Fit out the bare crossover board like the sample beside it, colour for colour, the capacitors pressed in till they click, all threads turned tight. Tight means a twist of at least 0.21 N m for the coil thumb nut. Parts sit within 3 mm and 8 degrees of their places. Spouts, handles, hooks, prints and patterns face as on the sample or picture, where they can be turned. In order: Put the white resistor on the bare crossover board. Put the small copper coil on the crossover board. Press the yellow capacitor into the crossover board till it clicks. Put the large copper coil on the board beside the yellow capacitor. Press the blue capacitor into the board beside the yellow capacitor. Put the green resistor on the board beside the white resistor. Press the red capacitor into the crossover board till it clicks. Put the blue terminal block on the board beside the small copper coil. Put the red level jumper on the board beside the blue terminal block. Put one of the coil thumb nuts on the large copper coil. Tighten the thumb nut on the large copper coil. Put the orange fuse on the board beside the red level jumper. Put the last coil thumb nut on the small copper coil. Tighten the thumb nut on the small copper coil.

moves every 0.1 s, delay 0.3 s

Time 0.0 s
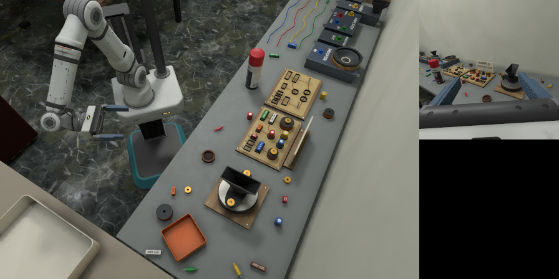C557 R426685390600507502502497400110e395629461

hold
B500500503
B500500512
B500500525
B500500541
R501500500 B500500556
B500501571
R501500501 B500501584
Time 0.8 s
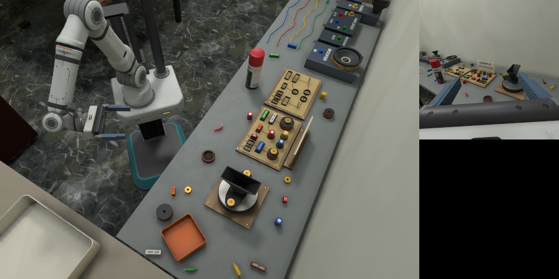C557 R429685391600507504505497400110e395629461

B500501595
B501502605
R501500500 B502504610
R503501500500499500500 B501503613
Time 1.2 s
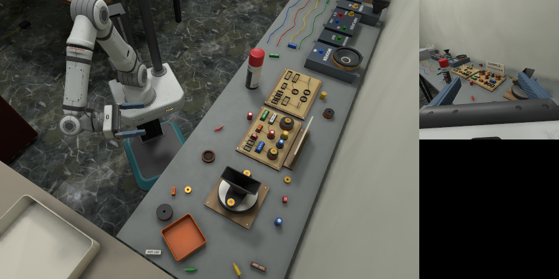C557 R446685397598507521521497402110e402629461

B500503614
R498499500 B501507608
B500506604
B497505597
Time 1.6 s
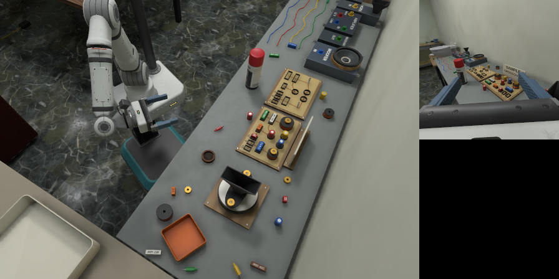C557 R467685408591507541541497409110e409629461

B500510582
B499511568
B496508555
R492498497 B497511543
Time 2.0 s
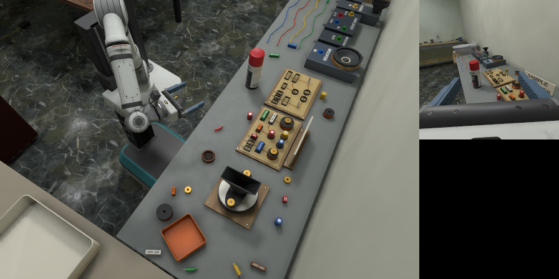C557 R486684424579507561561497421110e419630462

B497512531
R502501500500501501500 B499512521
R496499498500501500500 B507512514
R500500499 B518513507
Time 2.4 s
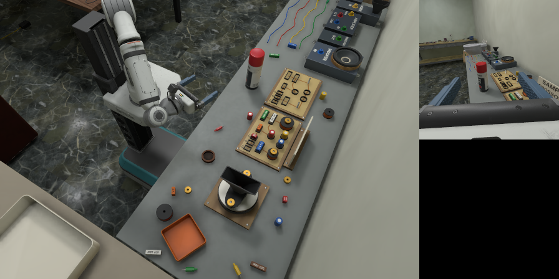C557 R496685434572507569569497428110e424630465

B528511495
B537509485
B543508482
B547508482
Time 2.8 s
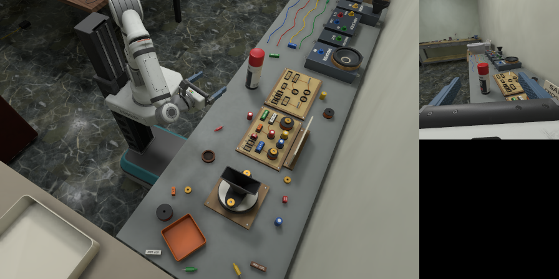C557 R504685437568508572573497431110e429629465

B547507482
B545506482
B541506482
R499499501 B534505482
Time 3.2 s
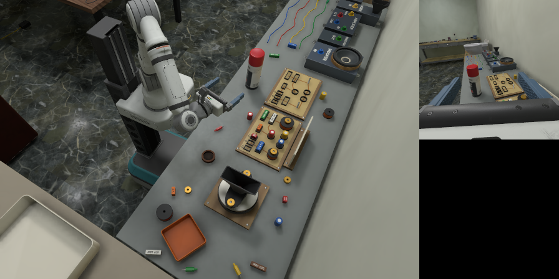C557 R522685427568508573573498432110e449629455

B525505482
B515505482
hold
hold
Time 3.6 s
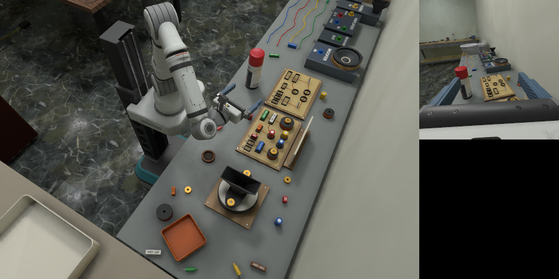C557 R534685421568508573573498432110e460629449

hold
hold
hold
hold
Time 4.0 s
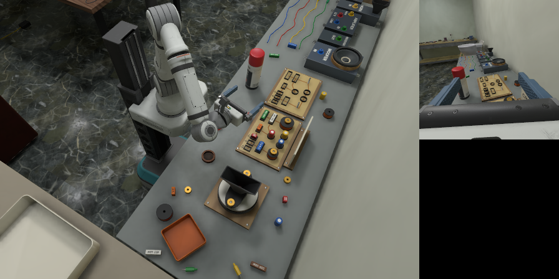C557 R534685419570508571572497430110e462629448

hold
hold
hold
R492506489500504500460 B500500500
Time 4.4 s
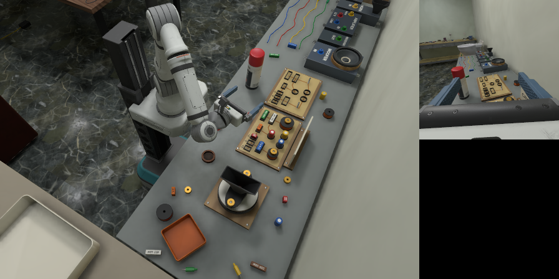C557 R534685418570508571571497430110e462629447

R483512477499508501460
R473519463498511502460
R468524456497513503460
R464527451498515504460
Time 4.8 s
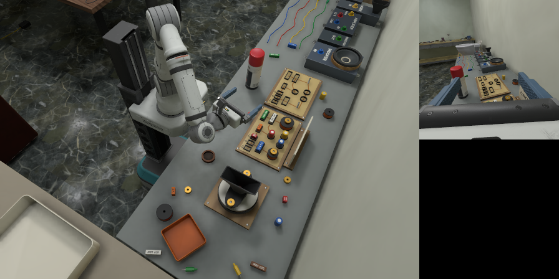C557 R532686416573508568569498427110e462630447

R463527450498515505460
R463528450497515505460
R463528449497514506460
R462529449497513506467
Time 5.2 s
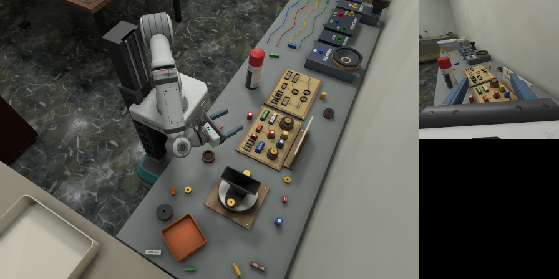C557 R518696397584513553553498416074e457632440

R462529449498512507500
R462529450498512507500
R461528450498511507500
R461528450498510507500
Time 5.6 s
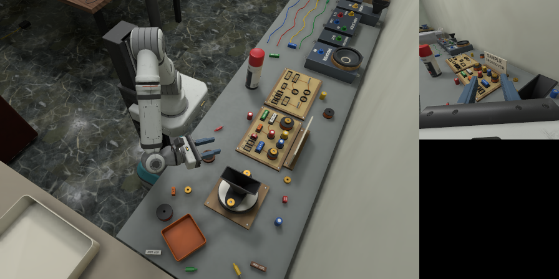C557 R502708377591522535536498407038e450636429

R461529450498510507500
R462529450498509507500
R461528450499508508500
R461529450499508508500
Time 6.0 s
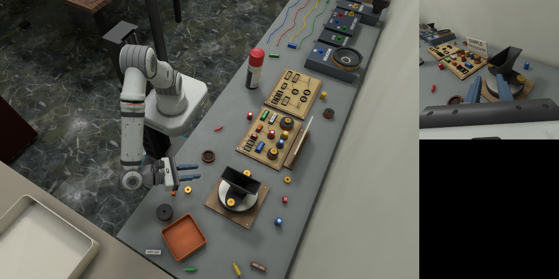C557 R485719356593531521522499402028e442643418

R461529450499507507500
R461529450499507506500
R461528450500507506500
R461528451500506506500
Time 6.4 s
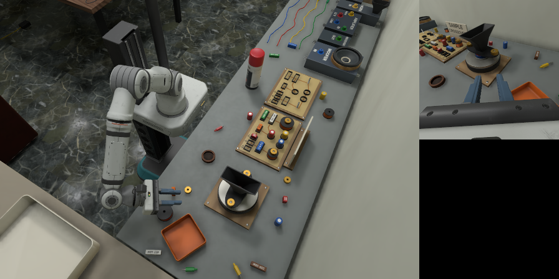C557 R469731336591541510511499401028e434654406

R461528451500506506500
R463528453500505505500
R466527457500505504500
R475524468499504503500
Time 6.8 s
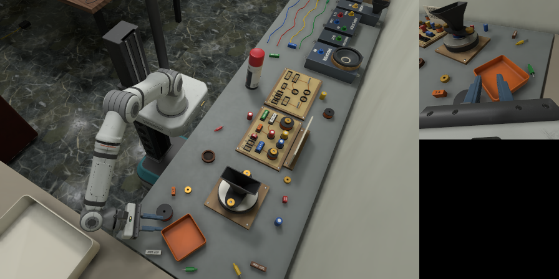C557 R452743316588548502503500400028e426670395

R484519479
R493510489
R498504496500501500500
hold
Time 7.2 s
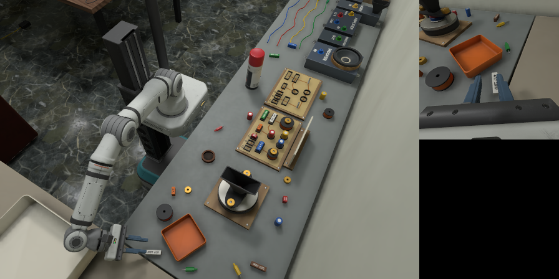C557 R439753301585553497497500400028e419692386

hold
hold
hold
R507505499
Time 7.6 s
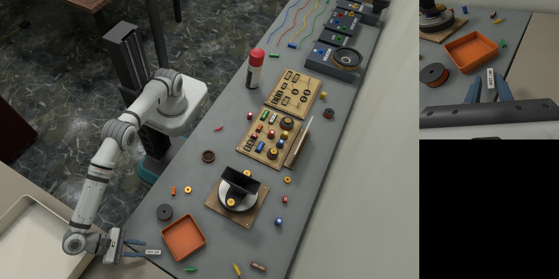C557 R438755299585553496496500400028e417697385

R514511498
R517515498
R515514498500500501500
R511512500
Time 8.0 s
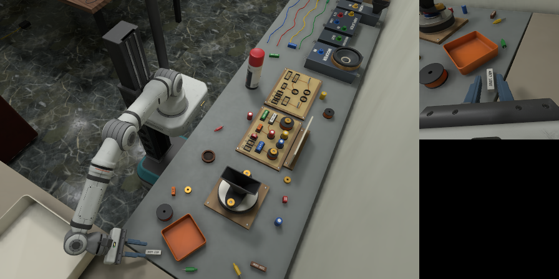C557 R439756299585553497496500400028e418697384

R508510500
R504506500
hold
hold
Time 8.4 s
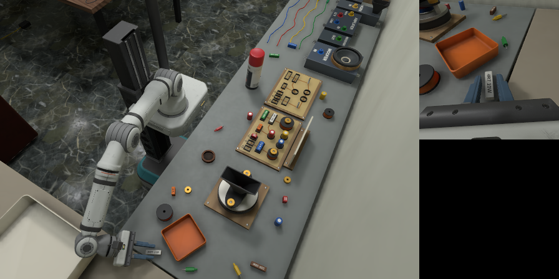C557 R445762298585553497496500400028e421698383

R500500500
R500500500500500500472
hold
hold
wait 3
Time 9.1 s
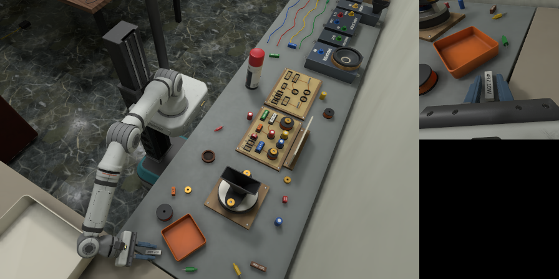C557 R446763298585553497496500400027e421698383

R500498500
R502486502
R505474506
R514468518500499500500
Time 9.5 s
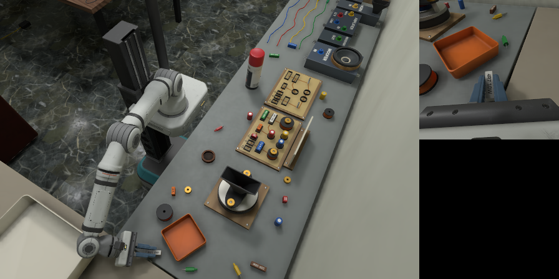C557 R446763298585553497496500400014e421698383

R524472531
R534480543500497500500
R538489551500496500500
R540496553501496500500
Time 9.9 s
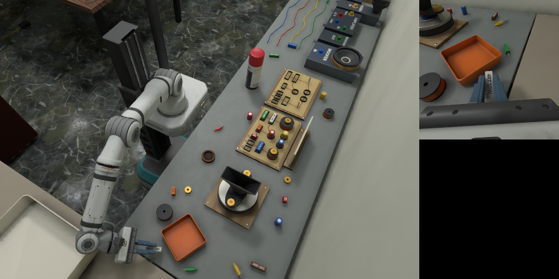C557 R448755301585553497496500400014e423689386

R541499554501496500500
R541499554500495500500
R541499554500494500500
R541500554501494500500
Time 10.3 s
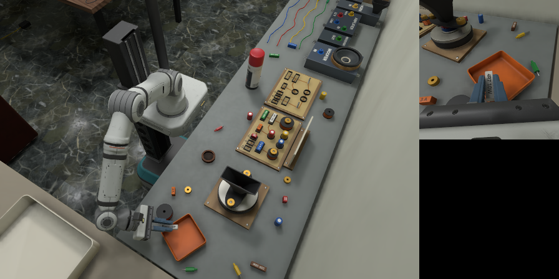C557 R466749323585553500501500400014e434663398

R541500554501494500500
R541500554500493500500
R540499554500493500500
R540499554500492500500
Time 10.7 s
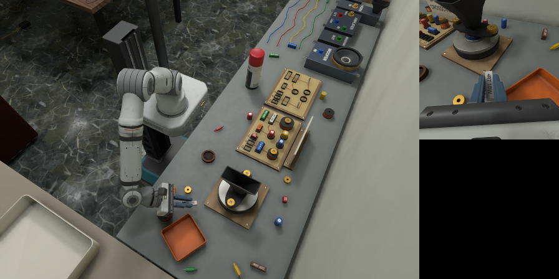C557 R481749343585553506507500400014e440654405

R540499554500492500500
R541500554500491500500
R541500554500491500500
R540500555501490500500
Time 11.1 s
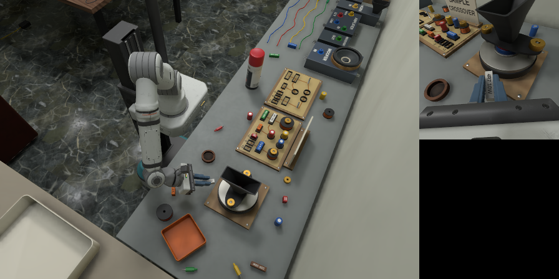C557 R499749365583553514517500401014e450645414

R539499555501489500500
R540499554500488500500
R540499554500488500500
R540499554500488499500
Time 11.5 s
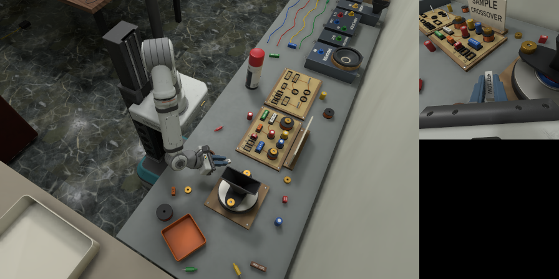C557 R516749388581554525529500404014e460640423

R539499554500488499500
R540500554500488500500
R540500554500488500500
R540499554501489500500
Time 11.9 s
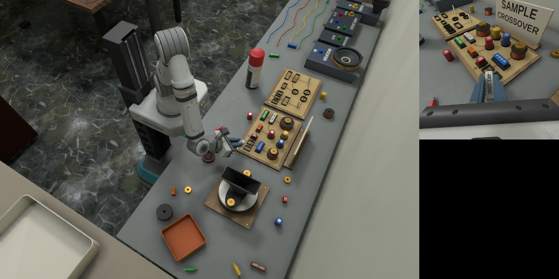C557 R535749413575554540547500412014e472637432

R539499554501489500500
R540499554500489499500
R541500554500490499500
R541500553500491499500
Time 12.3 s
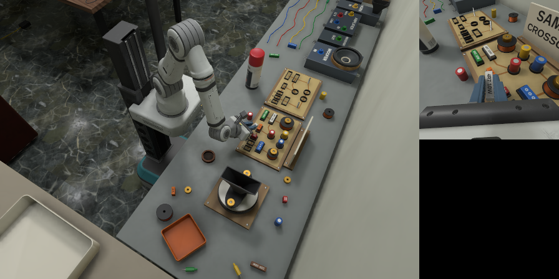C557 R550749433568554550559500420014e481637438

R540500553501491500500
R541499553501492500500
R541499553500492500500
R541500553500493499500
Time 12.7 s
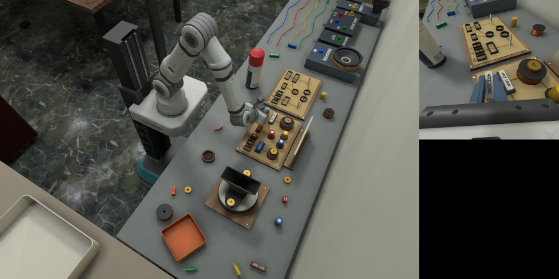C557 R566749455560554560571500429014e492638447

R542500553500494499500
R542500553501495500500
R542499553500495500500
R542499552500495499500
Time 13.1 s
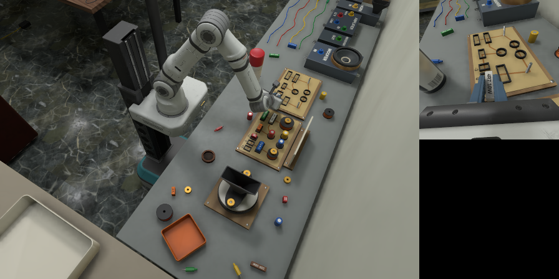C557 R583749477552554566578500438014e503642456

R541501552500495499500
R539504549501496500500
R535507544501497500500
R526512531500498499500
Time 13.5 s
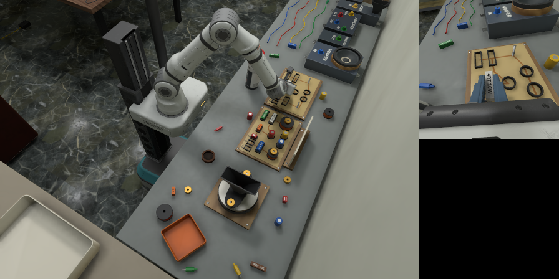C557 R600749499547554570583500444014e513647466

R516516518500499499500
R508511507
R503504502
R501499500500500500500
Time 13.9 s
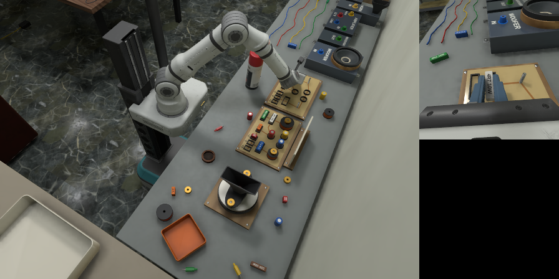C557 R614752517543554573586500449014e523656475

hold
hold
R501502500
R501503501
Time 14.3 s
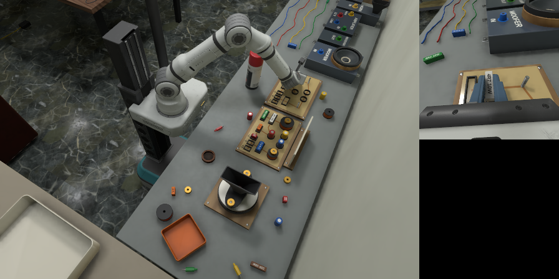C557 R616755519543553573586500449014e525659476

R501503501
R500502501
R500503500
R500504500
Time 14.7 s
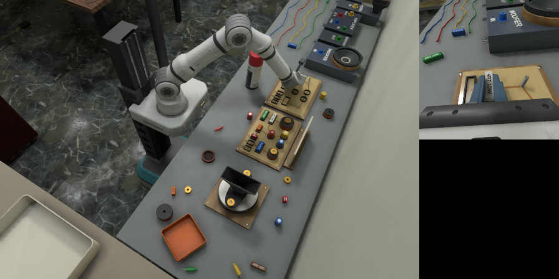C557 R616756519543553573586500449014e526659476

R500506500
R499508500
R500513500499500501500
R501512500498500501500
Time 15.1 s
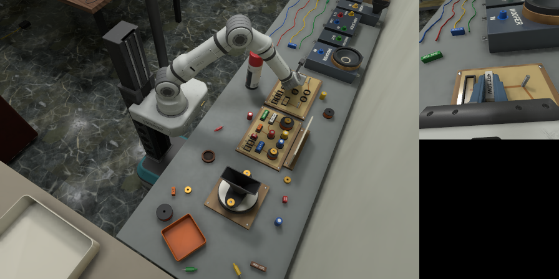C557 R617757519543553573586500449014e526660476

R500514500497500502500
R500517500
hold
hold
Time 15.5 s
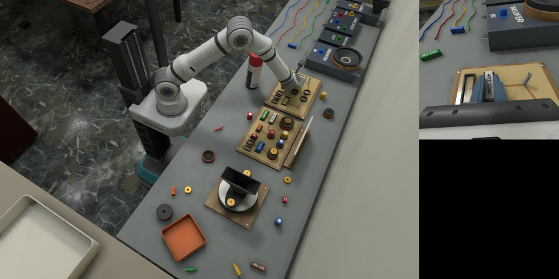C557 R616759520543553573586500449014e528661476

R500513500
R500509499498501502500
R500506499499501501500
R500503499
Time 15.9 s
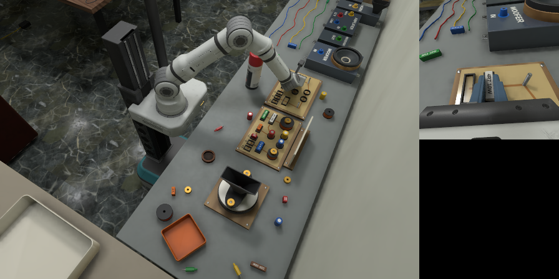C557 R616759520543553573586500449014e528661476

R500503499500500501500
hold
hold
R500503500499500500510
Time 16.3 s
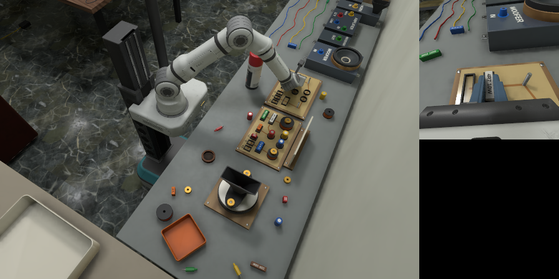C557 R616759519543553573586500449014e527661476

R500503500499500500508
hold
hold
hold
hold
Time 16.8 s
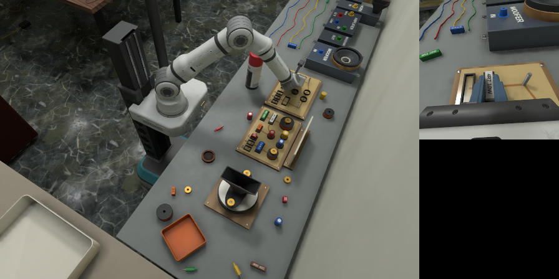C557 R616759519543553573586500449018e527661476

R503490494500502500538
R507481486500506500500
R513479467500513500500
R520486450500520500500
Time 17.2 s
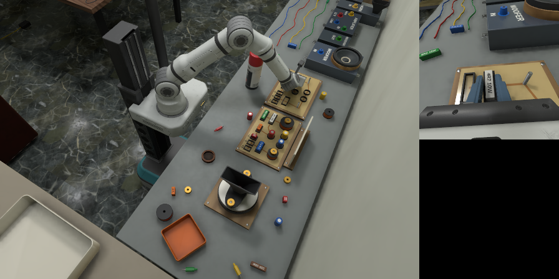C557 R616759519543554573586500449022e527661476

R526493438500525500500
R527497433500528500500
R526499431500530500500
R526500431500530500500
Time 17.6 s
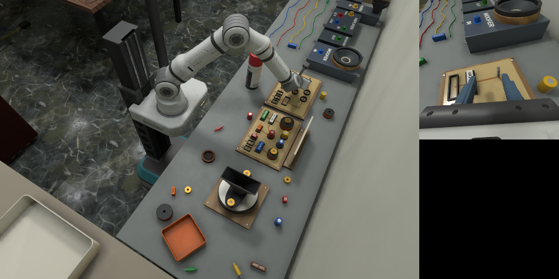C557 R623752504558553562573500432052e523656472

R525502433499528500500
R522503438499524500500
R516506453499518500500
R511507469500511500500
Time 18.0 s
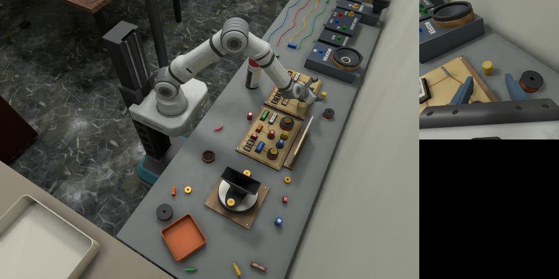C557 R633752475578553534540501408060e522656465

R506506485500506500500
hold
hold
R500499501
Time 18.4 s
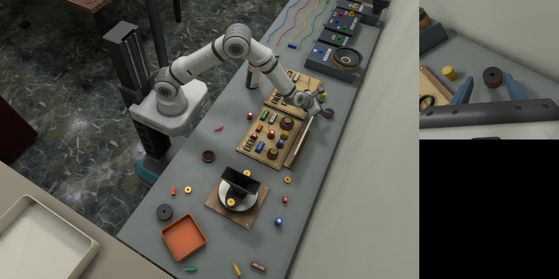C557 R639754457583554516518501402060e524659461

R502501500
R508506501
R514512503
R516515504
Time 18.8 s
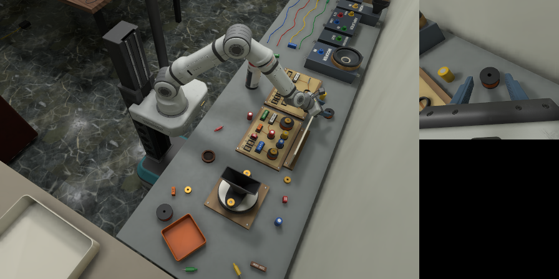C557 R639754457583554515517501401060e524659461

R514514503
R511512502
R508511502
R505506501
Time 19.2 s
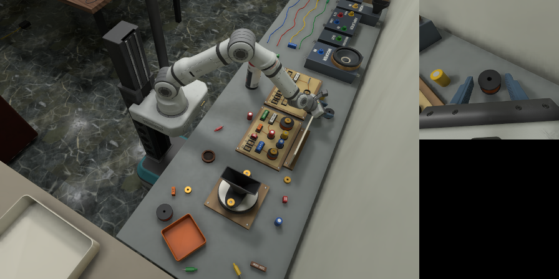C557 R645759458583554515517501402060e528664461

hold
hold
R499500500
R499500500500500500492
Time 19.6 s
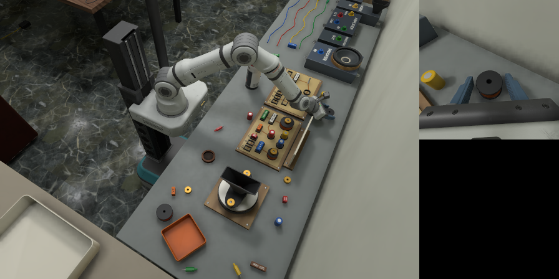C557 R648763458583554515517501402060e532669461

hold
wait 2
R500500500500500500492
hold
R500500500500500500492
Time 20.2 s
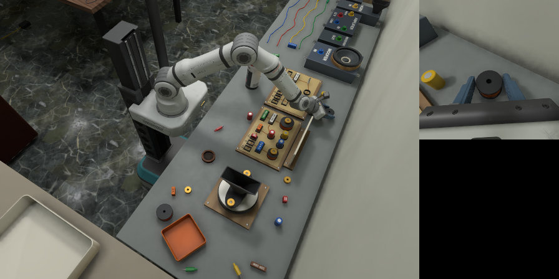C557 R648763458583554515517501401052e532669461

hold
R500498500500500500492
R500488500
R499474501500499500500
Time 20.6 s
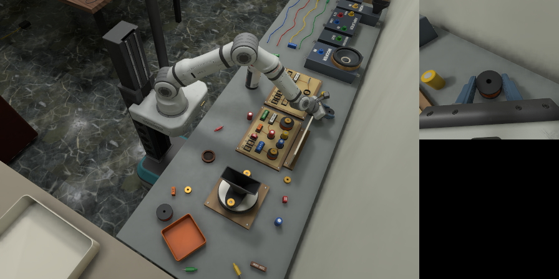C557 R648763458583554515517501402047e532669461

R492461503500497499500
R483456505500496499500
R469461508500495500500
R457471511500495500500
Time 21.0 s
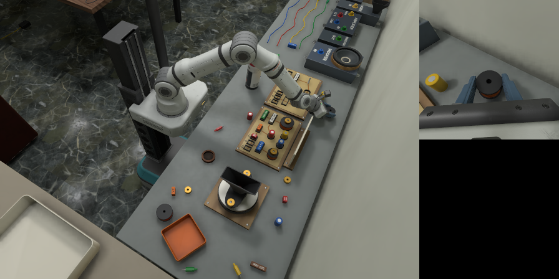C557 R648758458583554515518501402047e530666461

R448485513500494500500
R445496514500493500500
R447504513500494501500
R454508511500495501500
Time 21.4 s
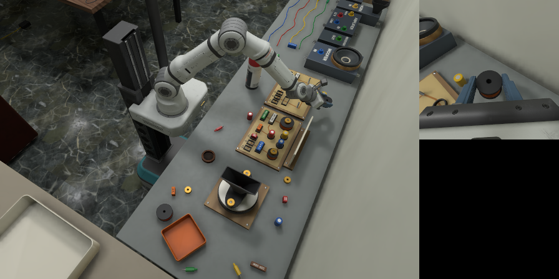C557 R633742463582553521525500403047e514649463

R469513508500497500500
R484516504500498500500
R494513502
hold
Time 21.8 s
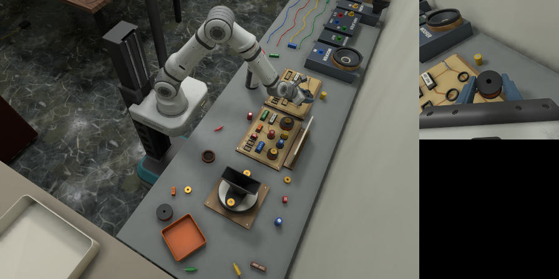C557 R615743467580553527532500405047e507643464

hold
hold
R499501499
R498502499
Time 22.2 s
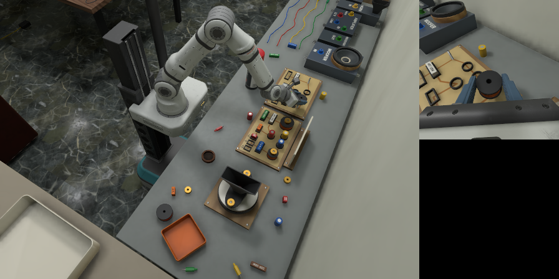C557 R610747469580553528533500406047e507644463

R498502499
R499502500
R499502500
R500503500
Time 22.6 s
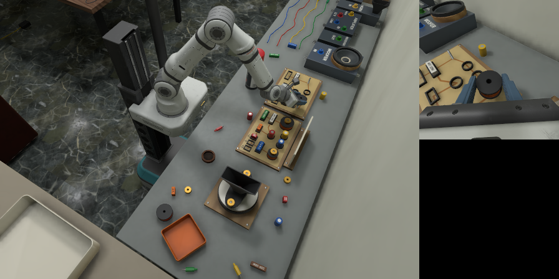C557 R610748468580554528533500406047e507644463

R500503500
R500503500
R499502500
hold
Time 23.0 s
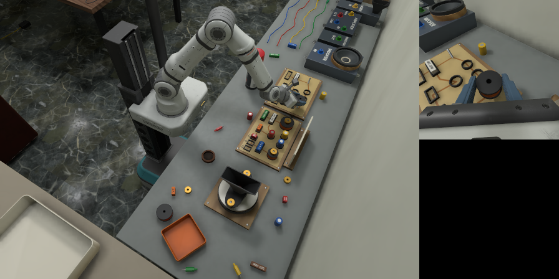C557 R610749468580554528533500406047e508644463

R500500500
hold
R500500500
R500504500
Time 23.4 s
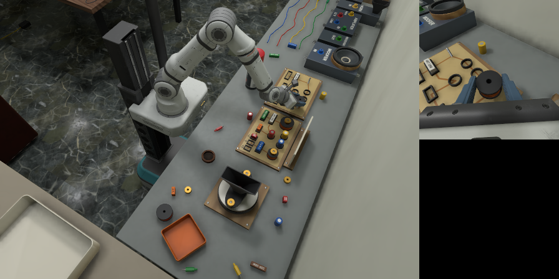C557 R610750468580554528533500406047e509645463

R500509500
R500515500
R499518500
R499515500
R500509500
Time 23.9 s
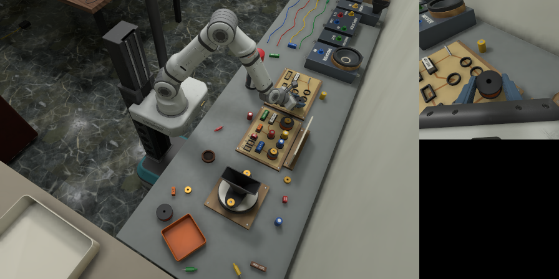C557 R610753468580554528533500406047e510646463

R500505500
R499504500
R500503500
hold
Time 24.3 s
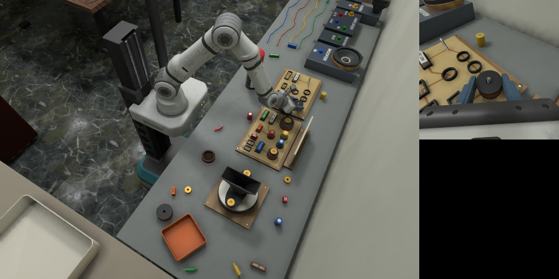C557 R610758468580553528533500406047e514649462

hold
R500501500500500500510
R500501500500500500507
R500501500
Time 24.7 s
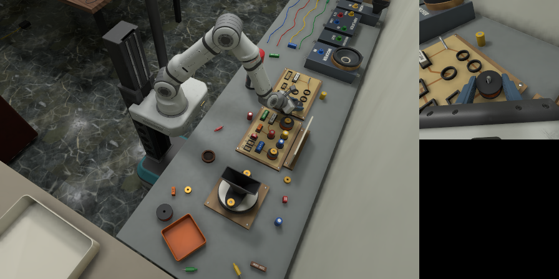C557 R610759468580553528533500406047e515650462

hold
hold
hold
R501488501
R504477502
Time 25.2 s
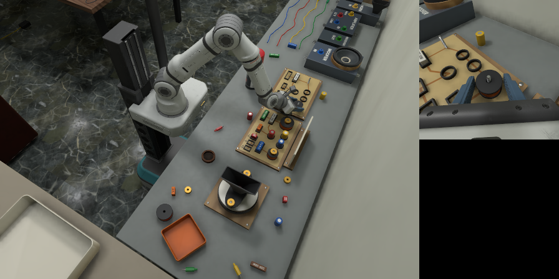C557 R610759468580553528533500406054e515650462

R514473508
R527477515
R540486523500501500500
R546494526
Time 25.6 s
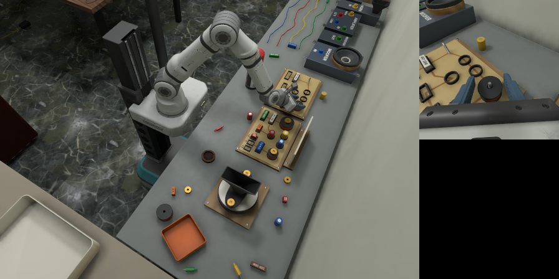C557 R611753469580553528533500406054e512647462

R545501526500501500500
R540506522500501500500
R528510516
R516512509
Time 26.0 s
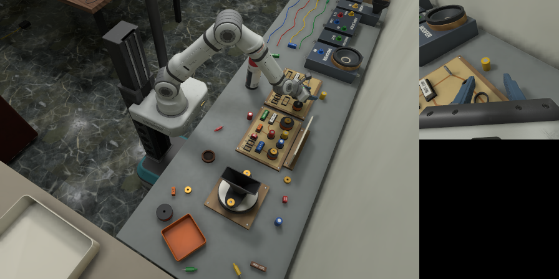C557 R628748478580553528532500405054e516649468

R506509503
hold
hold
hold
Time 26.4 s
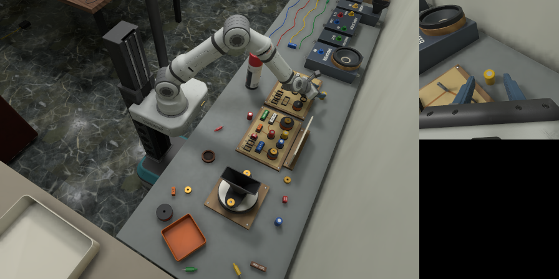C557 R638752484580554527532500405054e524657471

R507506503500501500492
R514512505
R517515507
R514514505500500500492
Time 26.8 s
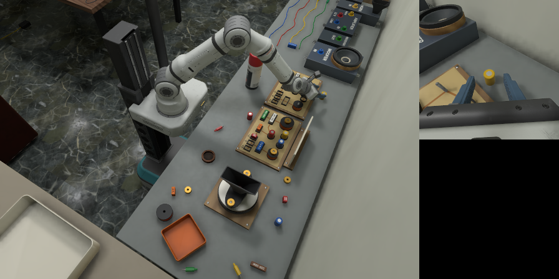C557 R638753484580553527532500405054e524658471

R510512504
R508511503
hold
R501501500
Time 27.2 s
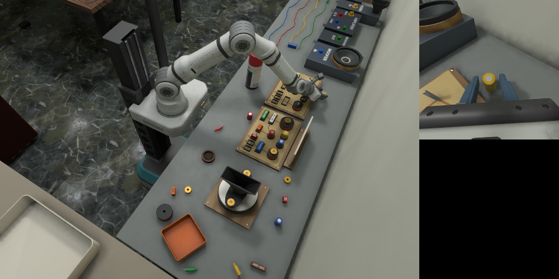C557 R645759486580554526531500405038e529664473

hold
R500500500
R500500500500500500462
hold
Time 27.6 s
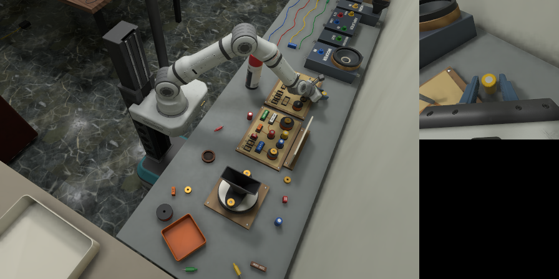C557 R646761487580553526531500405038e532667473

hold
R500500500
hold
hold
R500498500
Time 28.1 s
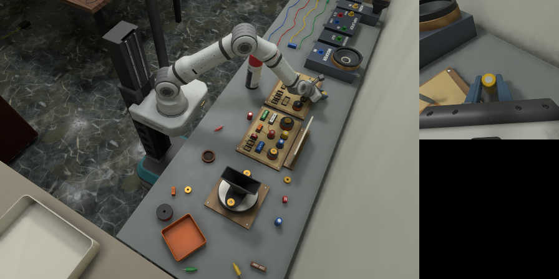C557 R646761487580553526531500405025e532667473

R499487500500499500500
R496475502500497500500
R485469505500495500500
R473473508500493500500
R461485511500491500500
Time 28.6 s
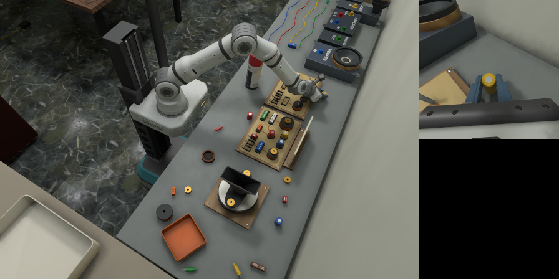C557 R646760487580553527531500405025e531666473

R456498513500491500500
R466509510500493500500
R481514506500496500500
R493512503
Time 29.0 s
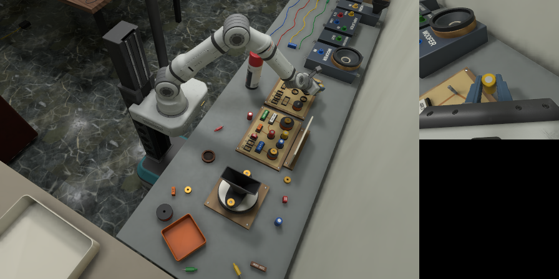C557 R636749490578553534540500408025e522656472

R498505501
hold
hold
R500502500
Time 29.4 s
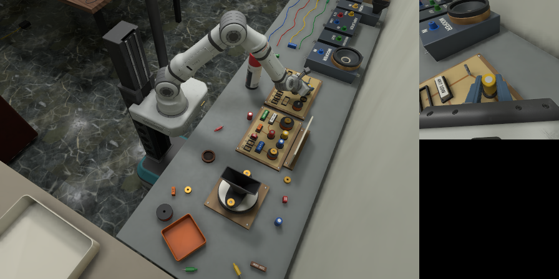C557 R627754493575553539546500411025e520654472

R500503500
R500504500
R500504500
R500506500
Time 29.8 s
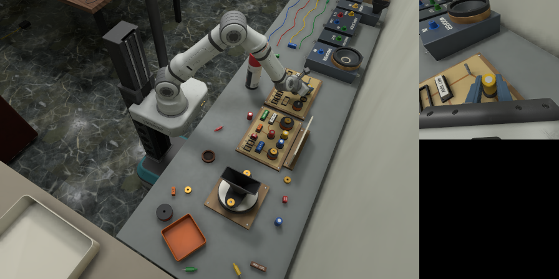C557 R627754493575553539546500411025e521654472

R500509500
R500513500500500502500
R500515500499500503500
R500517500498500504500
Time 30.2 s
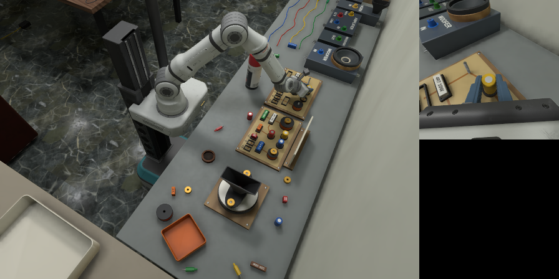C557 R627755493575553539546500411025e522655472

R500517500
R500517500498500504500
hold
hold
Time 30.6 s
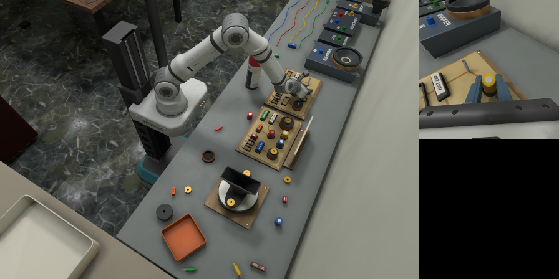C557 R627757493575553539546500411025e523656472

R500513500498500503500
R500509500499500502500
R499506500
R499503500500500501500
R499501500
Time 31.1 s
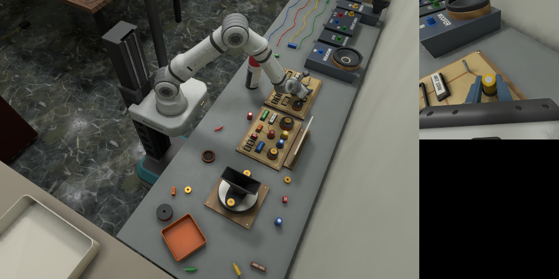C557 R627757493575553539546500411025e523656472

R499499500
R499499500500500500500
hold
hold
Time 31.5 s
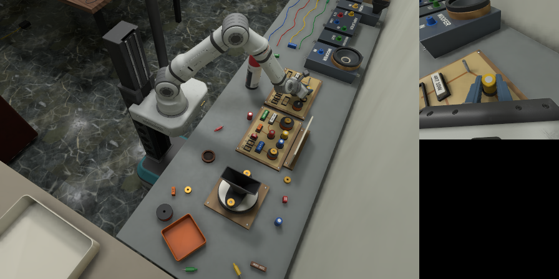C557 R627757493575553539546500411025e523656472

R499500500500500500510
R499501500500500500508
hold
hold
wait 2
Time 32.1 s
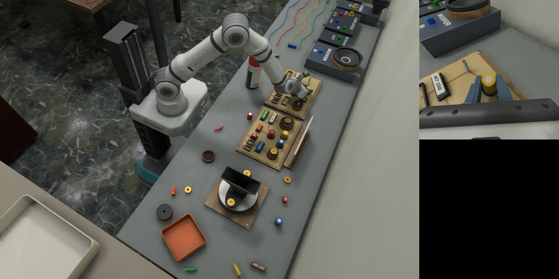C557 R627757493575553539546500411030e523656472

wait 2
R499486498500500500540
R496474494500501500540
R485468483500502500540
R475473470500504500535
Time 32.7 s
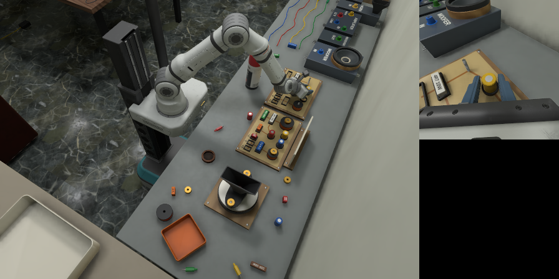C557 R627757493575553539546500411033e523656472

R466481458500506500500
R460490452500507501500
R458496450500508501500
R457499449500509501500
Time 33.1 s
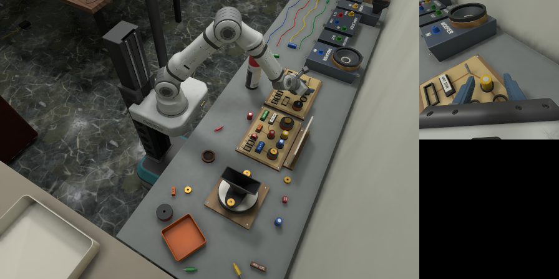C557 R621746486576553537543500410059e513647470

R457500448499509500500
R457500448499509500500
R458500447500510501500
R458501448500511501500
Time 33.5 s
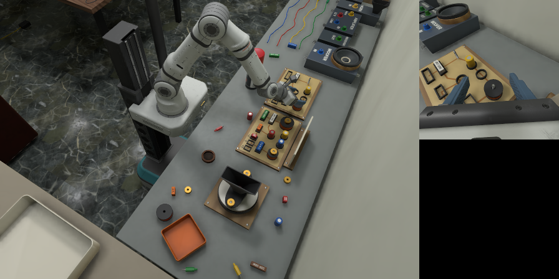C557 R604744466580554528533501406076e501640463

R457501447500512501500
R457500447500512501500
R457500447499512501500
R457501447499513501500
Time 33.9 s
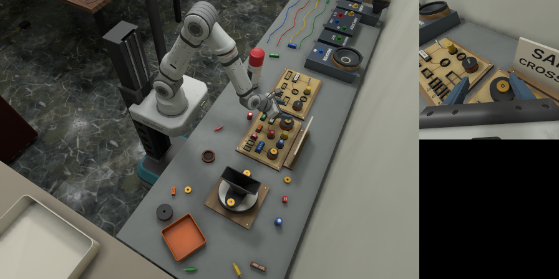C557 R583744442583554515517500402076e488634455

R456501448500514500500
R454500449500514500500
R452500450500514501500
R450500452500514501500
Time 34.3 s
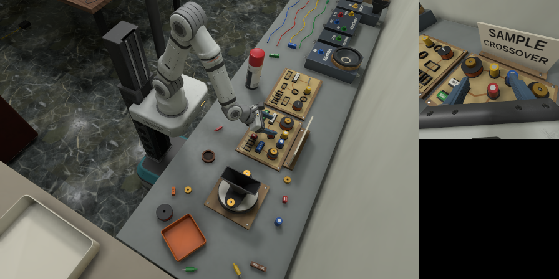C557 R567744423584555502502500400076e480632452

R447501455500515501500
R446500457500515501500
R444500460500515501500
R443500460500516501500
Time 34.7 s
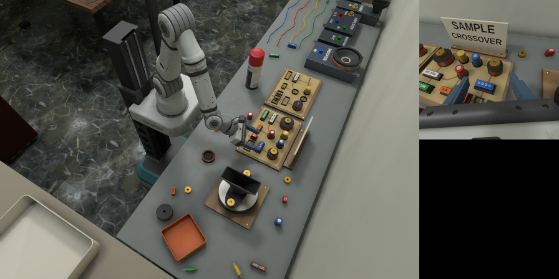C557 R547744403582555486483501401076e471631448

R442501461500516501500
R442501461500516501500
R442500461500517501500
R441500461500517501500
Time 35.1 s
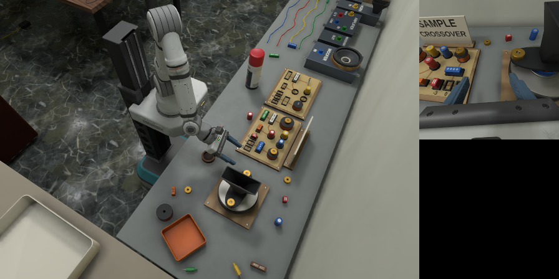C557 R523744387577556469462501407076e462630446

R441500461500516501500
R441501461500516501500
R441501461500516501500
R441501462500516501500
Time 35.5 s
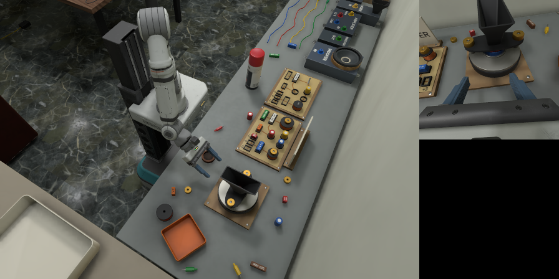C557 R499744372568557453442501418076e454630444

R440501462500515501500
R441504463500514501500
R447510466500512501500
R456517472500510500500
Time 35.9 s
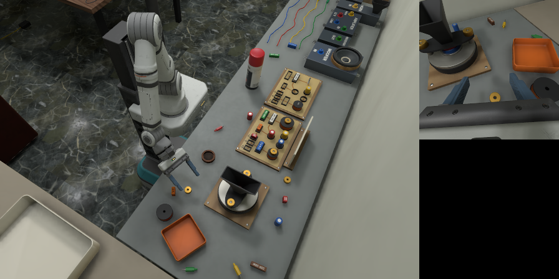C557 R474744357555557439426501433076e447631440

R471522481500506500500
R485523490500503501500
R495515496
hold
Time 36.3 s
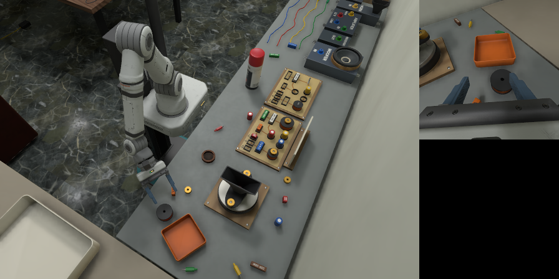C557 R453748344544558431416501446076e439635432

R500500500
hold
R501501499
R503506493
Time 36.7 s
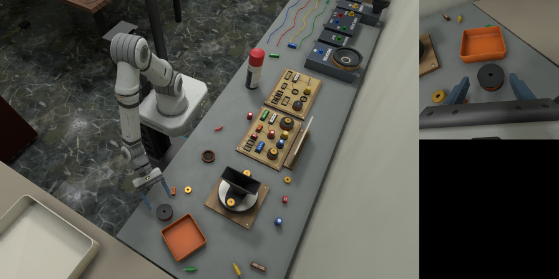C557 R449754341542558430414500448076e436639425

R506512487500501500500
R507516485
R507515487
R505513490
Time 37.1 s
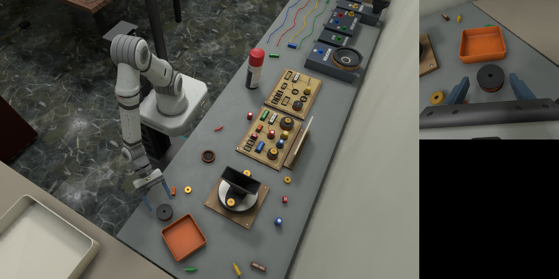C557 R449756340542558430414500448076e436640424

R504511492
R503507496
hold
hold
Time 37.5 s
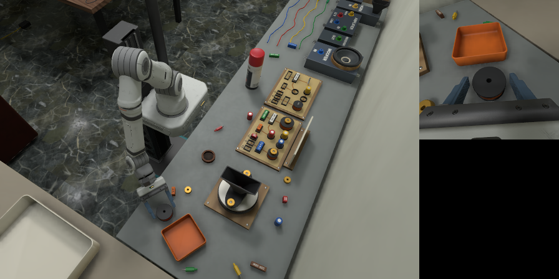C557 R452762334541558430414500449076e437645417

hold
R499500500500500500492
hold
hold
R500499500500500500492
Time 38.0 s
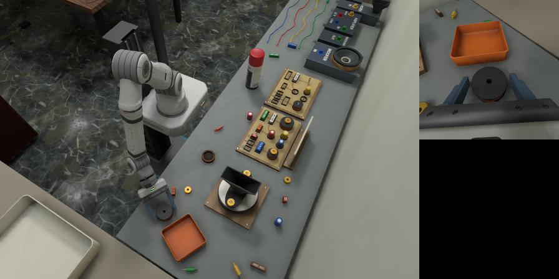C557 R452763334541558430414500449076e437646415

R500499500500500500492
R500499500500500500492
hold
R500499500500500500492
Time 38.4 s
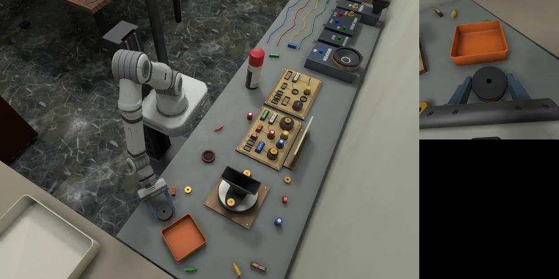C557 R452763334541558430414500449064e437646415

R500497500
R500485500
R500470500
R502453502
R504443504500498500500
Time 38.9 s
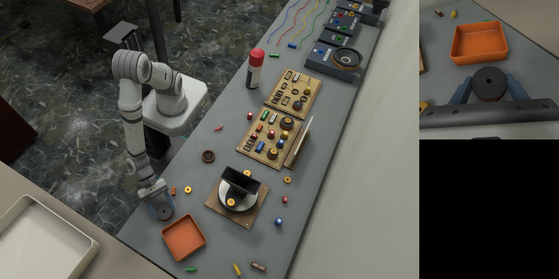C557 R452763334541558430414500449064e437646415

R512441512500496500500
R522446521499494499500
R534460532499492499500
R543475540500489500500
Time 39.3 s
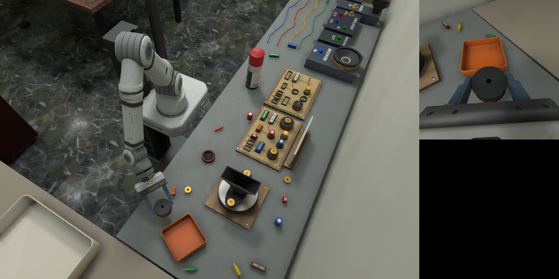C557 R453746335542558430414500448064e440637429

R548488545500487500500
R549496547500485500500
R550500548500484499500
R550500549500483499500
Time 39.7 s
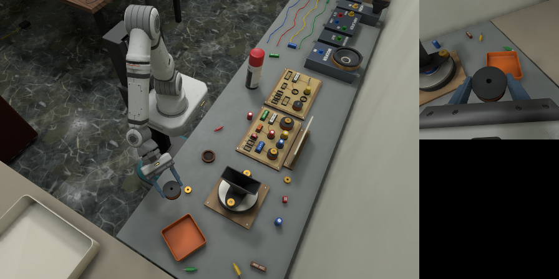C557 R466728347549558435420500439064e446628449

R550500550500482500500
R550500550500482500500
R550501550501481499500
R550500550501480499500
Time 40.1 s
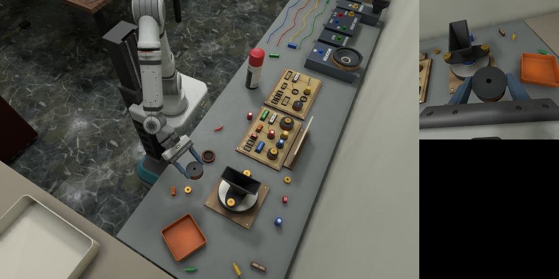C557 R487727366562557447435500424064e450626460

R549500549500479500500
R549500550500479500500
R549500550500479499500
R549500551500479499500
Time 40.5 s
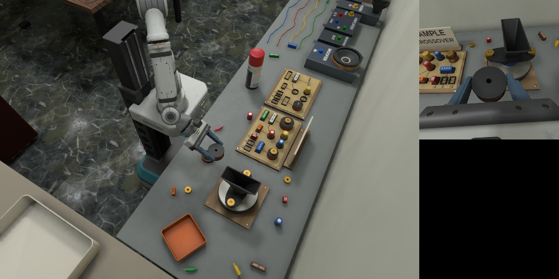C557 R508727386574558465457500410064e452625468

R548500551500479499500
R548500550500479500500
R548500550501479500500
R547500550501480500500
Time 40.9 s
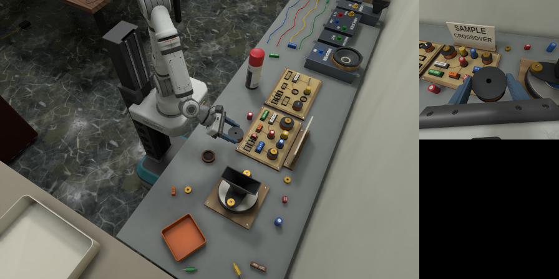C557 R528728407581558488485500401064e453625469

R547499550500481499500
R547500550500482499500
R547500550500483499500
R547500549501483499500
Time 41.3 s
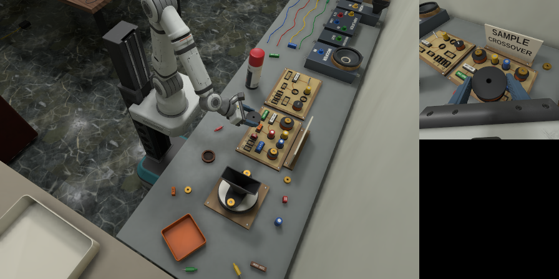C557 R548728427580558512514500401064e458625466

R547500549501484500500
R547501548500485500500
R547500548500487499500
R546500549501487499500
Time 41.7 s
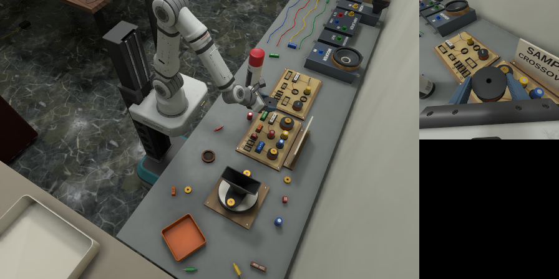C557 R568727447576558531538500407064e469627464

R547500548501488499500
R547501548500489500500
R547501548500490500500
R547500548500490499500
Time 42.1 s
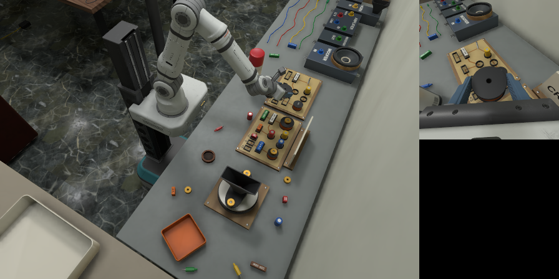C557 R587727467568558545555500417064e483631463

R547501547501491499500
R547503547501491500500
R545510546500492500500
R542519542500493499500
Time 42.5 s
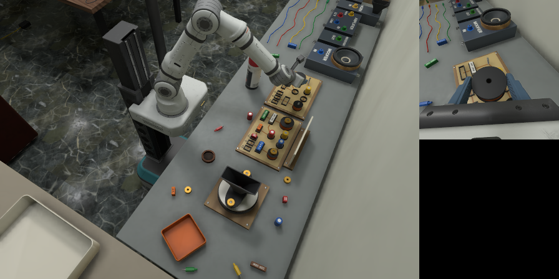C557 R607727486560558555567500426064e499638467

R533531532501495499500
R522540521501497499500
R511539511
R504531504
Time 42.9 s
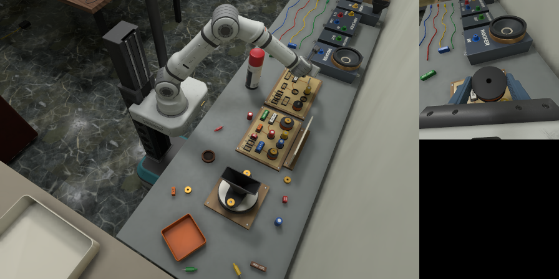C557 R625731505553558561575500434064e515649472

R500517500500500500500
hold
hold
R500500500
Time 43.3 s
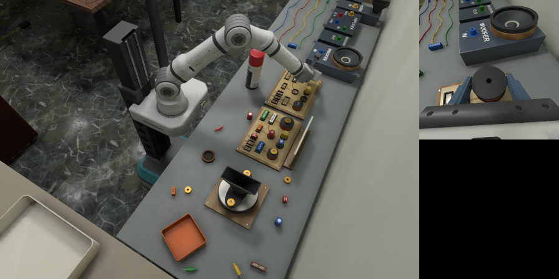C557 R632746511552558563577500436064e525659474

hold
R499502500
R499503500
R499504500
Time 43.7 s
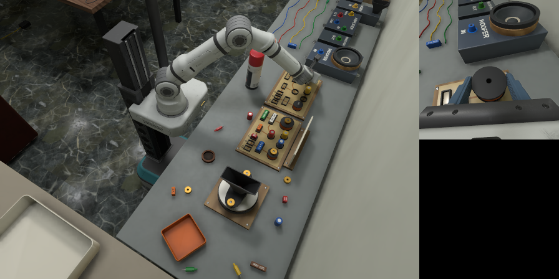C557 R632747511552558563577500436064e526659474

R499503500
R499503500
R500503500
R500502500
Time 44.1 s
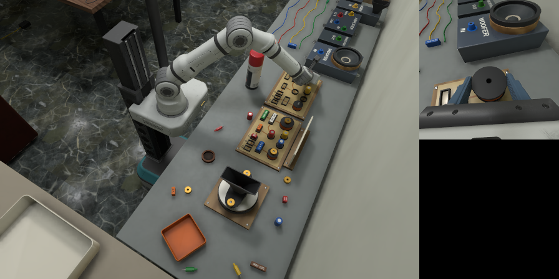C557 R631749511552558563577500437064e526660474

hold
hold
hold
R500504500
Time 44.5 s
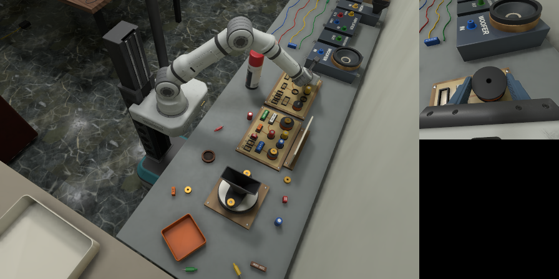C557 R631750511552558563577500436064e527661474

R500509500
R500515500
R499518499
R499515499
R499509500
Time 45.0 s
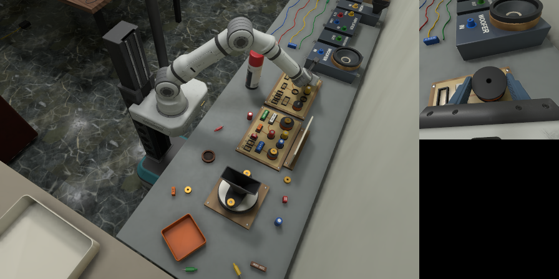C557 R632753511552558563577500437064e528662474

R500505500
R499504500
R500502500
hold
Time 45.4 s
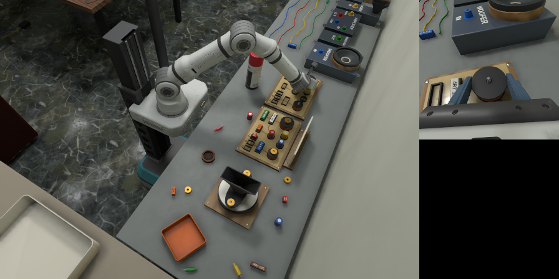C557 R631758510552558563577500437064e530665474

hold
R500503500500500500510
R500503500500500500507
hold
hold
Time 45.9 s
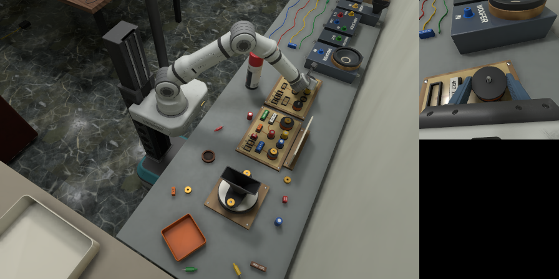C557 R631759510552558563577500436064e530665474

hold
hold
hold
R499485500
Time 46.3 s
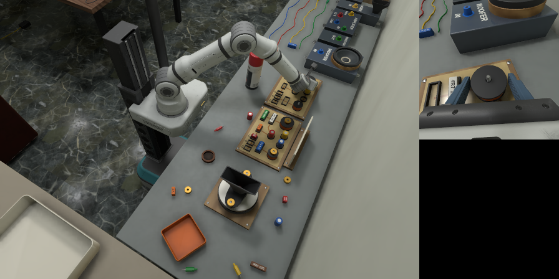C557 R631760510552558563577500436071e531665474

R499468500500499500500
R500450500500498500500
R500441499500498500500
R498436494500498500500
R494436486
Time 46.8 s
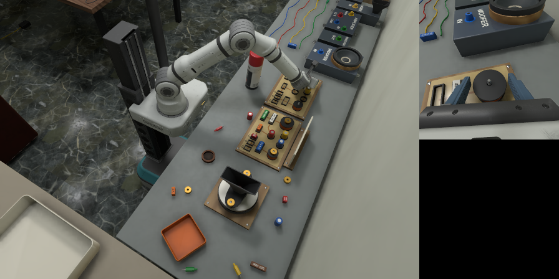C557 R631754511552558563578500437071e528662474

R489447471
R484460457500502501500
R480476446500504501500
R477488440500505500500
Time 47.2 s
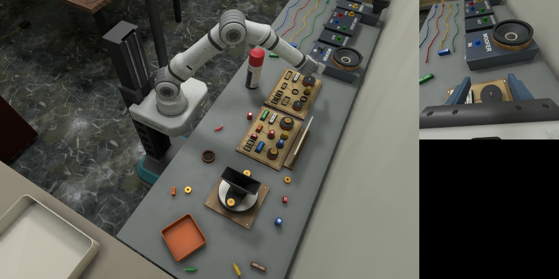C557 R630728508550558564579500439071e519652473

R477497438500505500500
R477500437500505500500
R477500437500505500500
R477500437499506500500
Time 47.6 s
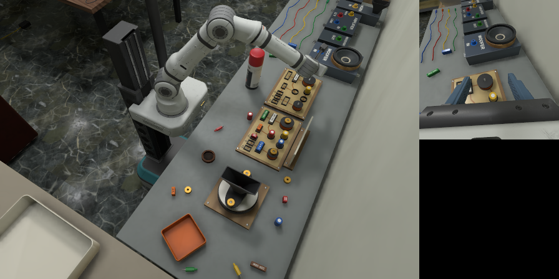C557 R622717487553558562576500435071e508644465

R477500437499506501500
R476500437500506501500
R477500437500506500500
R477500437500507500500
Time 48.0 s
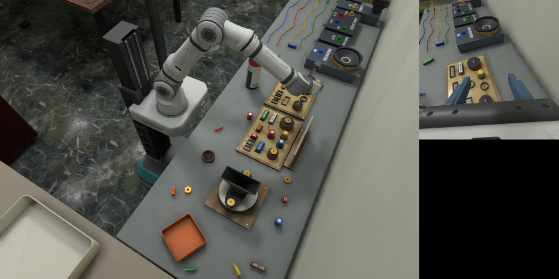C557 R612716461558558558571500429071e501641456

R477500437499507501500
R476500437499506501500
R476500437500506500500
R477501437500507500500
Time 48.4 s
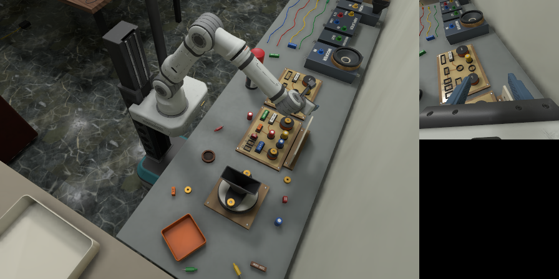C557 R601716435562558552564500423071e495640447

R477501437499507501500
R477500437499506501500
R477500437500506500500
R477500437500506500500
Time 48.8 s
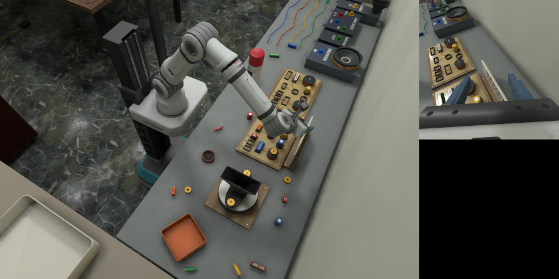C557 R591717408567559546556500417071e491641438

R476500437500506500500
R476500437499506500500
R476501436499506500500
R477500437500506501500
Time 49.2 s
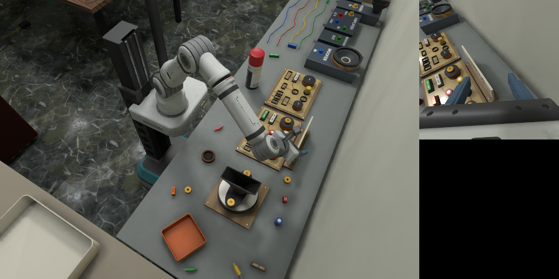C557 R581717382570559540549500413071e488646426

R477501437500505500500
R477503437500505500500
R477511440500505500500
R479522445500504500500
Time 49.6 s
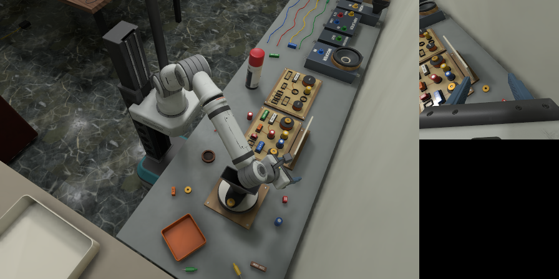C557 R570717356573560534542500409071e485654413

R483538457499503500500
R489552470499501500500
R494558485500499500500
R498557494500498500500
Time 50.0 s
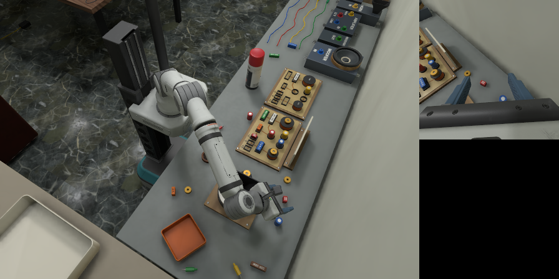C557 R560721331574560529536501407071e482670398

R499547499
R500533501
R500517501
R500505501500499500500
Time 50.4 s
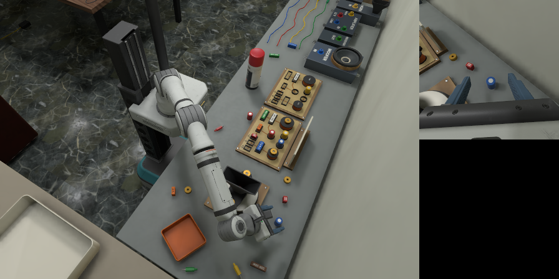C557 R557746322574560530537501407071e482687388

hold
hold
R507506503500500500492
R514512506
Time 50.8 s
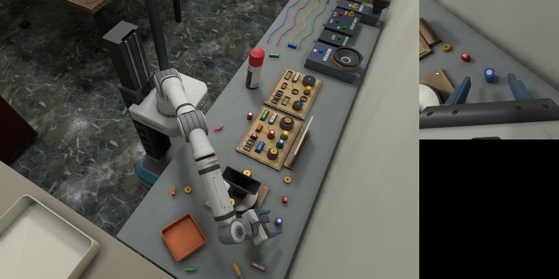C557 R557753322574560530537500407071e483689387

R517516507
R515514506
R511512504
R508510503
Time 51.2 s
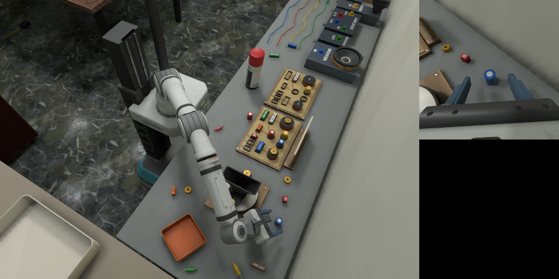C557 R560755324574560530538500407071e484690387

R504507502
R501502501500500500492
hold
R500499500500500500492
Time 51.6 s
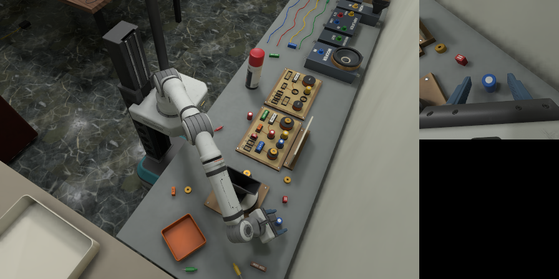C557 R565761325574560530538500407064e487693388

hold
R500500500500500500492
hold
hold
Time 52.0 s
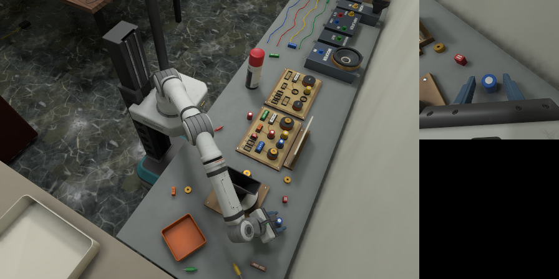C557 R565761326574560530538500407048e487694388

hold
R500499500500500500460
hold
hold
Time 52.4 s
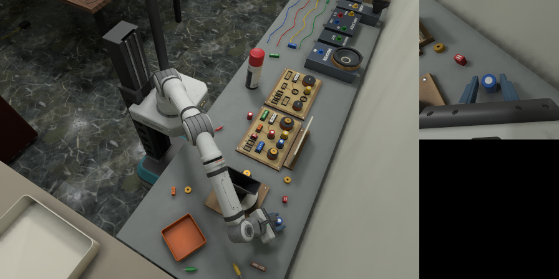C557 R565761326574560530538500407040e488694388

hold
hold
hold
R500492500
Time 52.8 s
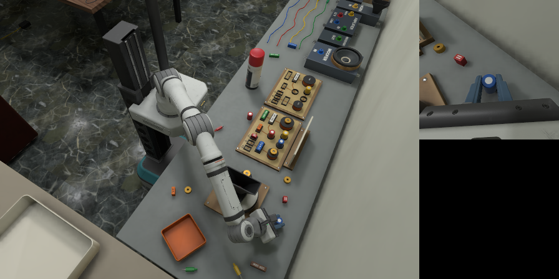C557 R565761326574560530538500407025e488694388

R500478500500501500500
R500460500499502500500
R501446501499503500500
R505446504
R510456508
R519473517501499500500
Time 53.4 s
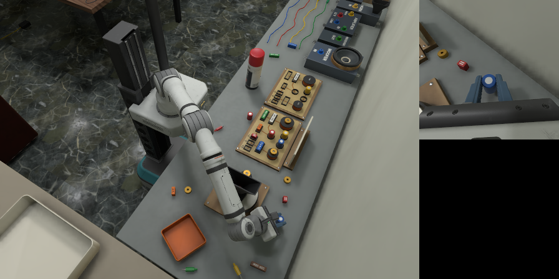C557 R565753325574560529536500407025e487689389

R529488529501497500500
R538497541500496500500
R543500548500496500500
R544499551500496500500
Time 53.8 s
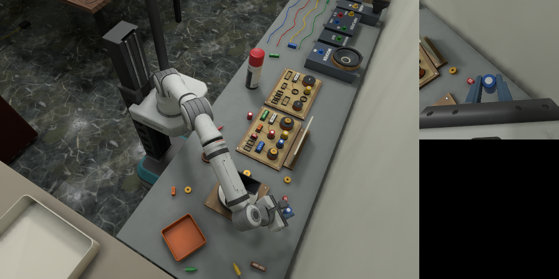C557 R570735329575560528535500406025e488679394

R543500552500495500500
R541500553500495500500
R539499555500496500500
R536499558500497500500
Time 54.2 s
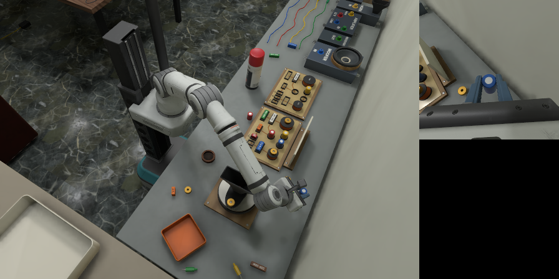C557 R589734350573560533541500409025e498671406

R533500560500496500500
R530499561500496500500
R527499562500496500500
R524499564500497500500
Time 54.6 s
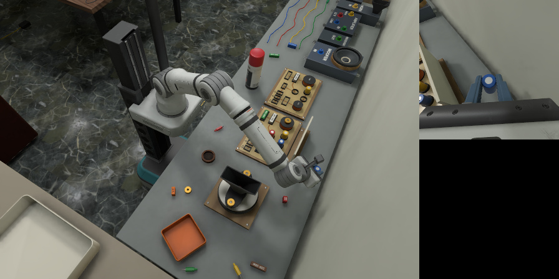C557 R604734370571561537546500411025e504667414

R522499564500497500500
R520500565500496500500
R517500566500496500500
R513500566500496500500
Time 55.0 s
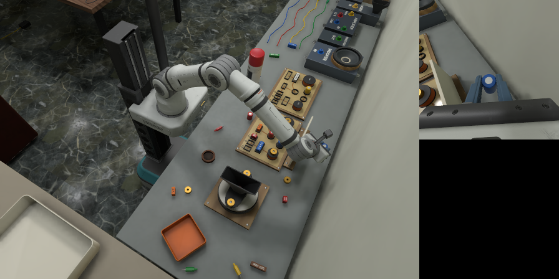C557 R616734396569561540550500414025e510662426

R509498567500496500500
R504499568500495500500
R500499569500495500500
R496499568501495500500
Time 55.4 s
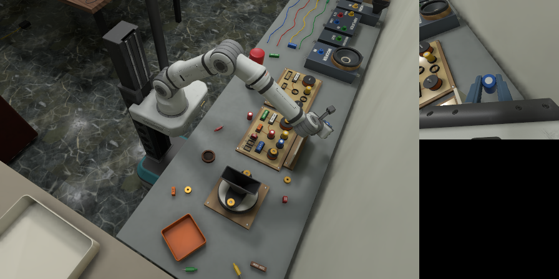C557 R624734423566561544555500416025e513656439

R492500568501494500500
R489503565500494500500
R487510562500494500500
R488522551500495500500
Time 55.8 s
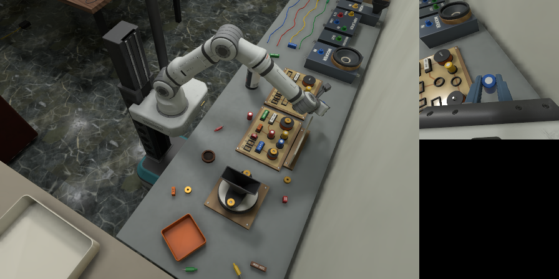C557 R625734452563561548560500420025e513651451

R491537535
R495542519
R498537507
R499523501
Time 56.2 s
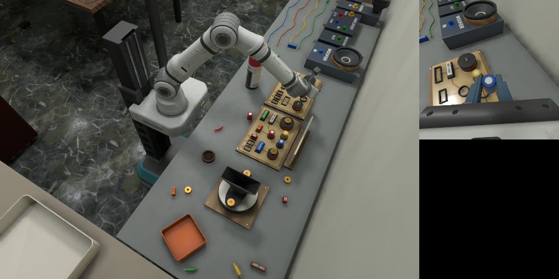C557 R620740479559561553567500426025e515649463

R499510499
R499502500
hold
hold
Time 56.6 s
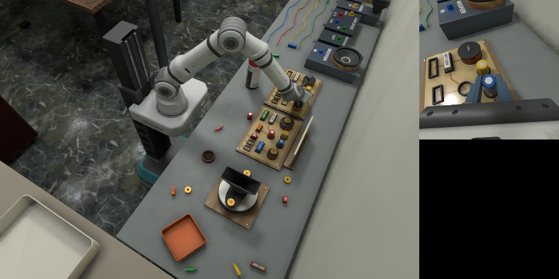C557 R620753482559561553567500426025e519654463

R501501499
R501502499
hold
R500502500
R500503500
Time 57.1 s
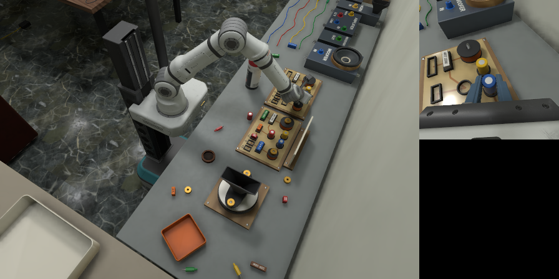C557 R620754482559561553567500426025e520654463

R500504500
R500506500
R499510500
R500513500499500501500
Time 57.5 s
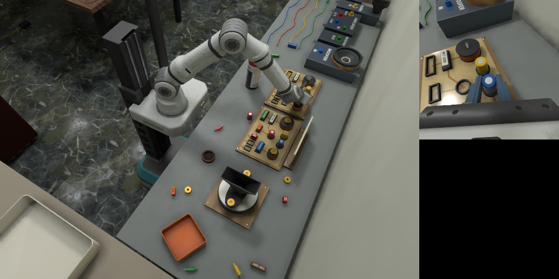C557 R620755482559561553567500426025e520655462

R500516500498501502500
R500518501497501503500
R500518501497500504500
R500519501
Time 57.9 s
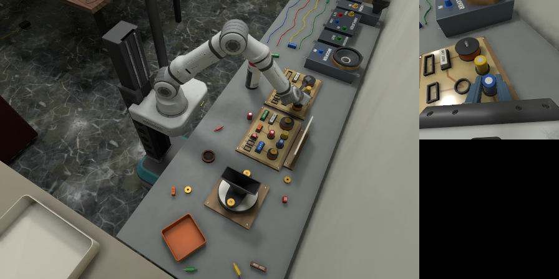C557 R620757482560560554567500426025e521656462

hold
hold
R500514501498500503500
R500510500499500502500
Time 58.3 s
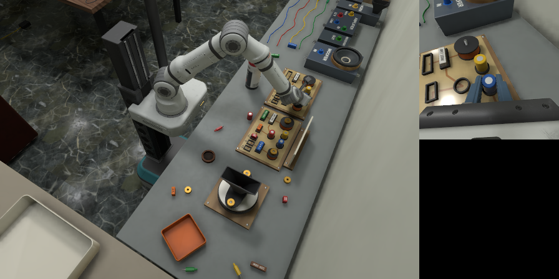C557 R620757482559560553567500426025e522656462

R500506500500500501500
R500503500
R500501500
R500499500
hold
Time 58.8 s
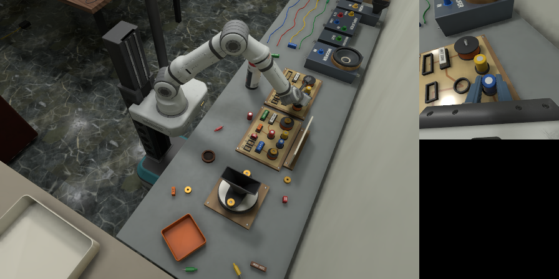C557 R620757482560560553567500426025e522656462

R500498500500500500500
hold
hold
R500500500500500500510
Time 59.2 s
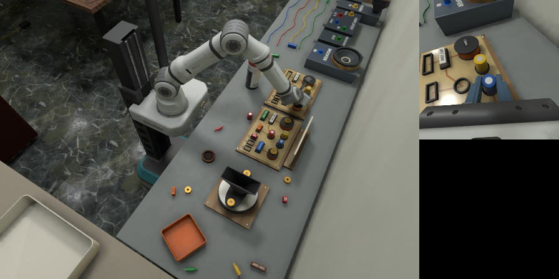C557 R620757482559561553567500426025e521656462

R500501500500500500508
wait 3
R499500500
hold
hold
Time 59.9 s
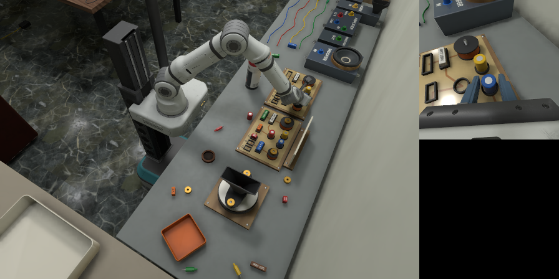C557 R620757482559561553567500426035e522656462

hold
R499487502500500500537
R497473507500499500500
R491468523499495501500
R485473541497490503500
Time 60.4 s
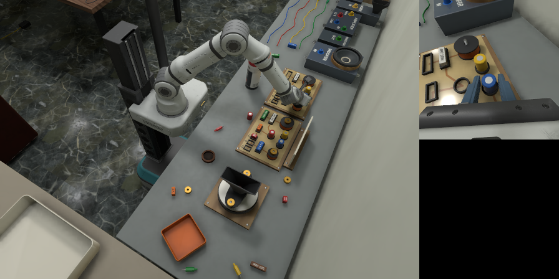C557 R620757482559561553567500426033e521656462

R481483556496486504500
R477492562495484504500
R475499564494483504500
R475500565494482504500
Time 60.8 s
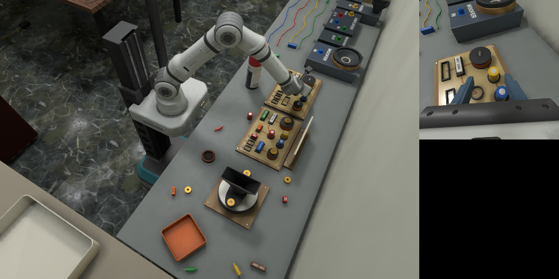C557 R617747491554563556572500430062e515649467

R475501565494482504500
R475502564493482504500
R475502564493482503500
R476503563493483502500
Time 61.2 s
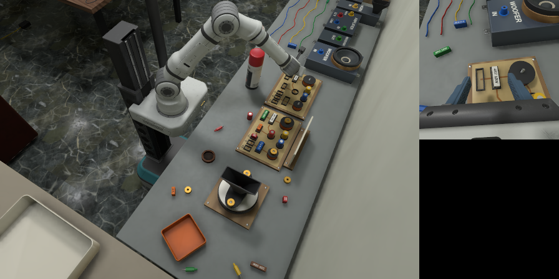C557 R607745518536570561586500449070e513647478

R478509558494485502500
R481515550496487501500
R487521532497491501500
R493521515498495500500
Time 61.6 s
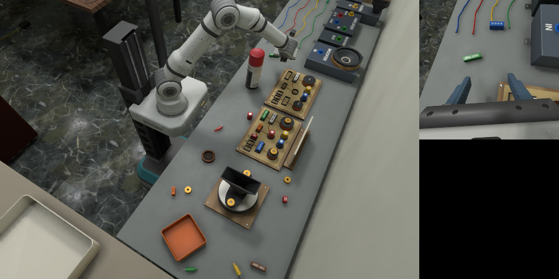C557 R598746544517578560596500473070e513648491

R498514504
hold
R500500500
hold
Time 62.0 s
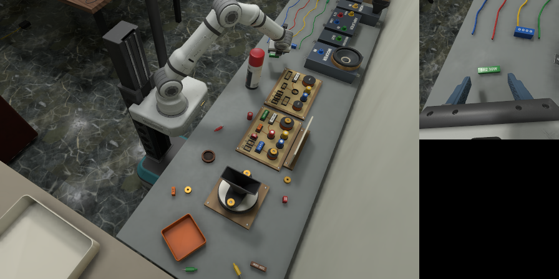C557 R592753559508581558599500486070e516653499

R500501501
R501506508
R502511515
R503514517
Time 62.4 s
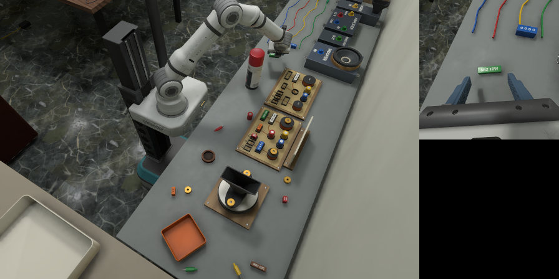C557 R592755560508581558599500486070e516654500

R503514515
R501512512
R501511509
R500507505
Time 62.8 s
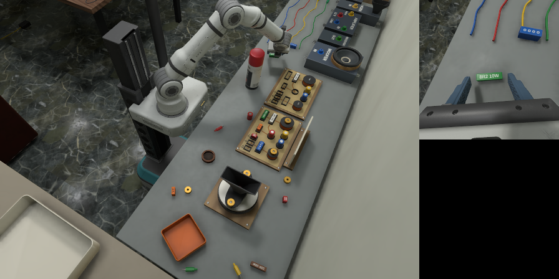C557 R593759565508581558599500486070e518657503

hold
hold
R500499500
R500499500500500500460
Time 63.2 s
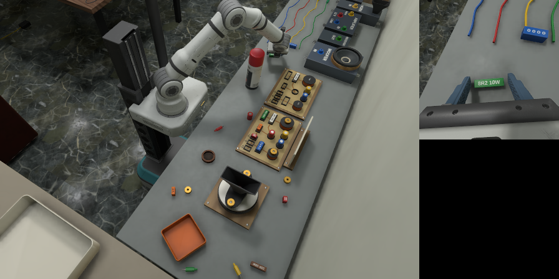C557 R593763568508581558599500486070e520660505

R500500500500500500460
R500500500500500500460
R500500500500500500460
R500500500500500500490
R500500500500500500490
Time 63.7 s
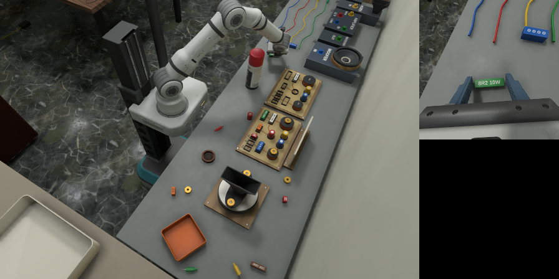C557 R593763568508581558599500486058e520660505

R500497500500501500490
R501486500502505499500
R503472499504511496500
R507460492506524494500
R511456483508536495500
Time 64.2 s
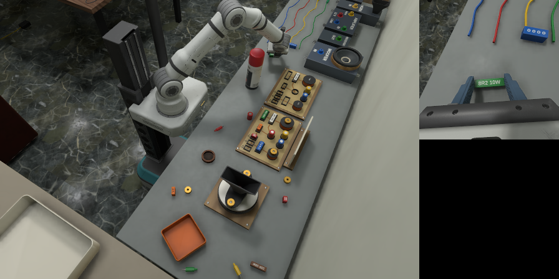C557 R594763568508581558599500486056e520660505

R514464473507542496500
R515476467505542498500
R514488466504538499500
R513493468503535500500
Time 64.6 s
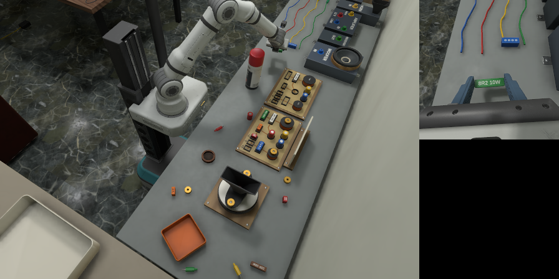C557 R596749565532575558589497455056e510649501

R511498470502532500500
R509499473501528501500
R507501475501526502500
R507502473501527503500
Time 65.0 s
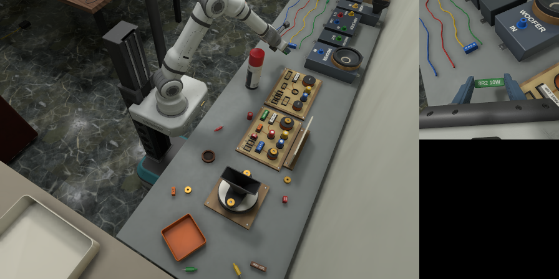C557 R602741551560571537552500415056e501642499

R509506467501533504500
R509511461501539506500
R508521460501541508500
R505529466500537509500
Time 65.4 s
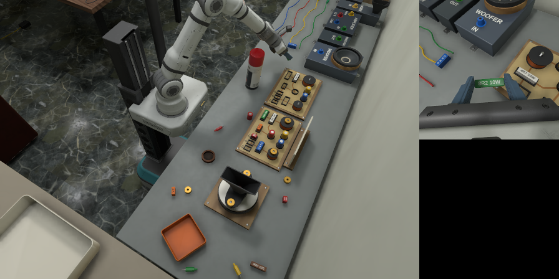C557 R605742540569572512515503401056e500642500

R502530480499525507500
R500524492499514505500
R499513499
R500504500499501501500
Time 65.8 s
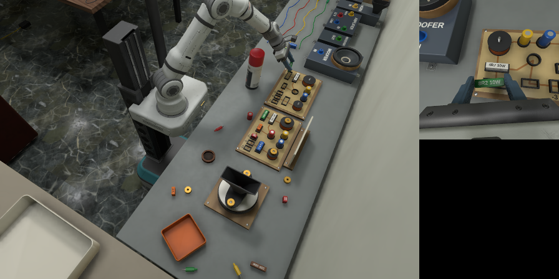C557 R608750524557579478460503408056e508648504

hold
R500499500500500500500
R500500500
R499502500
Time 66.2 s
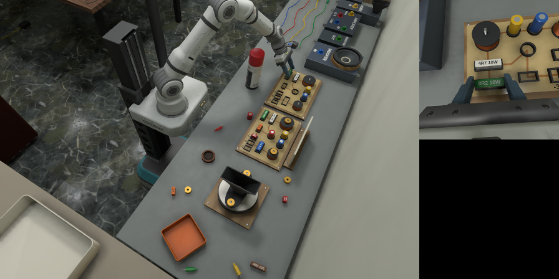C557 R608756522550581470449500414056e512653507

R499503501
R499504501
R500505500
R500507500
R500509500
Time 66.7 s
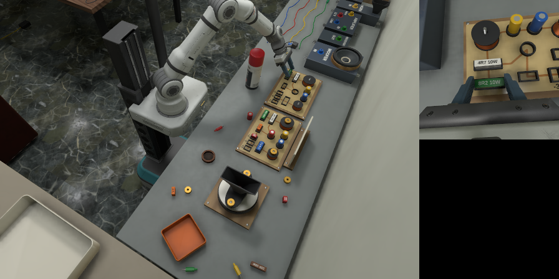C557 R607757523550581470449500414056e512653507

R500510500501500501500
R500512499501500503500
R500516499501500504500
R500518499
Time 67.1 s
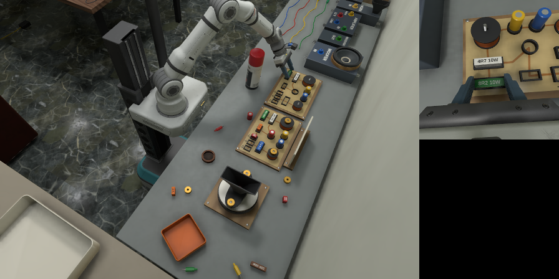C557 R607759523551581470449500414056e513654507

R500519499
R500517499
R500513499500500502500
R500509499500500501500
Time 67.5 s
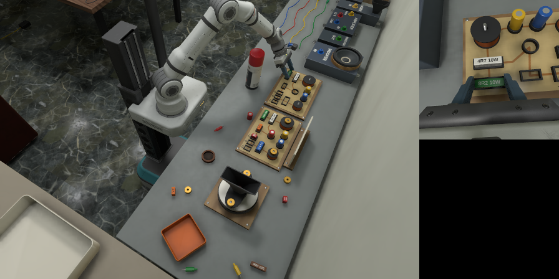C557 R607759523550582471449501414056e514654507

R500505500499500501500
R500503500499500500500
hold
hold
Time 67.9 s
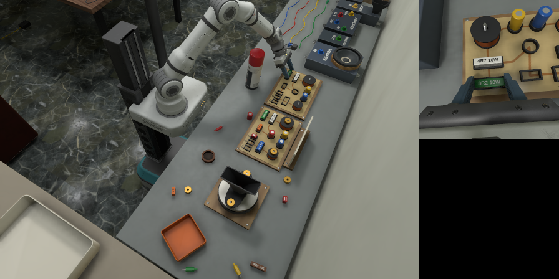C557 R607759523550581471449501414056e514654507

R500503499500500501510
R500503499500500501508
R500502500
hold
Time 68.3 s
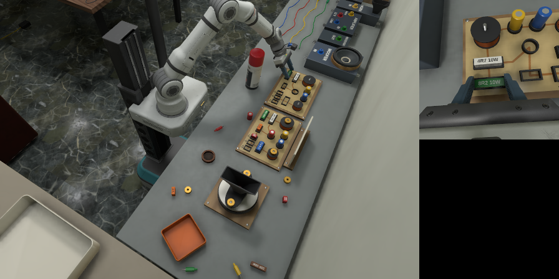C557 R607759523551581471449501414056e513654507

hold
hold
R500486500
R500470498
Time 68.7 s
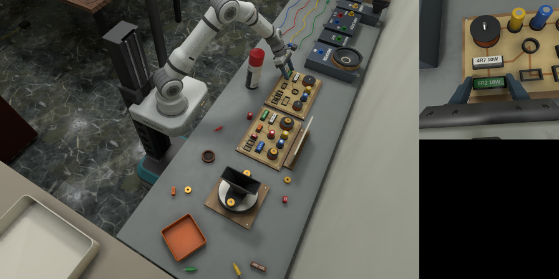C557 R607760523550581471449500414064e514654507

R499456488499501499500
R498453475499504499500
R496461458499507499500
R495473444499509499500
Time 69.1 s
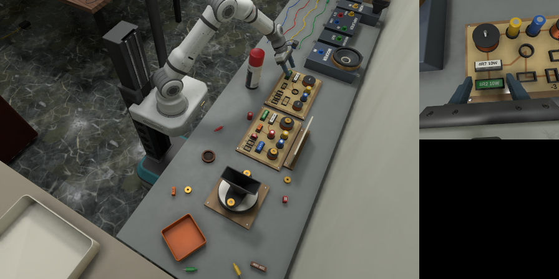C557 R607752522550581471449500414064e511652506

R494487436499511499500
R493495433499512498500
R490499433498512498500
R485499435498512498500
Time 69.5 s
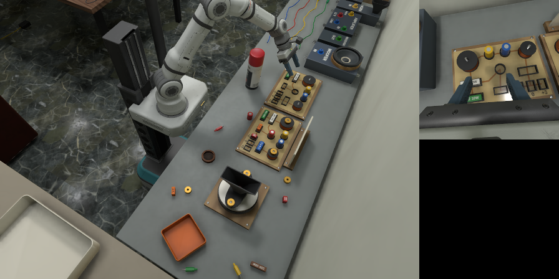C557 R605738503548580464440500420064e504643497

R473499441498511499500
R460500449498509499500
R447499464498507499500
R439499478498505498500
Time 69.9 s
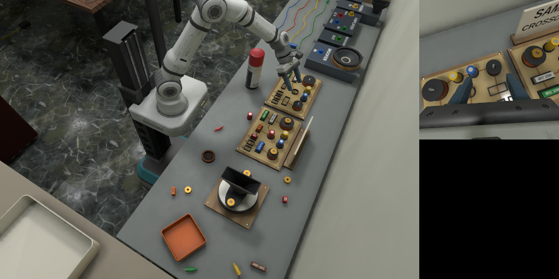C557 R600737476544578455428501431064e500639487

R434499488498504499500
R433500493498503499500
R434504495498502499500
R437510496498502500500
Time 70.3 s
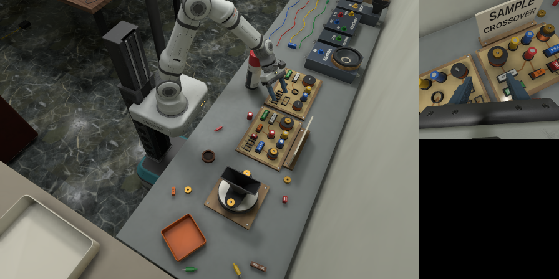C557 R577737462541576449422501438064e487632481

R447522497498502500500
R461532498499502500500
R480534499
R494528500500501501500
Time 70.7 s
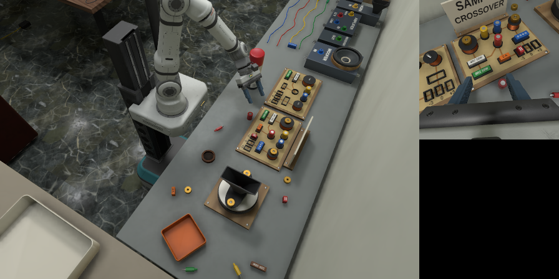C557 R550740460541574446420501440064e469627479

R500517500
hold
hold
hold
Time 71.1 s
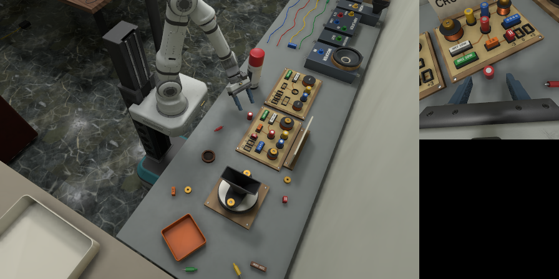C557 R543753460540574445419500442064e475628481

hold
hold
R501500499500500500474
R502501497
R502502496
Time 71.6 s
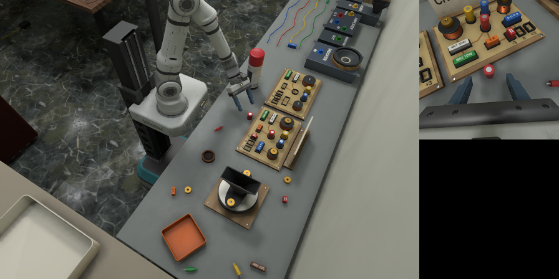C557 R543753460539574445419500442064e477629482

R502502496499499499500
R502502496
R502502496
R503502496
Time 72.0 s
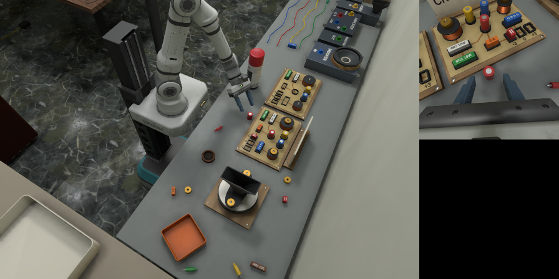C557 R544754459540574445419500441047e478629482

R503502496
R503506496
R503510496
R503512496
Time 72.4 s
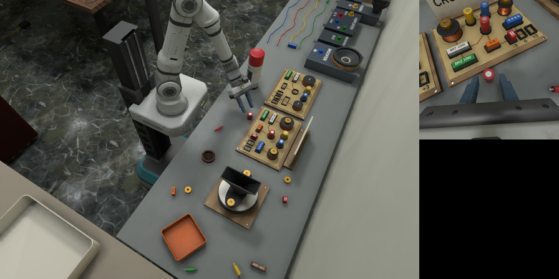C557 R545754457541573445419500441038e479629481

R503512495
R503511495
R503511496
R502507498
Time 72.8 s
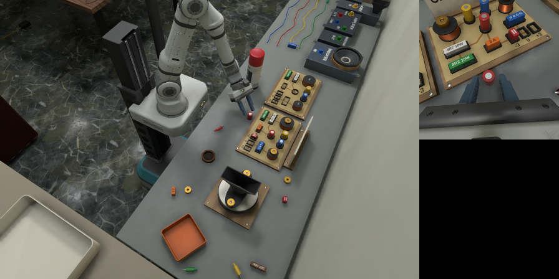C557 R546758456540573445419500441038e484631481

hold
hold
hold
hold
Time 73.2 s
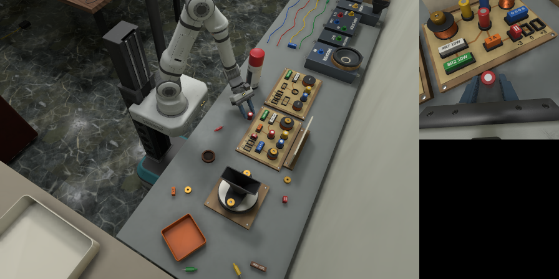C557 R547762454540573445419500441038e490633481

R500500500500500500462
hold
hold
hold
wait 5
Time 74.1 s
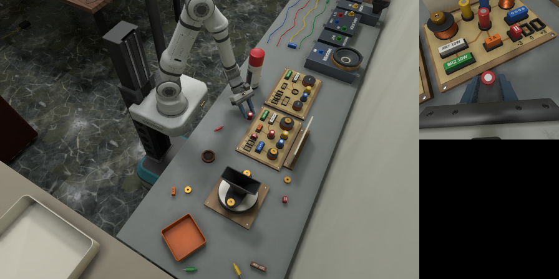C557 R547762454541573445419500441032e490633481

hold
R500492500
R500479500500501500500
R505464500500503500500
R515455502500505500500
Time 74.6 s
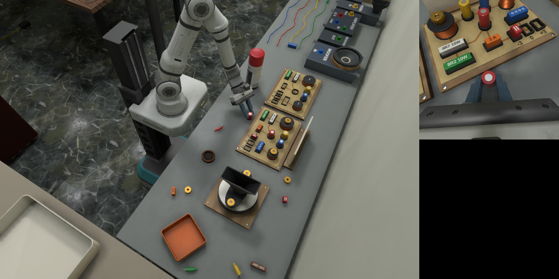C557 R547762454541573445419500441024e490633481

R531457504500506500500
R546469506500506500500
R557483508500507500500
R561493511499507500500
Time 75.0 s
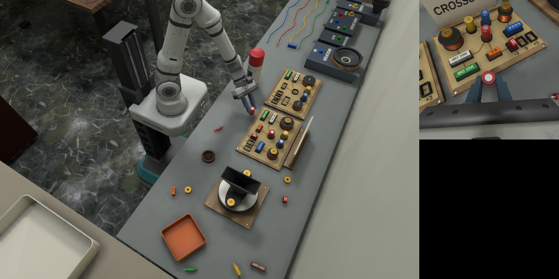C557 R550749454538573443417500444024e478629480

R560498517499507499500
R558500525500506499500
R553500535500505499500
R547500543500504499500
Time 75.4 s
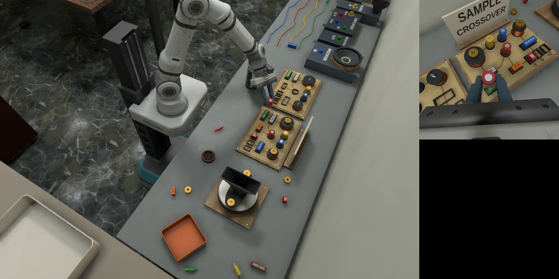C557 R571740457532573440412500453024e488632482

R541502549
R537505553500501500500
R531513549500501500500
R524523540
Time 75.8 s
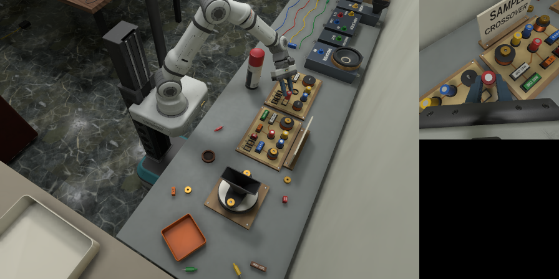C557 R594740470527573437408500460024e505643489

R516529525500501499500
R507529511
R502521503500501500500
R499510500
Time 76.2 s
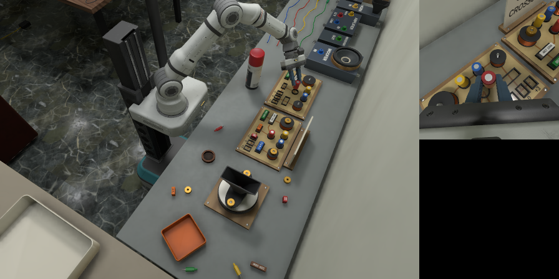C557 R607745490526573437408500462024e518655500

hold
hold
R500499500
hold
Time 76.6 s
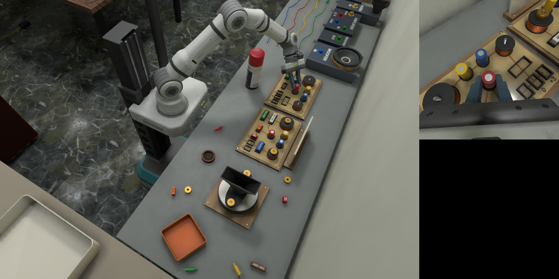C557 R609754493525573436407500463024e522661503

hold
R501500500
R502501500501500500500
R501502500
R500502500
R500503500
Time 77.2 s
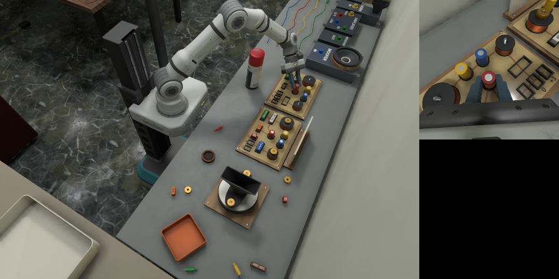C557 R610754493525573436407500463024e522661503

R500504500
R500506500
R500509500
R500513500501500500500
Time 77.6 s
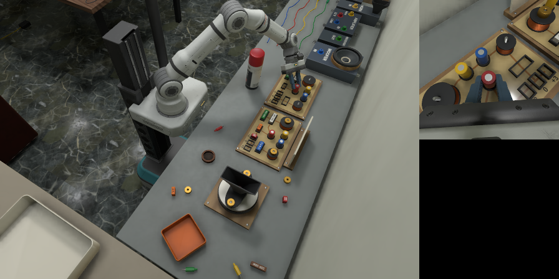C557 R610755493525573437407500463024e523662503

R500516500503500501500
R501518499
R501519499504500503500
R501517499
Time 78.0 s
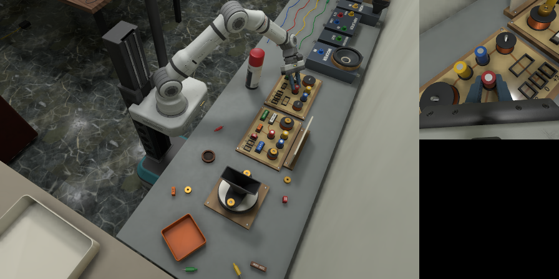C557 R610757493526573436407501463024e523663503

hold
hold
R500513500502500501500
R500508500501500501500
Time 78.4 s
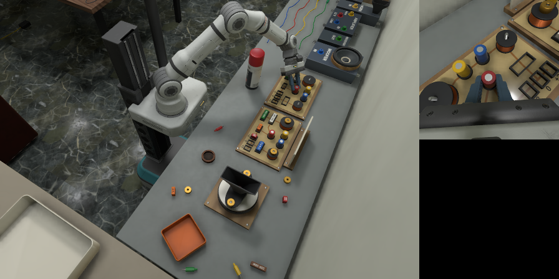C557 R610758493525574437407501463024e524663503

R500505500500500501500
R500503500
R500500500500500500500
R500498500
hold
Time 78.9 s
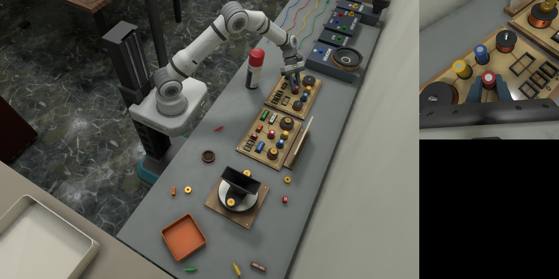C557 R610758493525573437407501463024e524663503

hold
R500499500500500500510
R500500500500500500508
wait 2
R500501500
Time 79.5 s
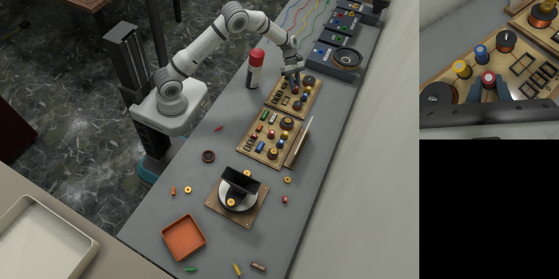C557 R610758493525573437407500463024e523663503

hold
hold
hold
R500486501
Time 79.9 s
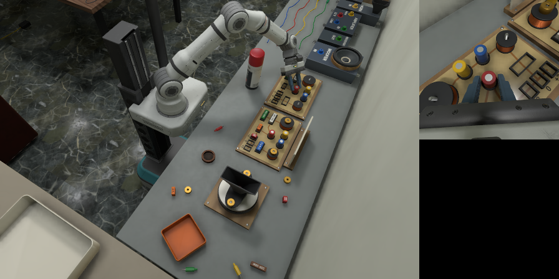C557 R610758493525573437407500463032e524663503

R500472504500499500500
R501463516499496499500
R502464530498493499500
R503473547497489499500
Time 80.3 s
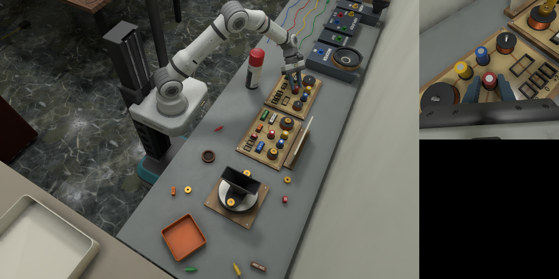C557 R610754493525573437407500463032e523662503

R503483557496487498500
R504492563496486498500
R505497565496485497500
R504499566496485497500
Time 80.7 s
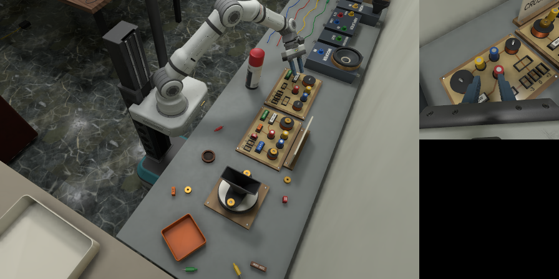C557 R611741508534571438412500452032e518658507

R504500566496485496500
R504500566496485496500
R504499565497485496500
R504499566497486496500
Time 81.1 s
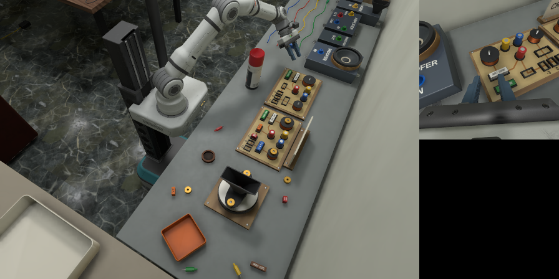C557 R613740535549565442424500435032e515663519

R504500566497487496500
R504504566497487496500
R503508563498488496500
R502518553499490496500
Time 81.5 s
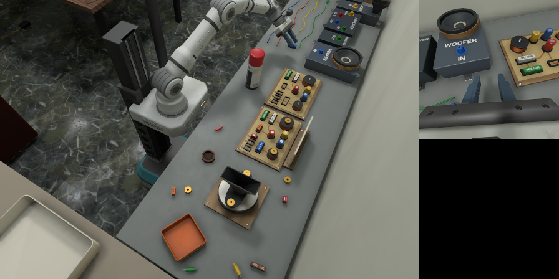C557 R615739562563560451438500421032e514671531

R502527539499492497500
R502530521499495498500
R501526508
R500515502500499499500
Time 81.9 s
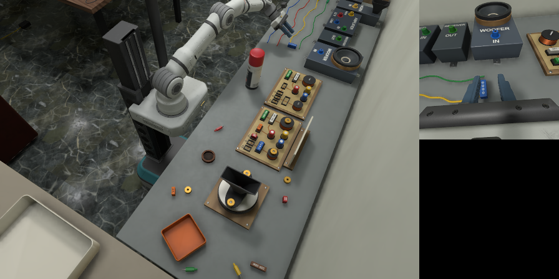C557 R617745587573555459451500413032e513687543

R500505500
hold
hold
hold
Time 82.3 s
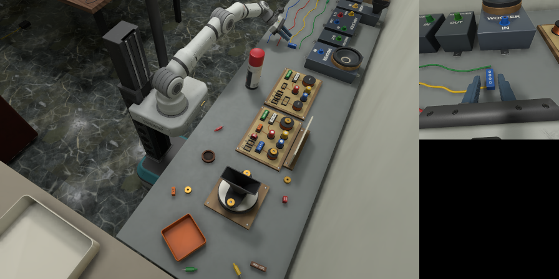C557 R617753591575553461454500411032e514695547

R500500500
R504503498
R510509495
R514514492
R514515493
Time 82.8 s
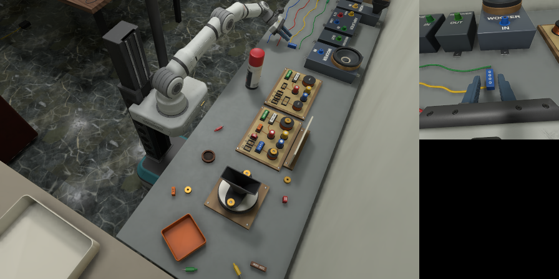C557 R617753590575553461454500411032e514695547

R512512494
R509512495
R506508497
R502505499
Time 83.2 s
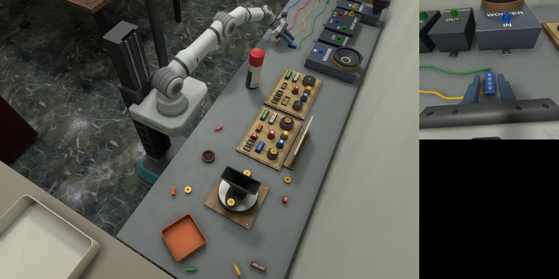C557 R622759588575553461454500411032e517700546

hold
hold
R500499500
hold
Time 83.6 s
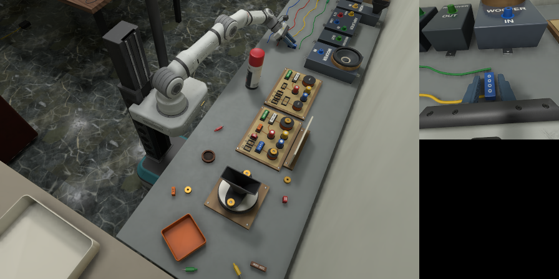C557 R625762587575553461454500411032e518704546

hold
R500499500
hold
R500499500
hold
hold
R500500500500500500468
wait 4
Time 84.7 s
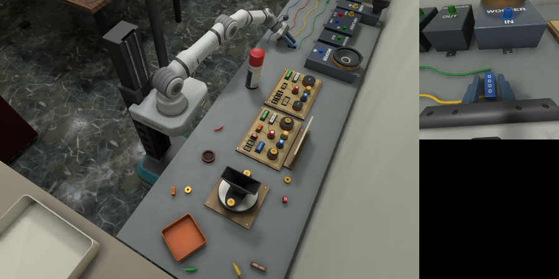C557 R625761587575553461454500411032e518704546

hold
R500491500500499500500
R500477500500496500500
R501462493499491501500
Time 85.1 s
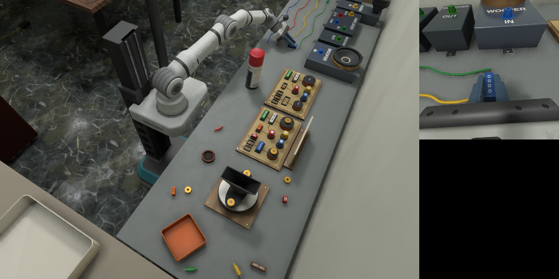C557 R625762587575553461454500411018e518704546

R503455482497486503500
R505459466494482505500
R504471450492479508500
R505485440492477509500
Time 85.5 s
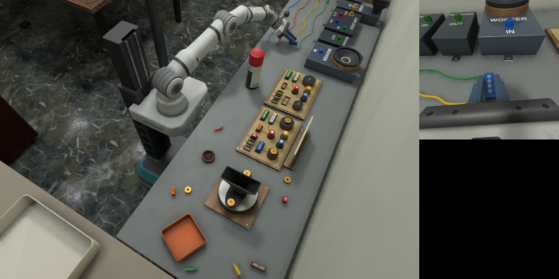C557 R625753586578553466460499408018e517694543

R505495436493476509500
R503501437494475508500
R502502440496475507500
R499501443498475505500
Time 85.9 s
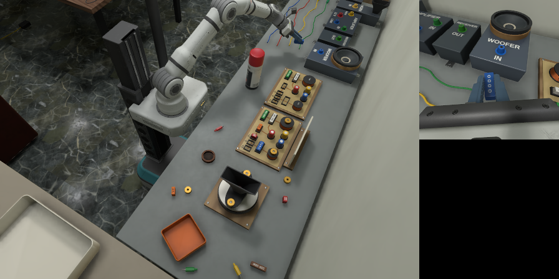C557 R627740567580558483489487401018e514666525

R496501446500476504500
R491500449501477503500
R486499450502478502500
R481500450503478501500
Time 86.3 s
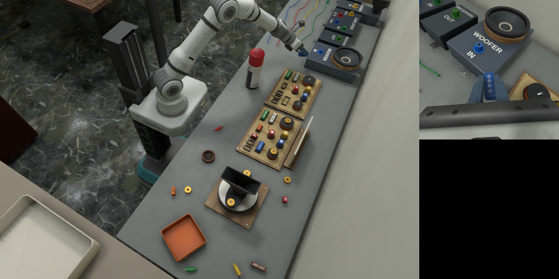C557 R627741542576565508525481405018e513652505

R476501450504478501500
R471500449505479500500
R467499447506480499500
R466500445508482498500
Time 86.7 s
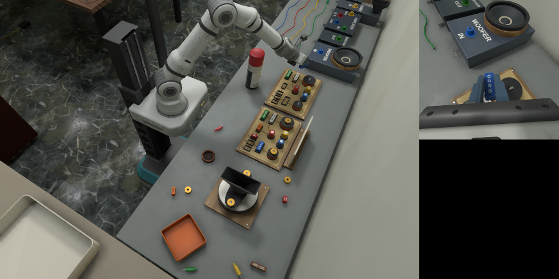C557 R622741521567566533555484418018e510646487

R466503444509484499500
R469511448509488500500
R474521457509491501500
R482529471508493503500
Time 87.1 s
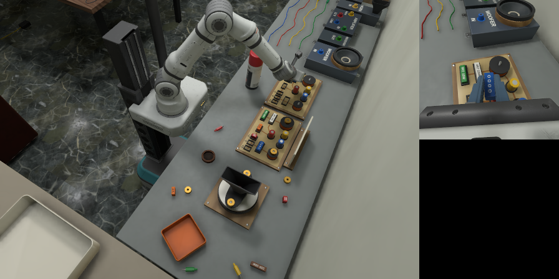C557 R608741499556561556576489436018e507643471

R491530486506495504500
R497523496503497503500
R499511500
hold
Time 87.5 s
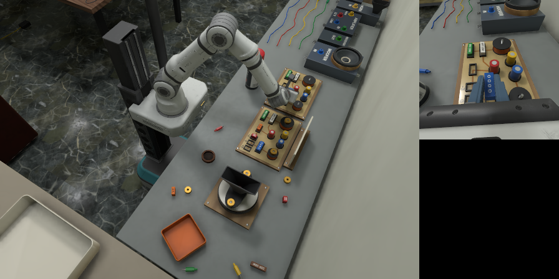C557 R597750480545553571585498447018e513650455

hold
hold
R500502500
R500504500
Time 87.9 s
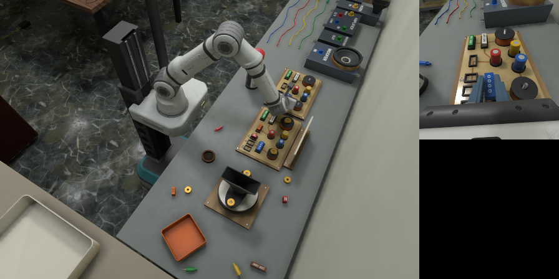C557 R596754480543553573586501449018e515652454

R500505500
R501505500
R500506500
R500508500
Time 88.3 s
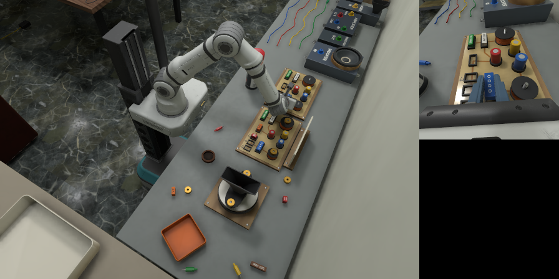C557 R596755480543553573586500449018e515652454

R499510500499500501500
R500513500498500502500
R500515501497500502500
R500515501497500502500
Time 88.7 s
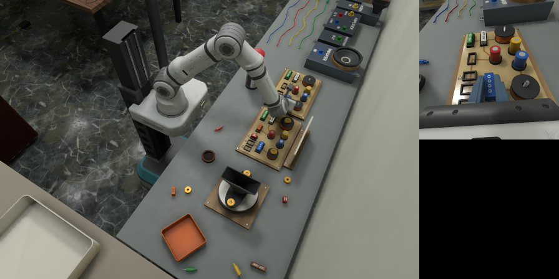C557 R596757480543553573586500449018e517653454

R500516501
R500515501497500503500
R500511500498500503500
R500507500499500502500
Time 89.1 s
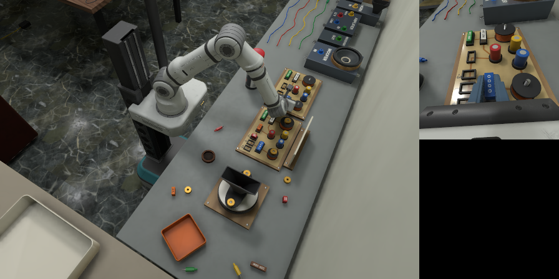C557 R596758480544553573586499449018e518654454

R500504500
R500501500500500501500
hold
hold
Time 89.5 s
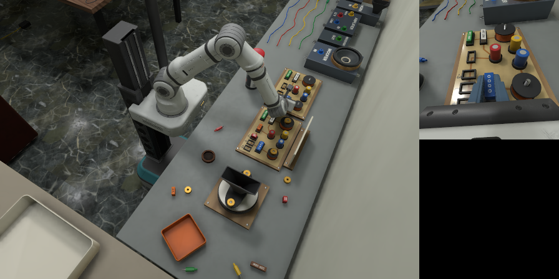C557 R596758480543553573586500449018e517654454

R500501500500500500510
R500501500500500500508
hold
hold
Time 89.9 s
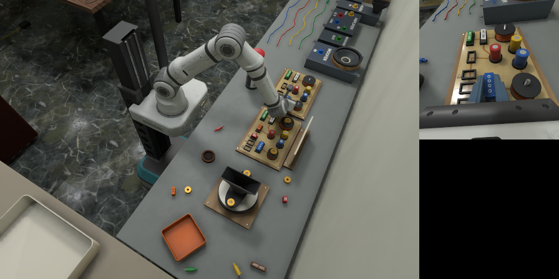C557 R596758480543553573586500449018e517654454

hold
hold
R499486498498498497510
R498473494496496494500
R492467482493495491500
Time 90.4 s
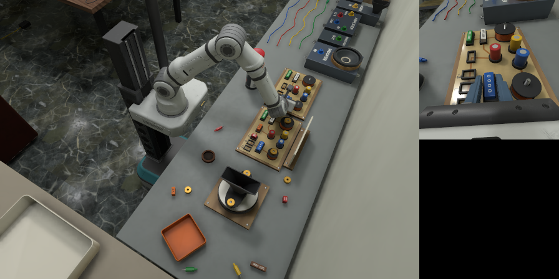C557 R596758480543553573586500449026e517654454

R487471468491494489500
R481480453488492488500
R477490444486489489500
R476497439484486489500
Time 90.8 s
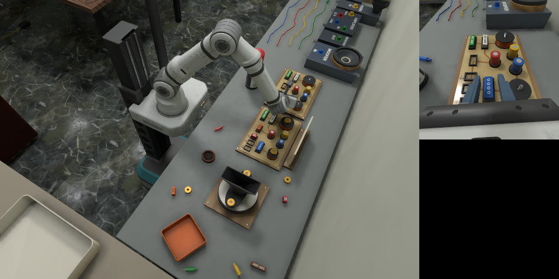C557 R595750476544554572588491453036e511649454

R475501438482484489500
R474503438480481490500
R475503438479478490500
R479503437479476491500
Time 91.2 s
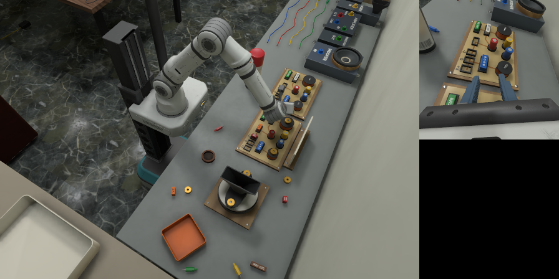C557 R586744455543560567590468470036e502644447

R482504435478474492500
R487504433477472493500
R492504432477470494500
R498504432477470495500
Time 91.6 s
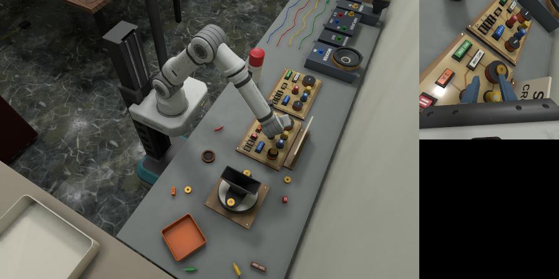C557 R575745429534573559587452509036e498645439

R503504431477470496500
R506503431477471498500
R508503431478472500500
R509503431480475501500
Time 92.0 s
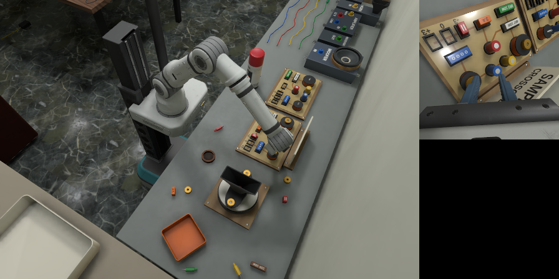C557 R571746401520588543569456557036e499650430

R509504432481478501500
R509507436483482502500
R508510444486486502500
R506515461490491502500
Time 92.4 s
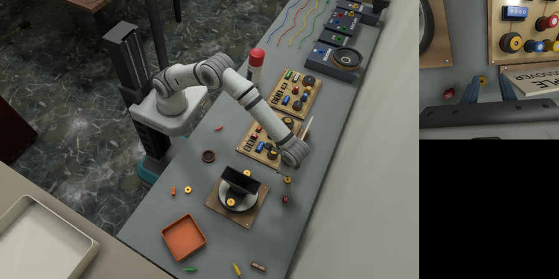C557 R573747372507598520539479589036e505661422

R504517478495494502500
R502512492498497502500
R501505498499499501500
hold
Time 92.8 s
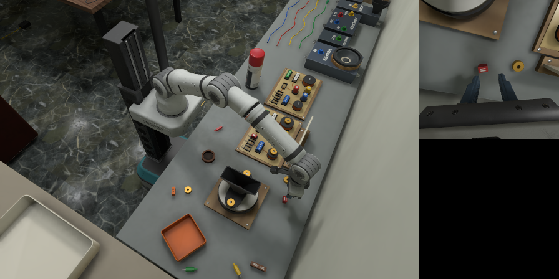C557 R575750349502600502520498598036e510674413

hold
hold
hold
R500500500
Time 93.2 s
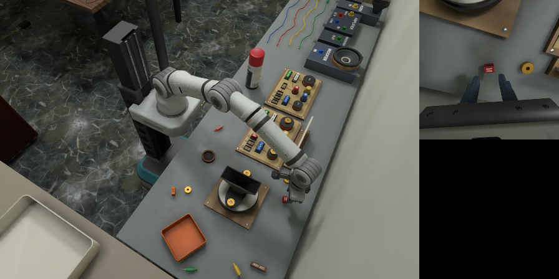C557 R576753347500600500518500598036e512677412

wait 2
R499509501
R498516501
R497520501
R497517500
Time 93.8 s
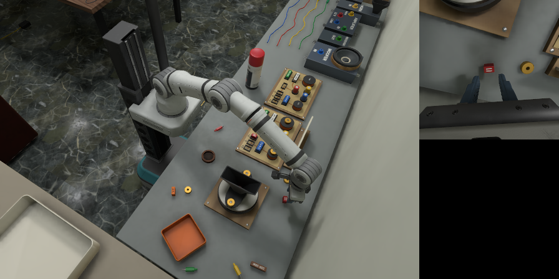C557 R576754347500600500518500598036e512677412

R498515501
R499513501
R500508500
hold
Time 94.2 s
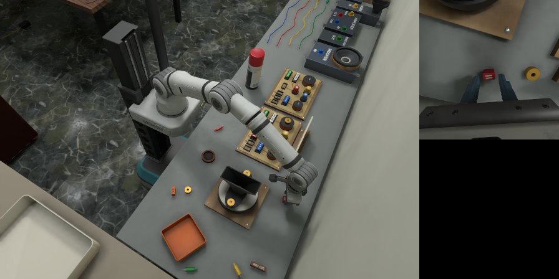C557 R575761348500600500518500598036e512678412

R500499500
hold
hold
hold
R500499500500499500464
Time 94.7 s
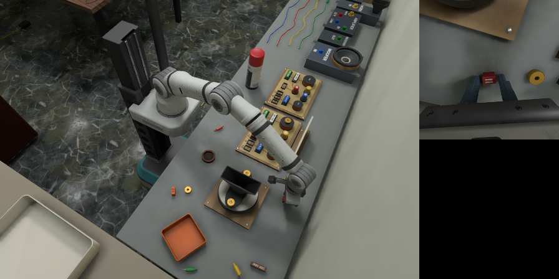C557 R575764348500600500518500598036e512679411

hold
R500500500
hold
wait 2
R500493498
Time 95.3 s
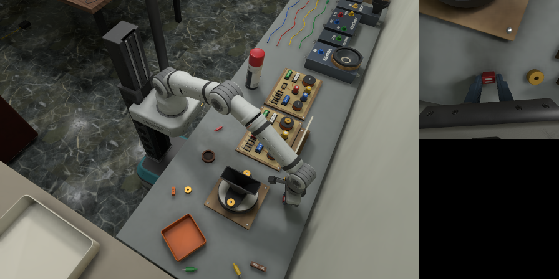C557 R575764348500600500517500599024e512679411

R501480495
R501469498
R500465507500499500500
R497469524500496500500
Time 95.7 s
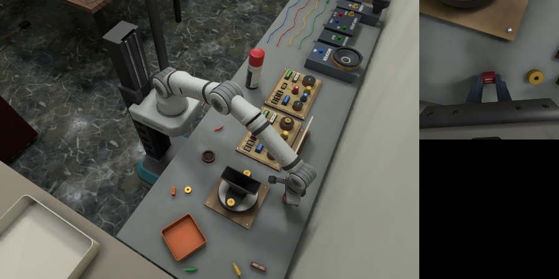C557 R575763347500600500517500599023e512679411

R494478542500493500500
R491487556500491500500
R490494563500490500500
R489497565500489500500
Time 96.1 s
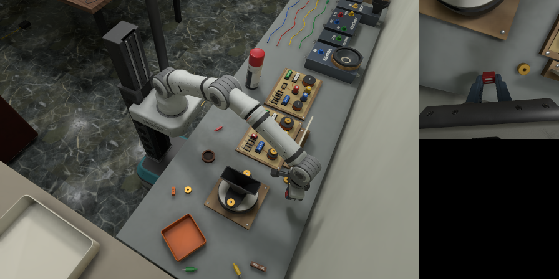C557 R575751351500600500514500599023e510672415

R489499565501489501500
R490499565501488501500
R491500565501487500500
R492499565500485500500
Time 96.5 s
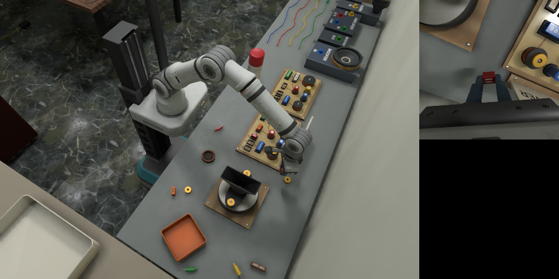C557 R571747375501600499500501600023e505654430

R494499565500484500500
R498499565501484500500
R503500565501483500500
R508500564501482500500
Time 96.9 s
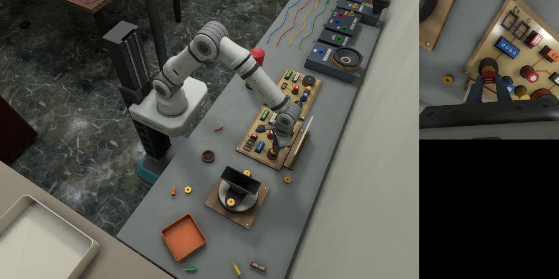C557 R568747406500600499479501598023e498641449

R513500564501482500500
R517500563501482500500
R519499562500481500500
R521500562500482500500
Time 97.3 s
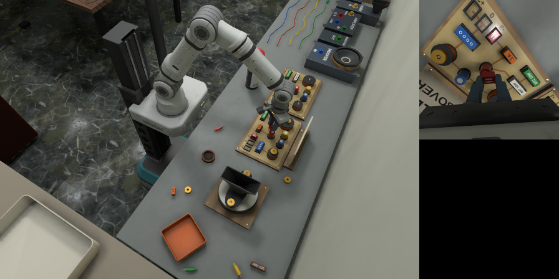C557 R569747430501600499458501591023e497638458

R522500562501482500500
R522501562501483500500
R521502562501484500500
R519506558500485500500
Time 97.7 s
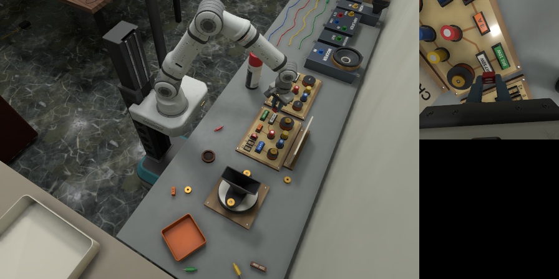C557 R577747456500600499436501577023e500638468

R518512552500487500500
R513519538501491500500
R507523521501495500500
R503519507
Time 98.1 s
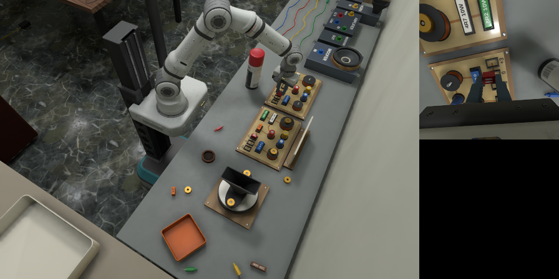C557 R586748481500600499419500559023e507642478

R501509502500499499500
hold
hold
hold
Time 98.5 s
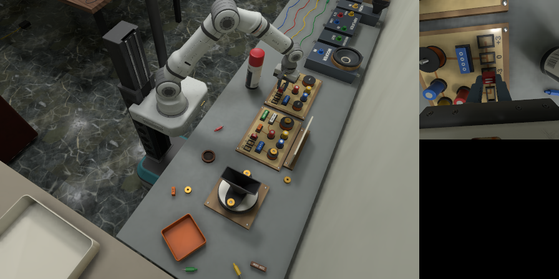C557 R590756492500600500414500552023e513648483

R500500499
hold
R499500499
hold
hold
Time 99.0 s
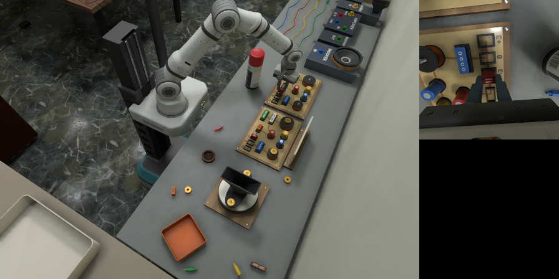C557 R590757492500600500414501551023e513648483

hold
R500501500
R501502501
hold
R500502501
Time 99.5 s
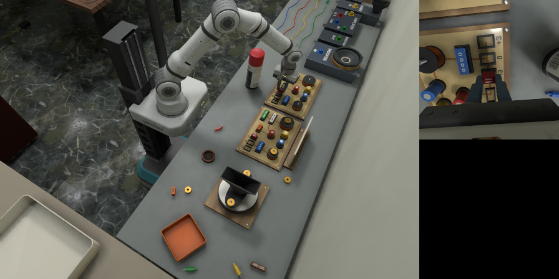C557 R590757492500600500414501551023e513647483

R499502500
R500504500
R500506500
R500508500
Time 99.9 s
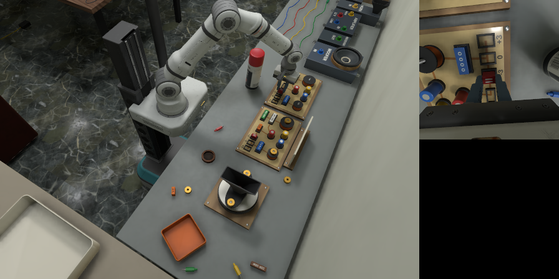C557 R590758492500600500414501551023e514648483

R499510500501501500500
R499512500502501499500
R499514500503500499500
R499517500502500499500
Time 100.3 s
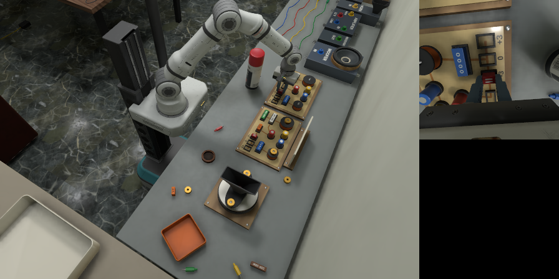C557 R590760492501600500414501551023e515649483

hold
hold
R502501500
hold
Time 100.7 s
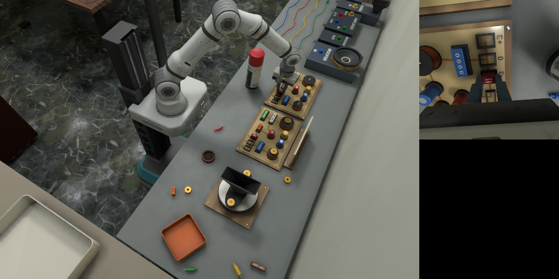C557 R590760492503600502414501551023e515648482

R502501500500500500500
hold
hold
R501502500499500500510
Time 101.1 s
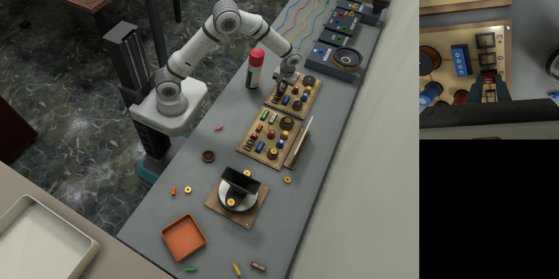C557 R590760492502600502414500552023e514649482

R500502500498500501508
R500502500498500501500
hold
hold
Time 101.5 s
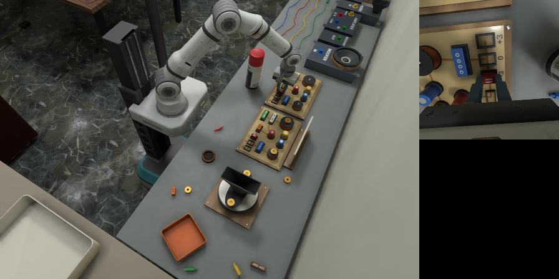C557 R590760492501600501414501551027e514649483

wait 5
R500500501
hold
hold
hold
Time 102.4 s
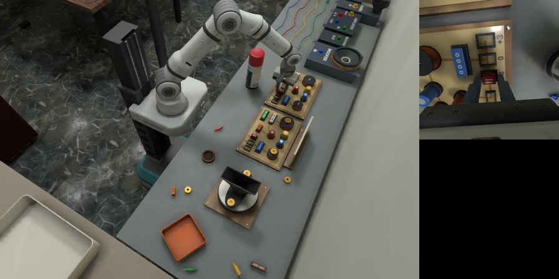C557 R590761492501600500414501552031e515649483

R499485500500498500512
R500469499500496500500
R501451495500493500500
R503444487500491500500
R507447472500490500500
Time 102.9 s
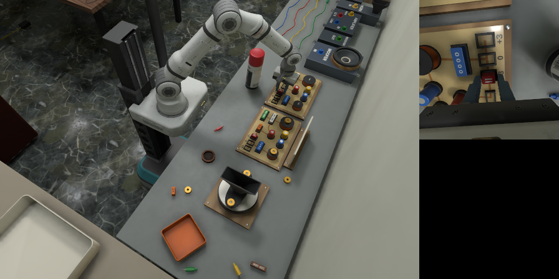C557 R590759493500600500414500551031e514648483

R509458458500491500500
R512475445500491500500
R514488438500490500500
R514497435500489500500
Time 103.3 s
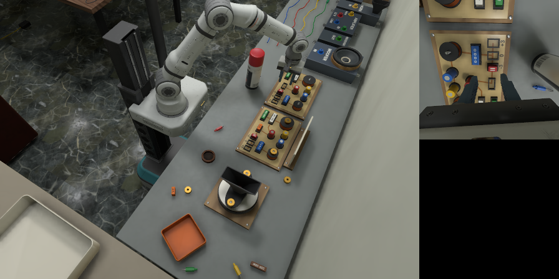C557 R591738487501600500408501540043e507642480

R514500435500488500500
R512501434500487500500
R508500434500487500500
R503500434500486500500
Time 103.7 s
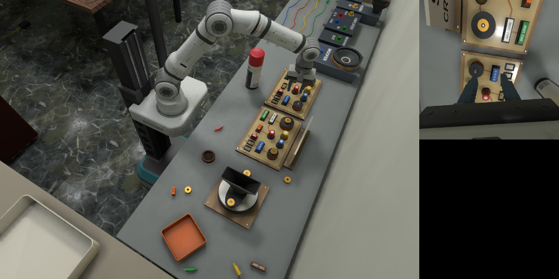C557 R596731462501600500404501527043e508644470

R498500434499485500500
R492500434499485500500
R486500435500486499500
R481500436500487499500
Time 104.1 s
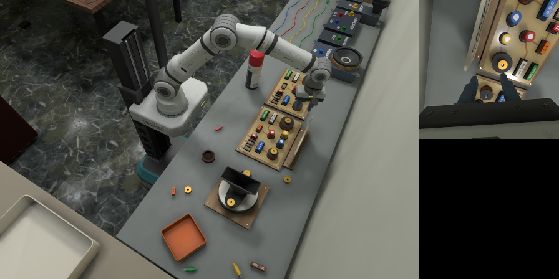C557 R599731435500600501400500508043e513649458

R478500437500487500500
R477501438500488500500
R477505438500489500500
R479515442499490500500
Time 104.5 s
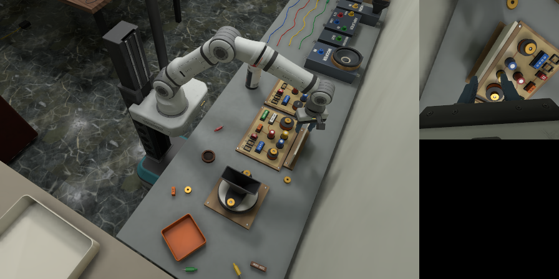C557 R594731407501600501401501487043e512652446

R482528450499490500500
R487542465500490500500
R492549479500490500500
R496543491499492500500
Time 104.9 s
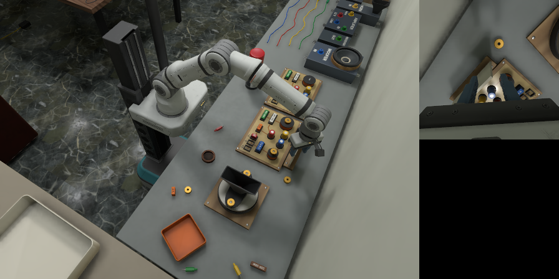C557 R584734382501600501404501471043e510656433

R499531498499494500500
R499516501
R500506501
hold
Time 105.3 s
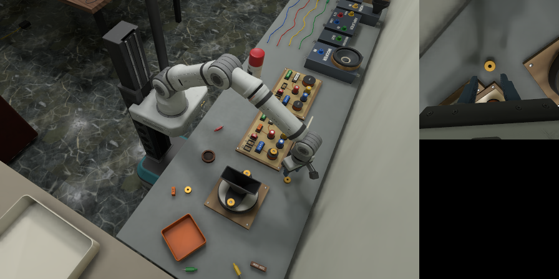C557 R580752371500600501409500458043e512663426

R500499500
hold
hold
R500507499
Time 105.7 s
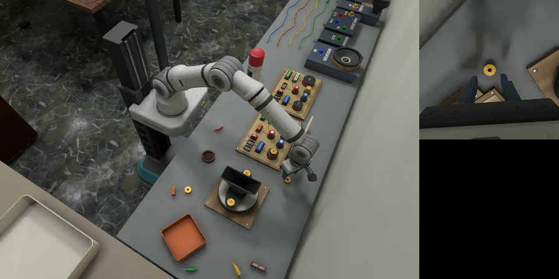C557 R580756371500600500410500456043e512664425

R500515497
R500519496
R500517497
R500514499
R500513500
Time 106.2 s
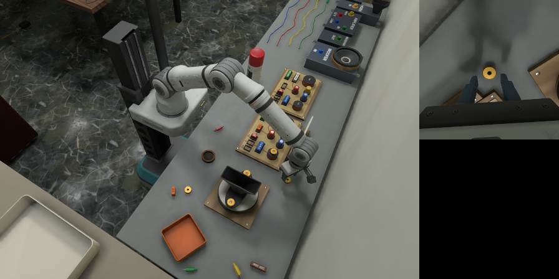C557 R580760371500600500410500456043e513666424

hold
R500502500
hold
hold
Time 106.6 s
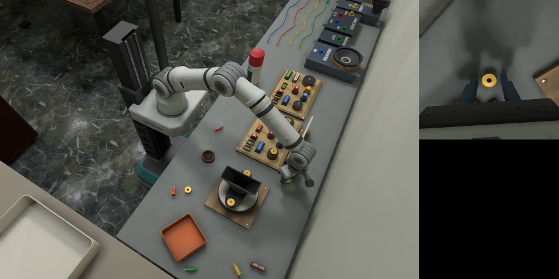C557 R580766370500600501410500456043e515669423

R500500500500500500492
hold
hold
R500500500500500500492
R500500500500500500492
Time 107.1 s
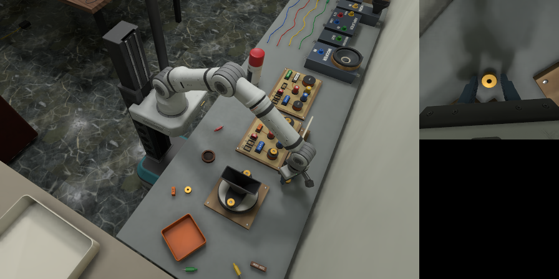C557 R580766370500600500410500456043e515669423

R499500500500500500492
hold
hold
R500497500500500500492
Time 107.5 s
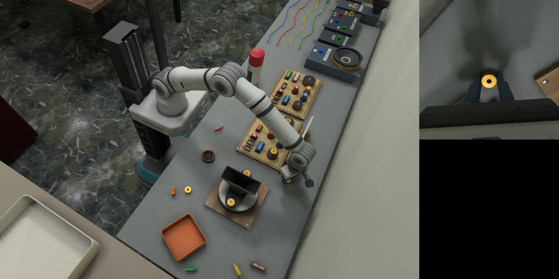C557 R580766370500600500410500456029e515669423

R500485500
R500470500
R500453500
R501442501500499500500
R503437505500497500500
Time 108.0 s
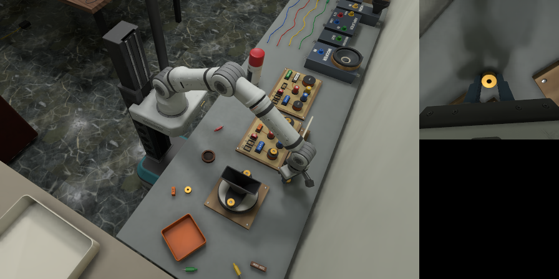C557 R580764370500600500410500456029e514668423

R504438513500496500500
R509447527501494500500
R514458540501491500500
R518475552500488500500
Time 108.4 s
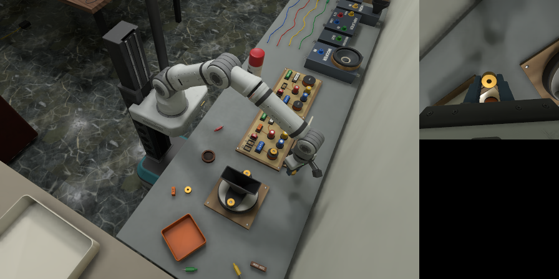C557 R581742371500600500411500454029e510661427

R520487558500487500500
R521496562500487500500
R521499562500486500500
R521500562501486500500
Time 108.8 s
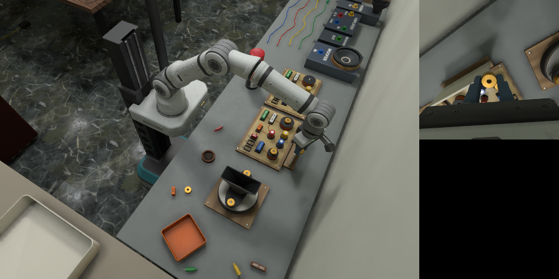C557 R586724386501600500417501444029e509654436

R521499562501486500500
R521500562501486500500
R521500562500485500500
R521500561500486500500
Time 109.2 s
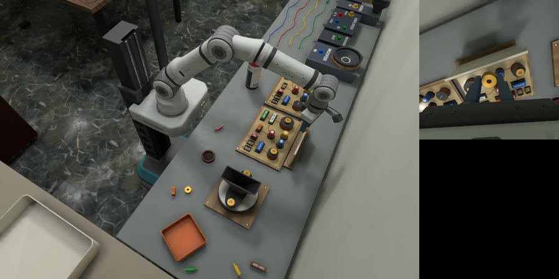C557 R595723412500600500430500429029e511651448

R521500561500486500500
R521500562501486500500
R521499562501486500500
R521499562501487499500
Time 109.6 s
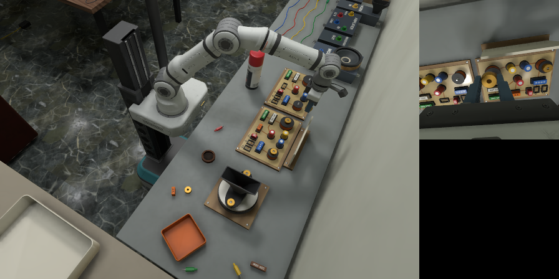C557 R605723437500600500446500416029e516651459

R521500562500487499500
R521500562500487500500
R521501561500487500500
R521504561501488500500
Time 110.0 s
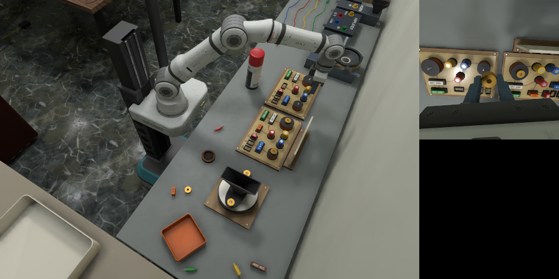C557 R614723463500600501464501407029e522655470

R520508560501489500500
R518521554501490500500
R516535545500492500500
R510546530500494500500
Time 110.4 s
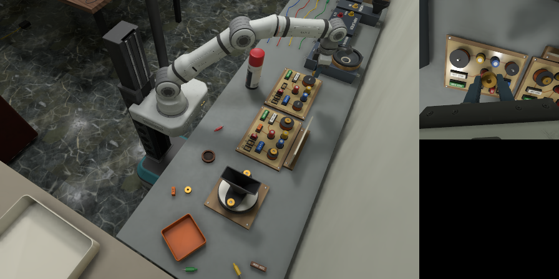C557 R623724488500600500482500402029e531666481

R505550517500496499500
R502543506
R500530502
R500516500
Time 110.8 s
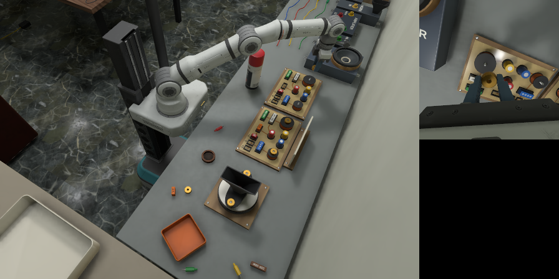C557 R630737507499600500494500400029e539681491

hold
hold
hold
R500501500
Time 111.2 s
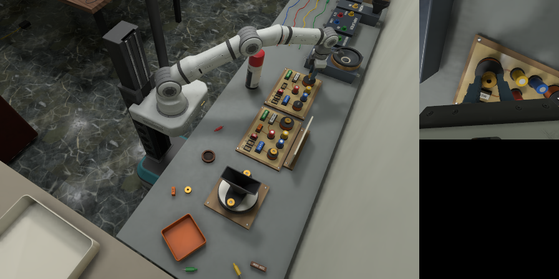C557 R631751509500600500496500400029e540683492

R499502500
R499503500
R500503500
R500504500
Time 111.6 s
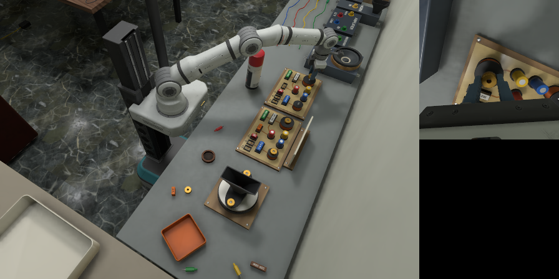C557 R631751509500600500496500400029e540683492

R500505500
R500505500
R500504500
hold
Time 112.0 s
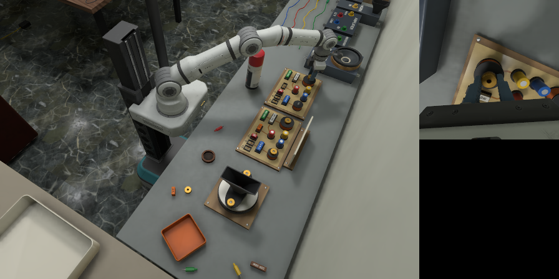C557 R630753509500600500496500400029e540683492

R500500500
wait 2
R500500500500523500500
R500501499500546500500
R500501499500557500500
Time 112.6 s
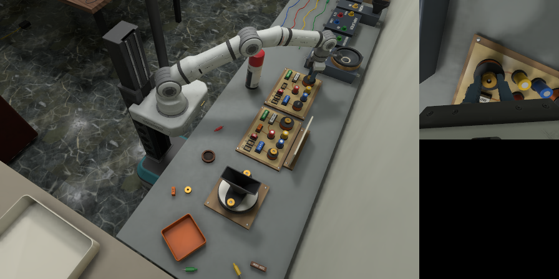C557 R630754509500600500496500400029e540684492

R500501499499558500500
R499501499499558500500
R499501499499558500500
R499500499499558500500
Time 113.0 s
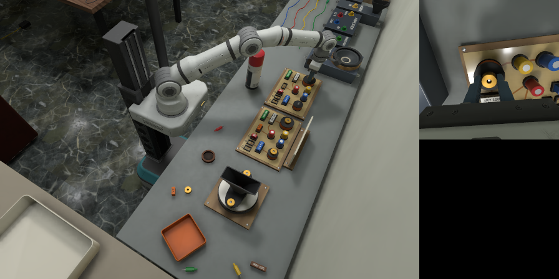C557 R630754509500600501438501422029e540683492

R499500499499558500500
R499500499499558500500
R499500499499558501500
R499500499499558501500
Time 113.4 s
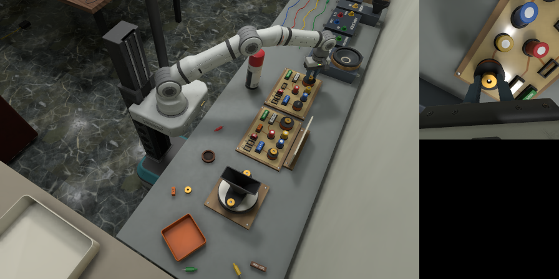C557 R630754509501600501400501493029e539683492

R499500499499559500500
R499500499499559500500
R499500499499558501500
R499500499499558501500
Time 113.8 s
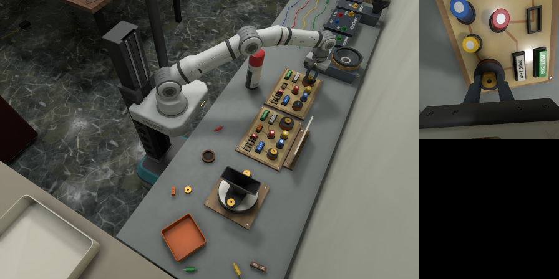C557 R630754509501600500428501569029e539683492

R499500499499558500500
R499500500499558500500
R499500500499558500500
R499500500499558500500
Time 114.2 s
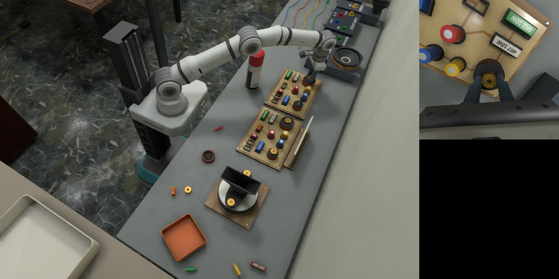C557 R630754509500600500503500600029e540683492

R499500500499558501500
R499500500499559501500
R499500500499559501500
R499500500499558501500
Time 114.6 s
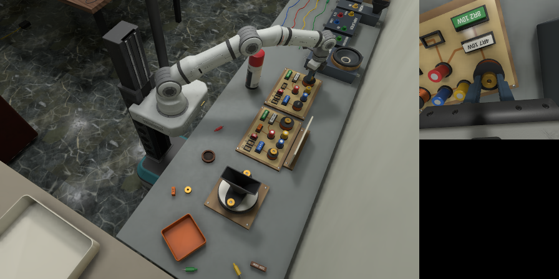C557 R630754509500600500576500565029e540683492

R499500500499558501500
R499500500499558501500
R500500500499558501500
R500500500499558501500
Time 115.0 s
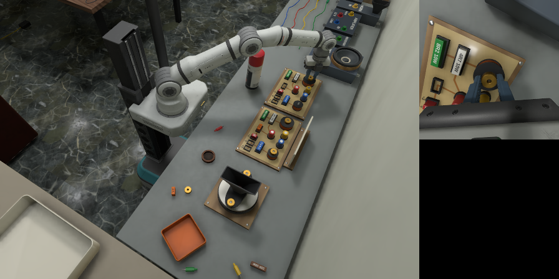C557 R630754509500600500597500477029e540684492

R500500500500555500500
R500500500500535500500
R500500500500514500500
hold
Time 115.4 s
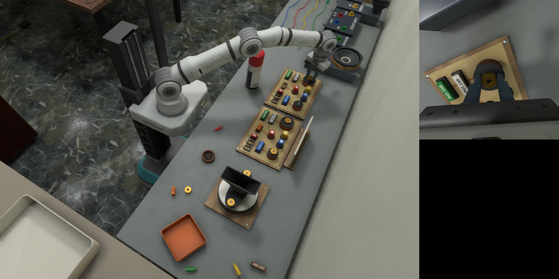C557 R630754509499600500557500418029e540684492

hold
R500500500500500500510
R500500500500500500509
hold
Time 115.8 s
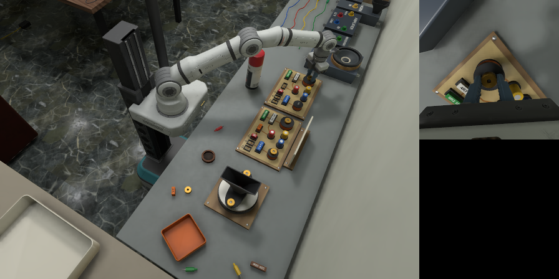C557 R630754509500600501538501408029e540684492

hold
R499499500500496500500
R499499500500476500500
R499499499500455500500
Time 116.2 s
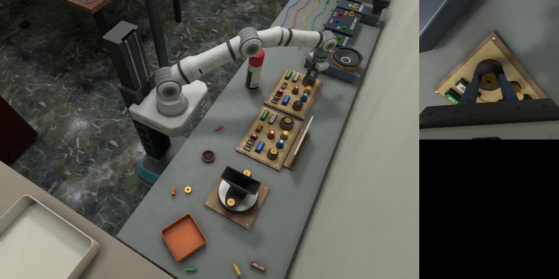C557 R630754509500600501538501408038e540684492

R499500499501444500500
R499500500501443500500
R500500500501442500500
R500500500500442500500
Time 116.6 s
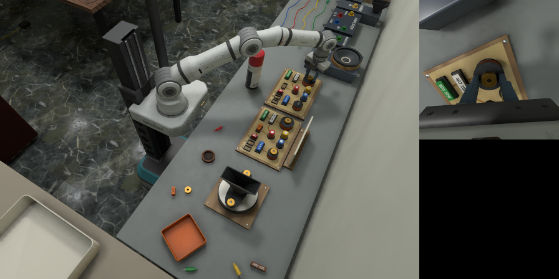C557 R630754509500600500573500432038e540684492

R500500500500442500500
R500499500500442500500
R500499500501442500500
R500500500501442501500
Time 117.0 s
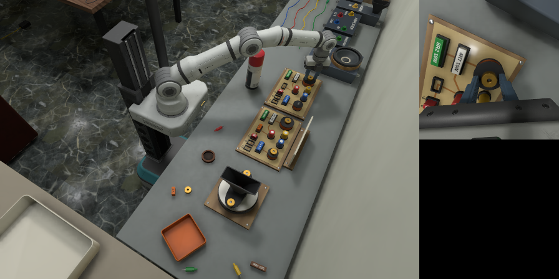C557 R630754509500600500600500508038e540684492

R499500500500442501500
R500500500500441500500
R500499500501441500500
R500500499501442500500
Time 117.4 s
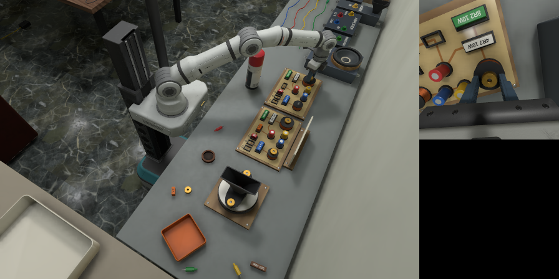C557 R630754509500600500561501579038e540684492

R500500500501442500500
R500500501500442500500
R500499500500442500500
R500500500501442500500
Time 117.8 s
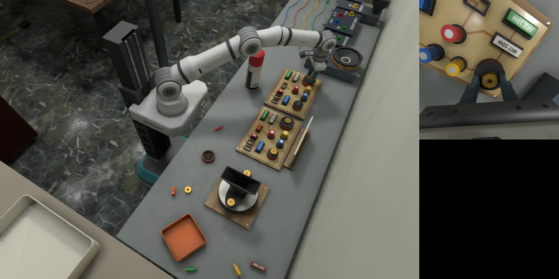C557 R630754509500600500482500598038e540683492

R500499500501442500500
R500499500501442500500
R500499501500442500500
R500500500500442500500
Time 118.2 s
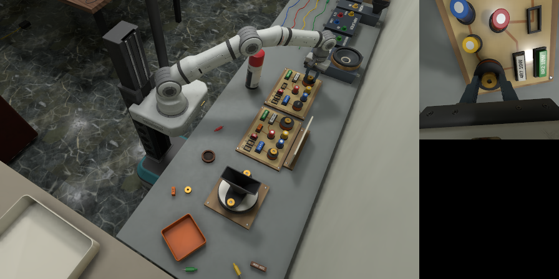C557 R630754509500600500415500553038e540683492

R499500500501442500500
R499500500501442500500
R500500500501442500500
R500500500501441500500
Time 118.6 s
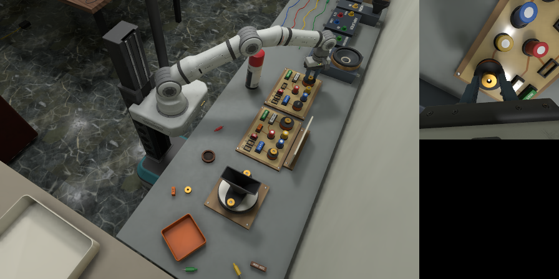C557 R630754509500600500404500473038e540683492

R500500500501441500500
R499500500500446500500
R500500500500465500500
R500500500
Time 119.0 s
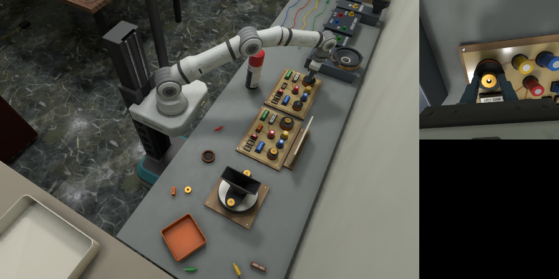C557 R630754509500600501456501410038e540684492

hold
hold
R499499500500500500492
hold
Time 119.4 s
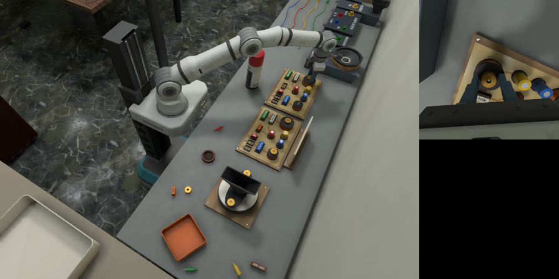C557 R630754509499600501496501400038e540684492

hold
R500500501500500500492
R500500500500500500492
hold
R500500500500504500492
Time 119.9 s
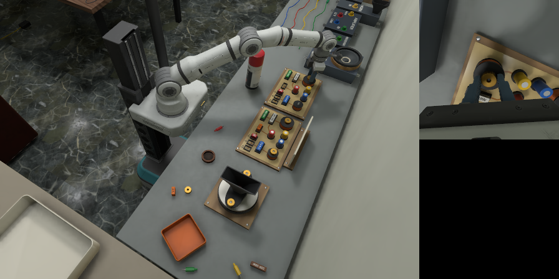C557 R630754509499600501496501400030e540684492

R500500500500523500500
R500500500499544500500
R500500499499556500500
R500500499499558500500
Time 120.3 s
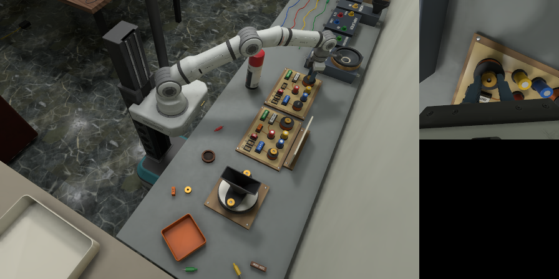C557 R630754509499600501494501400029e540684492

R500500499499558500500
R500500499499558500500
R500500499498558500500
R500500499498558500500
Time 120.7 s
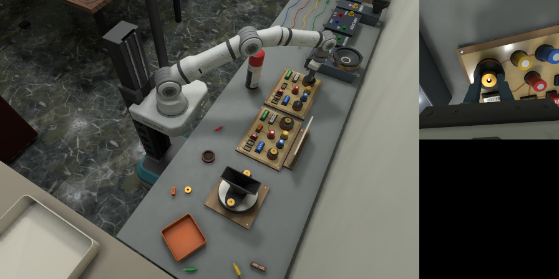C557 R630754509500600501430501428029e540683492

R500500499499559500500
R499500499500559500500
R499500499500558500500
R499500499499558501500
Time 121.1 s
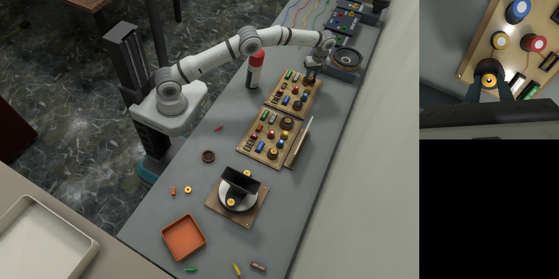C557 R630754509501600500401501514029e539683492

R499500499499558501500
R499500499499558500500
R499500499499558500500
R499500499499558500500
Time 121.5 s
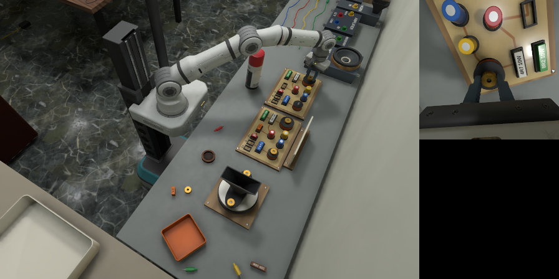C557 R630754509501600500436501577029e540683492

R499500499499559500500
R499500499499559500500
R499500499499558500500
R499500500499558500500
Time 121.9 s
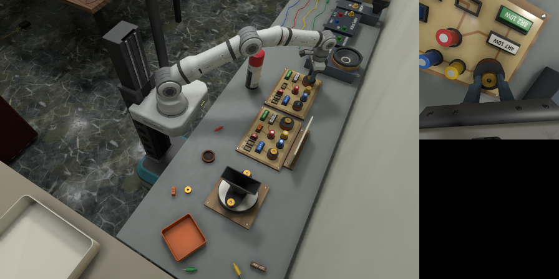C557 R630754509500600500513500599029e540684492

R499500500499558501500
R499500500499558501500
R499500500499558501500
R499500500499558500500
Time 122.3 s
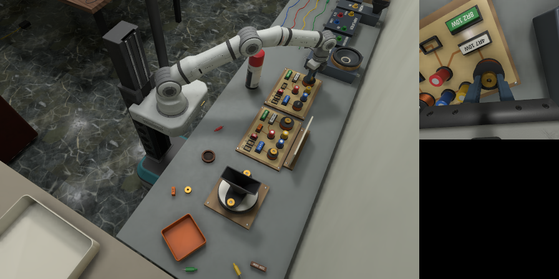C557 R630754509500600500583500556029e540684492

R499500500499558500500
R499500500499558501500
R499500500499558500500
R500500500500555500500
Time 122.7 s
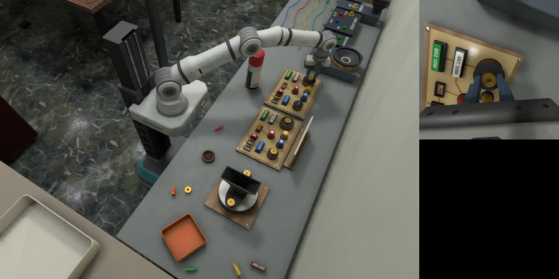C557 R630754509500600500597500477029e540684492

R500500500500536500500
hold
hold
hold
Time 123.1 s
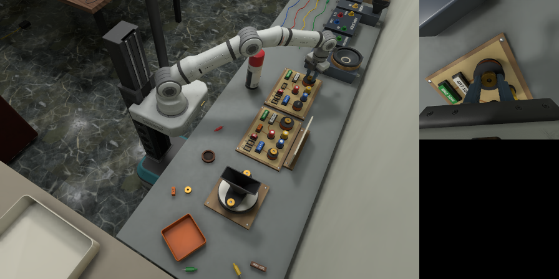C557 R630754509500600501550501413029e540684492

R500500500500500500510
R500500500500500500509
hold
hold
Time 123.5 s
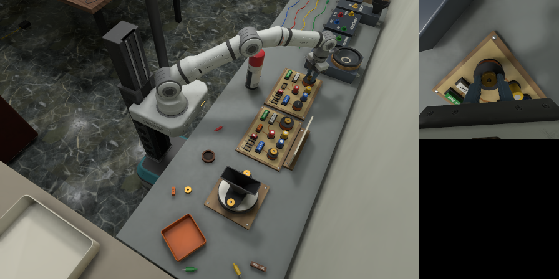C557 R630754509500600501539501408029e540684492

R500500500500487500500
R500500500500465500500
R499500500500449500500
R499499500501443500500
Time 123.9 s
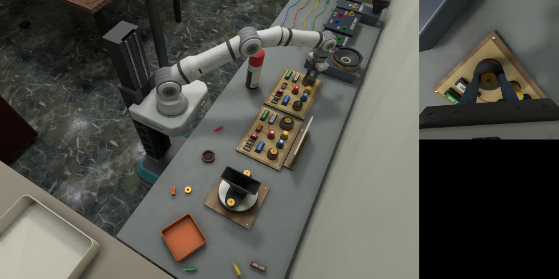C557 R630754509500600501540501408038e540684492

R500499500501442500500
R500500500501442500500
R500500500500442500500
R500499500500442500500
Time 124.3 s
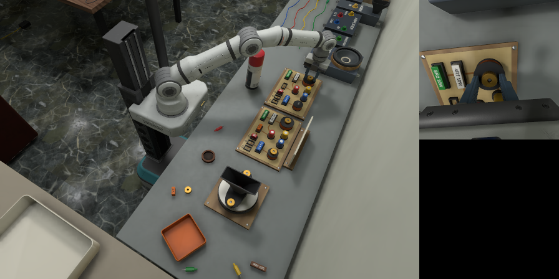C557 R630754509500600500590501457038e540684492

R500499500500442500500
R500500500501442501500
R500500500501442501500
R500500499500442500500
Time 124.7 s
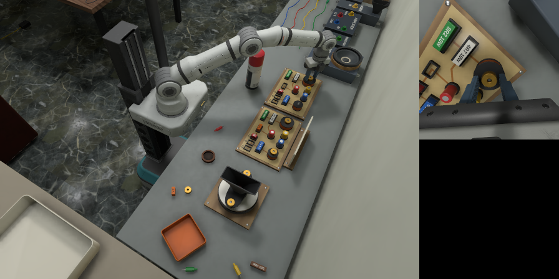C557 R630754509500600499593500538038e540684492

R499500500500441500500
R499499500501441500500
R500500500501442500500
R501500500501442500500
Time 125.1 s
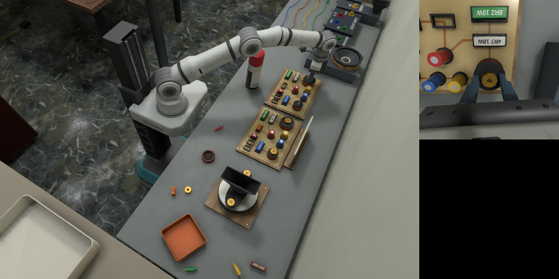C557 R630754509500600499534501594038e540684492

R500499501500442500500
R500500500500442500500
R500500500501442500500
R500500500501442500500
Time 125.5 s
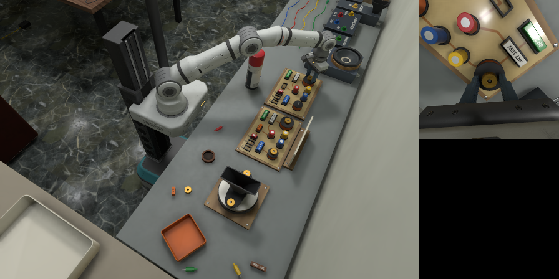C557 R630754509500600500453500588038e540683492

R500499500501442500500
R499499500500442500500
R500499500500442500500
R500500501501442500500
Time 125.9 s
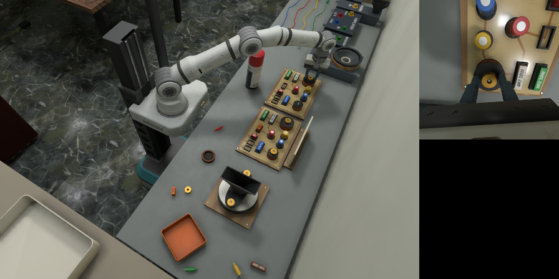C557 R630755509501600500403500524038e540683492

R500500500501442500500
R499500499501442500500
R500500500501441500500
R500500500501441500500
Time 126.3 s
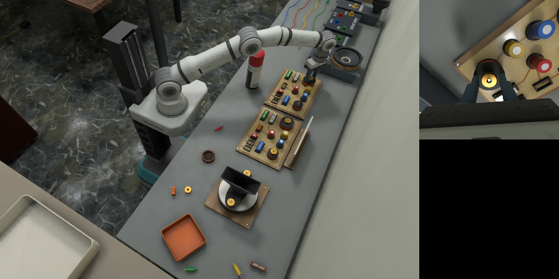C557 R630754509500600501417501445038e540683492

R500500500500454500500
R499499500500477500500
hold
hold
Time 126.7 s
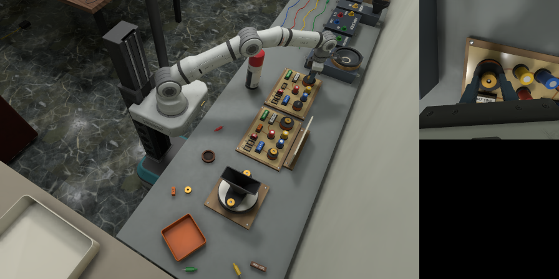C557 R630754509500600501490501400038e540684492

hold
R500500500500500500492
hold
hold
R500500500500500500492
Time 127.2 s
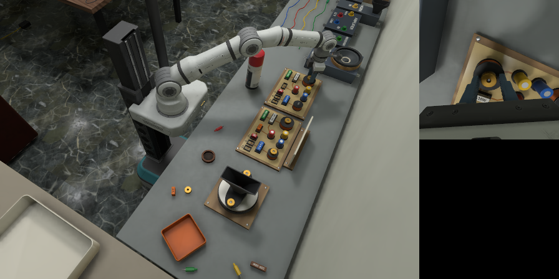C557 R630754509499600501496501400038e540684492

hold
R500500500500500500492
R500500500500513500500
R500500500499535500500
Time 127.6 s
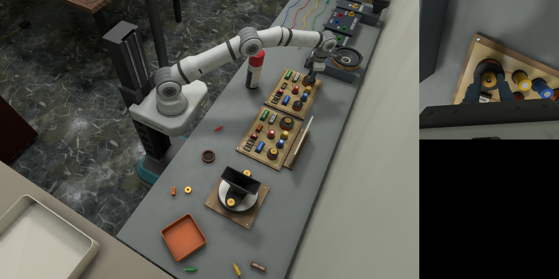C557 R630754509499600501496501400029e540684492

R500500500499551500500
R500500499499557500500
R500500499499558500500
R500500499498558500500
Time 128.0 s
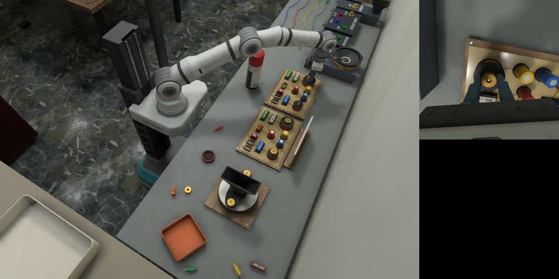C557 R630754509500600501465501406029e540684492

R500500499498558500500
R500500499499558500500
R500500499499558501500
R500500499499558501500
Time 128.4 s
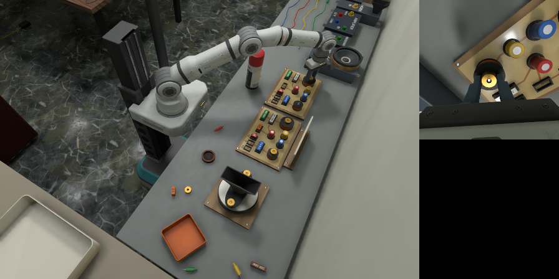C557 R630754509501600501407501463029e540683492

R499500499499559500500
R499500499499559500500
R499500499499558500500
R499500499499558500500
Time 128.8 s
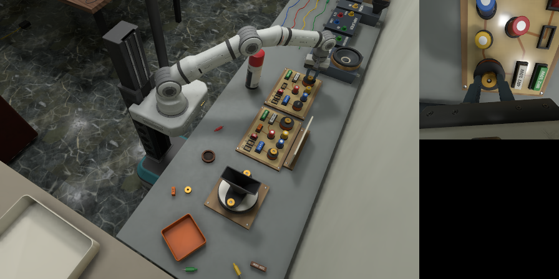C557 R630754509501600500410501544029e540683492

R499500499499558500500
R499500499499558500500
R499500499499558500500
R499500499499558500500
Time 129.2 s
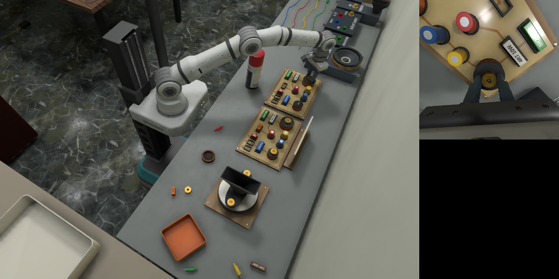C557 R630755509501600500472500596029e540683492

R499500499499559501500
R499500499499559501500
R499500499499558501500
R499500499498558501500
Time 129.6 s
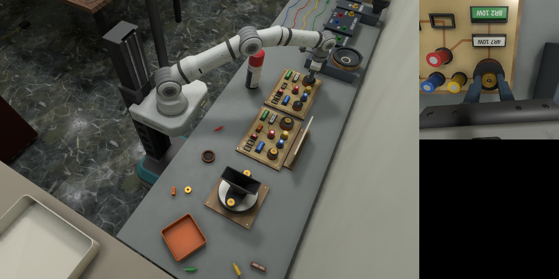C557 R630755509501600500552500585029e540683492

R499500500498558501500
R499500500499558501500
R499500500499558500500
R499500500499558500500
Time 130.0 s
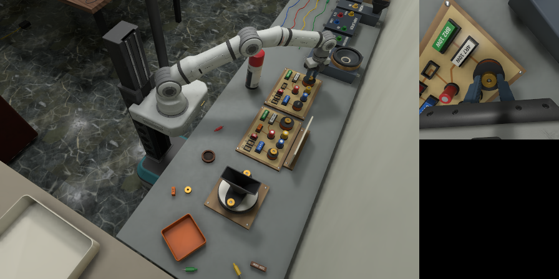C557 R630755509500600500598500518029e540684492

R499500500499558500500
R499500500500559500500
R499500500500546500500
R499500500500523500500
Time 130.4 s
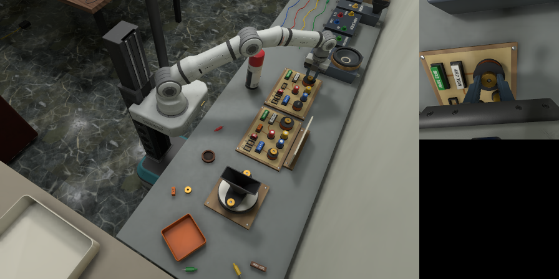C557 R630755509500600500580500439029e540684492

hold
R499500500500501500500
hold
hold
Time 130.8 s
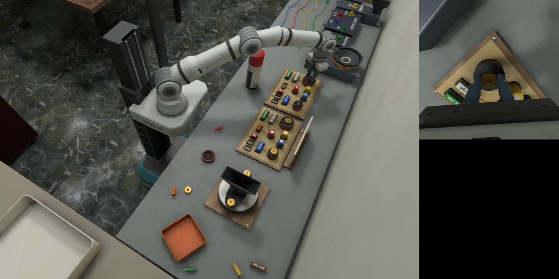C557 R630755509500600501539501408029e540684492

R499500500500499501510
R499500500500499501509
hold
hold
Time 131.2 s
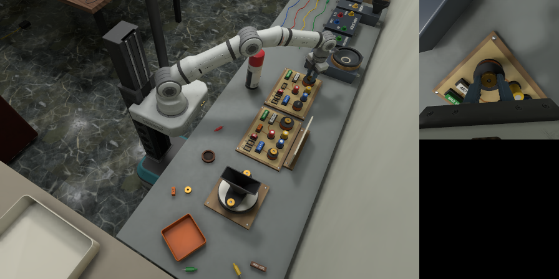C557 R630755509500600501538501407031e540684492

R500499500500487500500
R500499500500465500500
R500500500500449500500
R500500500501443500500
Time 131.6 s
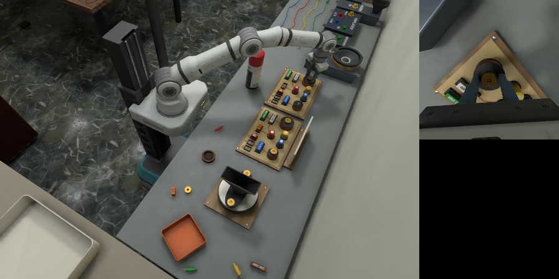C557 R630755509499600501540501408038e540684492

R500500500501442500500
R500499500501442500500
R500499500501442500500
R500500500501442500500
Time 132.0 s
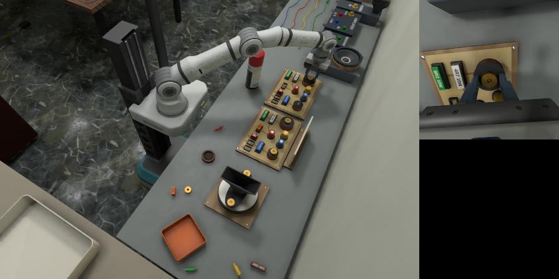C557 R630755509499600500590501457038e540685492

R500500499501442500500
R500500500500442500500
R500499500500442500500
R499500500501441500500
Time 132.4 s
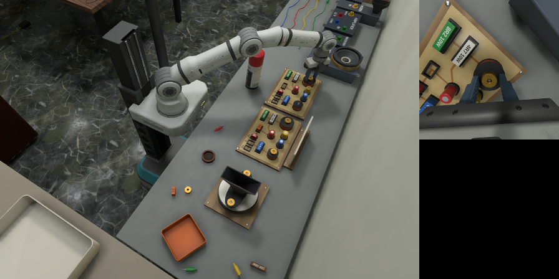C557 R630755509499600500593501538038e540684492

R500500500501441500500
R500500500501442500500
R500500501500442500500
R500499500500442500500
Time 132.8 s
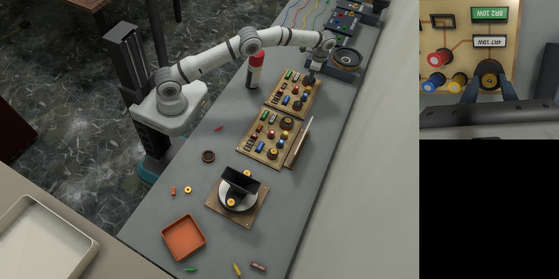C557 R630755509500600500534500594038e540684492

R500499500500442500500
R500500500501442500500
R500500500501442500500
R500499500501442500500
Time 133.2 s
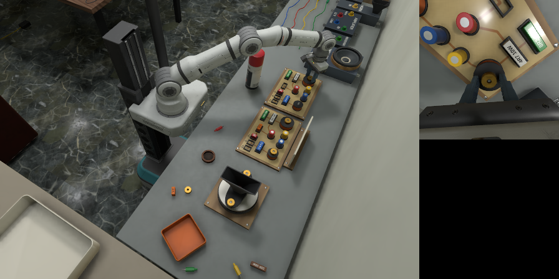C557 R630755509501600499453501588038e540683492

R500499500500442500500
R499500500500442500500
R499500500500442500500
R500500500501442500500
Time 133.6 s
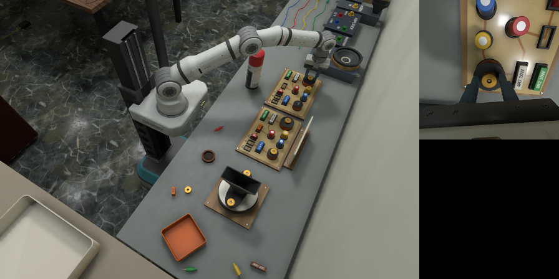C557 R630755509501600500403501524038e540683492

R500500500501441500500
R500500500501441500500
R500499500500442500500
R500499500500442500500
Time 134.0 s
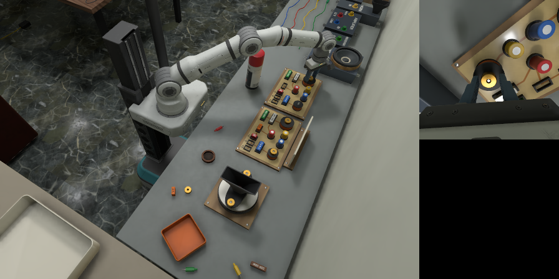C557 R630755509500600501417501445038e540683492

R500500500501454500500
R499500500501477500500
R499500500500494500500
hold
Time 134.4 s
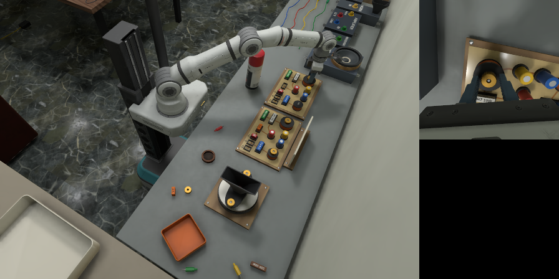C557 R630755509500600500484500401038e540684492

hold
R500500500500500500462
hold
hold
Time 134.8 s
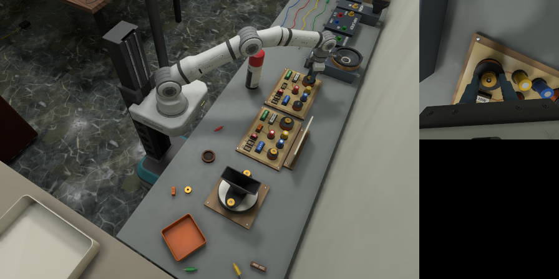C557 R630755509500600501496501400038e540684492

hold
hold
hold
R500500500500513500500
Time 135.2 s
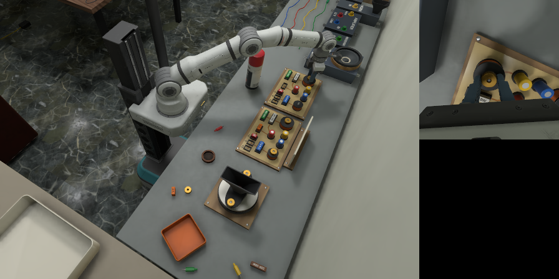C557 R630755509500600501496501400029e540684492

R500500500500535500500
R500500500499551500500
R500500499499557500500
R500500499499558500500
R500500499499558500500
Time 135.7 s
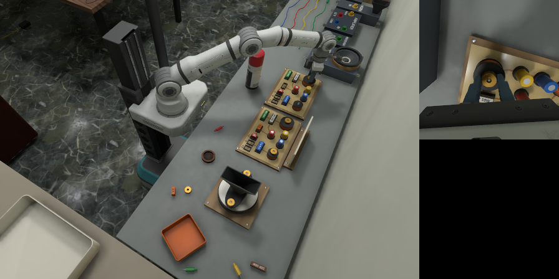C557 R630755509500600501474501403029e540684492

R500500499499558500500
R500500499498558501500
R500500499498558501500
R500500499499558501500
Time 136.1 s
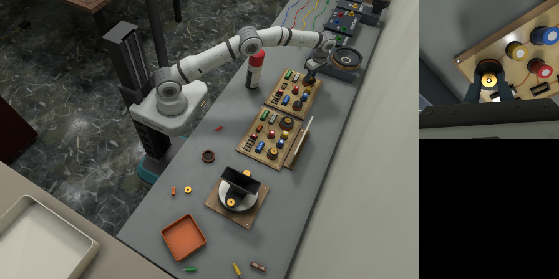C557 R630755509501600502412501453029e540683492

R499500499499558500500
R499500499499559501500
R499500499499559501500
R499500499499558500500
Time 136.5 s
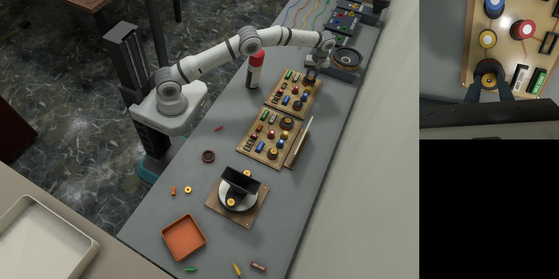C557 R630755509501600500406501534029e540683492

R499500499499558500500
R499500499499558500500
R499500499499558500500
R498500499499558500500
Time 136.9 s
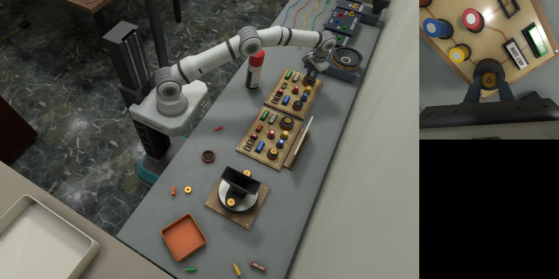C557 R631755509501600500472500596029e540683492

R498500499499558501500
R498500500499558501500
R499500500499558501500
R499500500499558501500
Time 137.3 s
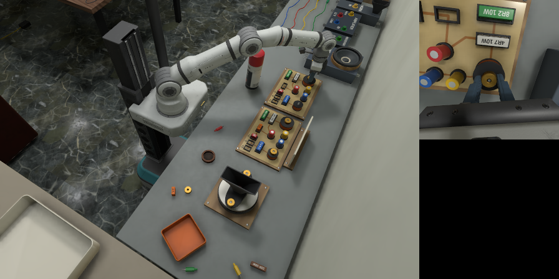C557 R631755509501600500543500590029e540683492

R499500500499559501500
R499500500499559501500
R499500500499558501500
R499500500499558501500
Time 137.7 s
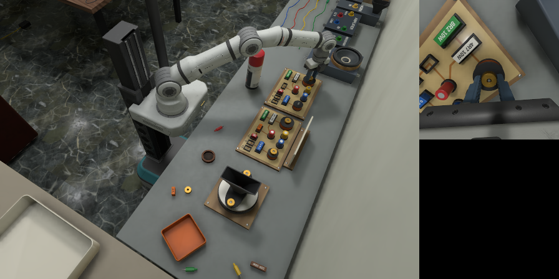C557 R630755509500600500596499529029e540684492

R499500500499547501500
R499500500500528501500
R500500500500512500500
R500500500500505500500
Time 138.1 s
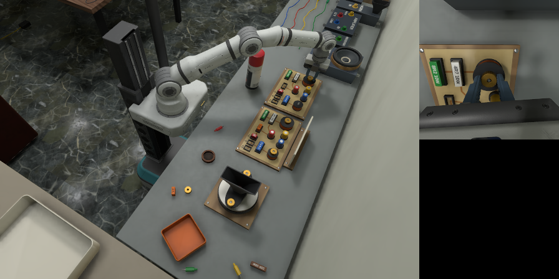C557 R630755509500600500585500448029e540683492

hold
hold
R500500500500501500510
R500500500500501500508
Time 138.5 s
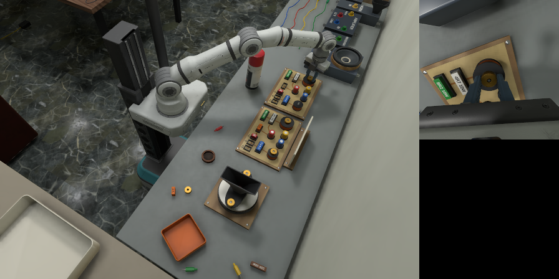C557 R630755509500600500570500429029e540684492

hold
hold
hold
hold
R495490496
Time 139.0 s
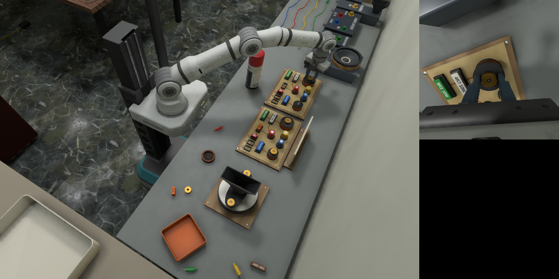C557 R630755509500600500570500428037e540684492

R489481490500499500500
R476478478500496500500
R464485467500494500500
R455492459501492500500
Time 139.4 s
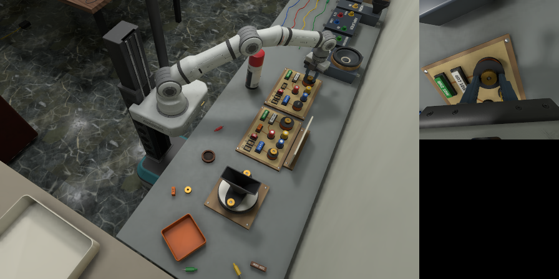C557 R629753508499600500569500428037e539683492

R450496455501491500500
R449498454500490501500
R449499454499489501500
R449500454500488501500
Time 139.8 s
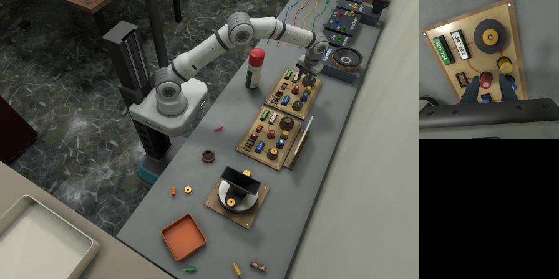C557 R614748494500600501576500435037e528663485

R449500454500488501500
R449499454500488501500
R449499455500487501500
R449500454500487500500
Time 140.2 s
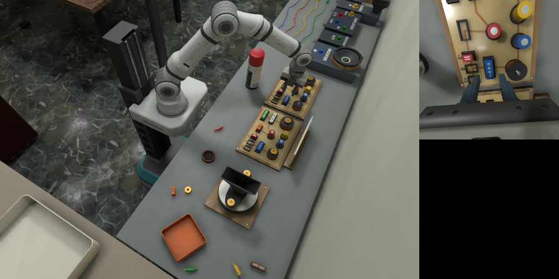C557 R592747475500600501585501448037e513647476

R450500454499488500500
R450499454499488501500
R450499454500488501500
R450500454500489501500
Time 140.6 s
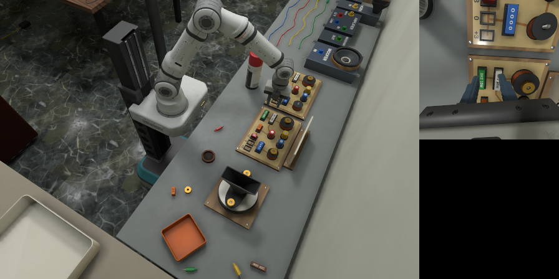C557 R568748454500600500594500466037e494635467

R450500454500490500500
R450499454500491500500
R450499453500492501500
R450500453499493501500
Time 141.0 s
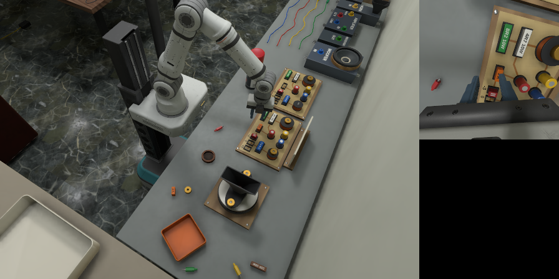C557 R549748438500600500598500480037e484631464

R450500454499493501500
R450499454500494501500
R451499453500495501500
R451500452500497500500
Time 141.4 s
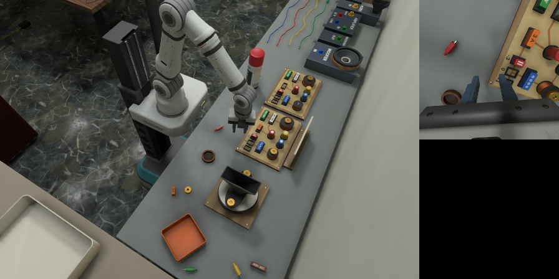C557 R528748419500600500600500491037e473628460

R450500452499497500500
R450500452
R450500453499498501500
R450500452
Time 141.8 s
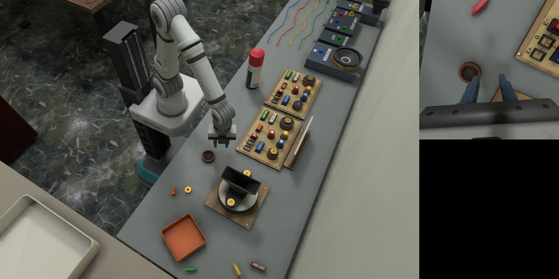C557 R507747400500600501600500498037e466628456

R450500452500499501500
R450500452
R451501452
R453504455
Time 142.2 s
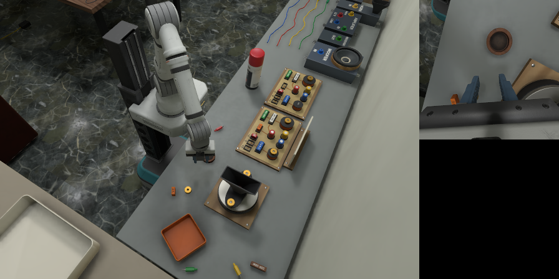C557 R486747382500600500600500501037e461629449

R458508459
R469513470499499500500
R482516481
R492511492
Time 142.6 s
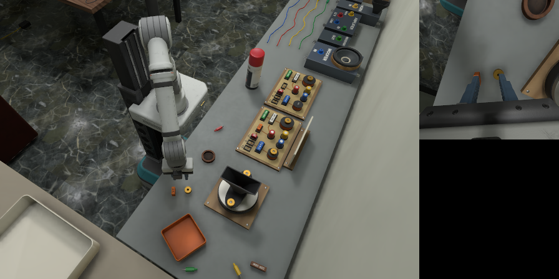C557 R463749362500600500600500501037e455634434

R498504497500500501500
hold
hold
hold
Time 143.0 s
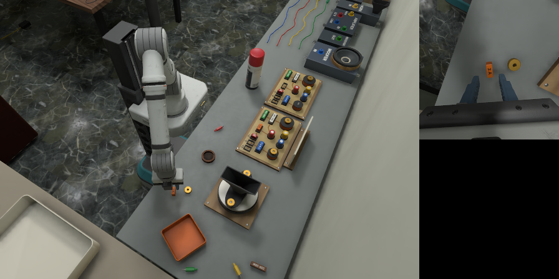C557 R458753357500600500600500502037e453636429

hold
R500509500500500500490
R501517501
R501521502
R501518501
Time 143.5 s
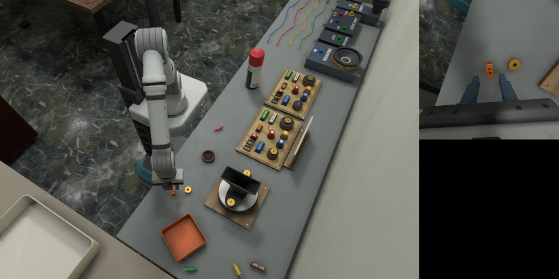C557 R458753357499600500600501502037e453636429

R500516501
R500513500
R500508500
hold
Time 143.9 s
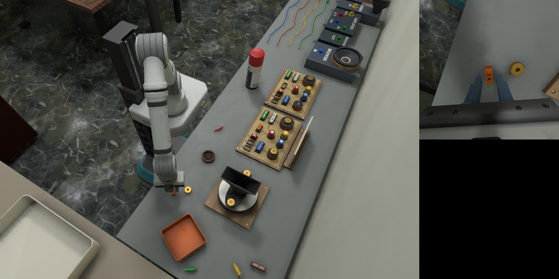C557 R459761358499600500600501502027e454639425

hold
hold
R500500500500500500473
hold
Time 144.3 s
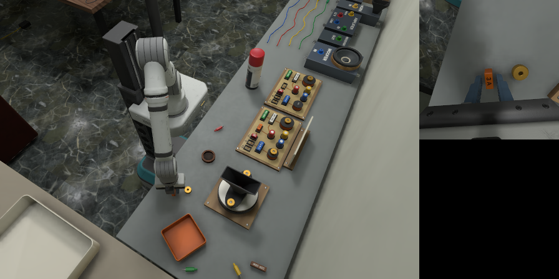C557 R459765358499600500600501502027e454640422

hold
hold
hold
hold
R501492501
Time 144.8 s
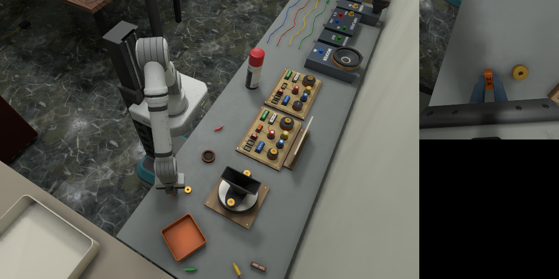C557 R459765358499600500600501502014e454640422

R502480502500501500500
R509471510500502500500
R519469521500503500500
R530475533500503500500
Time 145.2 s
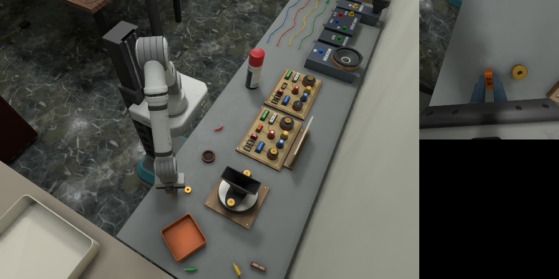C557 R459763358499600500600501502013e454640423

R538484542500502500500
R542493546500502500500
R544498548501502500500
R544500549501502499500
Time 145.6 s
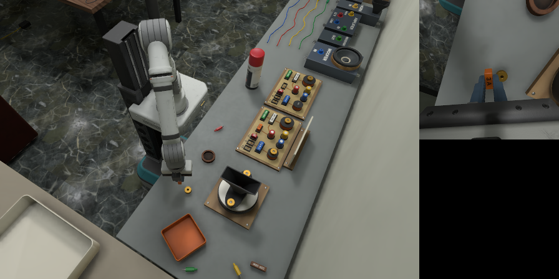C557 R468751368499600499600501498013e456633435

R544500549501503499500
R544500549500503500500
R545500548500503500500
R545501548501503499500
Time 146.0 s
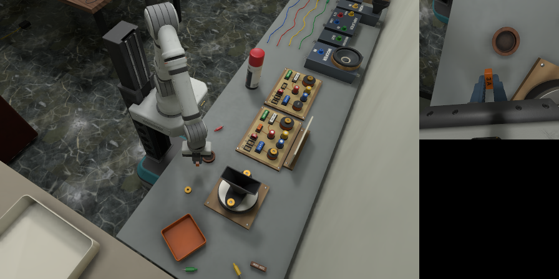C557 R487750387499600499600501495013e460629448

R545501549501503499500
R545500548500503499500
R545500549500503500500
R545500549501504500500
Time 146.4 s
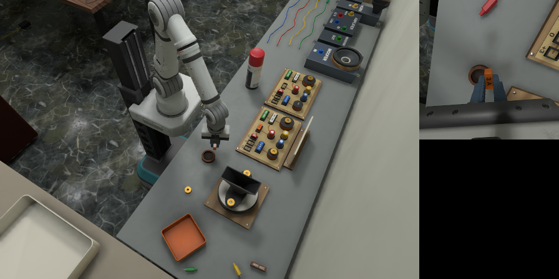C557 R505751407499600500600501491013e464627458

R545501548501505499500
R545500548501505499500
R545500549501506499500
R545501549501506500500
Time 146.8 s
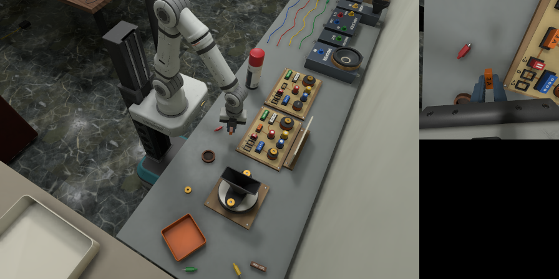C557 R524750427498600499599502486013e468627463

R545501548500507500500
R546501548500508499500
R546501549500508499500
R546501549501508499500
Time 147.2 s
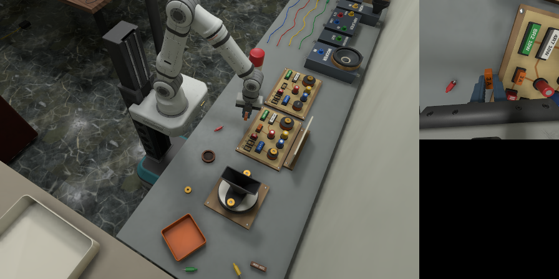C557 R543750447498600500598501478013e477629466

R546500549501509500500
R545501549501509500500
R545501549500508500500
R546501548500508499500
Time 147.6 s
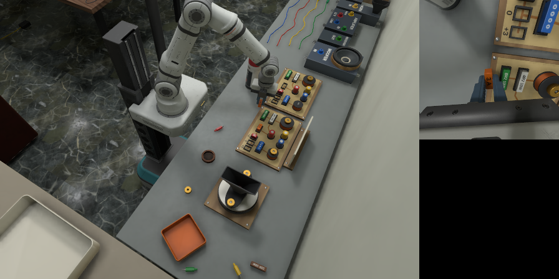C557 R562750466499600500594501467013e489633471

R546501548500508499500
R543504547501506499500
R540507543501505500500
R531511534500504500500
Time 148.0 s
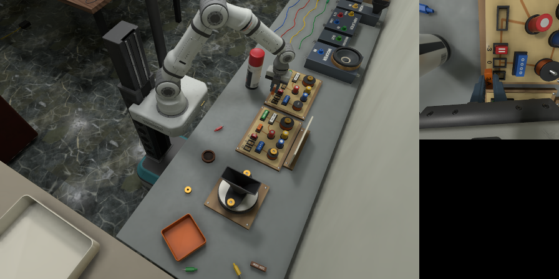C557 R581750486499600499590501456013e503640479

R520516522
R510515511501501499500
hold
hold
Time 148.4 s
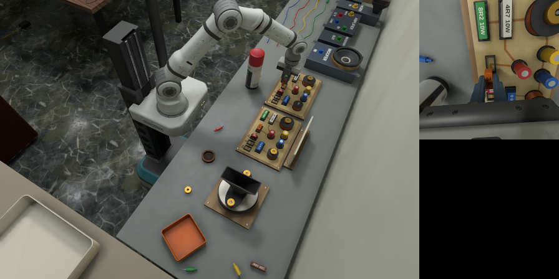C557 R595754502498600499586501450013e515650487

hold
hold
R500502500
R500504500
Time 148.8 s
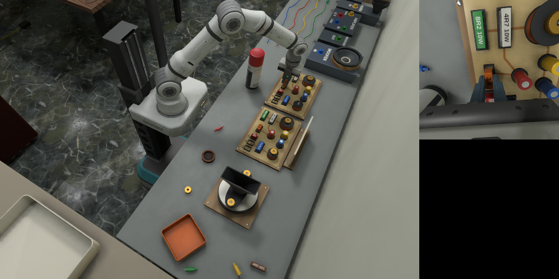C557 R597757504499600501586501449013e518653488

R500506500
R500505500
R500506500
R500508500499500500500
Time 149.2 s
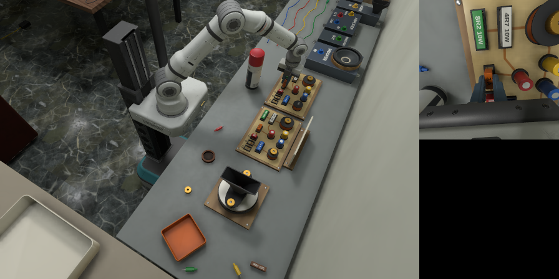C557 R597758504499600501586501449013e519653488

R500511500
R499512500498500501500
R499513500498500502500
R499516500497500503500
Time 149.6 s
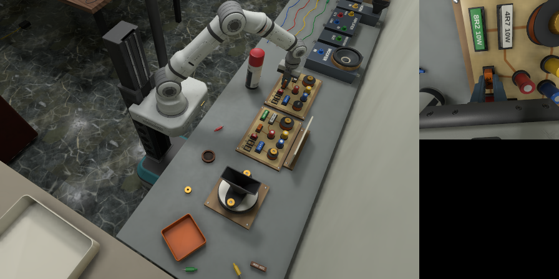C557 R597760504499600500586500449013e520654489

R499517500
R499516500
R499512500500500501500
R499508500501500501500
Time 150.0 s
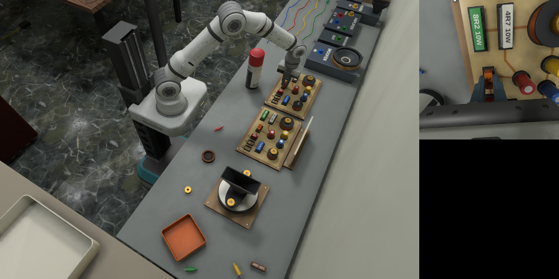C557 R597760504499600498586500449013e520655489

R499505500501500501500
R499502500501500501500
hold
hold
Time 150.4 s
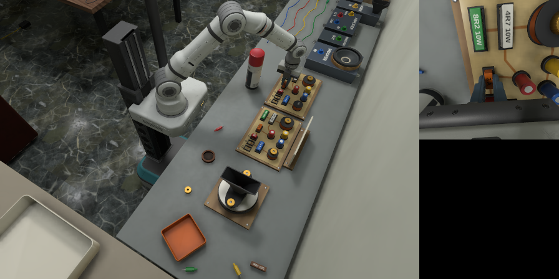C557 R597760504500600499586500449013e520654489

R499502500500500500510
R499502500500500500508
hold
hold
R500499500
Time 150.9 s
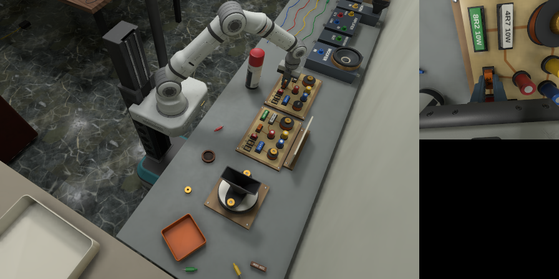C557 R597760504500600500586500449013e520654489

hold
hold
hold
R496489496500499500521
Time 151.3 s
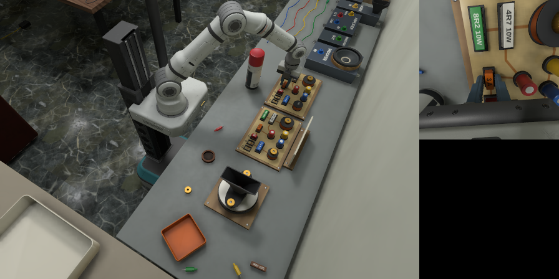C557 R597761504499600500586500449021e520654489

R491478489500498500500
R479477474500495500500
R468484461500492500500
R461491452500489500500
R458496449500487500500
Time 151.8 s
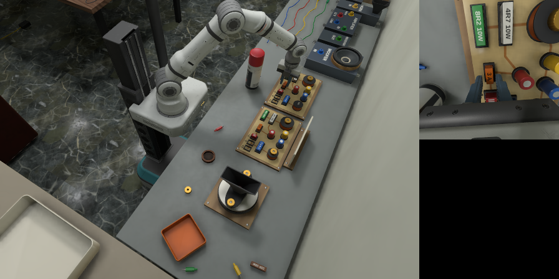C557 R596757502499600500587500450029e517651487

R456499448500485501500
R456500447500483501500
R456499447500482501500
R457499447500482500500
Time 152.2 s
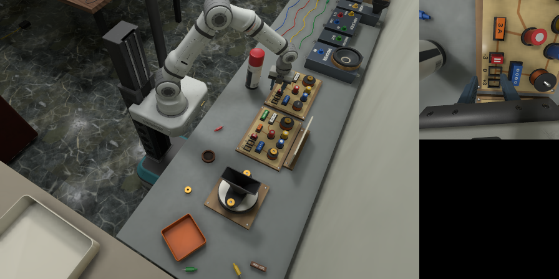C557 R580752484500600500593500463042e505641479

R457500447500482500500
R457500447500482500500
R457500447500481501500
R457500447500481501500
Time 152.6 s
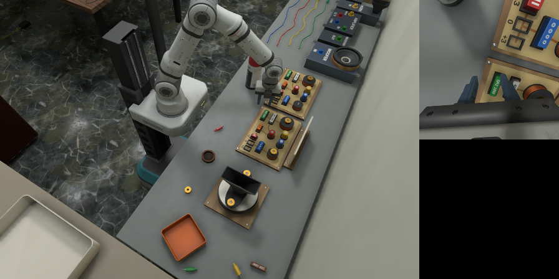C557 R560752459500600500600500491042e489633468

R457500446499482500500
R457499446499483500500
R457499447500483500500
R458500447500484501500
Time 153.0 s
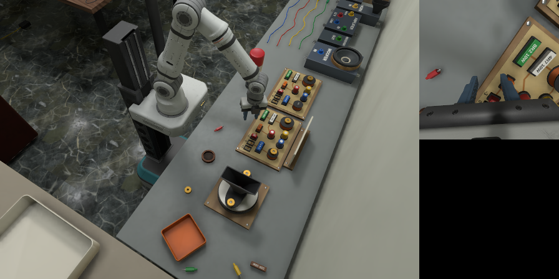C557 R543752440500600500599500515042e481630464

R458500446499485501500
R457500446499485500500
R457500446500486500500
R457500445500487500500
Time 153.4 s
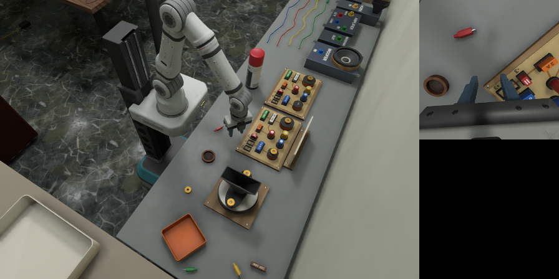C557 R525752419500600500593500538042e472629458

R458500445499488501500
R457500445499488501500
R457500445499489500500
R457501445499491500500
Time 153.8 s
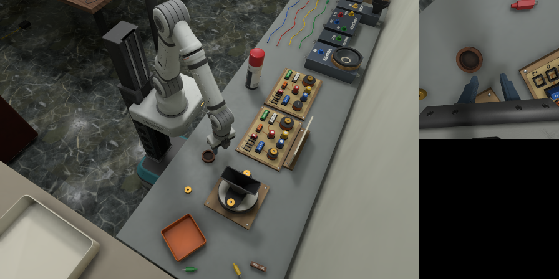C557 R507752397500600500583499556042e468629451

R458502447499493501500
R462503451500494501500
R471507462500496500500
R480510474499498500500
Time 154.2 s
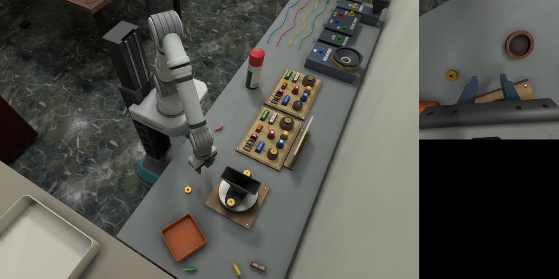C557 R488752375501600500574500568042e463632440

R490508487499499501500
hold
hold
R501499500
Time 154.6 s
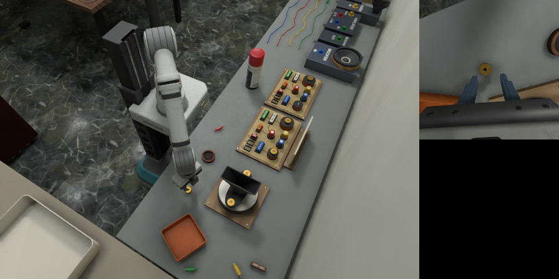C557 R475755360500600500569500572042e460637429

hold
hold
hold
hold
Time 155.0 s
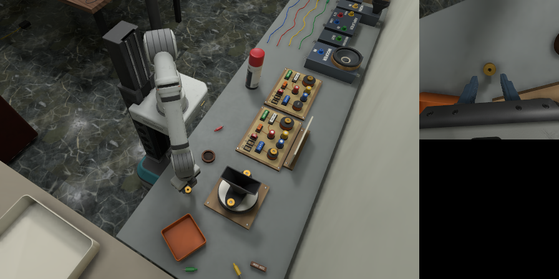C557 R475756359500600499569501573042e460637428

hold
R500508501
R499516502
R498520502
R498519502
R499516502
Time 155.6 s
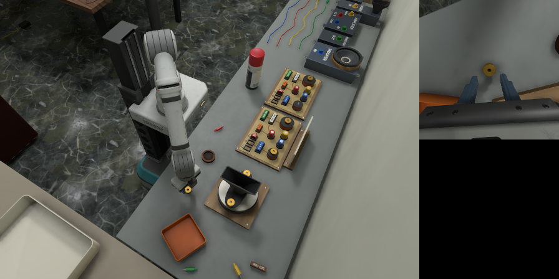C557 R475758359499600499569501573042e460637427

R499513501
hold
R500502500
hold
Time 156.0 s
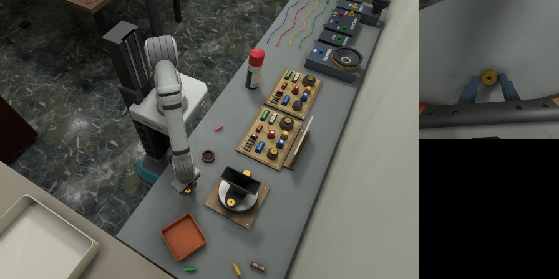C557 R474766359499600499569501573042e461640423

hold
R500500500500500500492
hold
hold
R500500500500500500492
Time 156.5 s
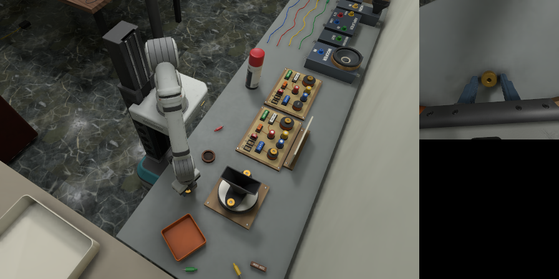C557 R474766359499600499569501573042e461641422

R500500500500500500492
R500500500500500500492
hold
R500500500500500500492
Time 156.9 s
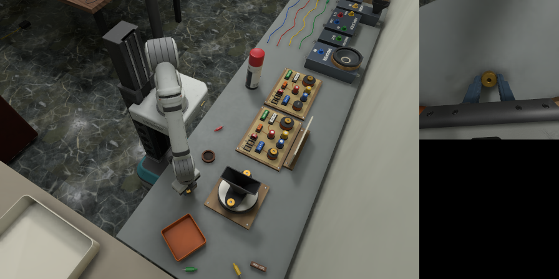C557 R474766359499600499569501573030e461641422

R500498500
R500486500500498500500
R502471502500495500500
R509458508500489500500
R519453515500482500500
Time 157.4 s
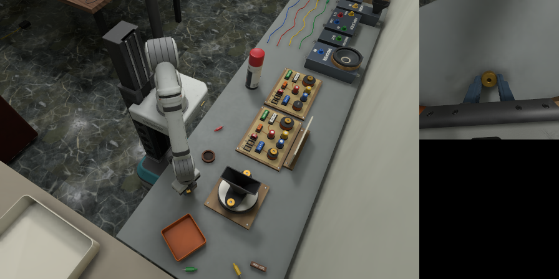C557 R474766359499600499569501573029e461641422

R532461525500474500500
R542475535501468499500
R548488541501464499500
R550496542501461499500
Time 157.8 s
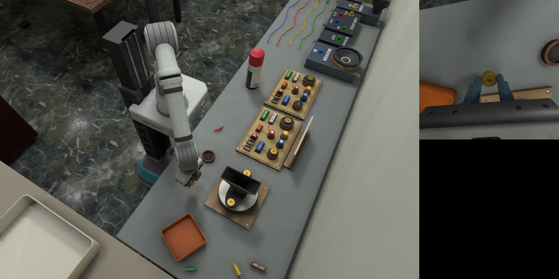C557 R480749364499600499553501585029e461635433

R551500543500458500500
R551500543500456499500
R551501543501455499500
R551500543501454499500
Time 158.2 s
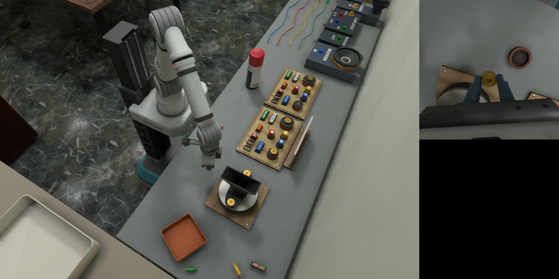C557 R500744380500600499503501600029e465630445

R552501543501453500500
R552501543501452499500
R552501543501452499500
R552500543501453499500
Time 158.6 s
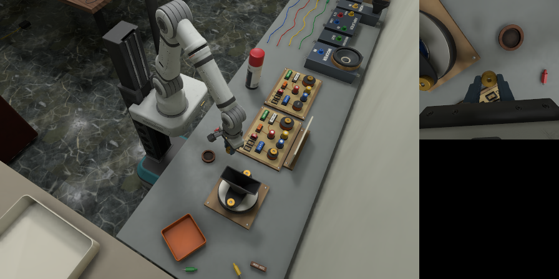C557 R521744398500600499441501581029e470630452

R552501543501454499500
R552501543501455499500
R552501543501456499500
R552501543501457499500
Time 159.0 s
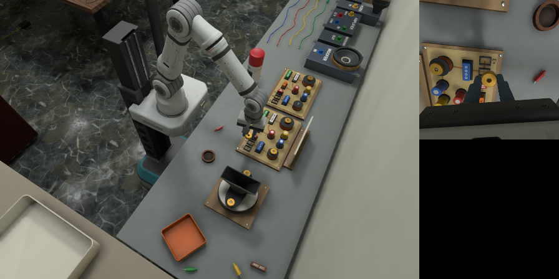C557 R543744415500600500403500526029e478631456

R552501543501458500500
R552501543501460500500
R552501543501463499500
R552501543501465499500
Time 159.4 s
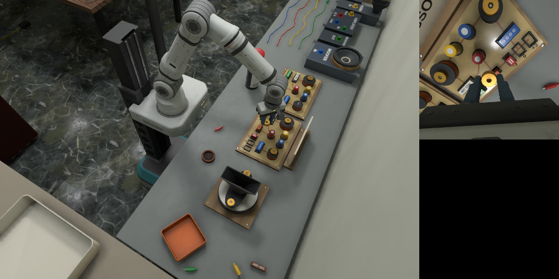C557 R564744433500600500407500464029e490634459

R552502543501468499500
R552503542500470499500
R549505539500474499500
R543508535501479500500
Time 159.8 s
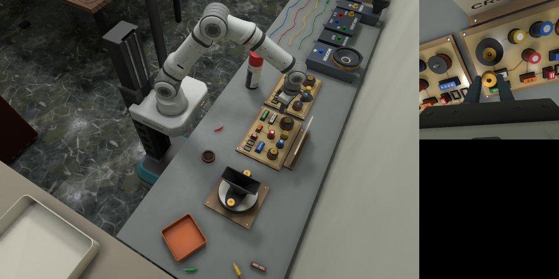C557 R589744452500600501442500418029e507643466

R530514525501486500500
R517517514500492499500
R506512505500497499500
hold
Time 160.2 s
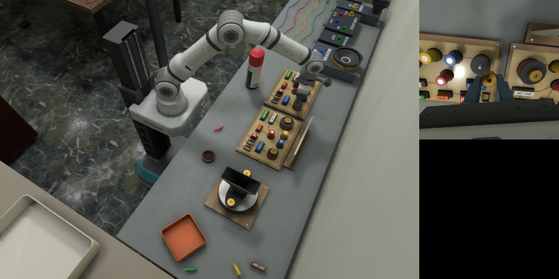C557 R605746466499600501468500405029e518652470

hold
hold
hold
hold
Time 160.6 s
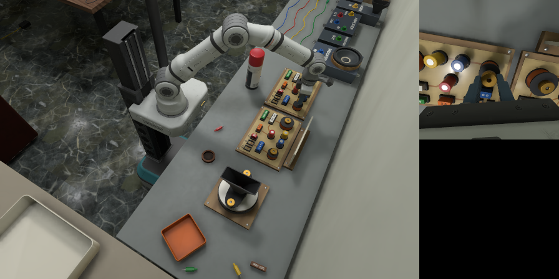C557 R608750468500600501473501404029e523656472

R500501500
R500503500
R500504500
R500504500
R500505500
R499505500
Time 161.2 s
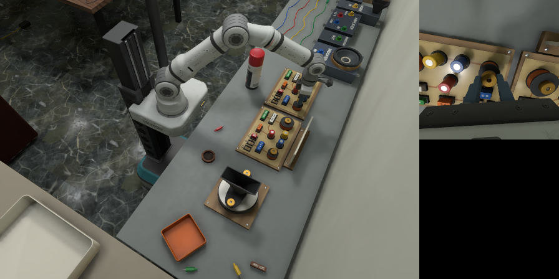C557 R608751468500600501473501404029e523656472

R500505500
R500503500
R500502500
hold
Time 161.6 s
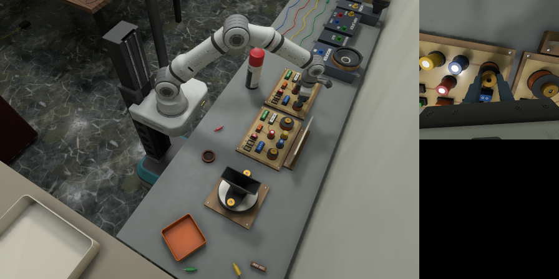C557 R608753468500600501473501404029e523657471

hold
R501500500500523500500
R501500500500546500500
R501500500499557500500
R501500499499558500500
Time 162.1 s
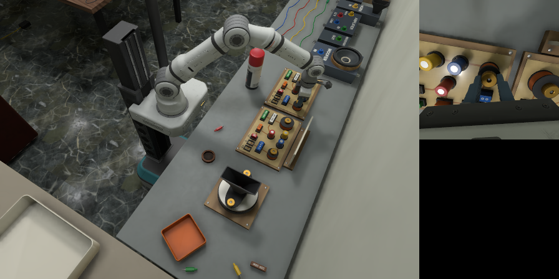C557 R608754468500600501473501404029e524657471

R501500499499559500500
R501500499499559500500
R501500499499559500500
R501500499499558500500
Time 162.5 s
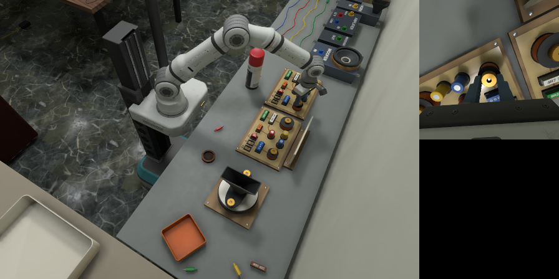C557 R608754468500600501416501446029e524657471

R501500499499558500500
R501500499499559500500
R501500498499559500500
R501500498499559500500
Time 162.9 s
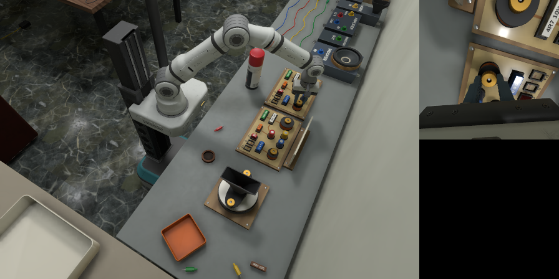C557 R608754468501600500404501526029e524657472

R501500498499559500500
R500500498499558500500
R500500498499558500500
R500500498499559500500
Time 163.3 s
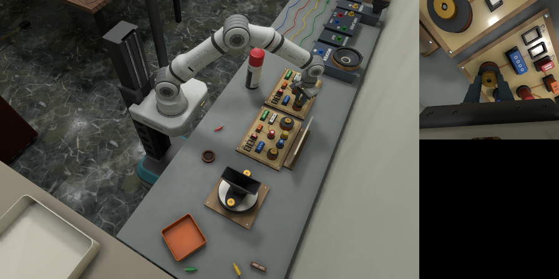C557 R608754468501600500455500589029e524657472

R500500498499559500500
R500500498499559501500
R500500499499558501500
R500500499498558501500
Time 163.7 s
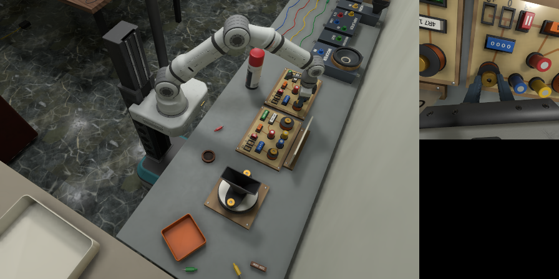C557 R608754468500600500536500593029e524657471

R499500499498559501500
R499500499499559501500
R499500499499558500500
R500500500499558500500
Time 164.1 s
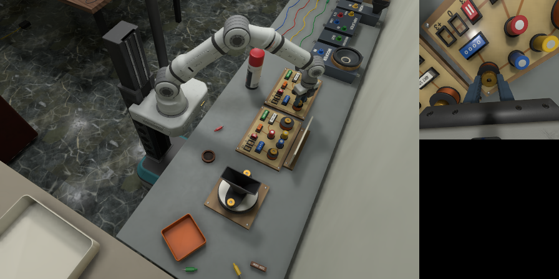C557 R608754467500600500593500536029e524657471

R500500500499558501500
R500500500500558500500
R500500500500558500500
R500500500499555500500
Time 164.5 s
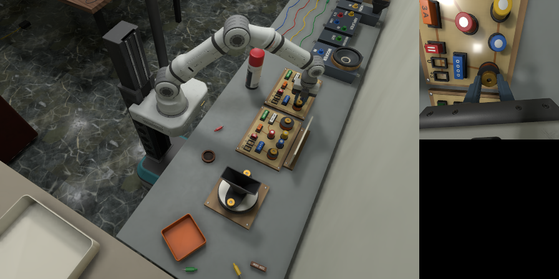C557 R608754467500600500589500455029e524657471

R500500500499535500500
R500500500500514500500
hold
hold
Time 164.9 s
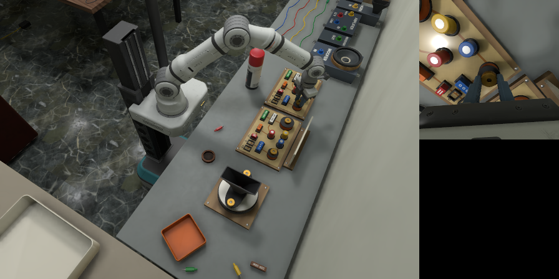C557 R608754468499600501528501404029e524657471

R500500499500500500510
R500500499500500500509
hold
hold
R500500500500496500500
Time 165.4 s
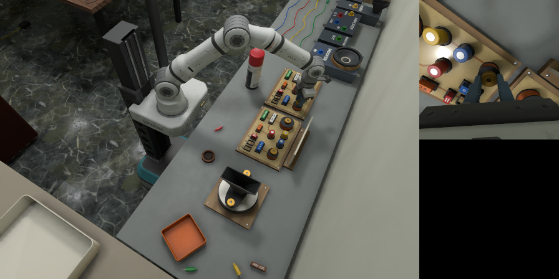C557 R608754468499600501516501401029e524657471

R501499501500476500500
R501499500500455500500
R500499500500445500500
R499500500501443500500
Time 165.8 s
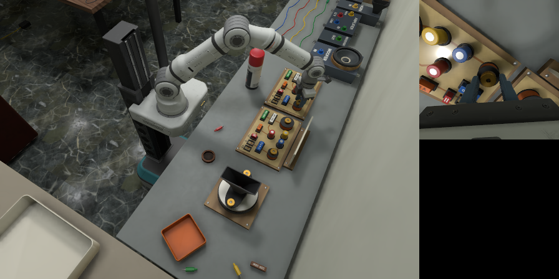C557 R608754467499600501518501402038e524657471

R500500501501442500500
R500500500501441500500
R500500500501442500500
R500500500501442500500
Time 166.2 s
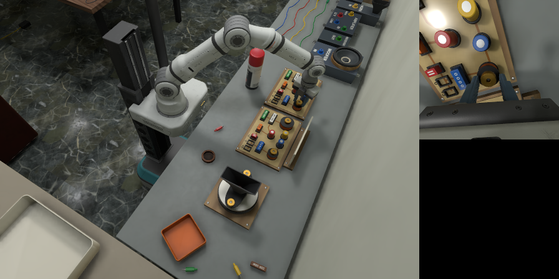C557 R608754467499600500578501437038e524658471

R500500500500442500500
R500499500500442500500
R499499500501442500500
R500500500501442500500
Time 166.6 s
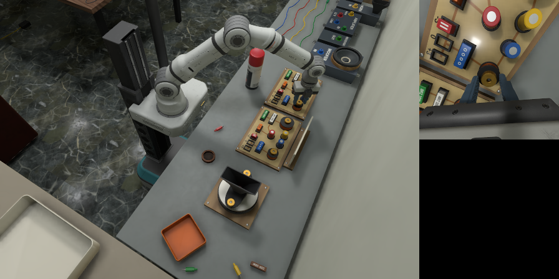C557 R608754467499600500597501526038e524658472

R500500500501442500500
R500500500501441500500
R500499500500441500500
R500500500500442500500
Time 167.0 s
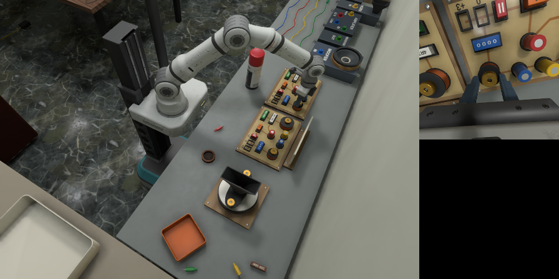C557 R608754467500600499555501584038e524657472

R500500501501442500500
R500500500501442500500
R500499500501442500500
R500499500500442500500
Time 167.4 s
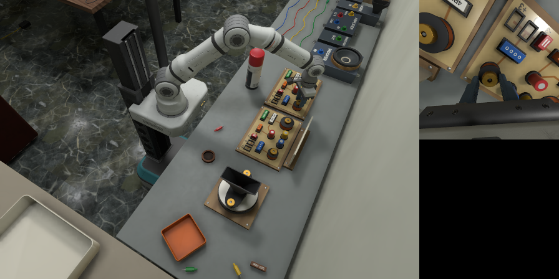C557 R608754467500600499474501597038e524657472

R500500500500442500500
R500500500501442500500
R499500500501442500500
R499500500501442500500
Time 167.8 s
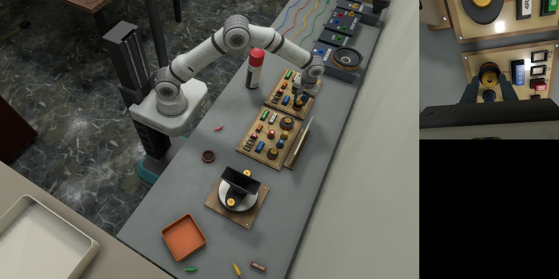C557 R608754467500600500411500546038e524657472

R500500500501442499500
R500500500501442500500
R500499500500442500500
R500499500500445500500
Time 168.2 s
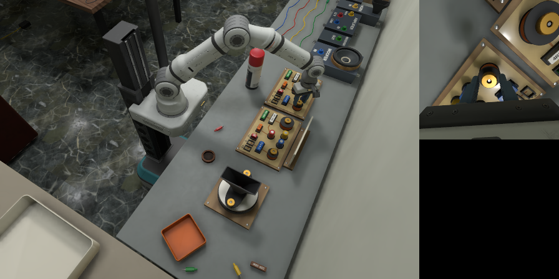C557 R608754467500600500406500465038e524657471

R500499500501465500500
R500500500501486500500
hold
hold
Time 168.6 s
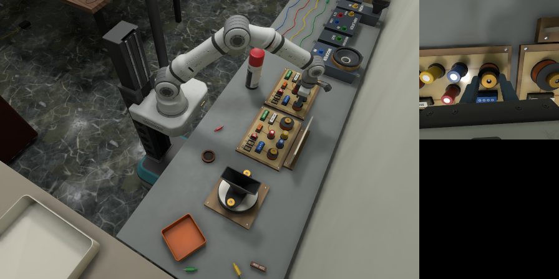C557 R608754468500600500461500408038e524657471

hold
hold
R499500500500500500492
hold
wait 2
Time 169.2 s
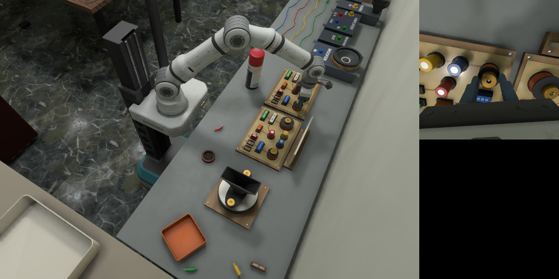C557 R608754467500600501473501404038e524658471

R500499499499500500492
hold
R500499499500500500492
hold
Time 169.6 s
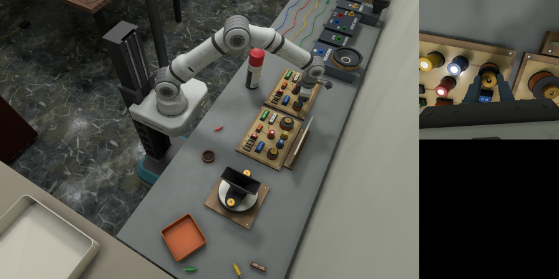C557 R608754468500600501473501404030e524657471

R500500499500513500500
R500500499499535500500
R500500499499551500500
R500500499499558500500
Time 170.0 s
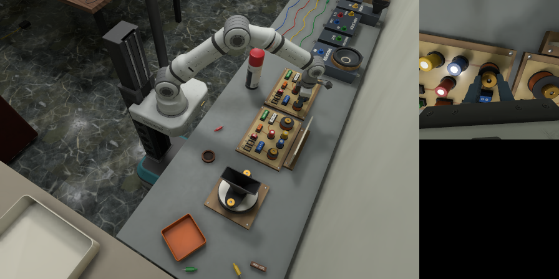C557 R608754468499600501472501404029e524657471

R500500499499559500500
R500500499499558500500
R501500499499558500500
R501500499498558501500
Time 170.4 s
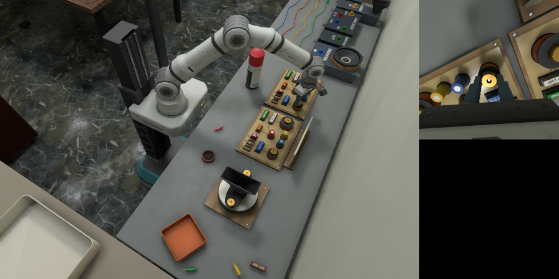C557 R608754468500600501415501447029e524657471

R501500499499558501500
R501500499499558500500
R501500499499558500500
R501500499499558500500
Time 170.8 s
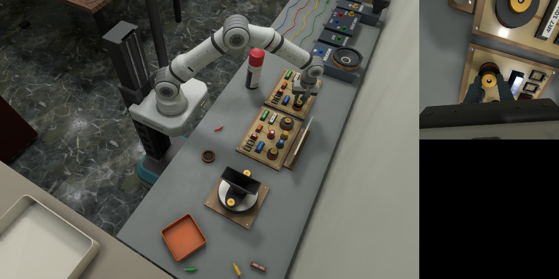C557 R608754468501600500404501527029e524657471

R501500499499558500500
R501500499499558500500
R500500499499558500500
R500500499499559500500
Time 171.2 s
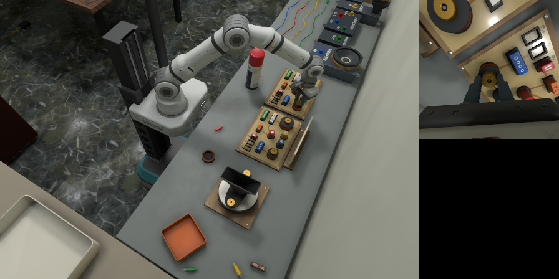C557 R608754468501600500455500589029e524657472

R500500499499559500500
R500500499499558500500
R500500499498558501500
R500500499498558501500
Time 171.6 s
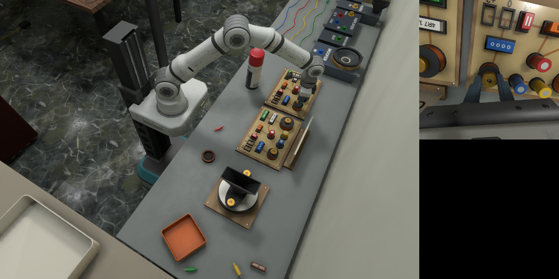C557 R608754468500600500537500593029e524657472

R500500499499558501500
R500500499499558500500
R500500499499558500500
R500500499499558501500
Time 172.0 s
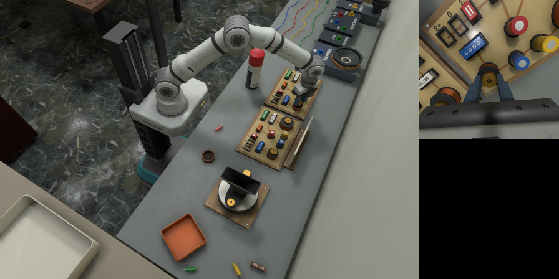C557 R608754468500600500593500536029e524657472

R500499499499558501500
R500499499499558501500
R500500499499559501500
R500500499499559501500
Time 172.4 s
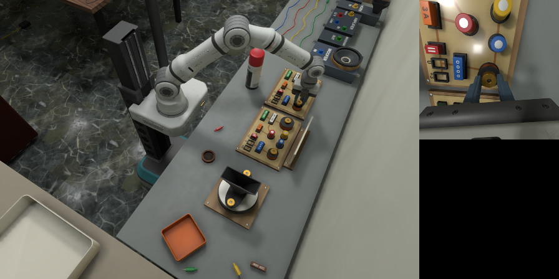C557 R608754468500600501589501455029e524657471

R500500499499546500500
R500499499499523500500
hold
hold
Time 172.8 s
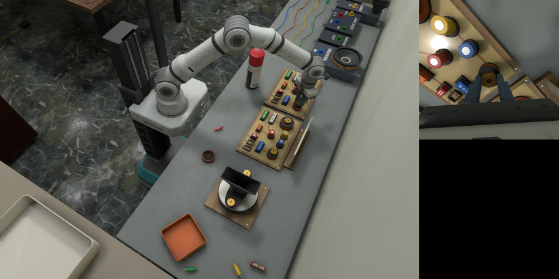C557 R608754468500600501527501404029e524658471

R500499499500500500510
R500499499500500500509
hold
hold
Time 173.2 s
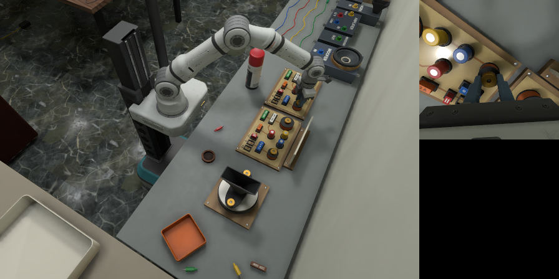C557 R608754468500600501516501401029e524657471

R500500500500495500500
R500500501500476500500
R500500500500456500500
R500500500500445500500
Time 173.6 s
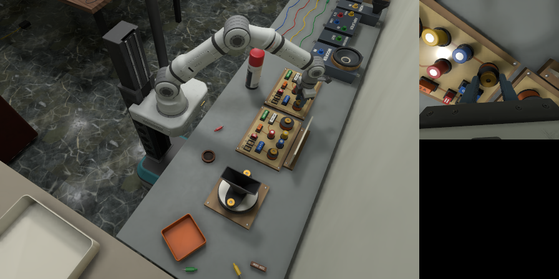C557 R608754467500600501516501401038e524657471

R500500500501442500500
R499500501501441500500
R499500500501442500500
R500499500500442500500
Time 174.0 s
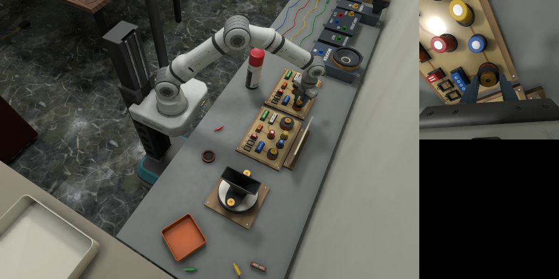C557 R608754467499600500571501429038e524658471

R500499500500442500500
R500500500501442500500
R500500500501442500500
R500500500501442500500
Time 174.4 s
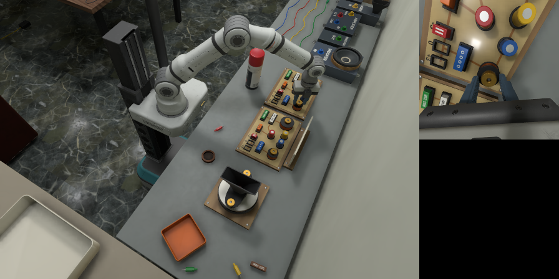C557 R608754467499600499600501505038e524658472

R500500500500442500500
R500500500500442500500
R500499500501441500500
R500499500501441500500
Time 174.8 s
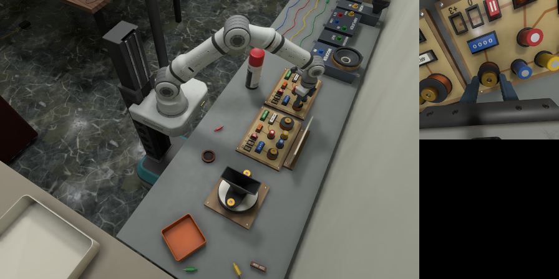C557 R608754467500600499563501577038e524657472

R500500500501442500500
R500500500500442500500
R500500500500442500500
R499499500500442500500
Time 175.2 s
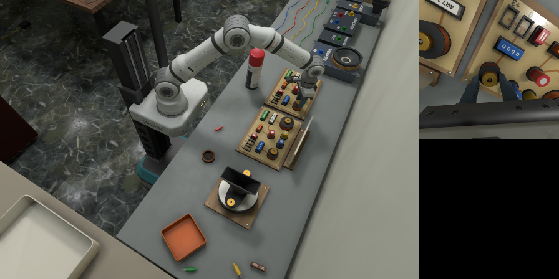C557 R608754467501600500485500599038e524657472

R499500500501442500500
R500500500501442500500
R500500500501442500500
R500500500500442500500
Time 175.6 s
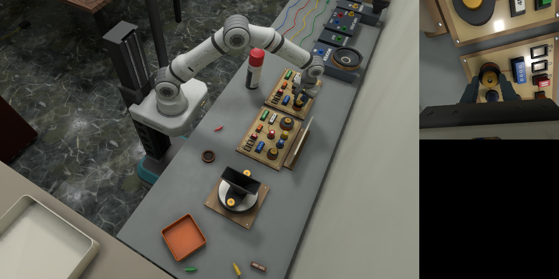C557 R608754467501600500417501555038e524657472

R500500500500442500500
R500500501501442500500
R500499501501442500500
R499499500501442500500
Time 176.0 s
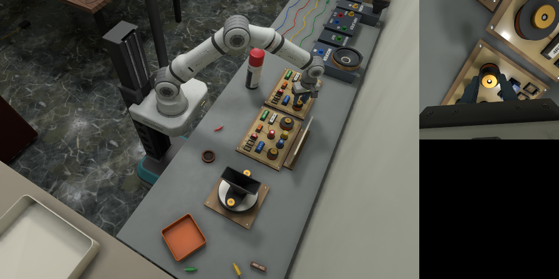C557 R608754467500600500403500475038e524657471

R499499500501445499500
R500500500500465499500
R500500499500486500500
R500500500
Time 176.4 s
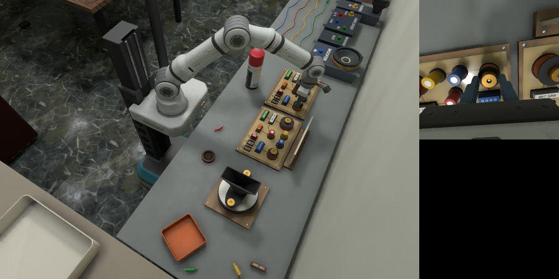C557 R608754468500600501453501412038e524657471

hold
R500500500500501500492
hold
R500500500500500500500
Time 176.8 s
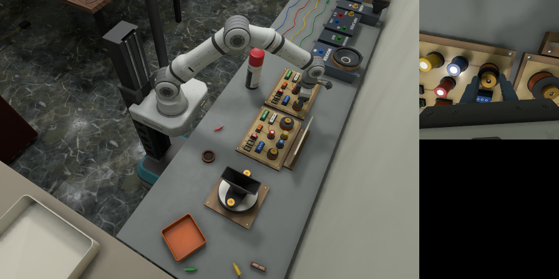C557 R608754467500600501473501404038e524657471

hold
R500499500500500500492
hold
R500499500500504500492
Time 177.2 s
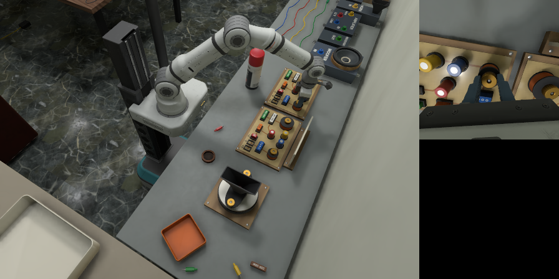C557 R608755468500600501473501404030e524658471

R500499500500523500500
R500500500499544500500
R500500500499555500500
R500500500499558500500
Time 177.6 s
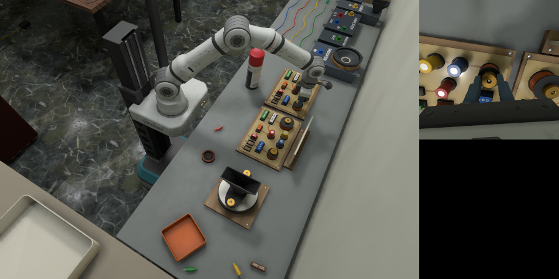C557 R608755468500600501468501405029e524658471

R500500500499558500500
R500500500499558500500
R500500500499558501500
R500499500499558501500
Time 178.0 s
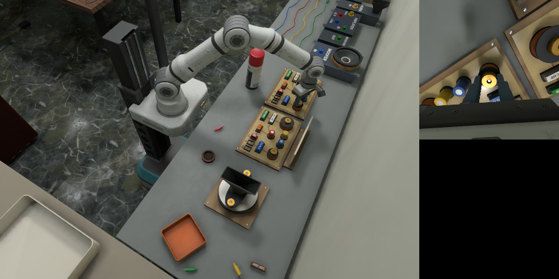C557 R608755467501600501410501456029e524657471

R501499500499558501500
R501499500499558500500
R501499500499558500500
R501499500500559500500
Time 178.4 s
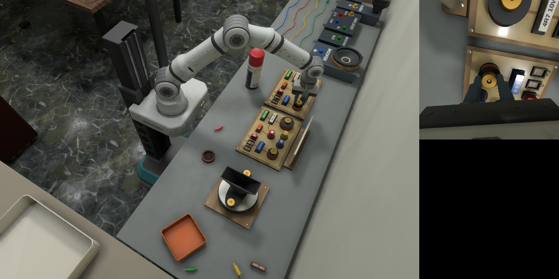C557 R608755467501600500407501536029e524657471

R501499499499559500500
R501499499499558500500
R501499499499558499500
R501499499499558499500
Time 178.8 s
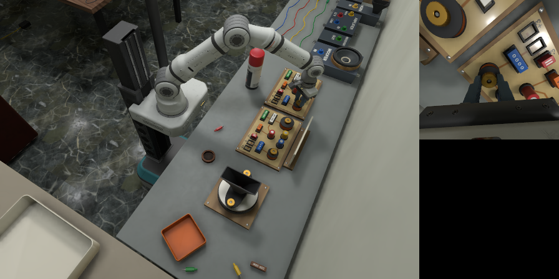C557 R608755468500600500465500594029e524657472

R501499499499558500500
R501499499498558500500
R501499498498558500500
R501499498498558500500
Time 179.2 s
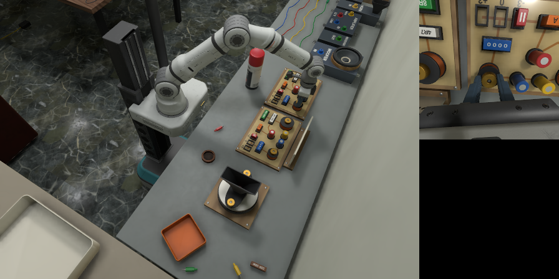C557 R608755468500600500555500584029e524657472

R501499498499559500500
R500499499499558500500
R500499499499558500500
R500499499499558501500
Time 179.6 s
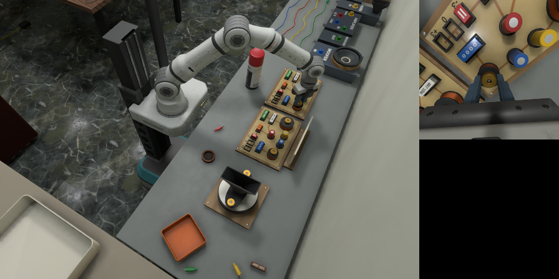C557 R608755468500600500599500515029e524658472

R500499499499558501500
R500499499499558501500
R500499499499559500500
R500499499499555500500
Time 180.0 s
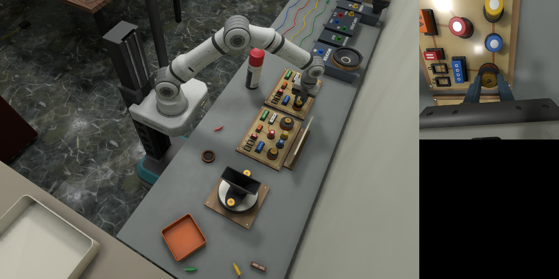C557 R608755468500600501584501446029e524658471

R500499499499535500500
hold
R500499499500502500500
hold
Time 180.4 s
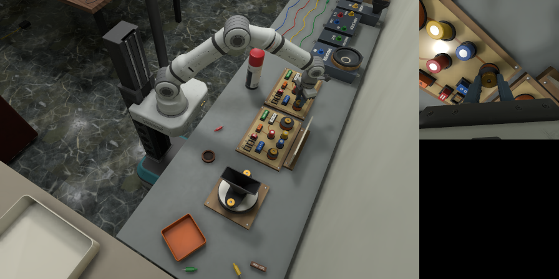C557 R608755468500600501521501402029e524658471

hold
R500499499500500500510
R500499499500500500509
hold
hold
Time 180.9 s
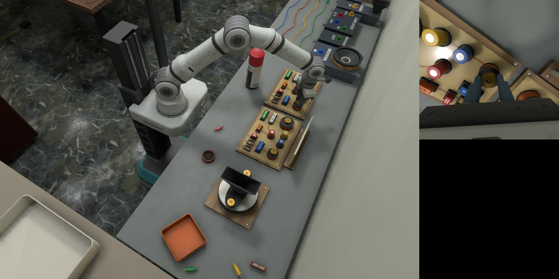C557 R608755468500600501516501401029e524658471

R500500501500495500500
R499500500500476500500
R499500500500456500500
R500500500500445500500
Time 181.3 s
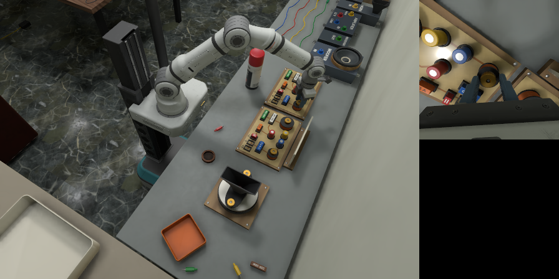C557 R608755467500600501516501401038e524658471

R500500500501442500500
R500500500501441500500
R500500500501442500500
R500499501500442500500
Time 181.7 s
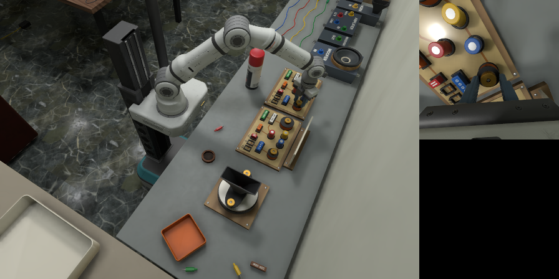C557 R608755467499600500563500422038e524658471

R500500500500442500500
R499500500501442500500
R499500500501442500500
R500499500501442500500
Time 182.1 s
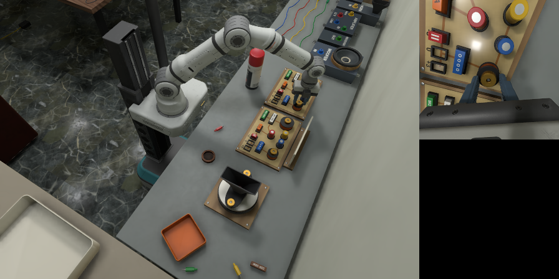C557 R608755467499600500600501495038e524658472

R500499500500442500500
R500500500500442500500
R500500500501441500500
R500500500501441500500
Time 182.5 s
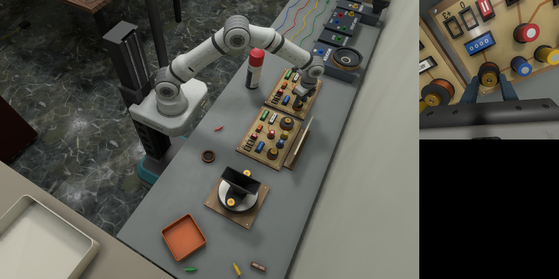C557 R608755467500600500571500570038e524657472

R500500500500442500500
R500499500500442500500
R500499500500442500500
R500500500501442500500
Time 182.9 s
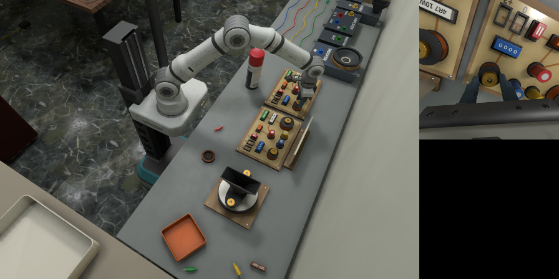C557 R608755467500600500495500600038e524657472

R499500500501442500500
R499500500501442500500
R500499500500442500500
R500500500500442500500
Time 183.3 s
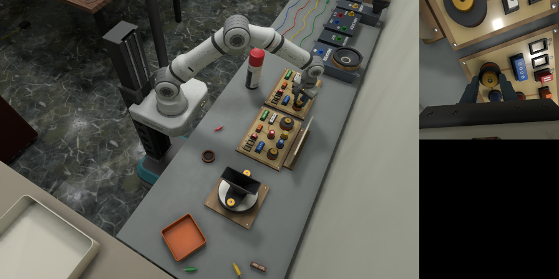C557 R608755467501600500423501563038e524657472

R500500501500442500500
R500500500501442500500
R500499500501442500500
R500500500501442500500
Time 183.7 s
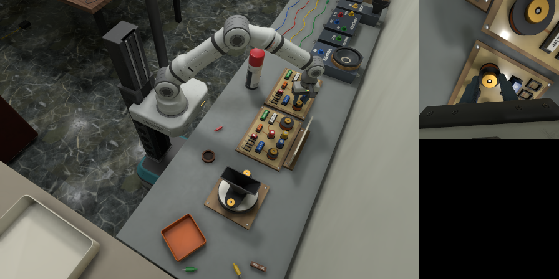C557 R608755467500600500401500485038e524657471

R500500500501445500500
R500500500500465500500
R500499500500486499500
hold
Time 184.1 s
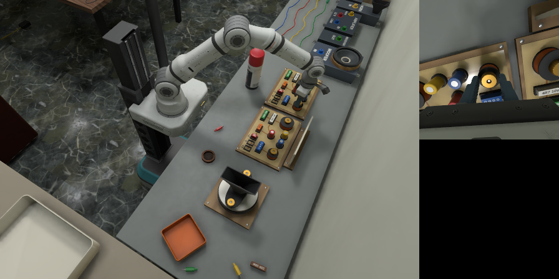C557 R608755468500600501453501412038e524658471

hold
R500500500500501500462
hold
R499500500
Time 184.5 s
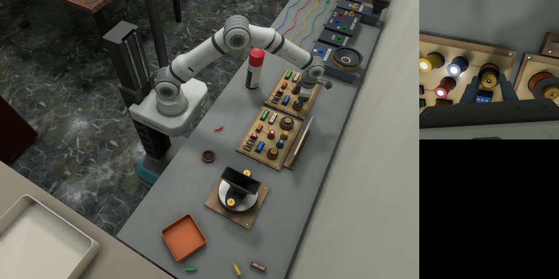C557 R608754468500600501473501404038e524657471

hold
hold
hold
R500500499500503501500
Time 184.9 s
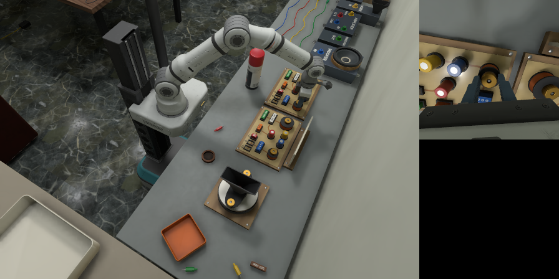C557 R608755468500600501472501404030e524657471

R500500499500523501500
R500500499500544500500
R500500500499556500500
R500500500499558500500
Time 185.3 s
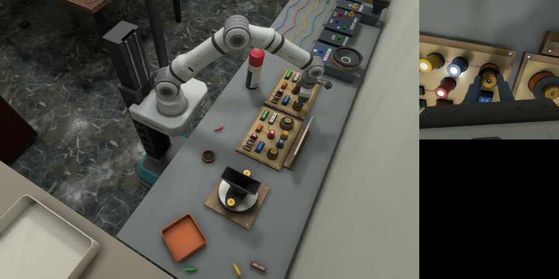C557 R608755468500600501471501404029e524657471

R500500500499558500500
R500500500499558500500
R500500500499558501500
R500500500499558501500
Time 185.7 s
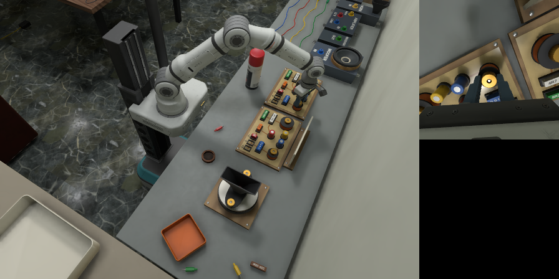C557 R608755467501600501415501447029e524657471

R501500500499558501500
R501500500499558501500
R501500500500558501500
R501500500500558500500
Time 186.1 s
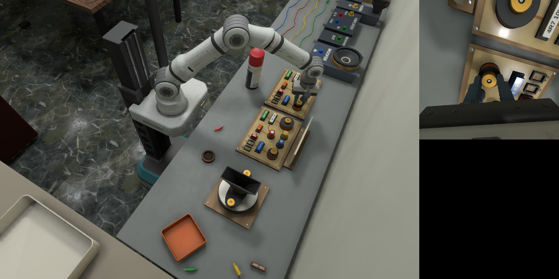C557 R608755467501600500404501527029e524657471

R501500499500559500500
R501500499499559500500
R501500499499558500500
R501500499499558500500
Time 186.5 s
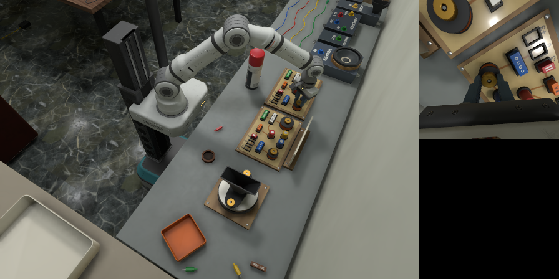C557 R608755468501600499455501589029e524657472

R501500499499558500500
R501500499499558500500
R501500499498558500500
R501500498498559501500
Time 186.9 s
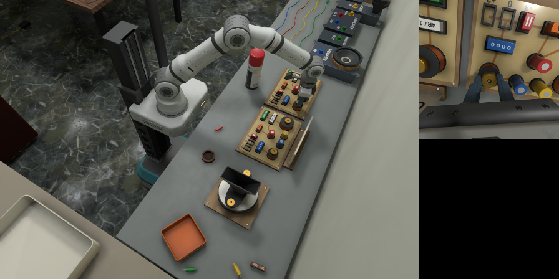C557 R608755468500600500536500593029e524657472

R501500498498558501500
R500500498499558501500
R500500498499558501500
R500500499499559501500
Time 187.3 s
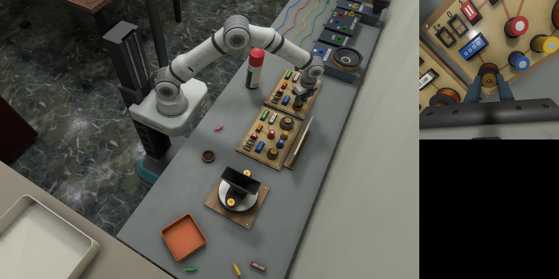C557 R608755468500600500593500536029e524657472

R500500499499558501500
R500500499499555501500
R500500499499538501500
R500500499499520500500
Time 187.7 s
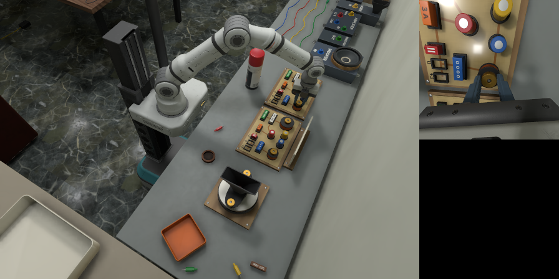C557 R608755468500600501589500455029e524658471

R500500499500508500500
hold
hold
R501500500500502500510
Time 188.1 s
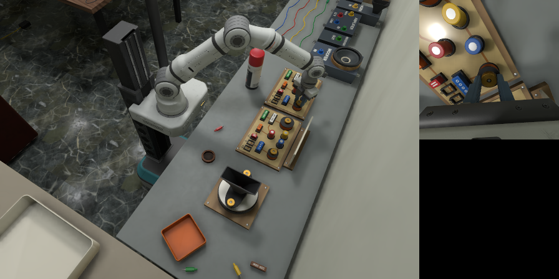C557 R608755468499600500553501415029e524658471

R501500500500502500508
hold
R500500500
hold
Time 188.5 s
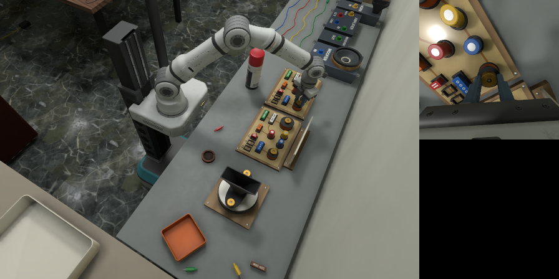C557 R608755468499600500552501414030e524658471

hold
hold
R500484500
R500467500
R500448500
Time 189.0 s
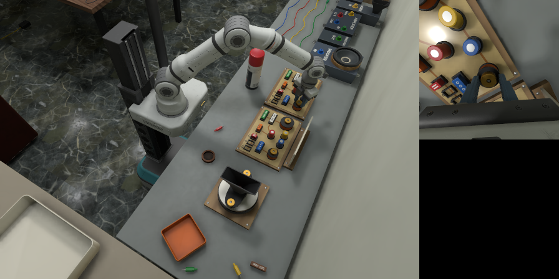C557 R608755467499600500550501414037e524658471

R499438500
R495432500
R488433499
R473442499
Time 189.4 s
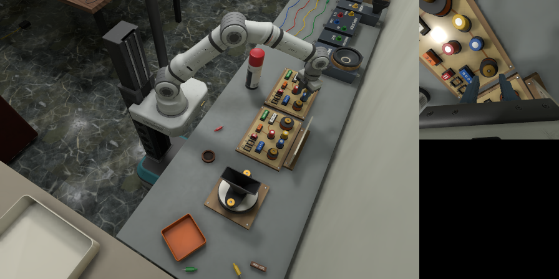C557 R608740467500600500550501414037e521654472

R457454498500501500500
R442471498
R434485497
R434496497500501501500
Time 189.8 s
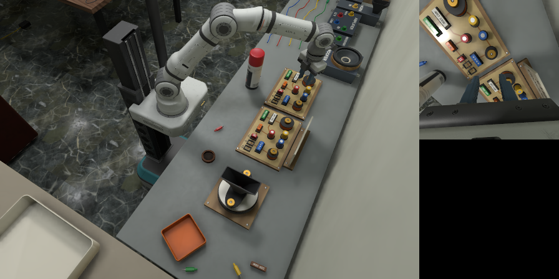C557 R598712467500600500550500413037e506642472

R438501498500502501500
R451506499
R467508499
R484506499
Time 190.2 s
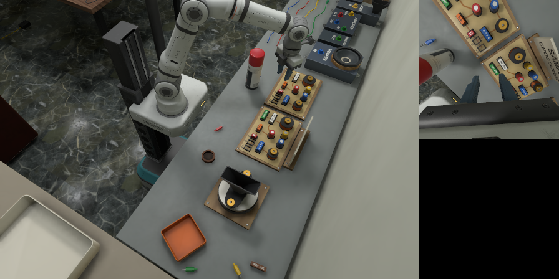C557 R574708466500600500549500413037e487632473

hold
hold
hold
R508507508500498500490
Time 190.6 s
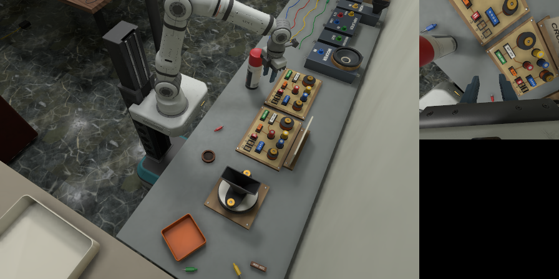C557 R562711466500600500548500412037e473628473

R517513517500495500500
R527521527500491500500
R534526533500489500500
R537529536500488500500
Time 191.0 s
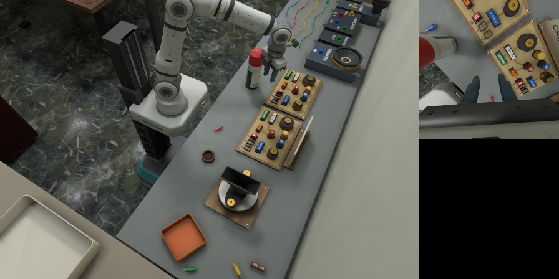C557 R564712468500600500550501413031e475628473

R538530538500487500500
R538530538501487500500
R538529538501488499500
R539529538501488499500
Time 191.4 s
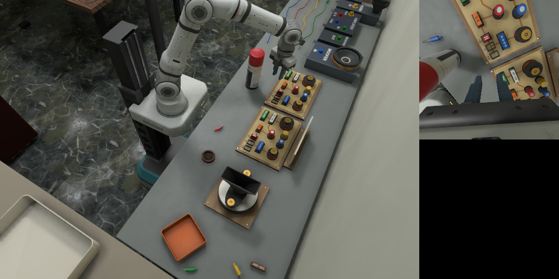C557 R578723482499600500563501422027e490633477

R538529538500489499500
R538530538500489500500
R538530537501490500500
R536529535501491499500
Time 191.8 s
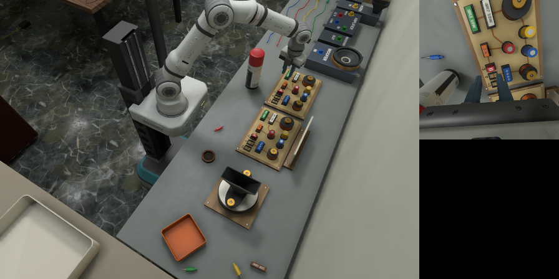C557 R595735497499600500576501435027e507643483

R532527531500493499500
R523523524500495499500
R515518515501497499500
R507509506
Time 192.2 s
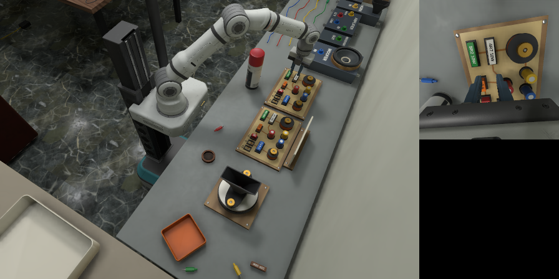C557 R610748512499600500584501446027e523658491

hold
R500500500500500500500
hold
hold
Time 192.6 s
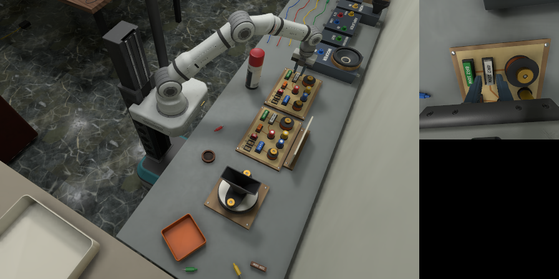C557 R616754518499600500586501449027e530668495

R500507501
R499514501
R499517501
R500514500
R500508500
hold
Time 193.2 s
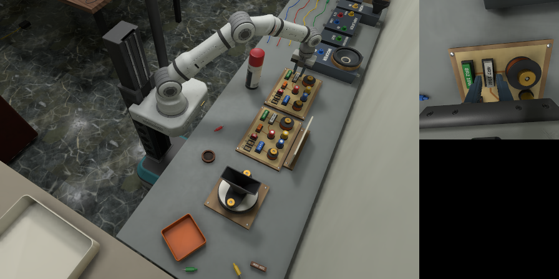C557 R616757518499600500586501449027e531669496

hold
hold
hold
R500500500500500500473
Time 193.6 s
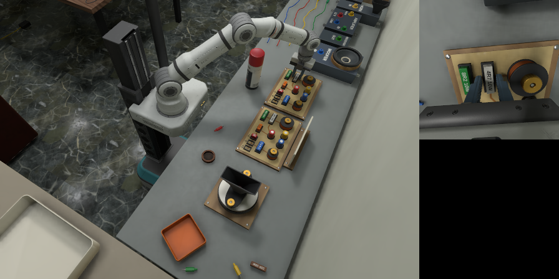C557 R616761518499600500586501449027e532671496

hold
hold
hold
hold
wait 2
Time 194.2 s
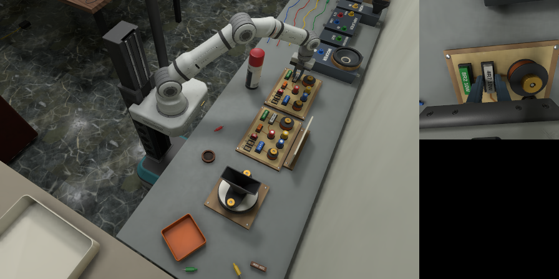C557 R616761518499600500586501449017e532671496

hold
R500504500499500500500
R500508500498500501500
R500512500497500502500
R500515500
R500516500498499502500
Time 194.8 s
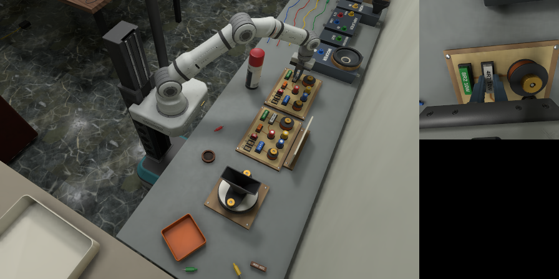C557 R616761518499600500586501449014e532671496

R500515500
R500511500500500501500
R500507500501500500500
R500504500502500500500
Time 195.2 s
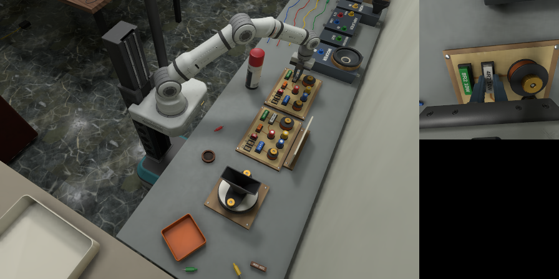C557 R615761518499600498586500449014e532672497

R500502500
hold
hold
R500502500501500500510
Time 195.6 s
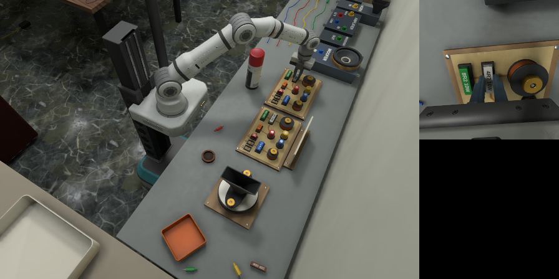C557 R615761518499600498586500449014e532671497

R500502500501500500508
hold
hold
hold
hold
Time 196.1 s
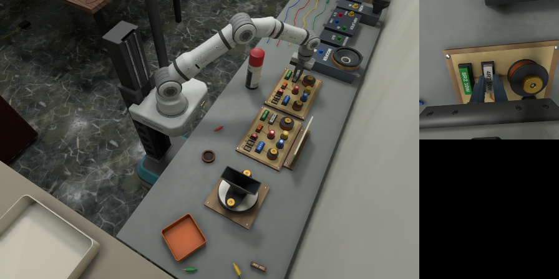C557 R615761518499600499586501449016e532671497

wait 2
R500488500500500500512
R500475500
R500459500
R499451499
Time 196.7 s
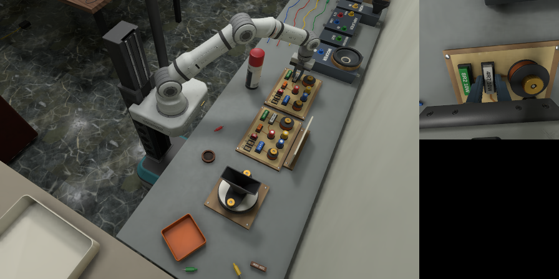C557 R615761518499600499586501449022e532671496

R497446499
R492450498
R486462497
R481476495
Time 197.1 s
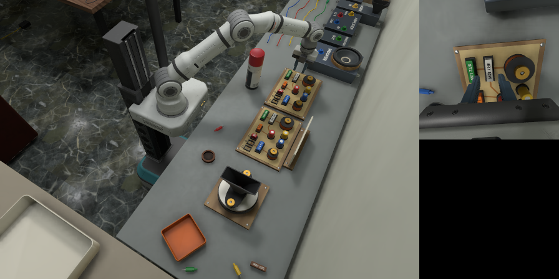C557 R615744518499600500586501449034e528665495

R479490494
R480499494
R487502496
hold
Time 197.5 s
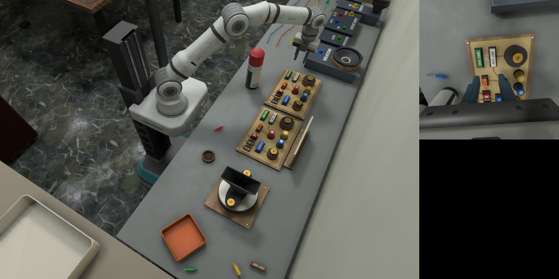C557 R610730517499600500586501449034e522658494

hold
hold
hold
hold
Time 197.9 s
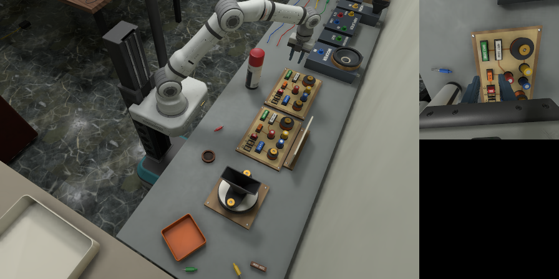C557 R605730515499600500586501449034e517653493

hold
hold
hold
hold
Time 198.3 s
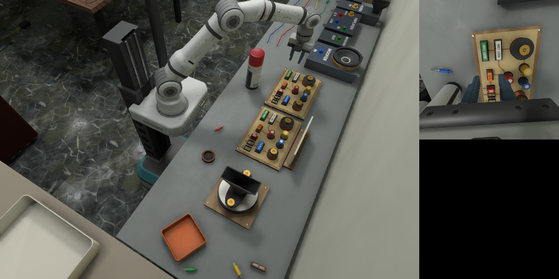C557 R605730515499600499586501449034e518653493

hold
hold
hold
hold
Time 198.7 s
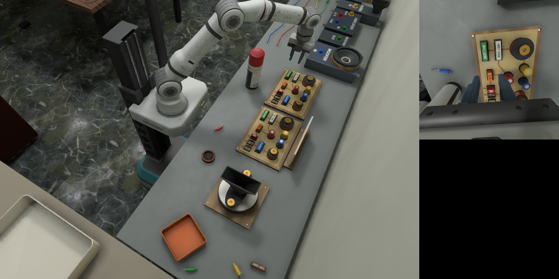C557 R605730515499600499586501449034e518653493

done
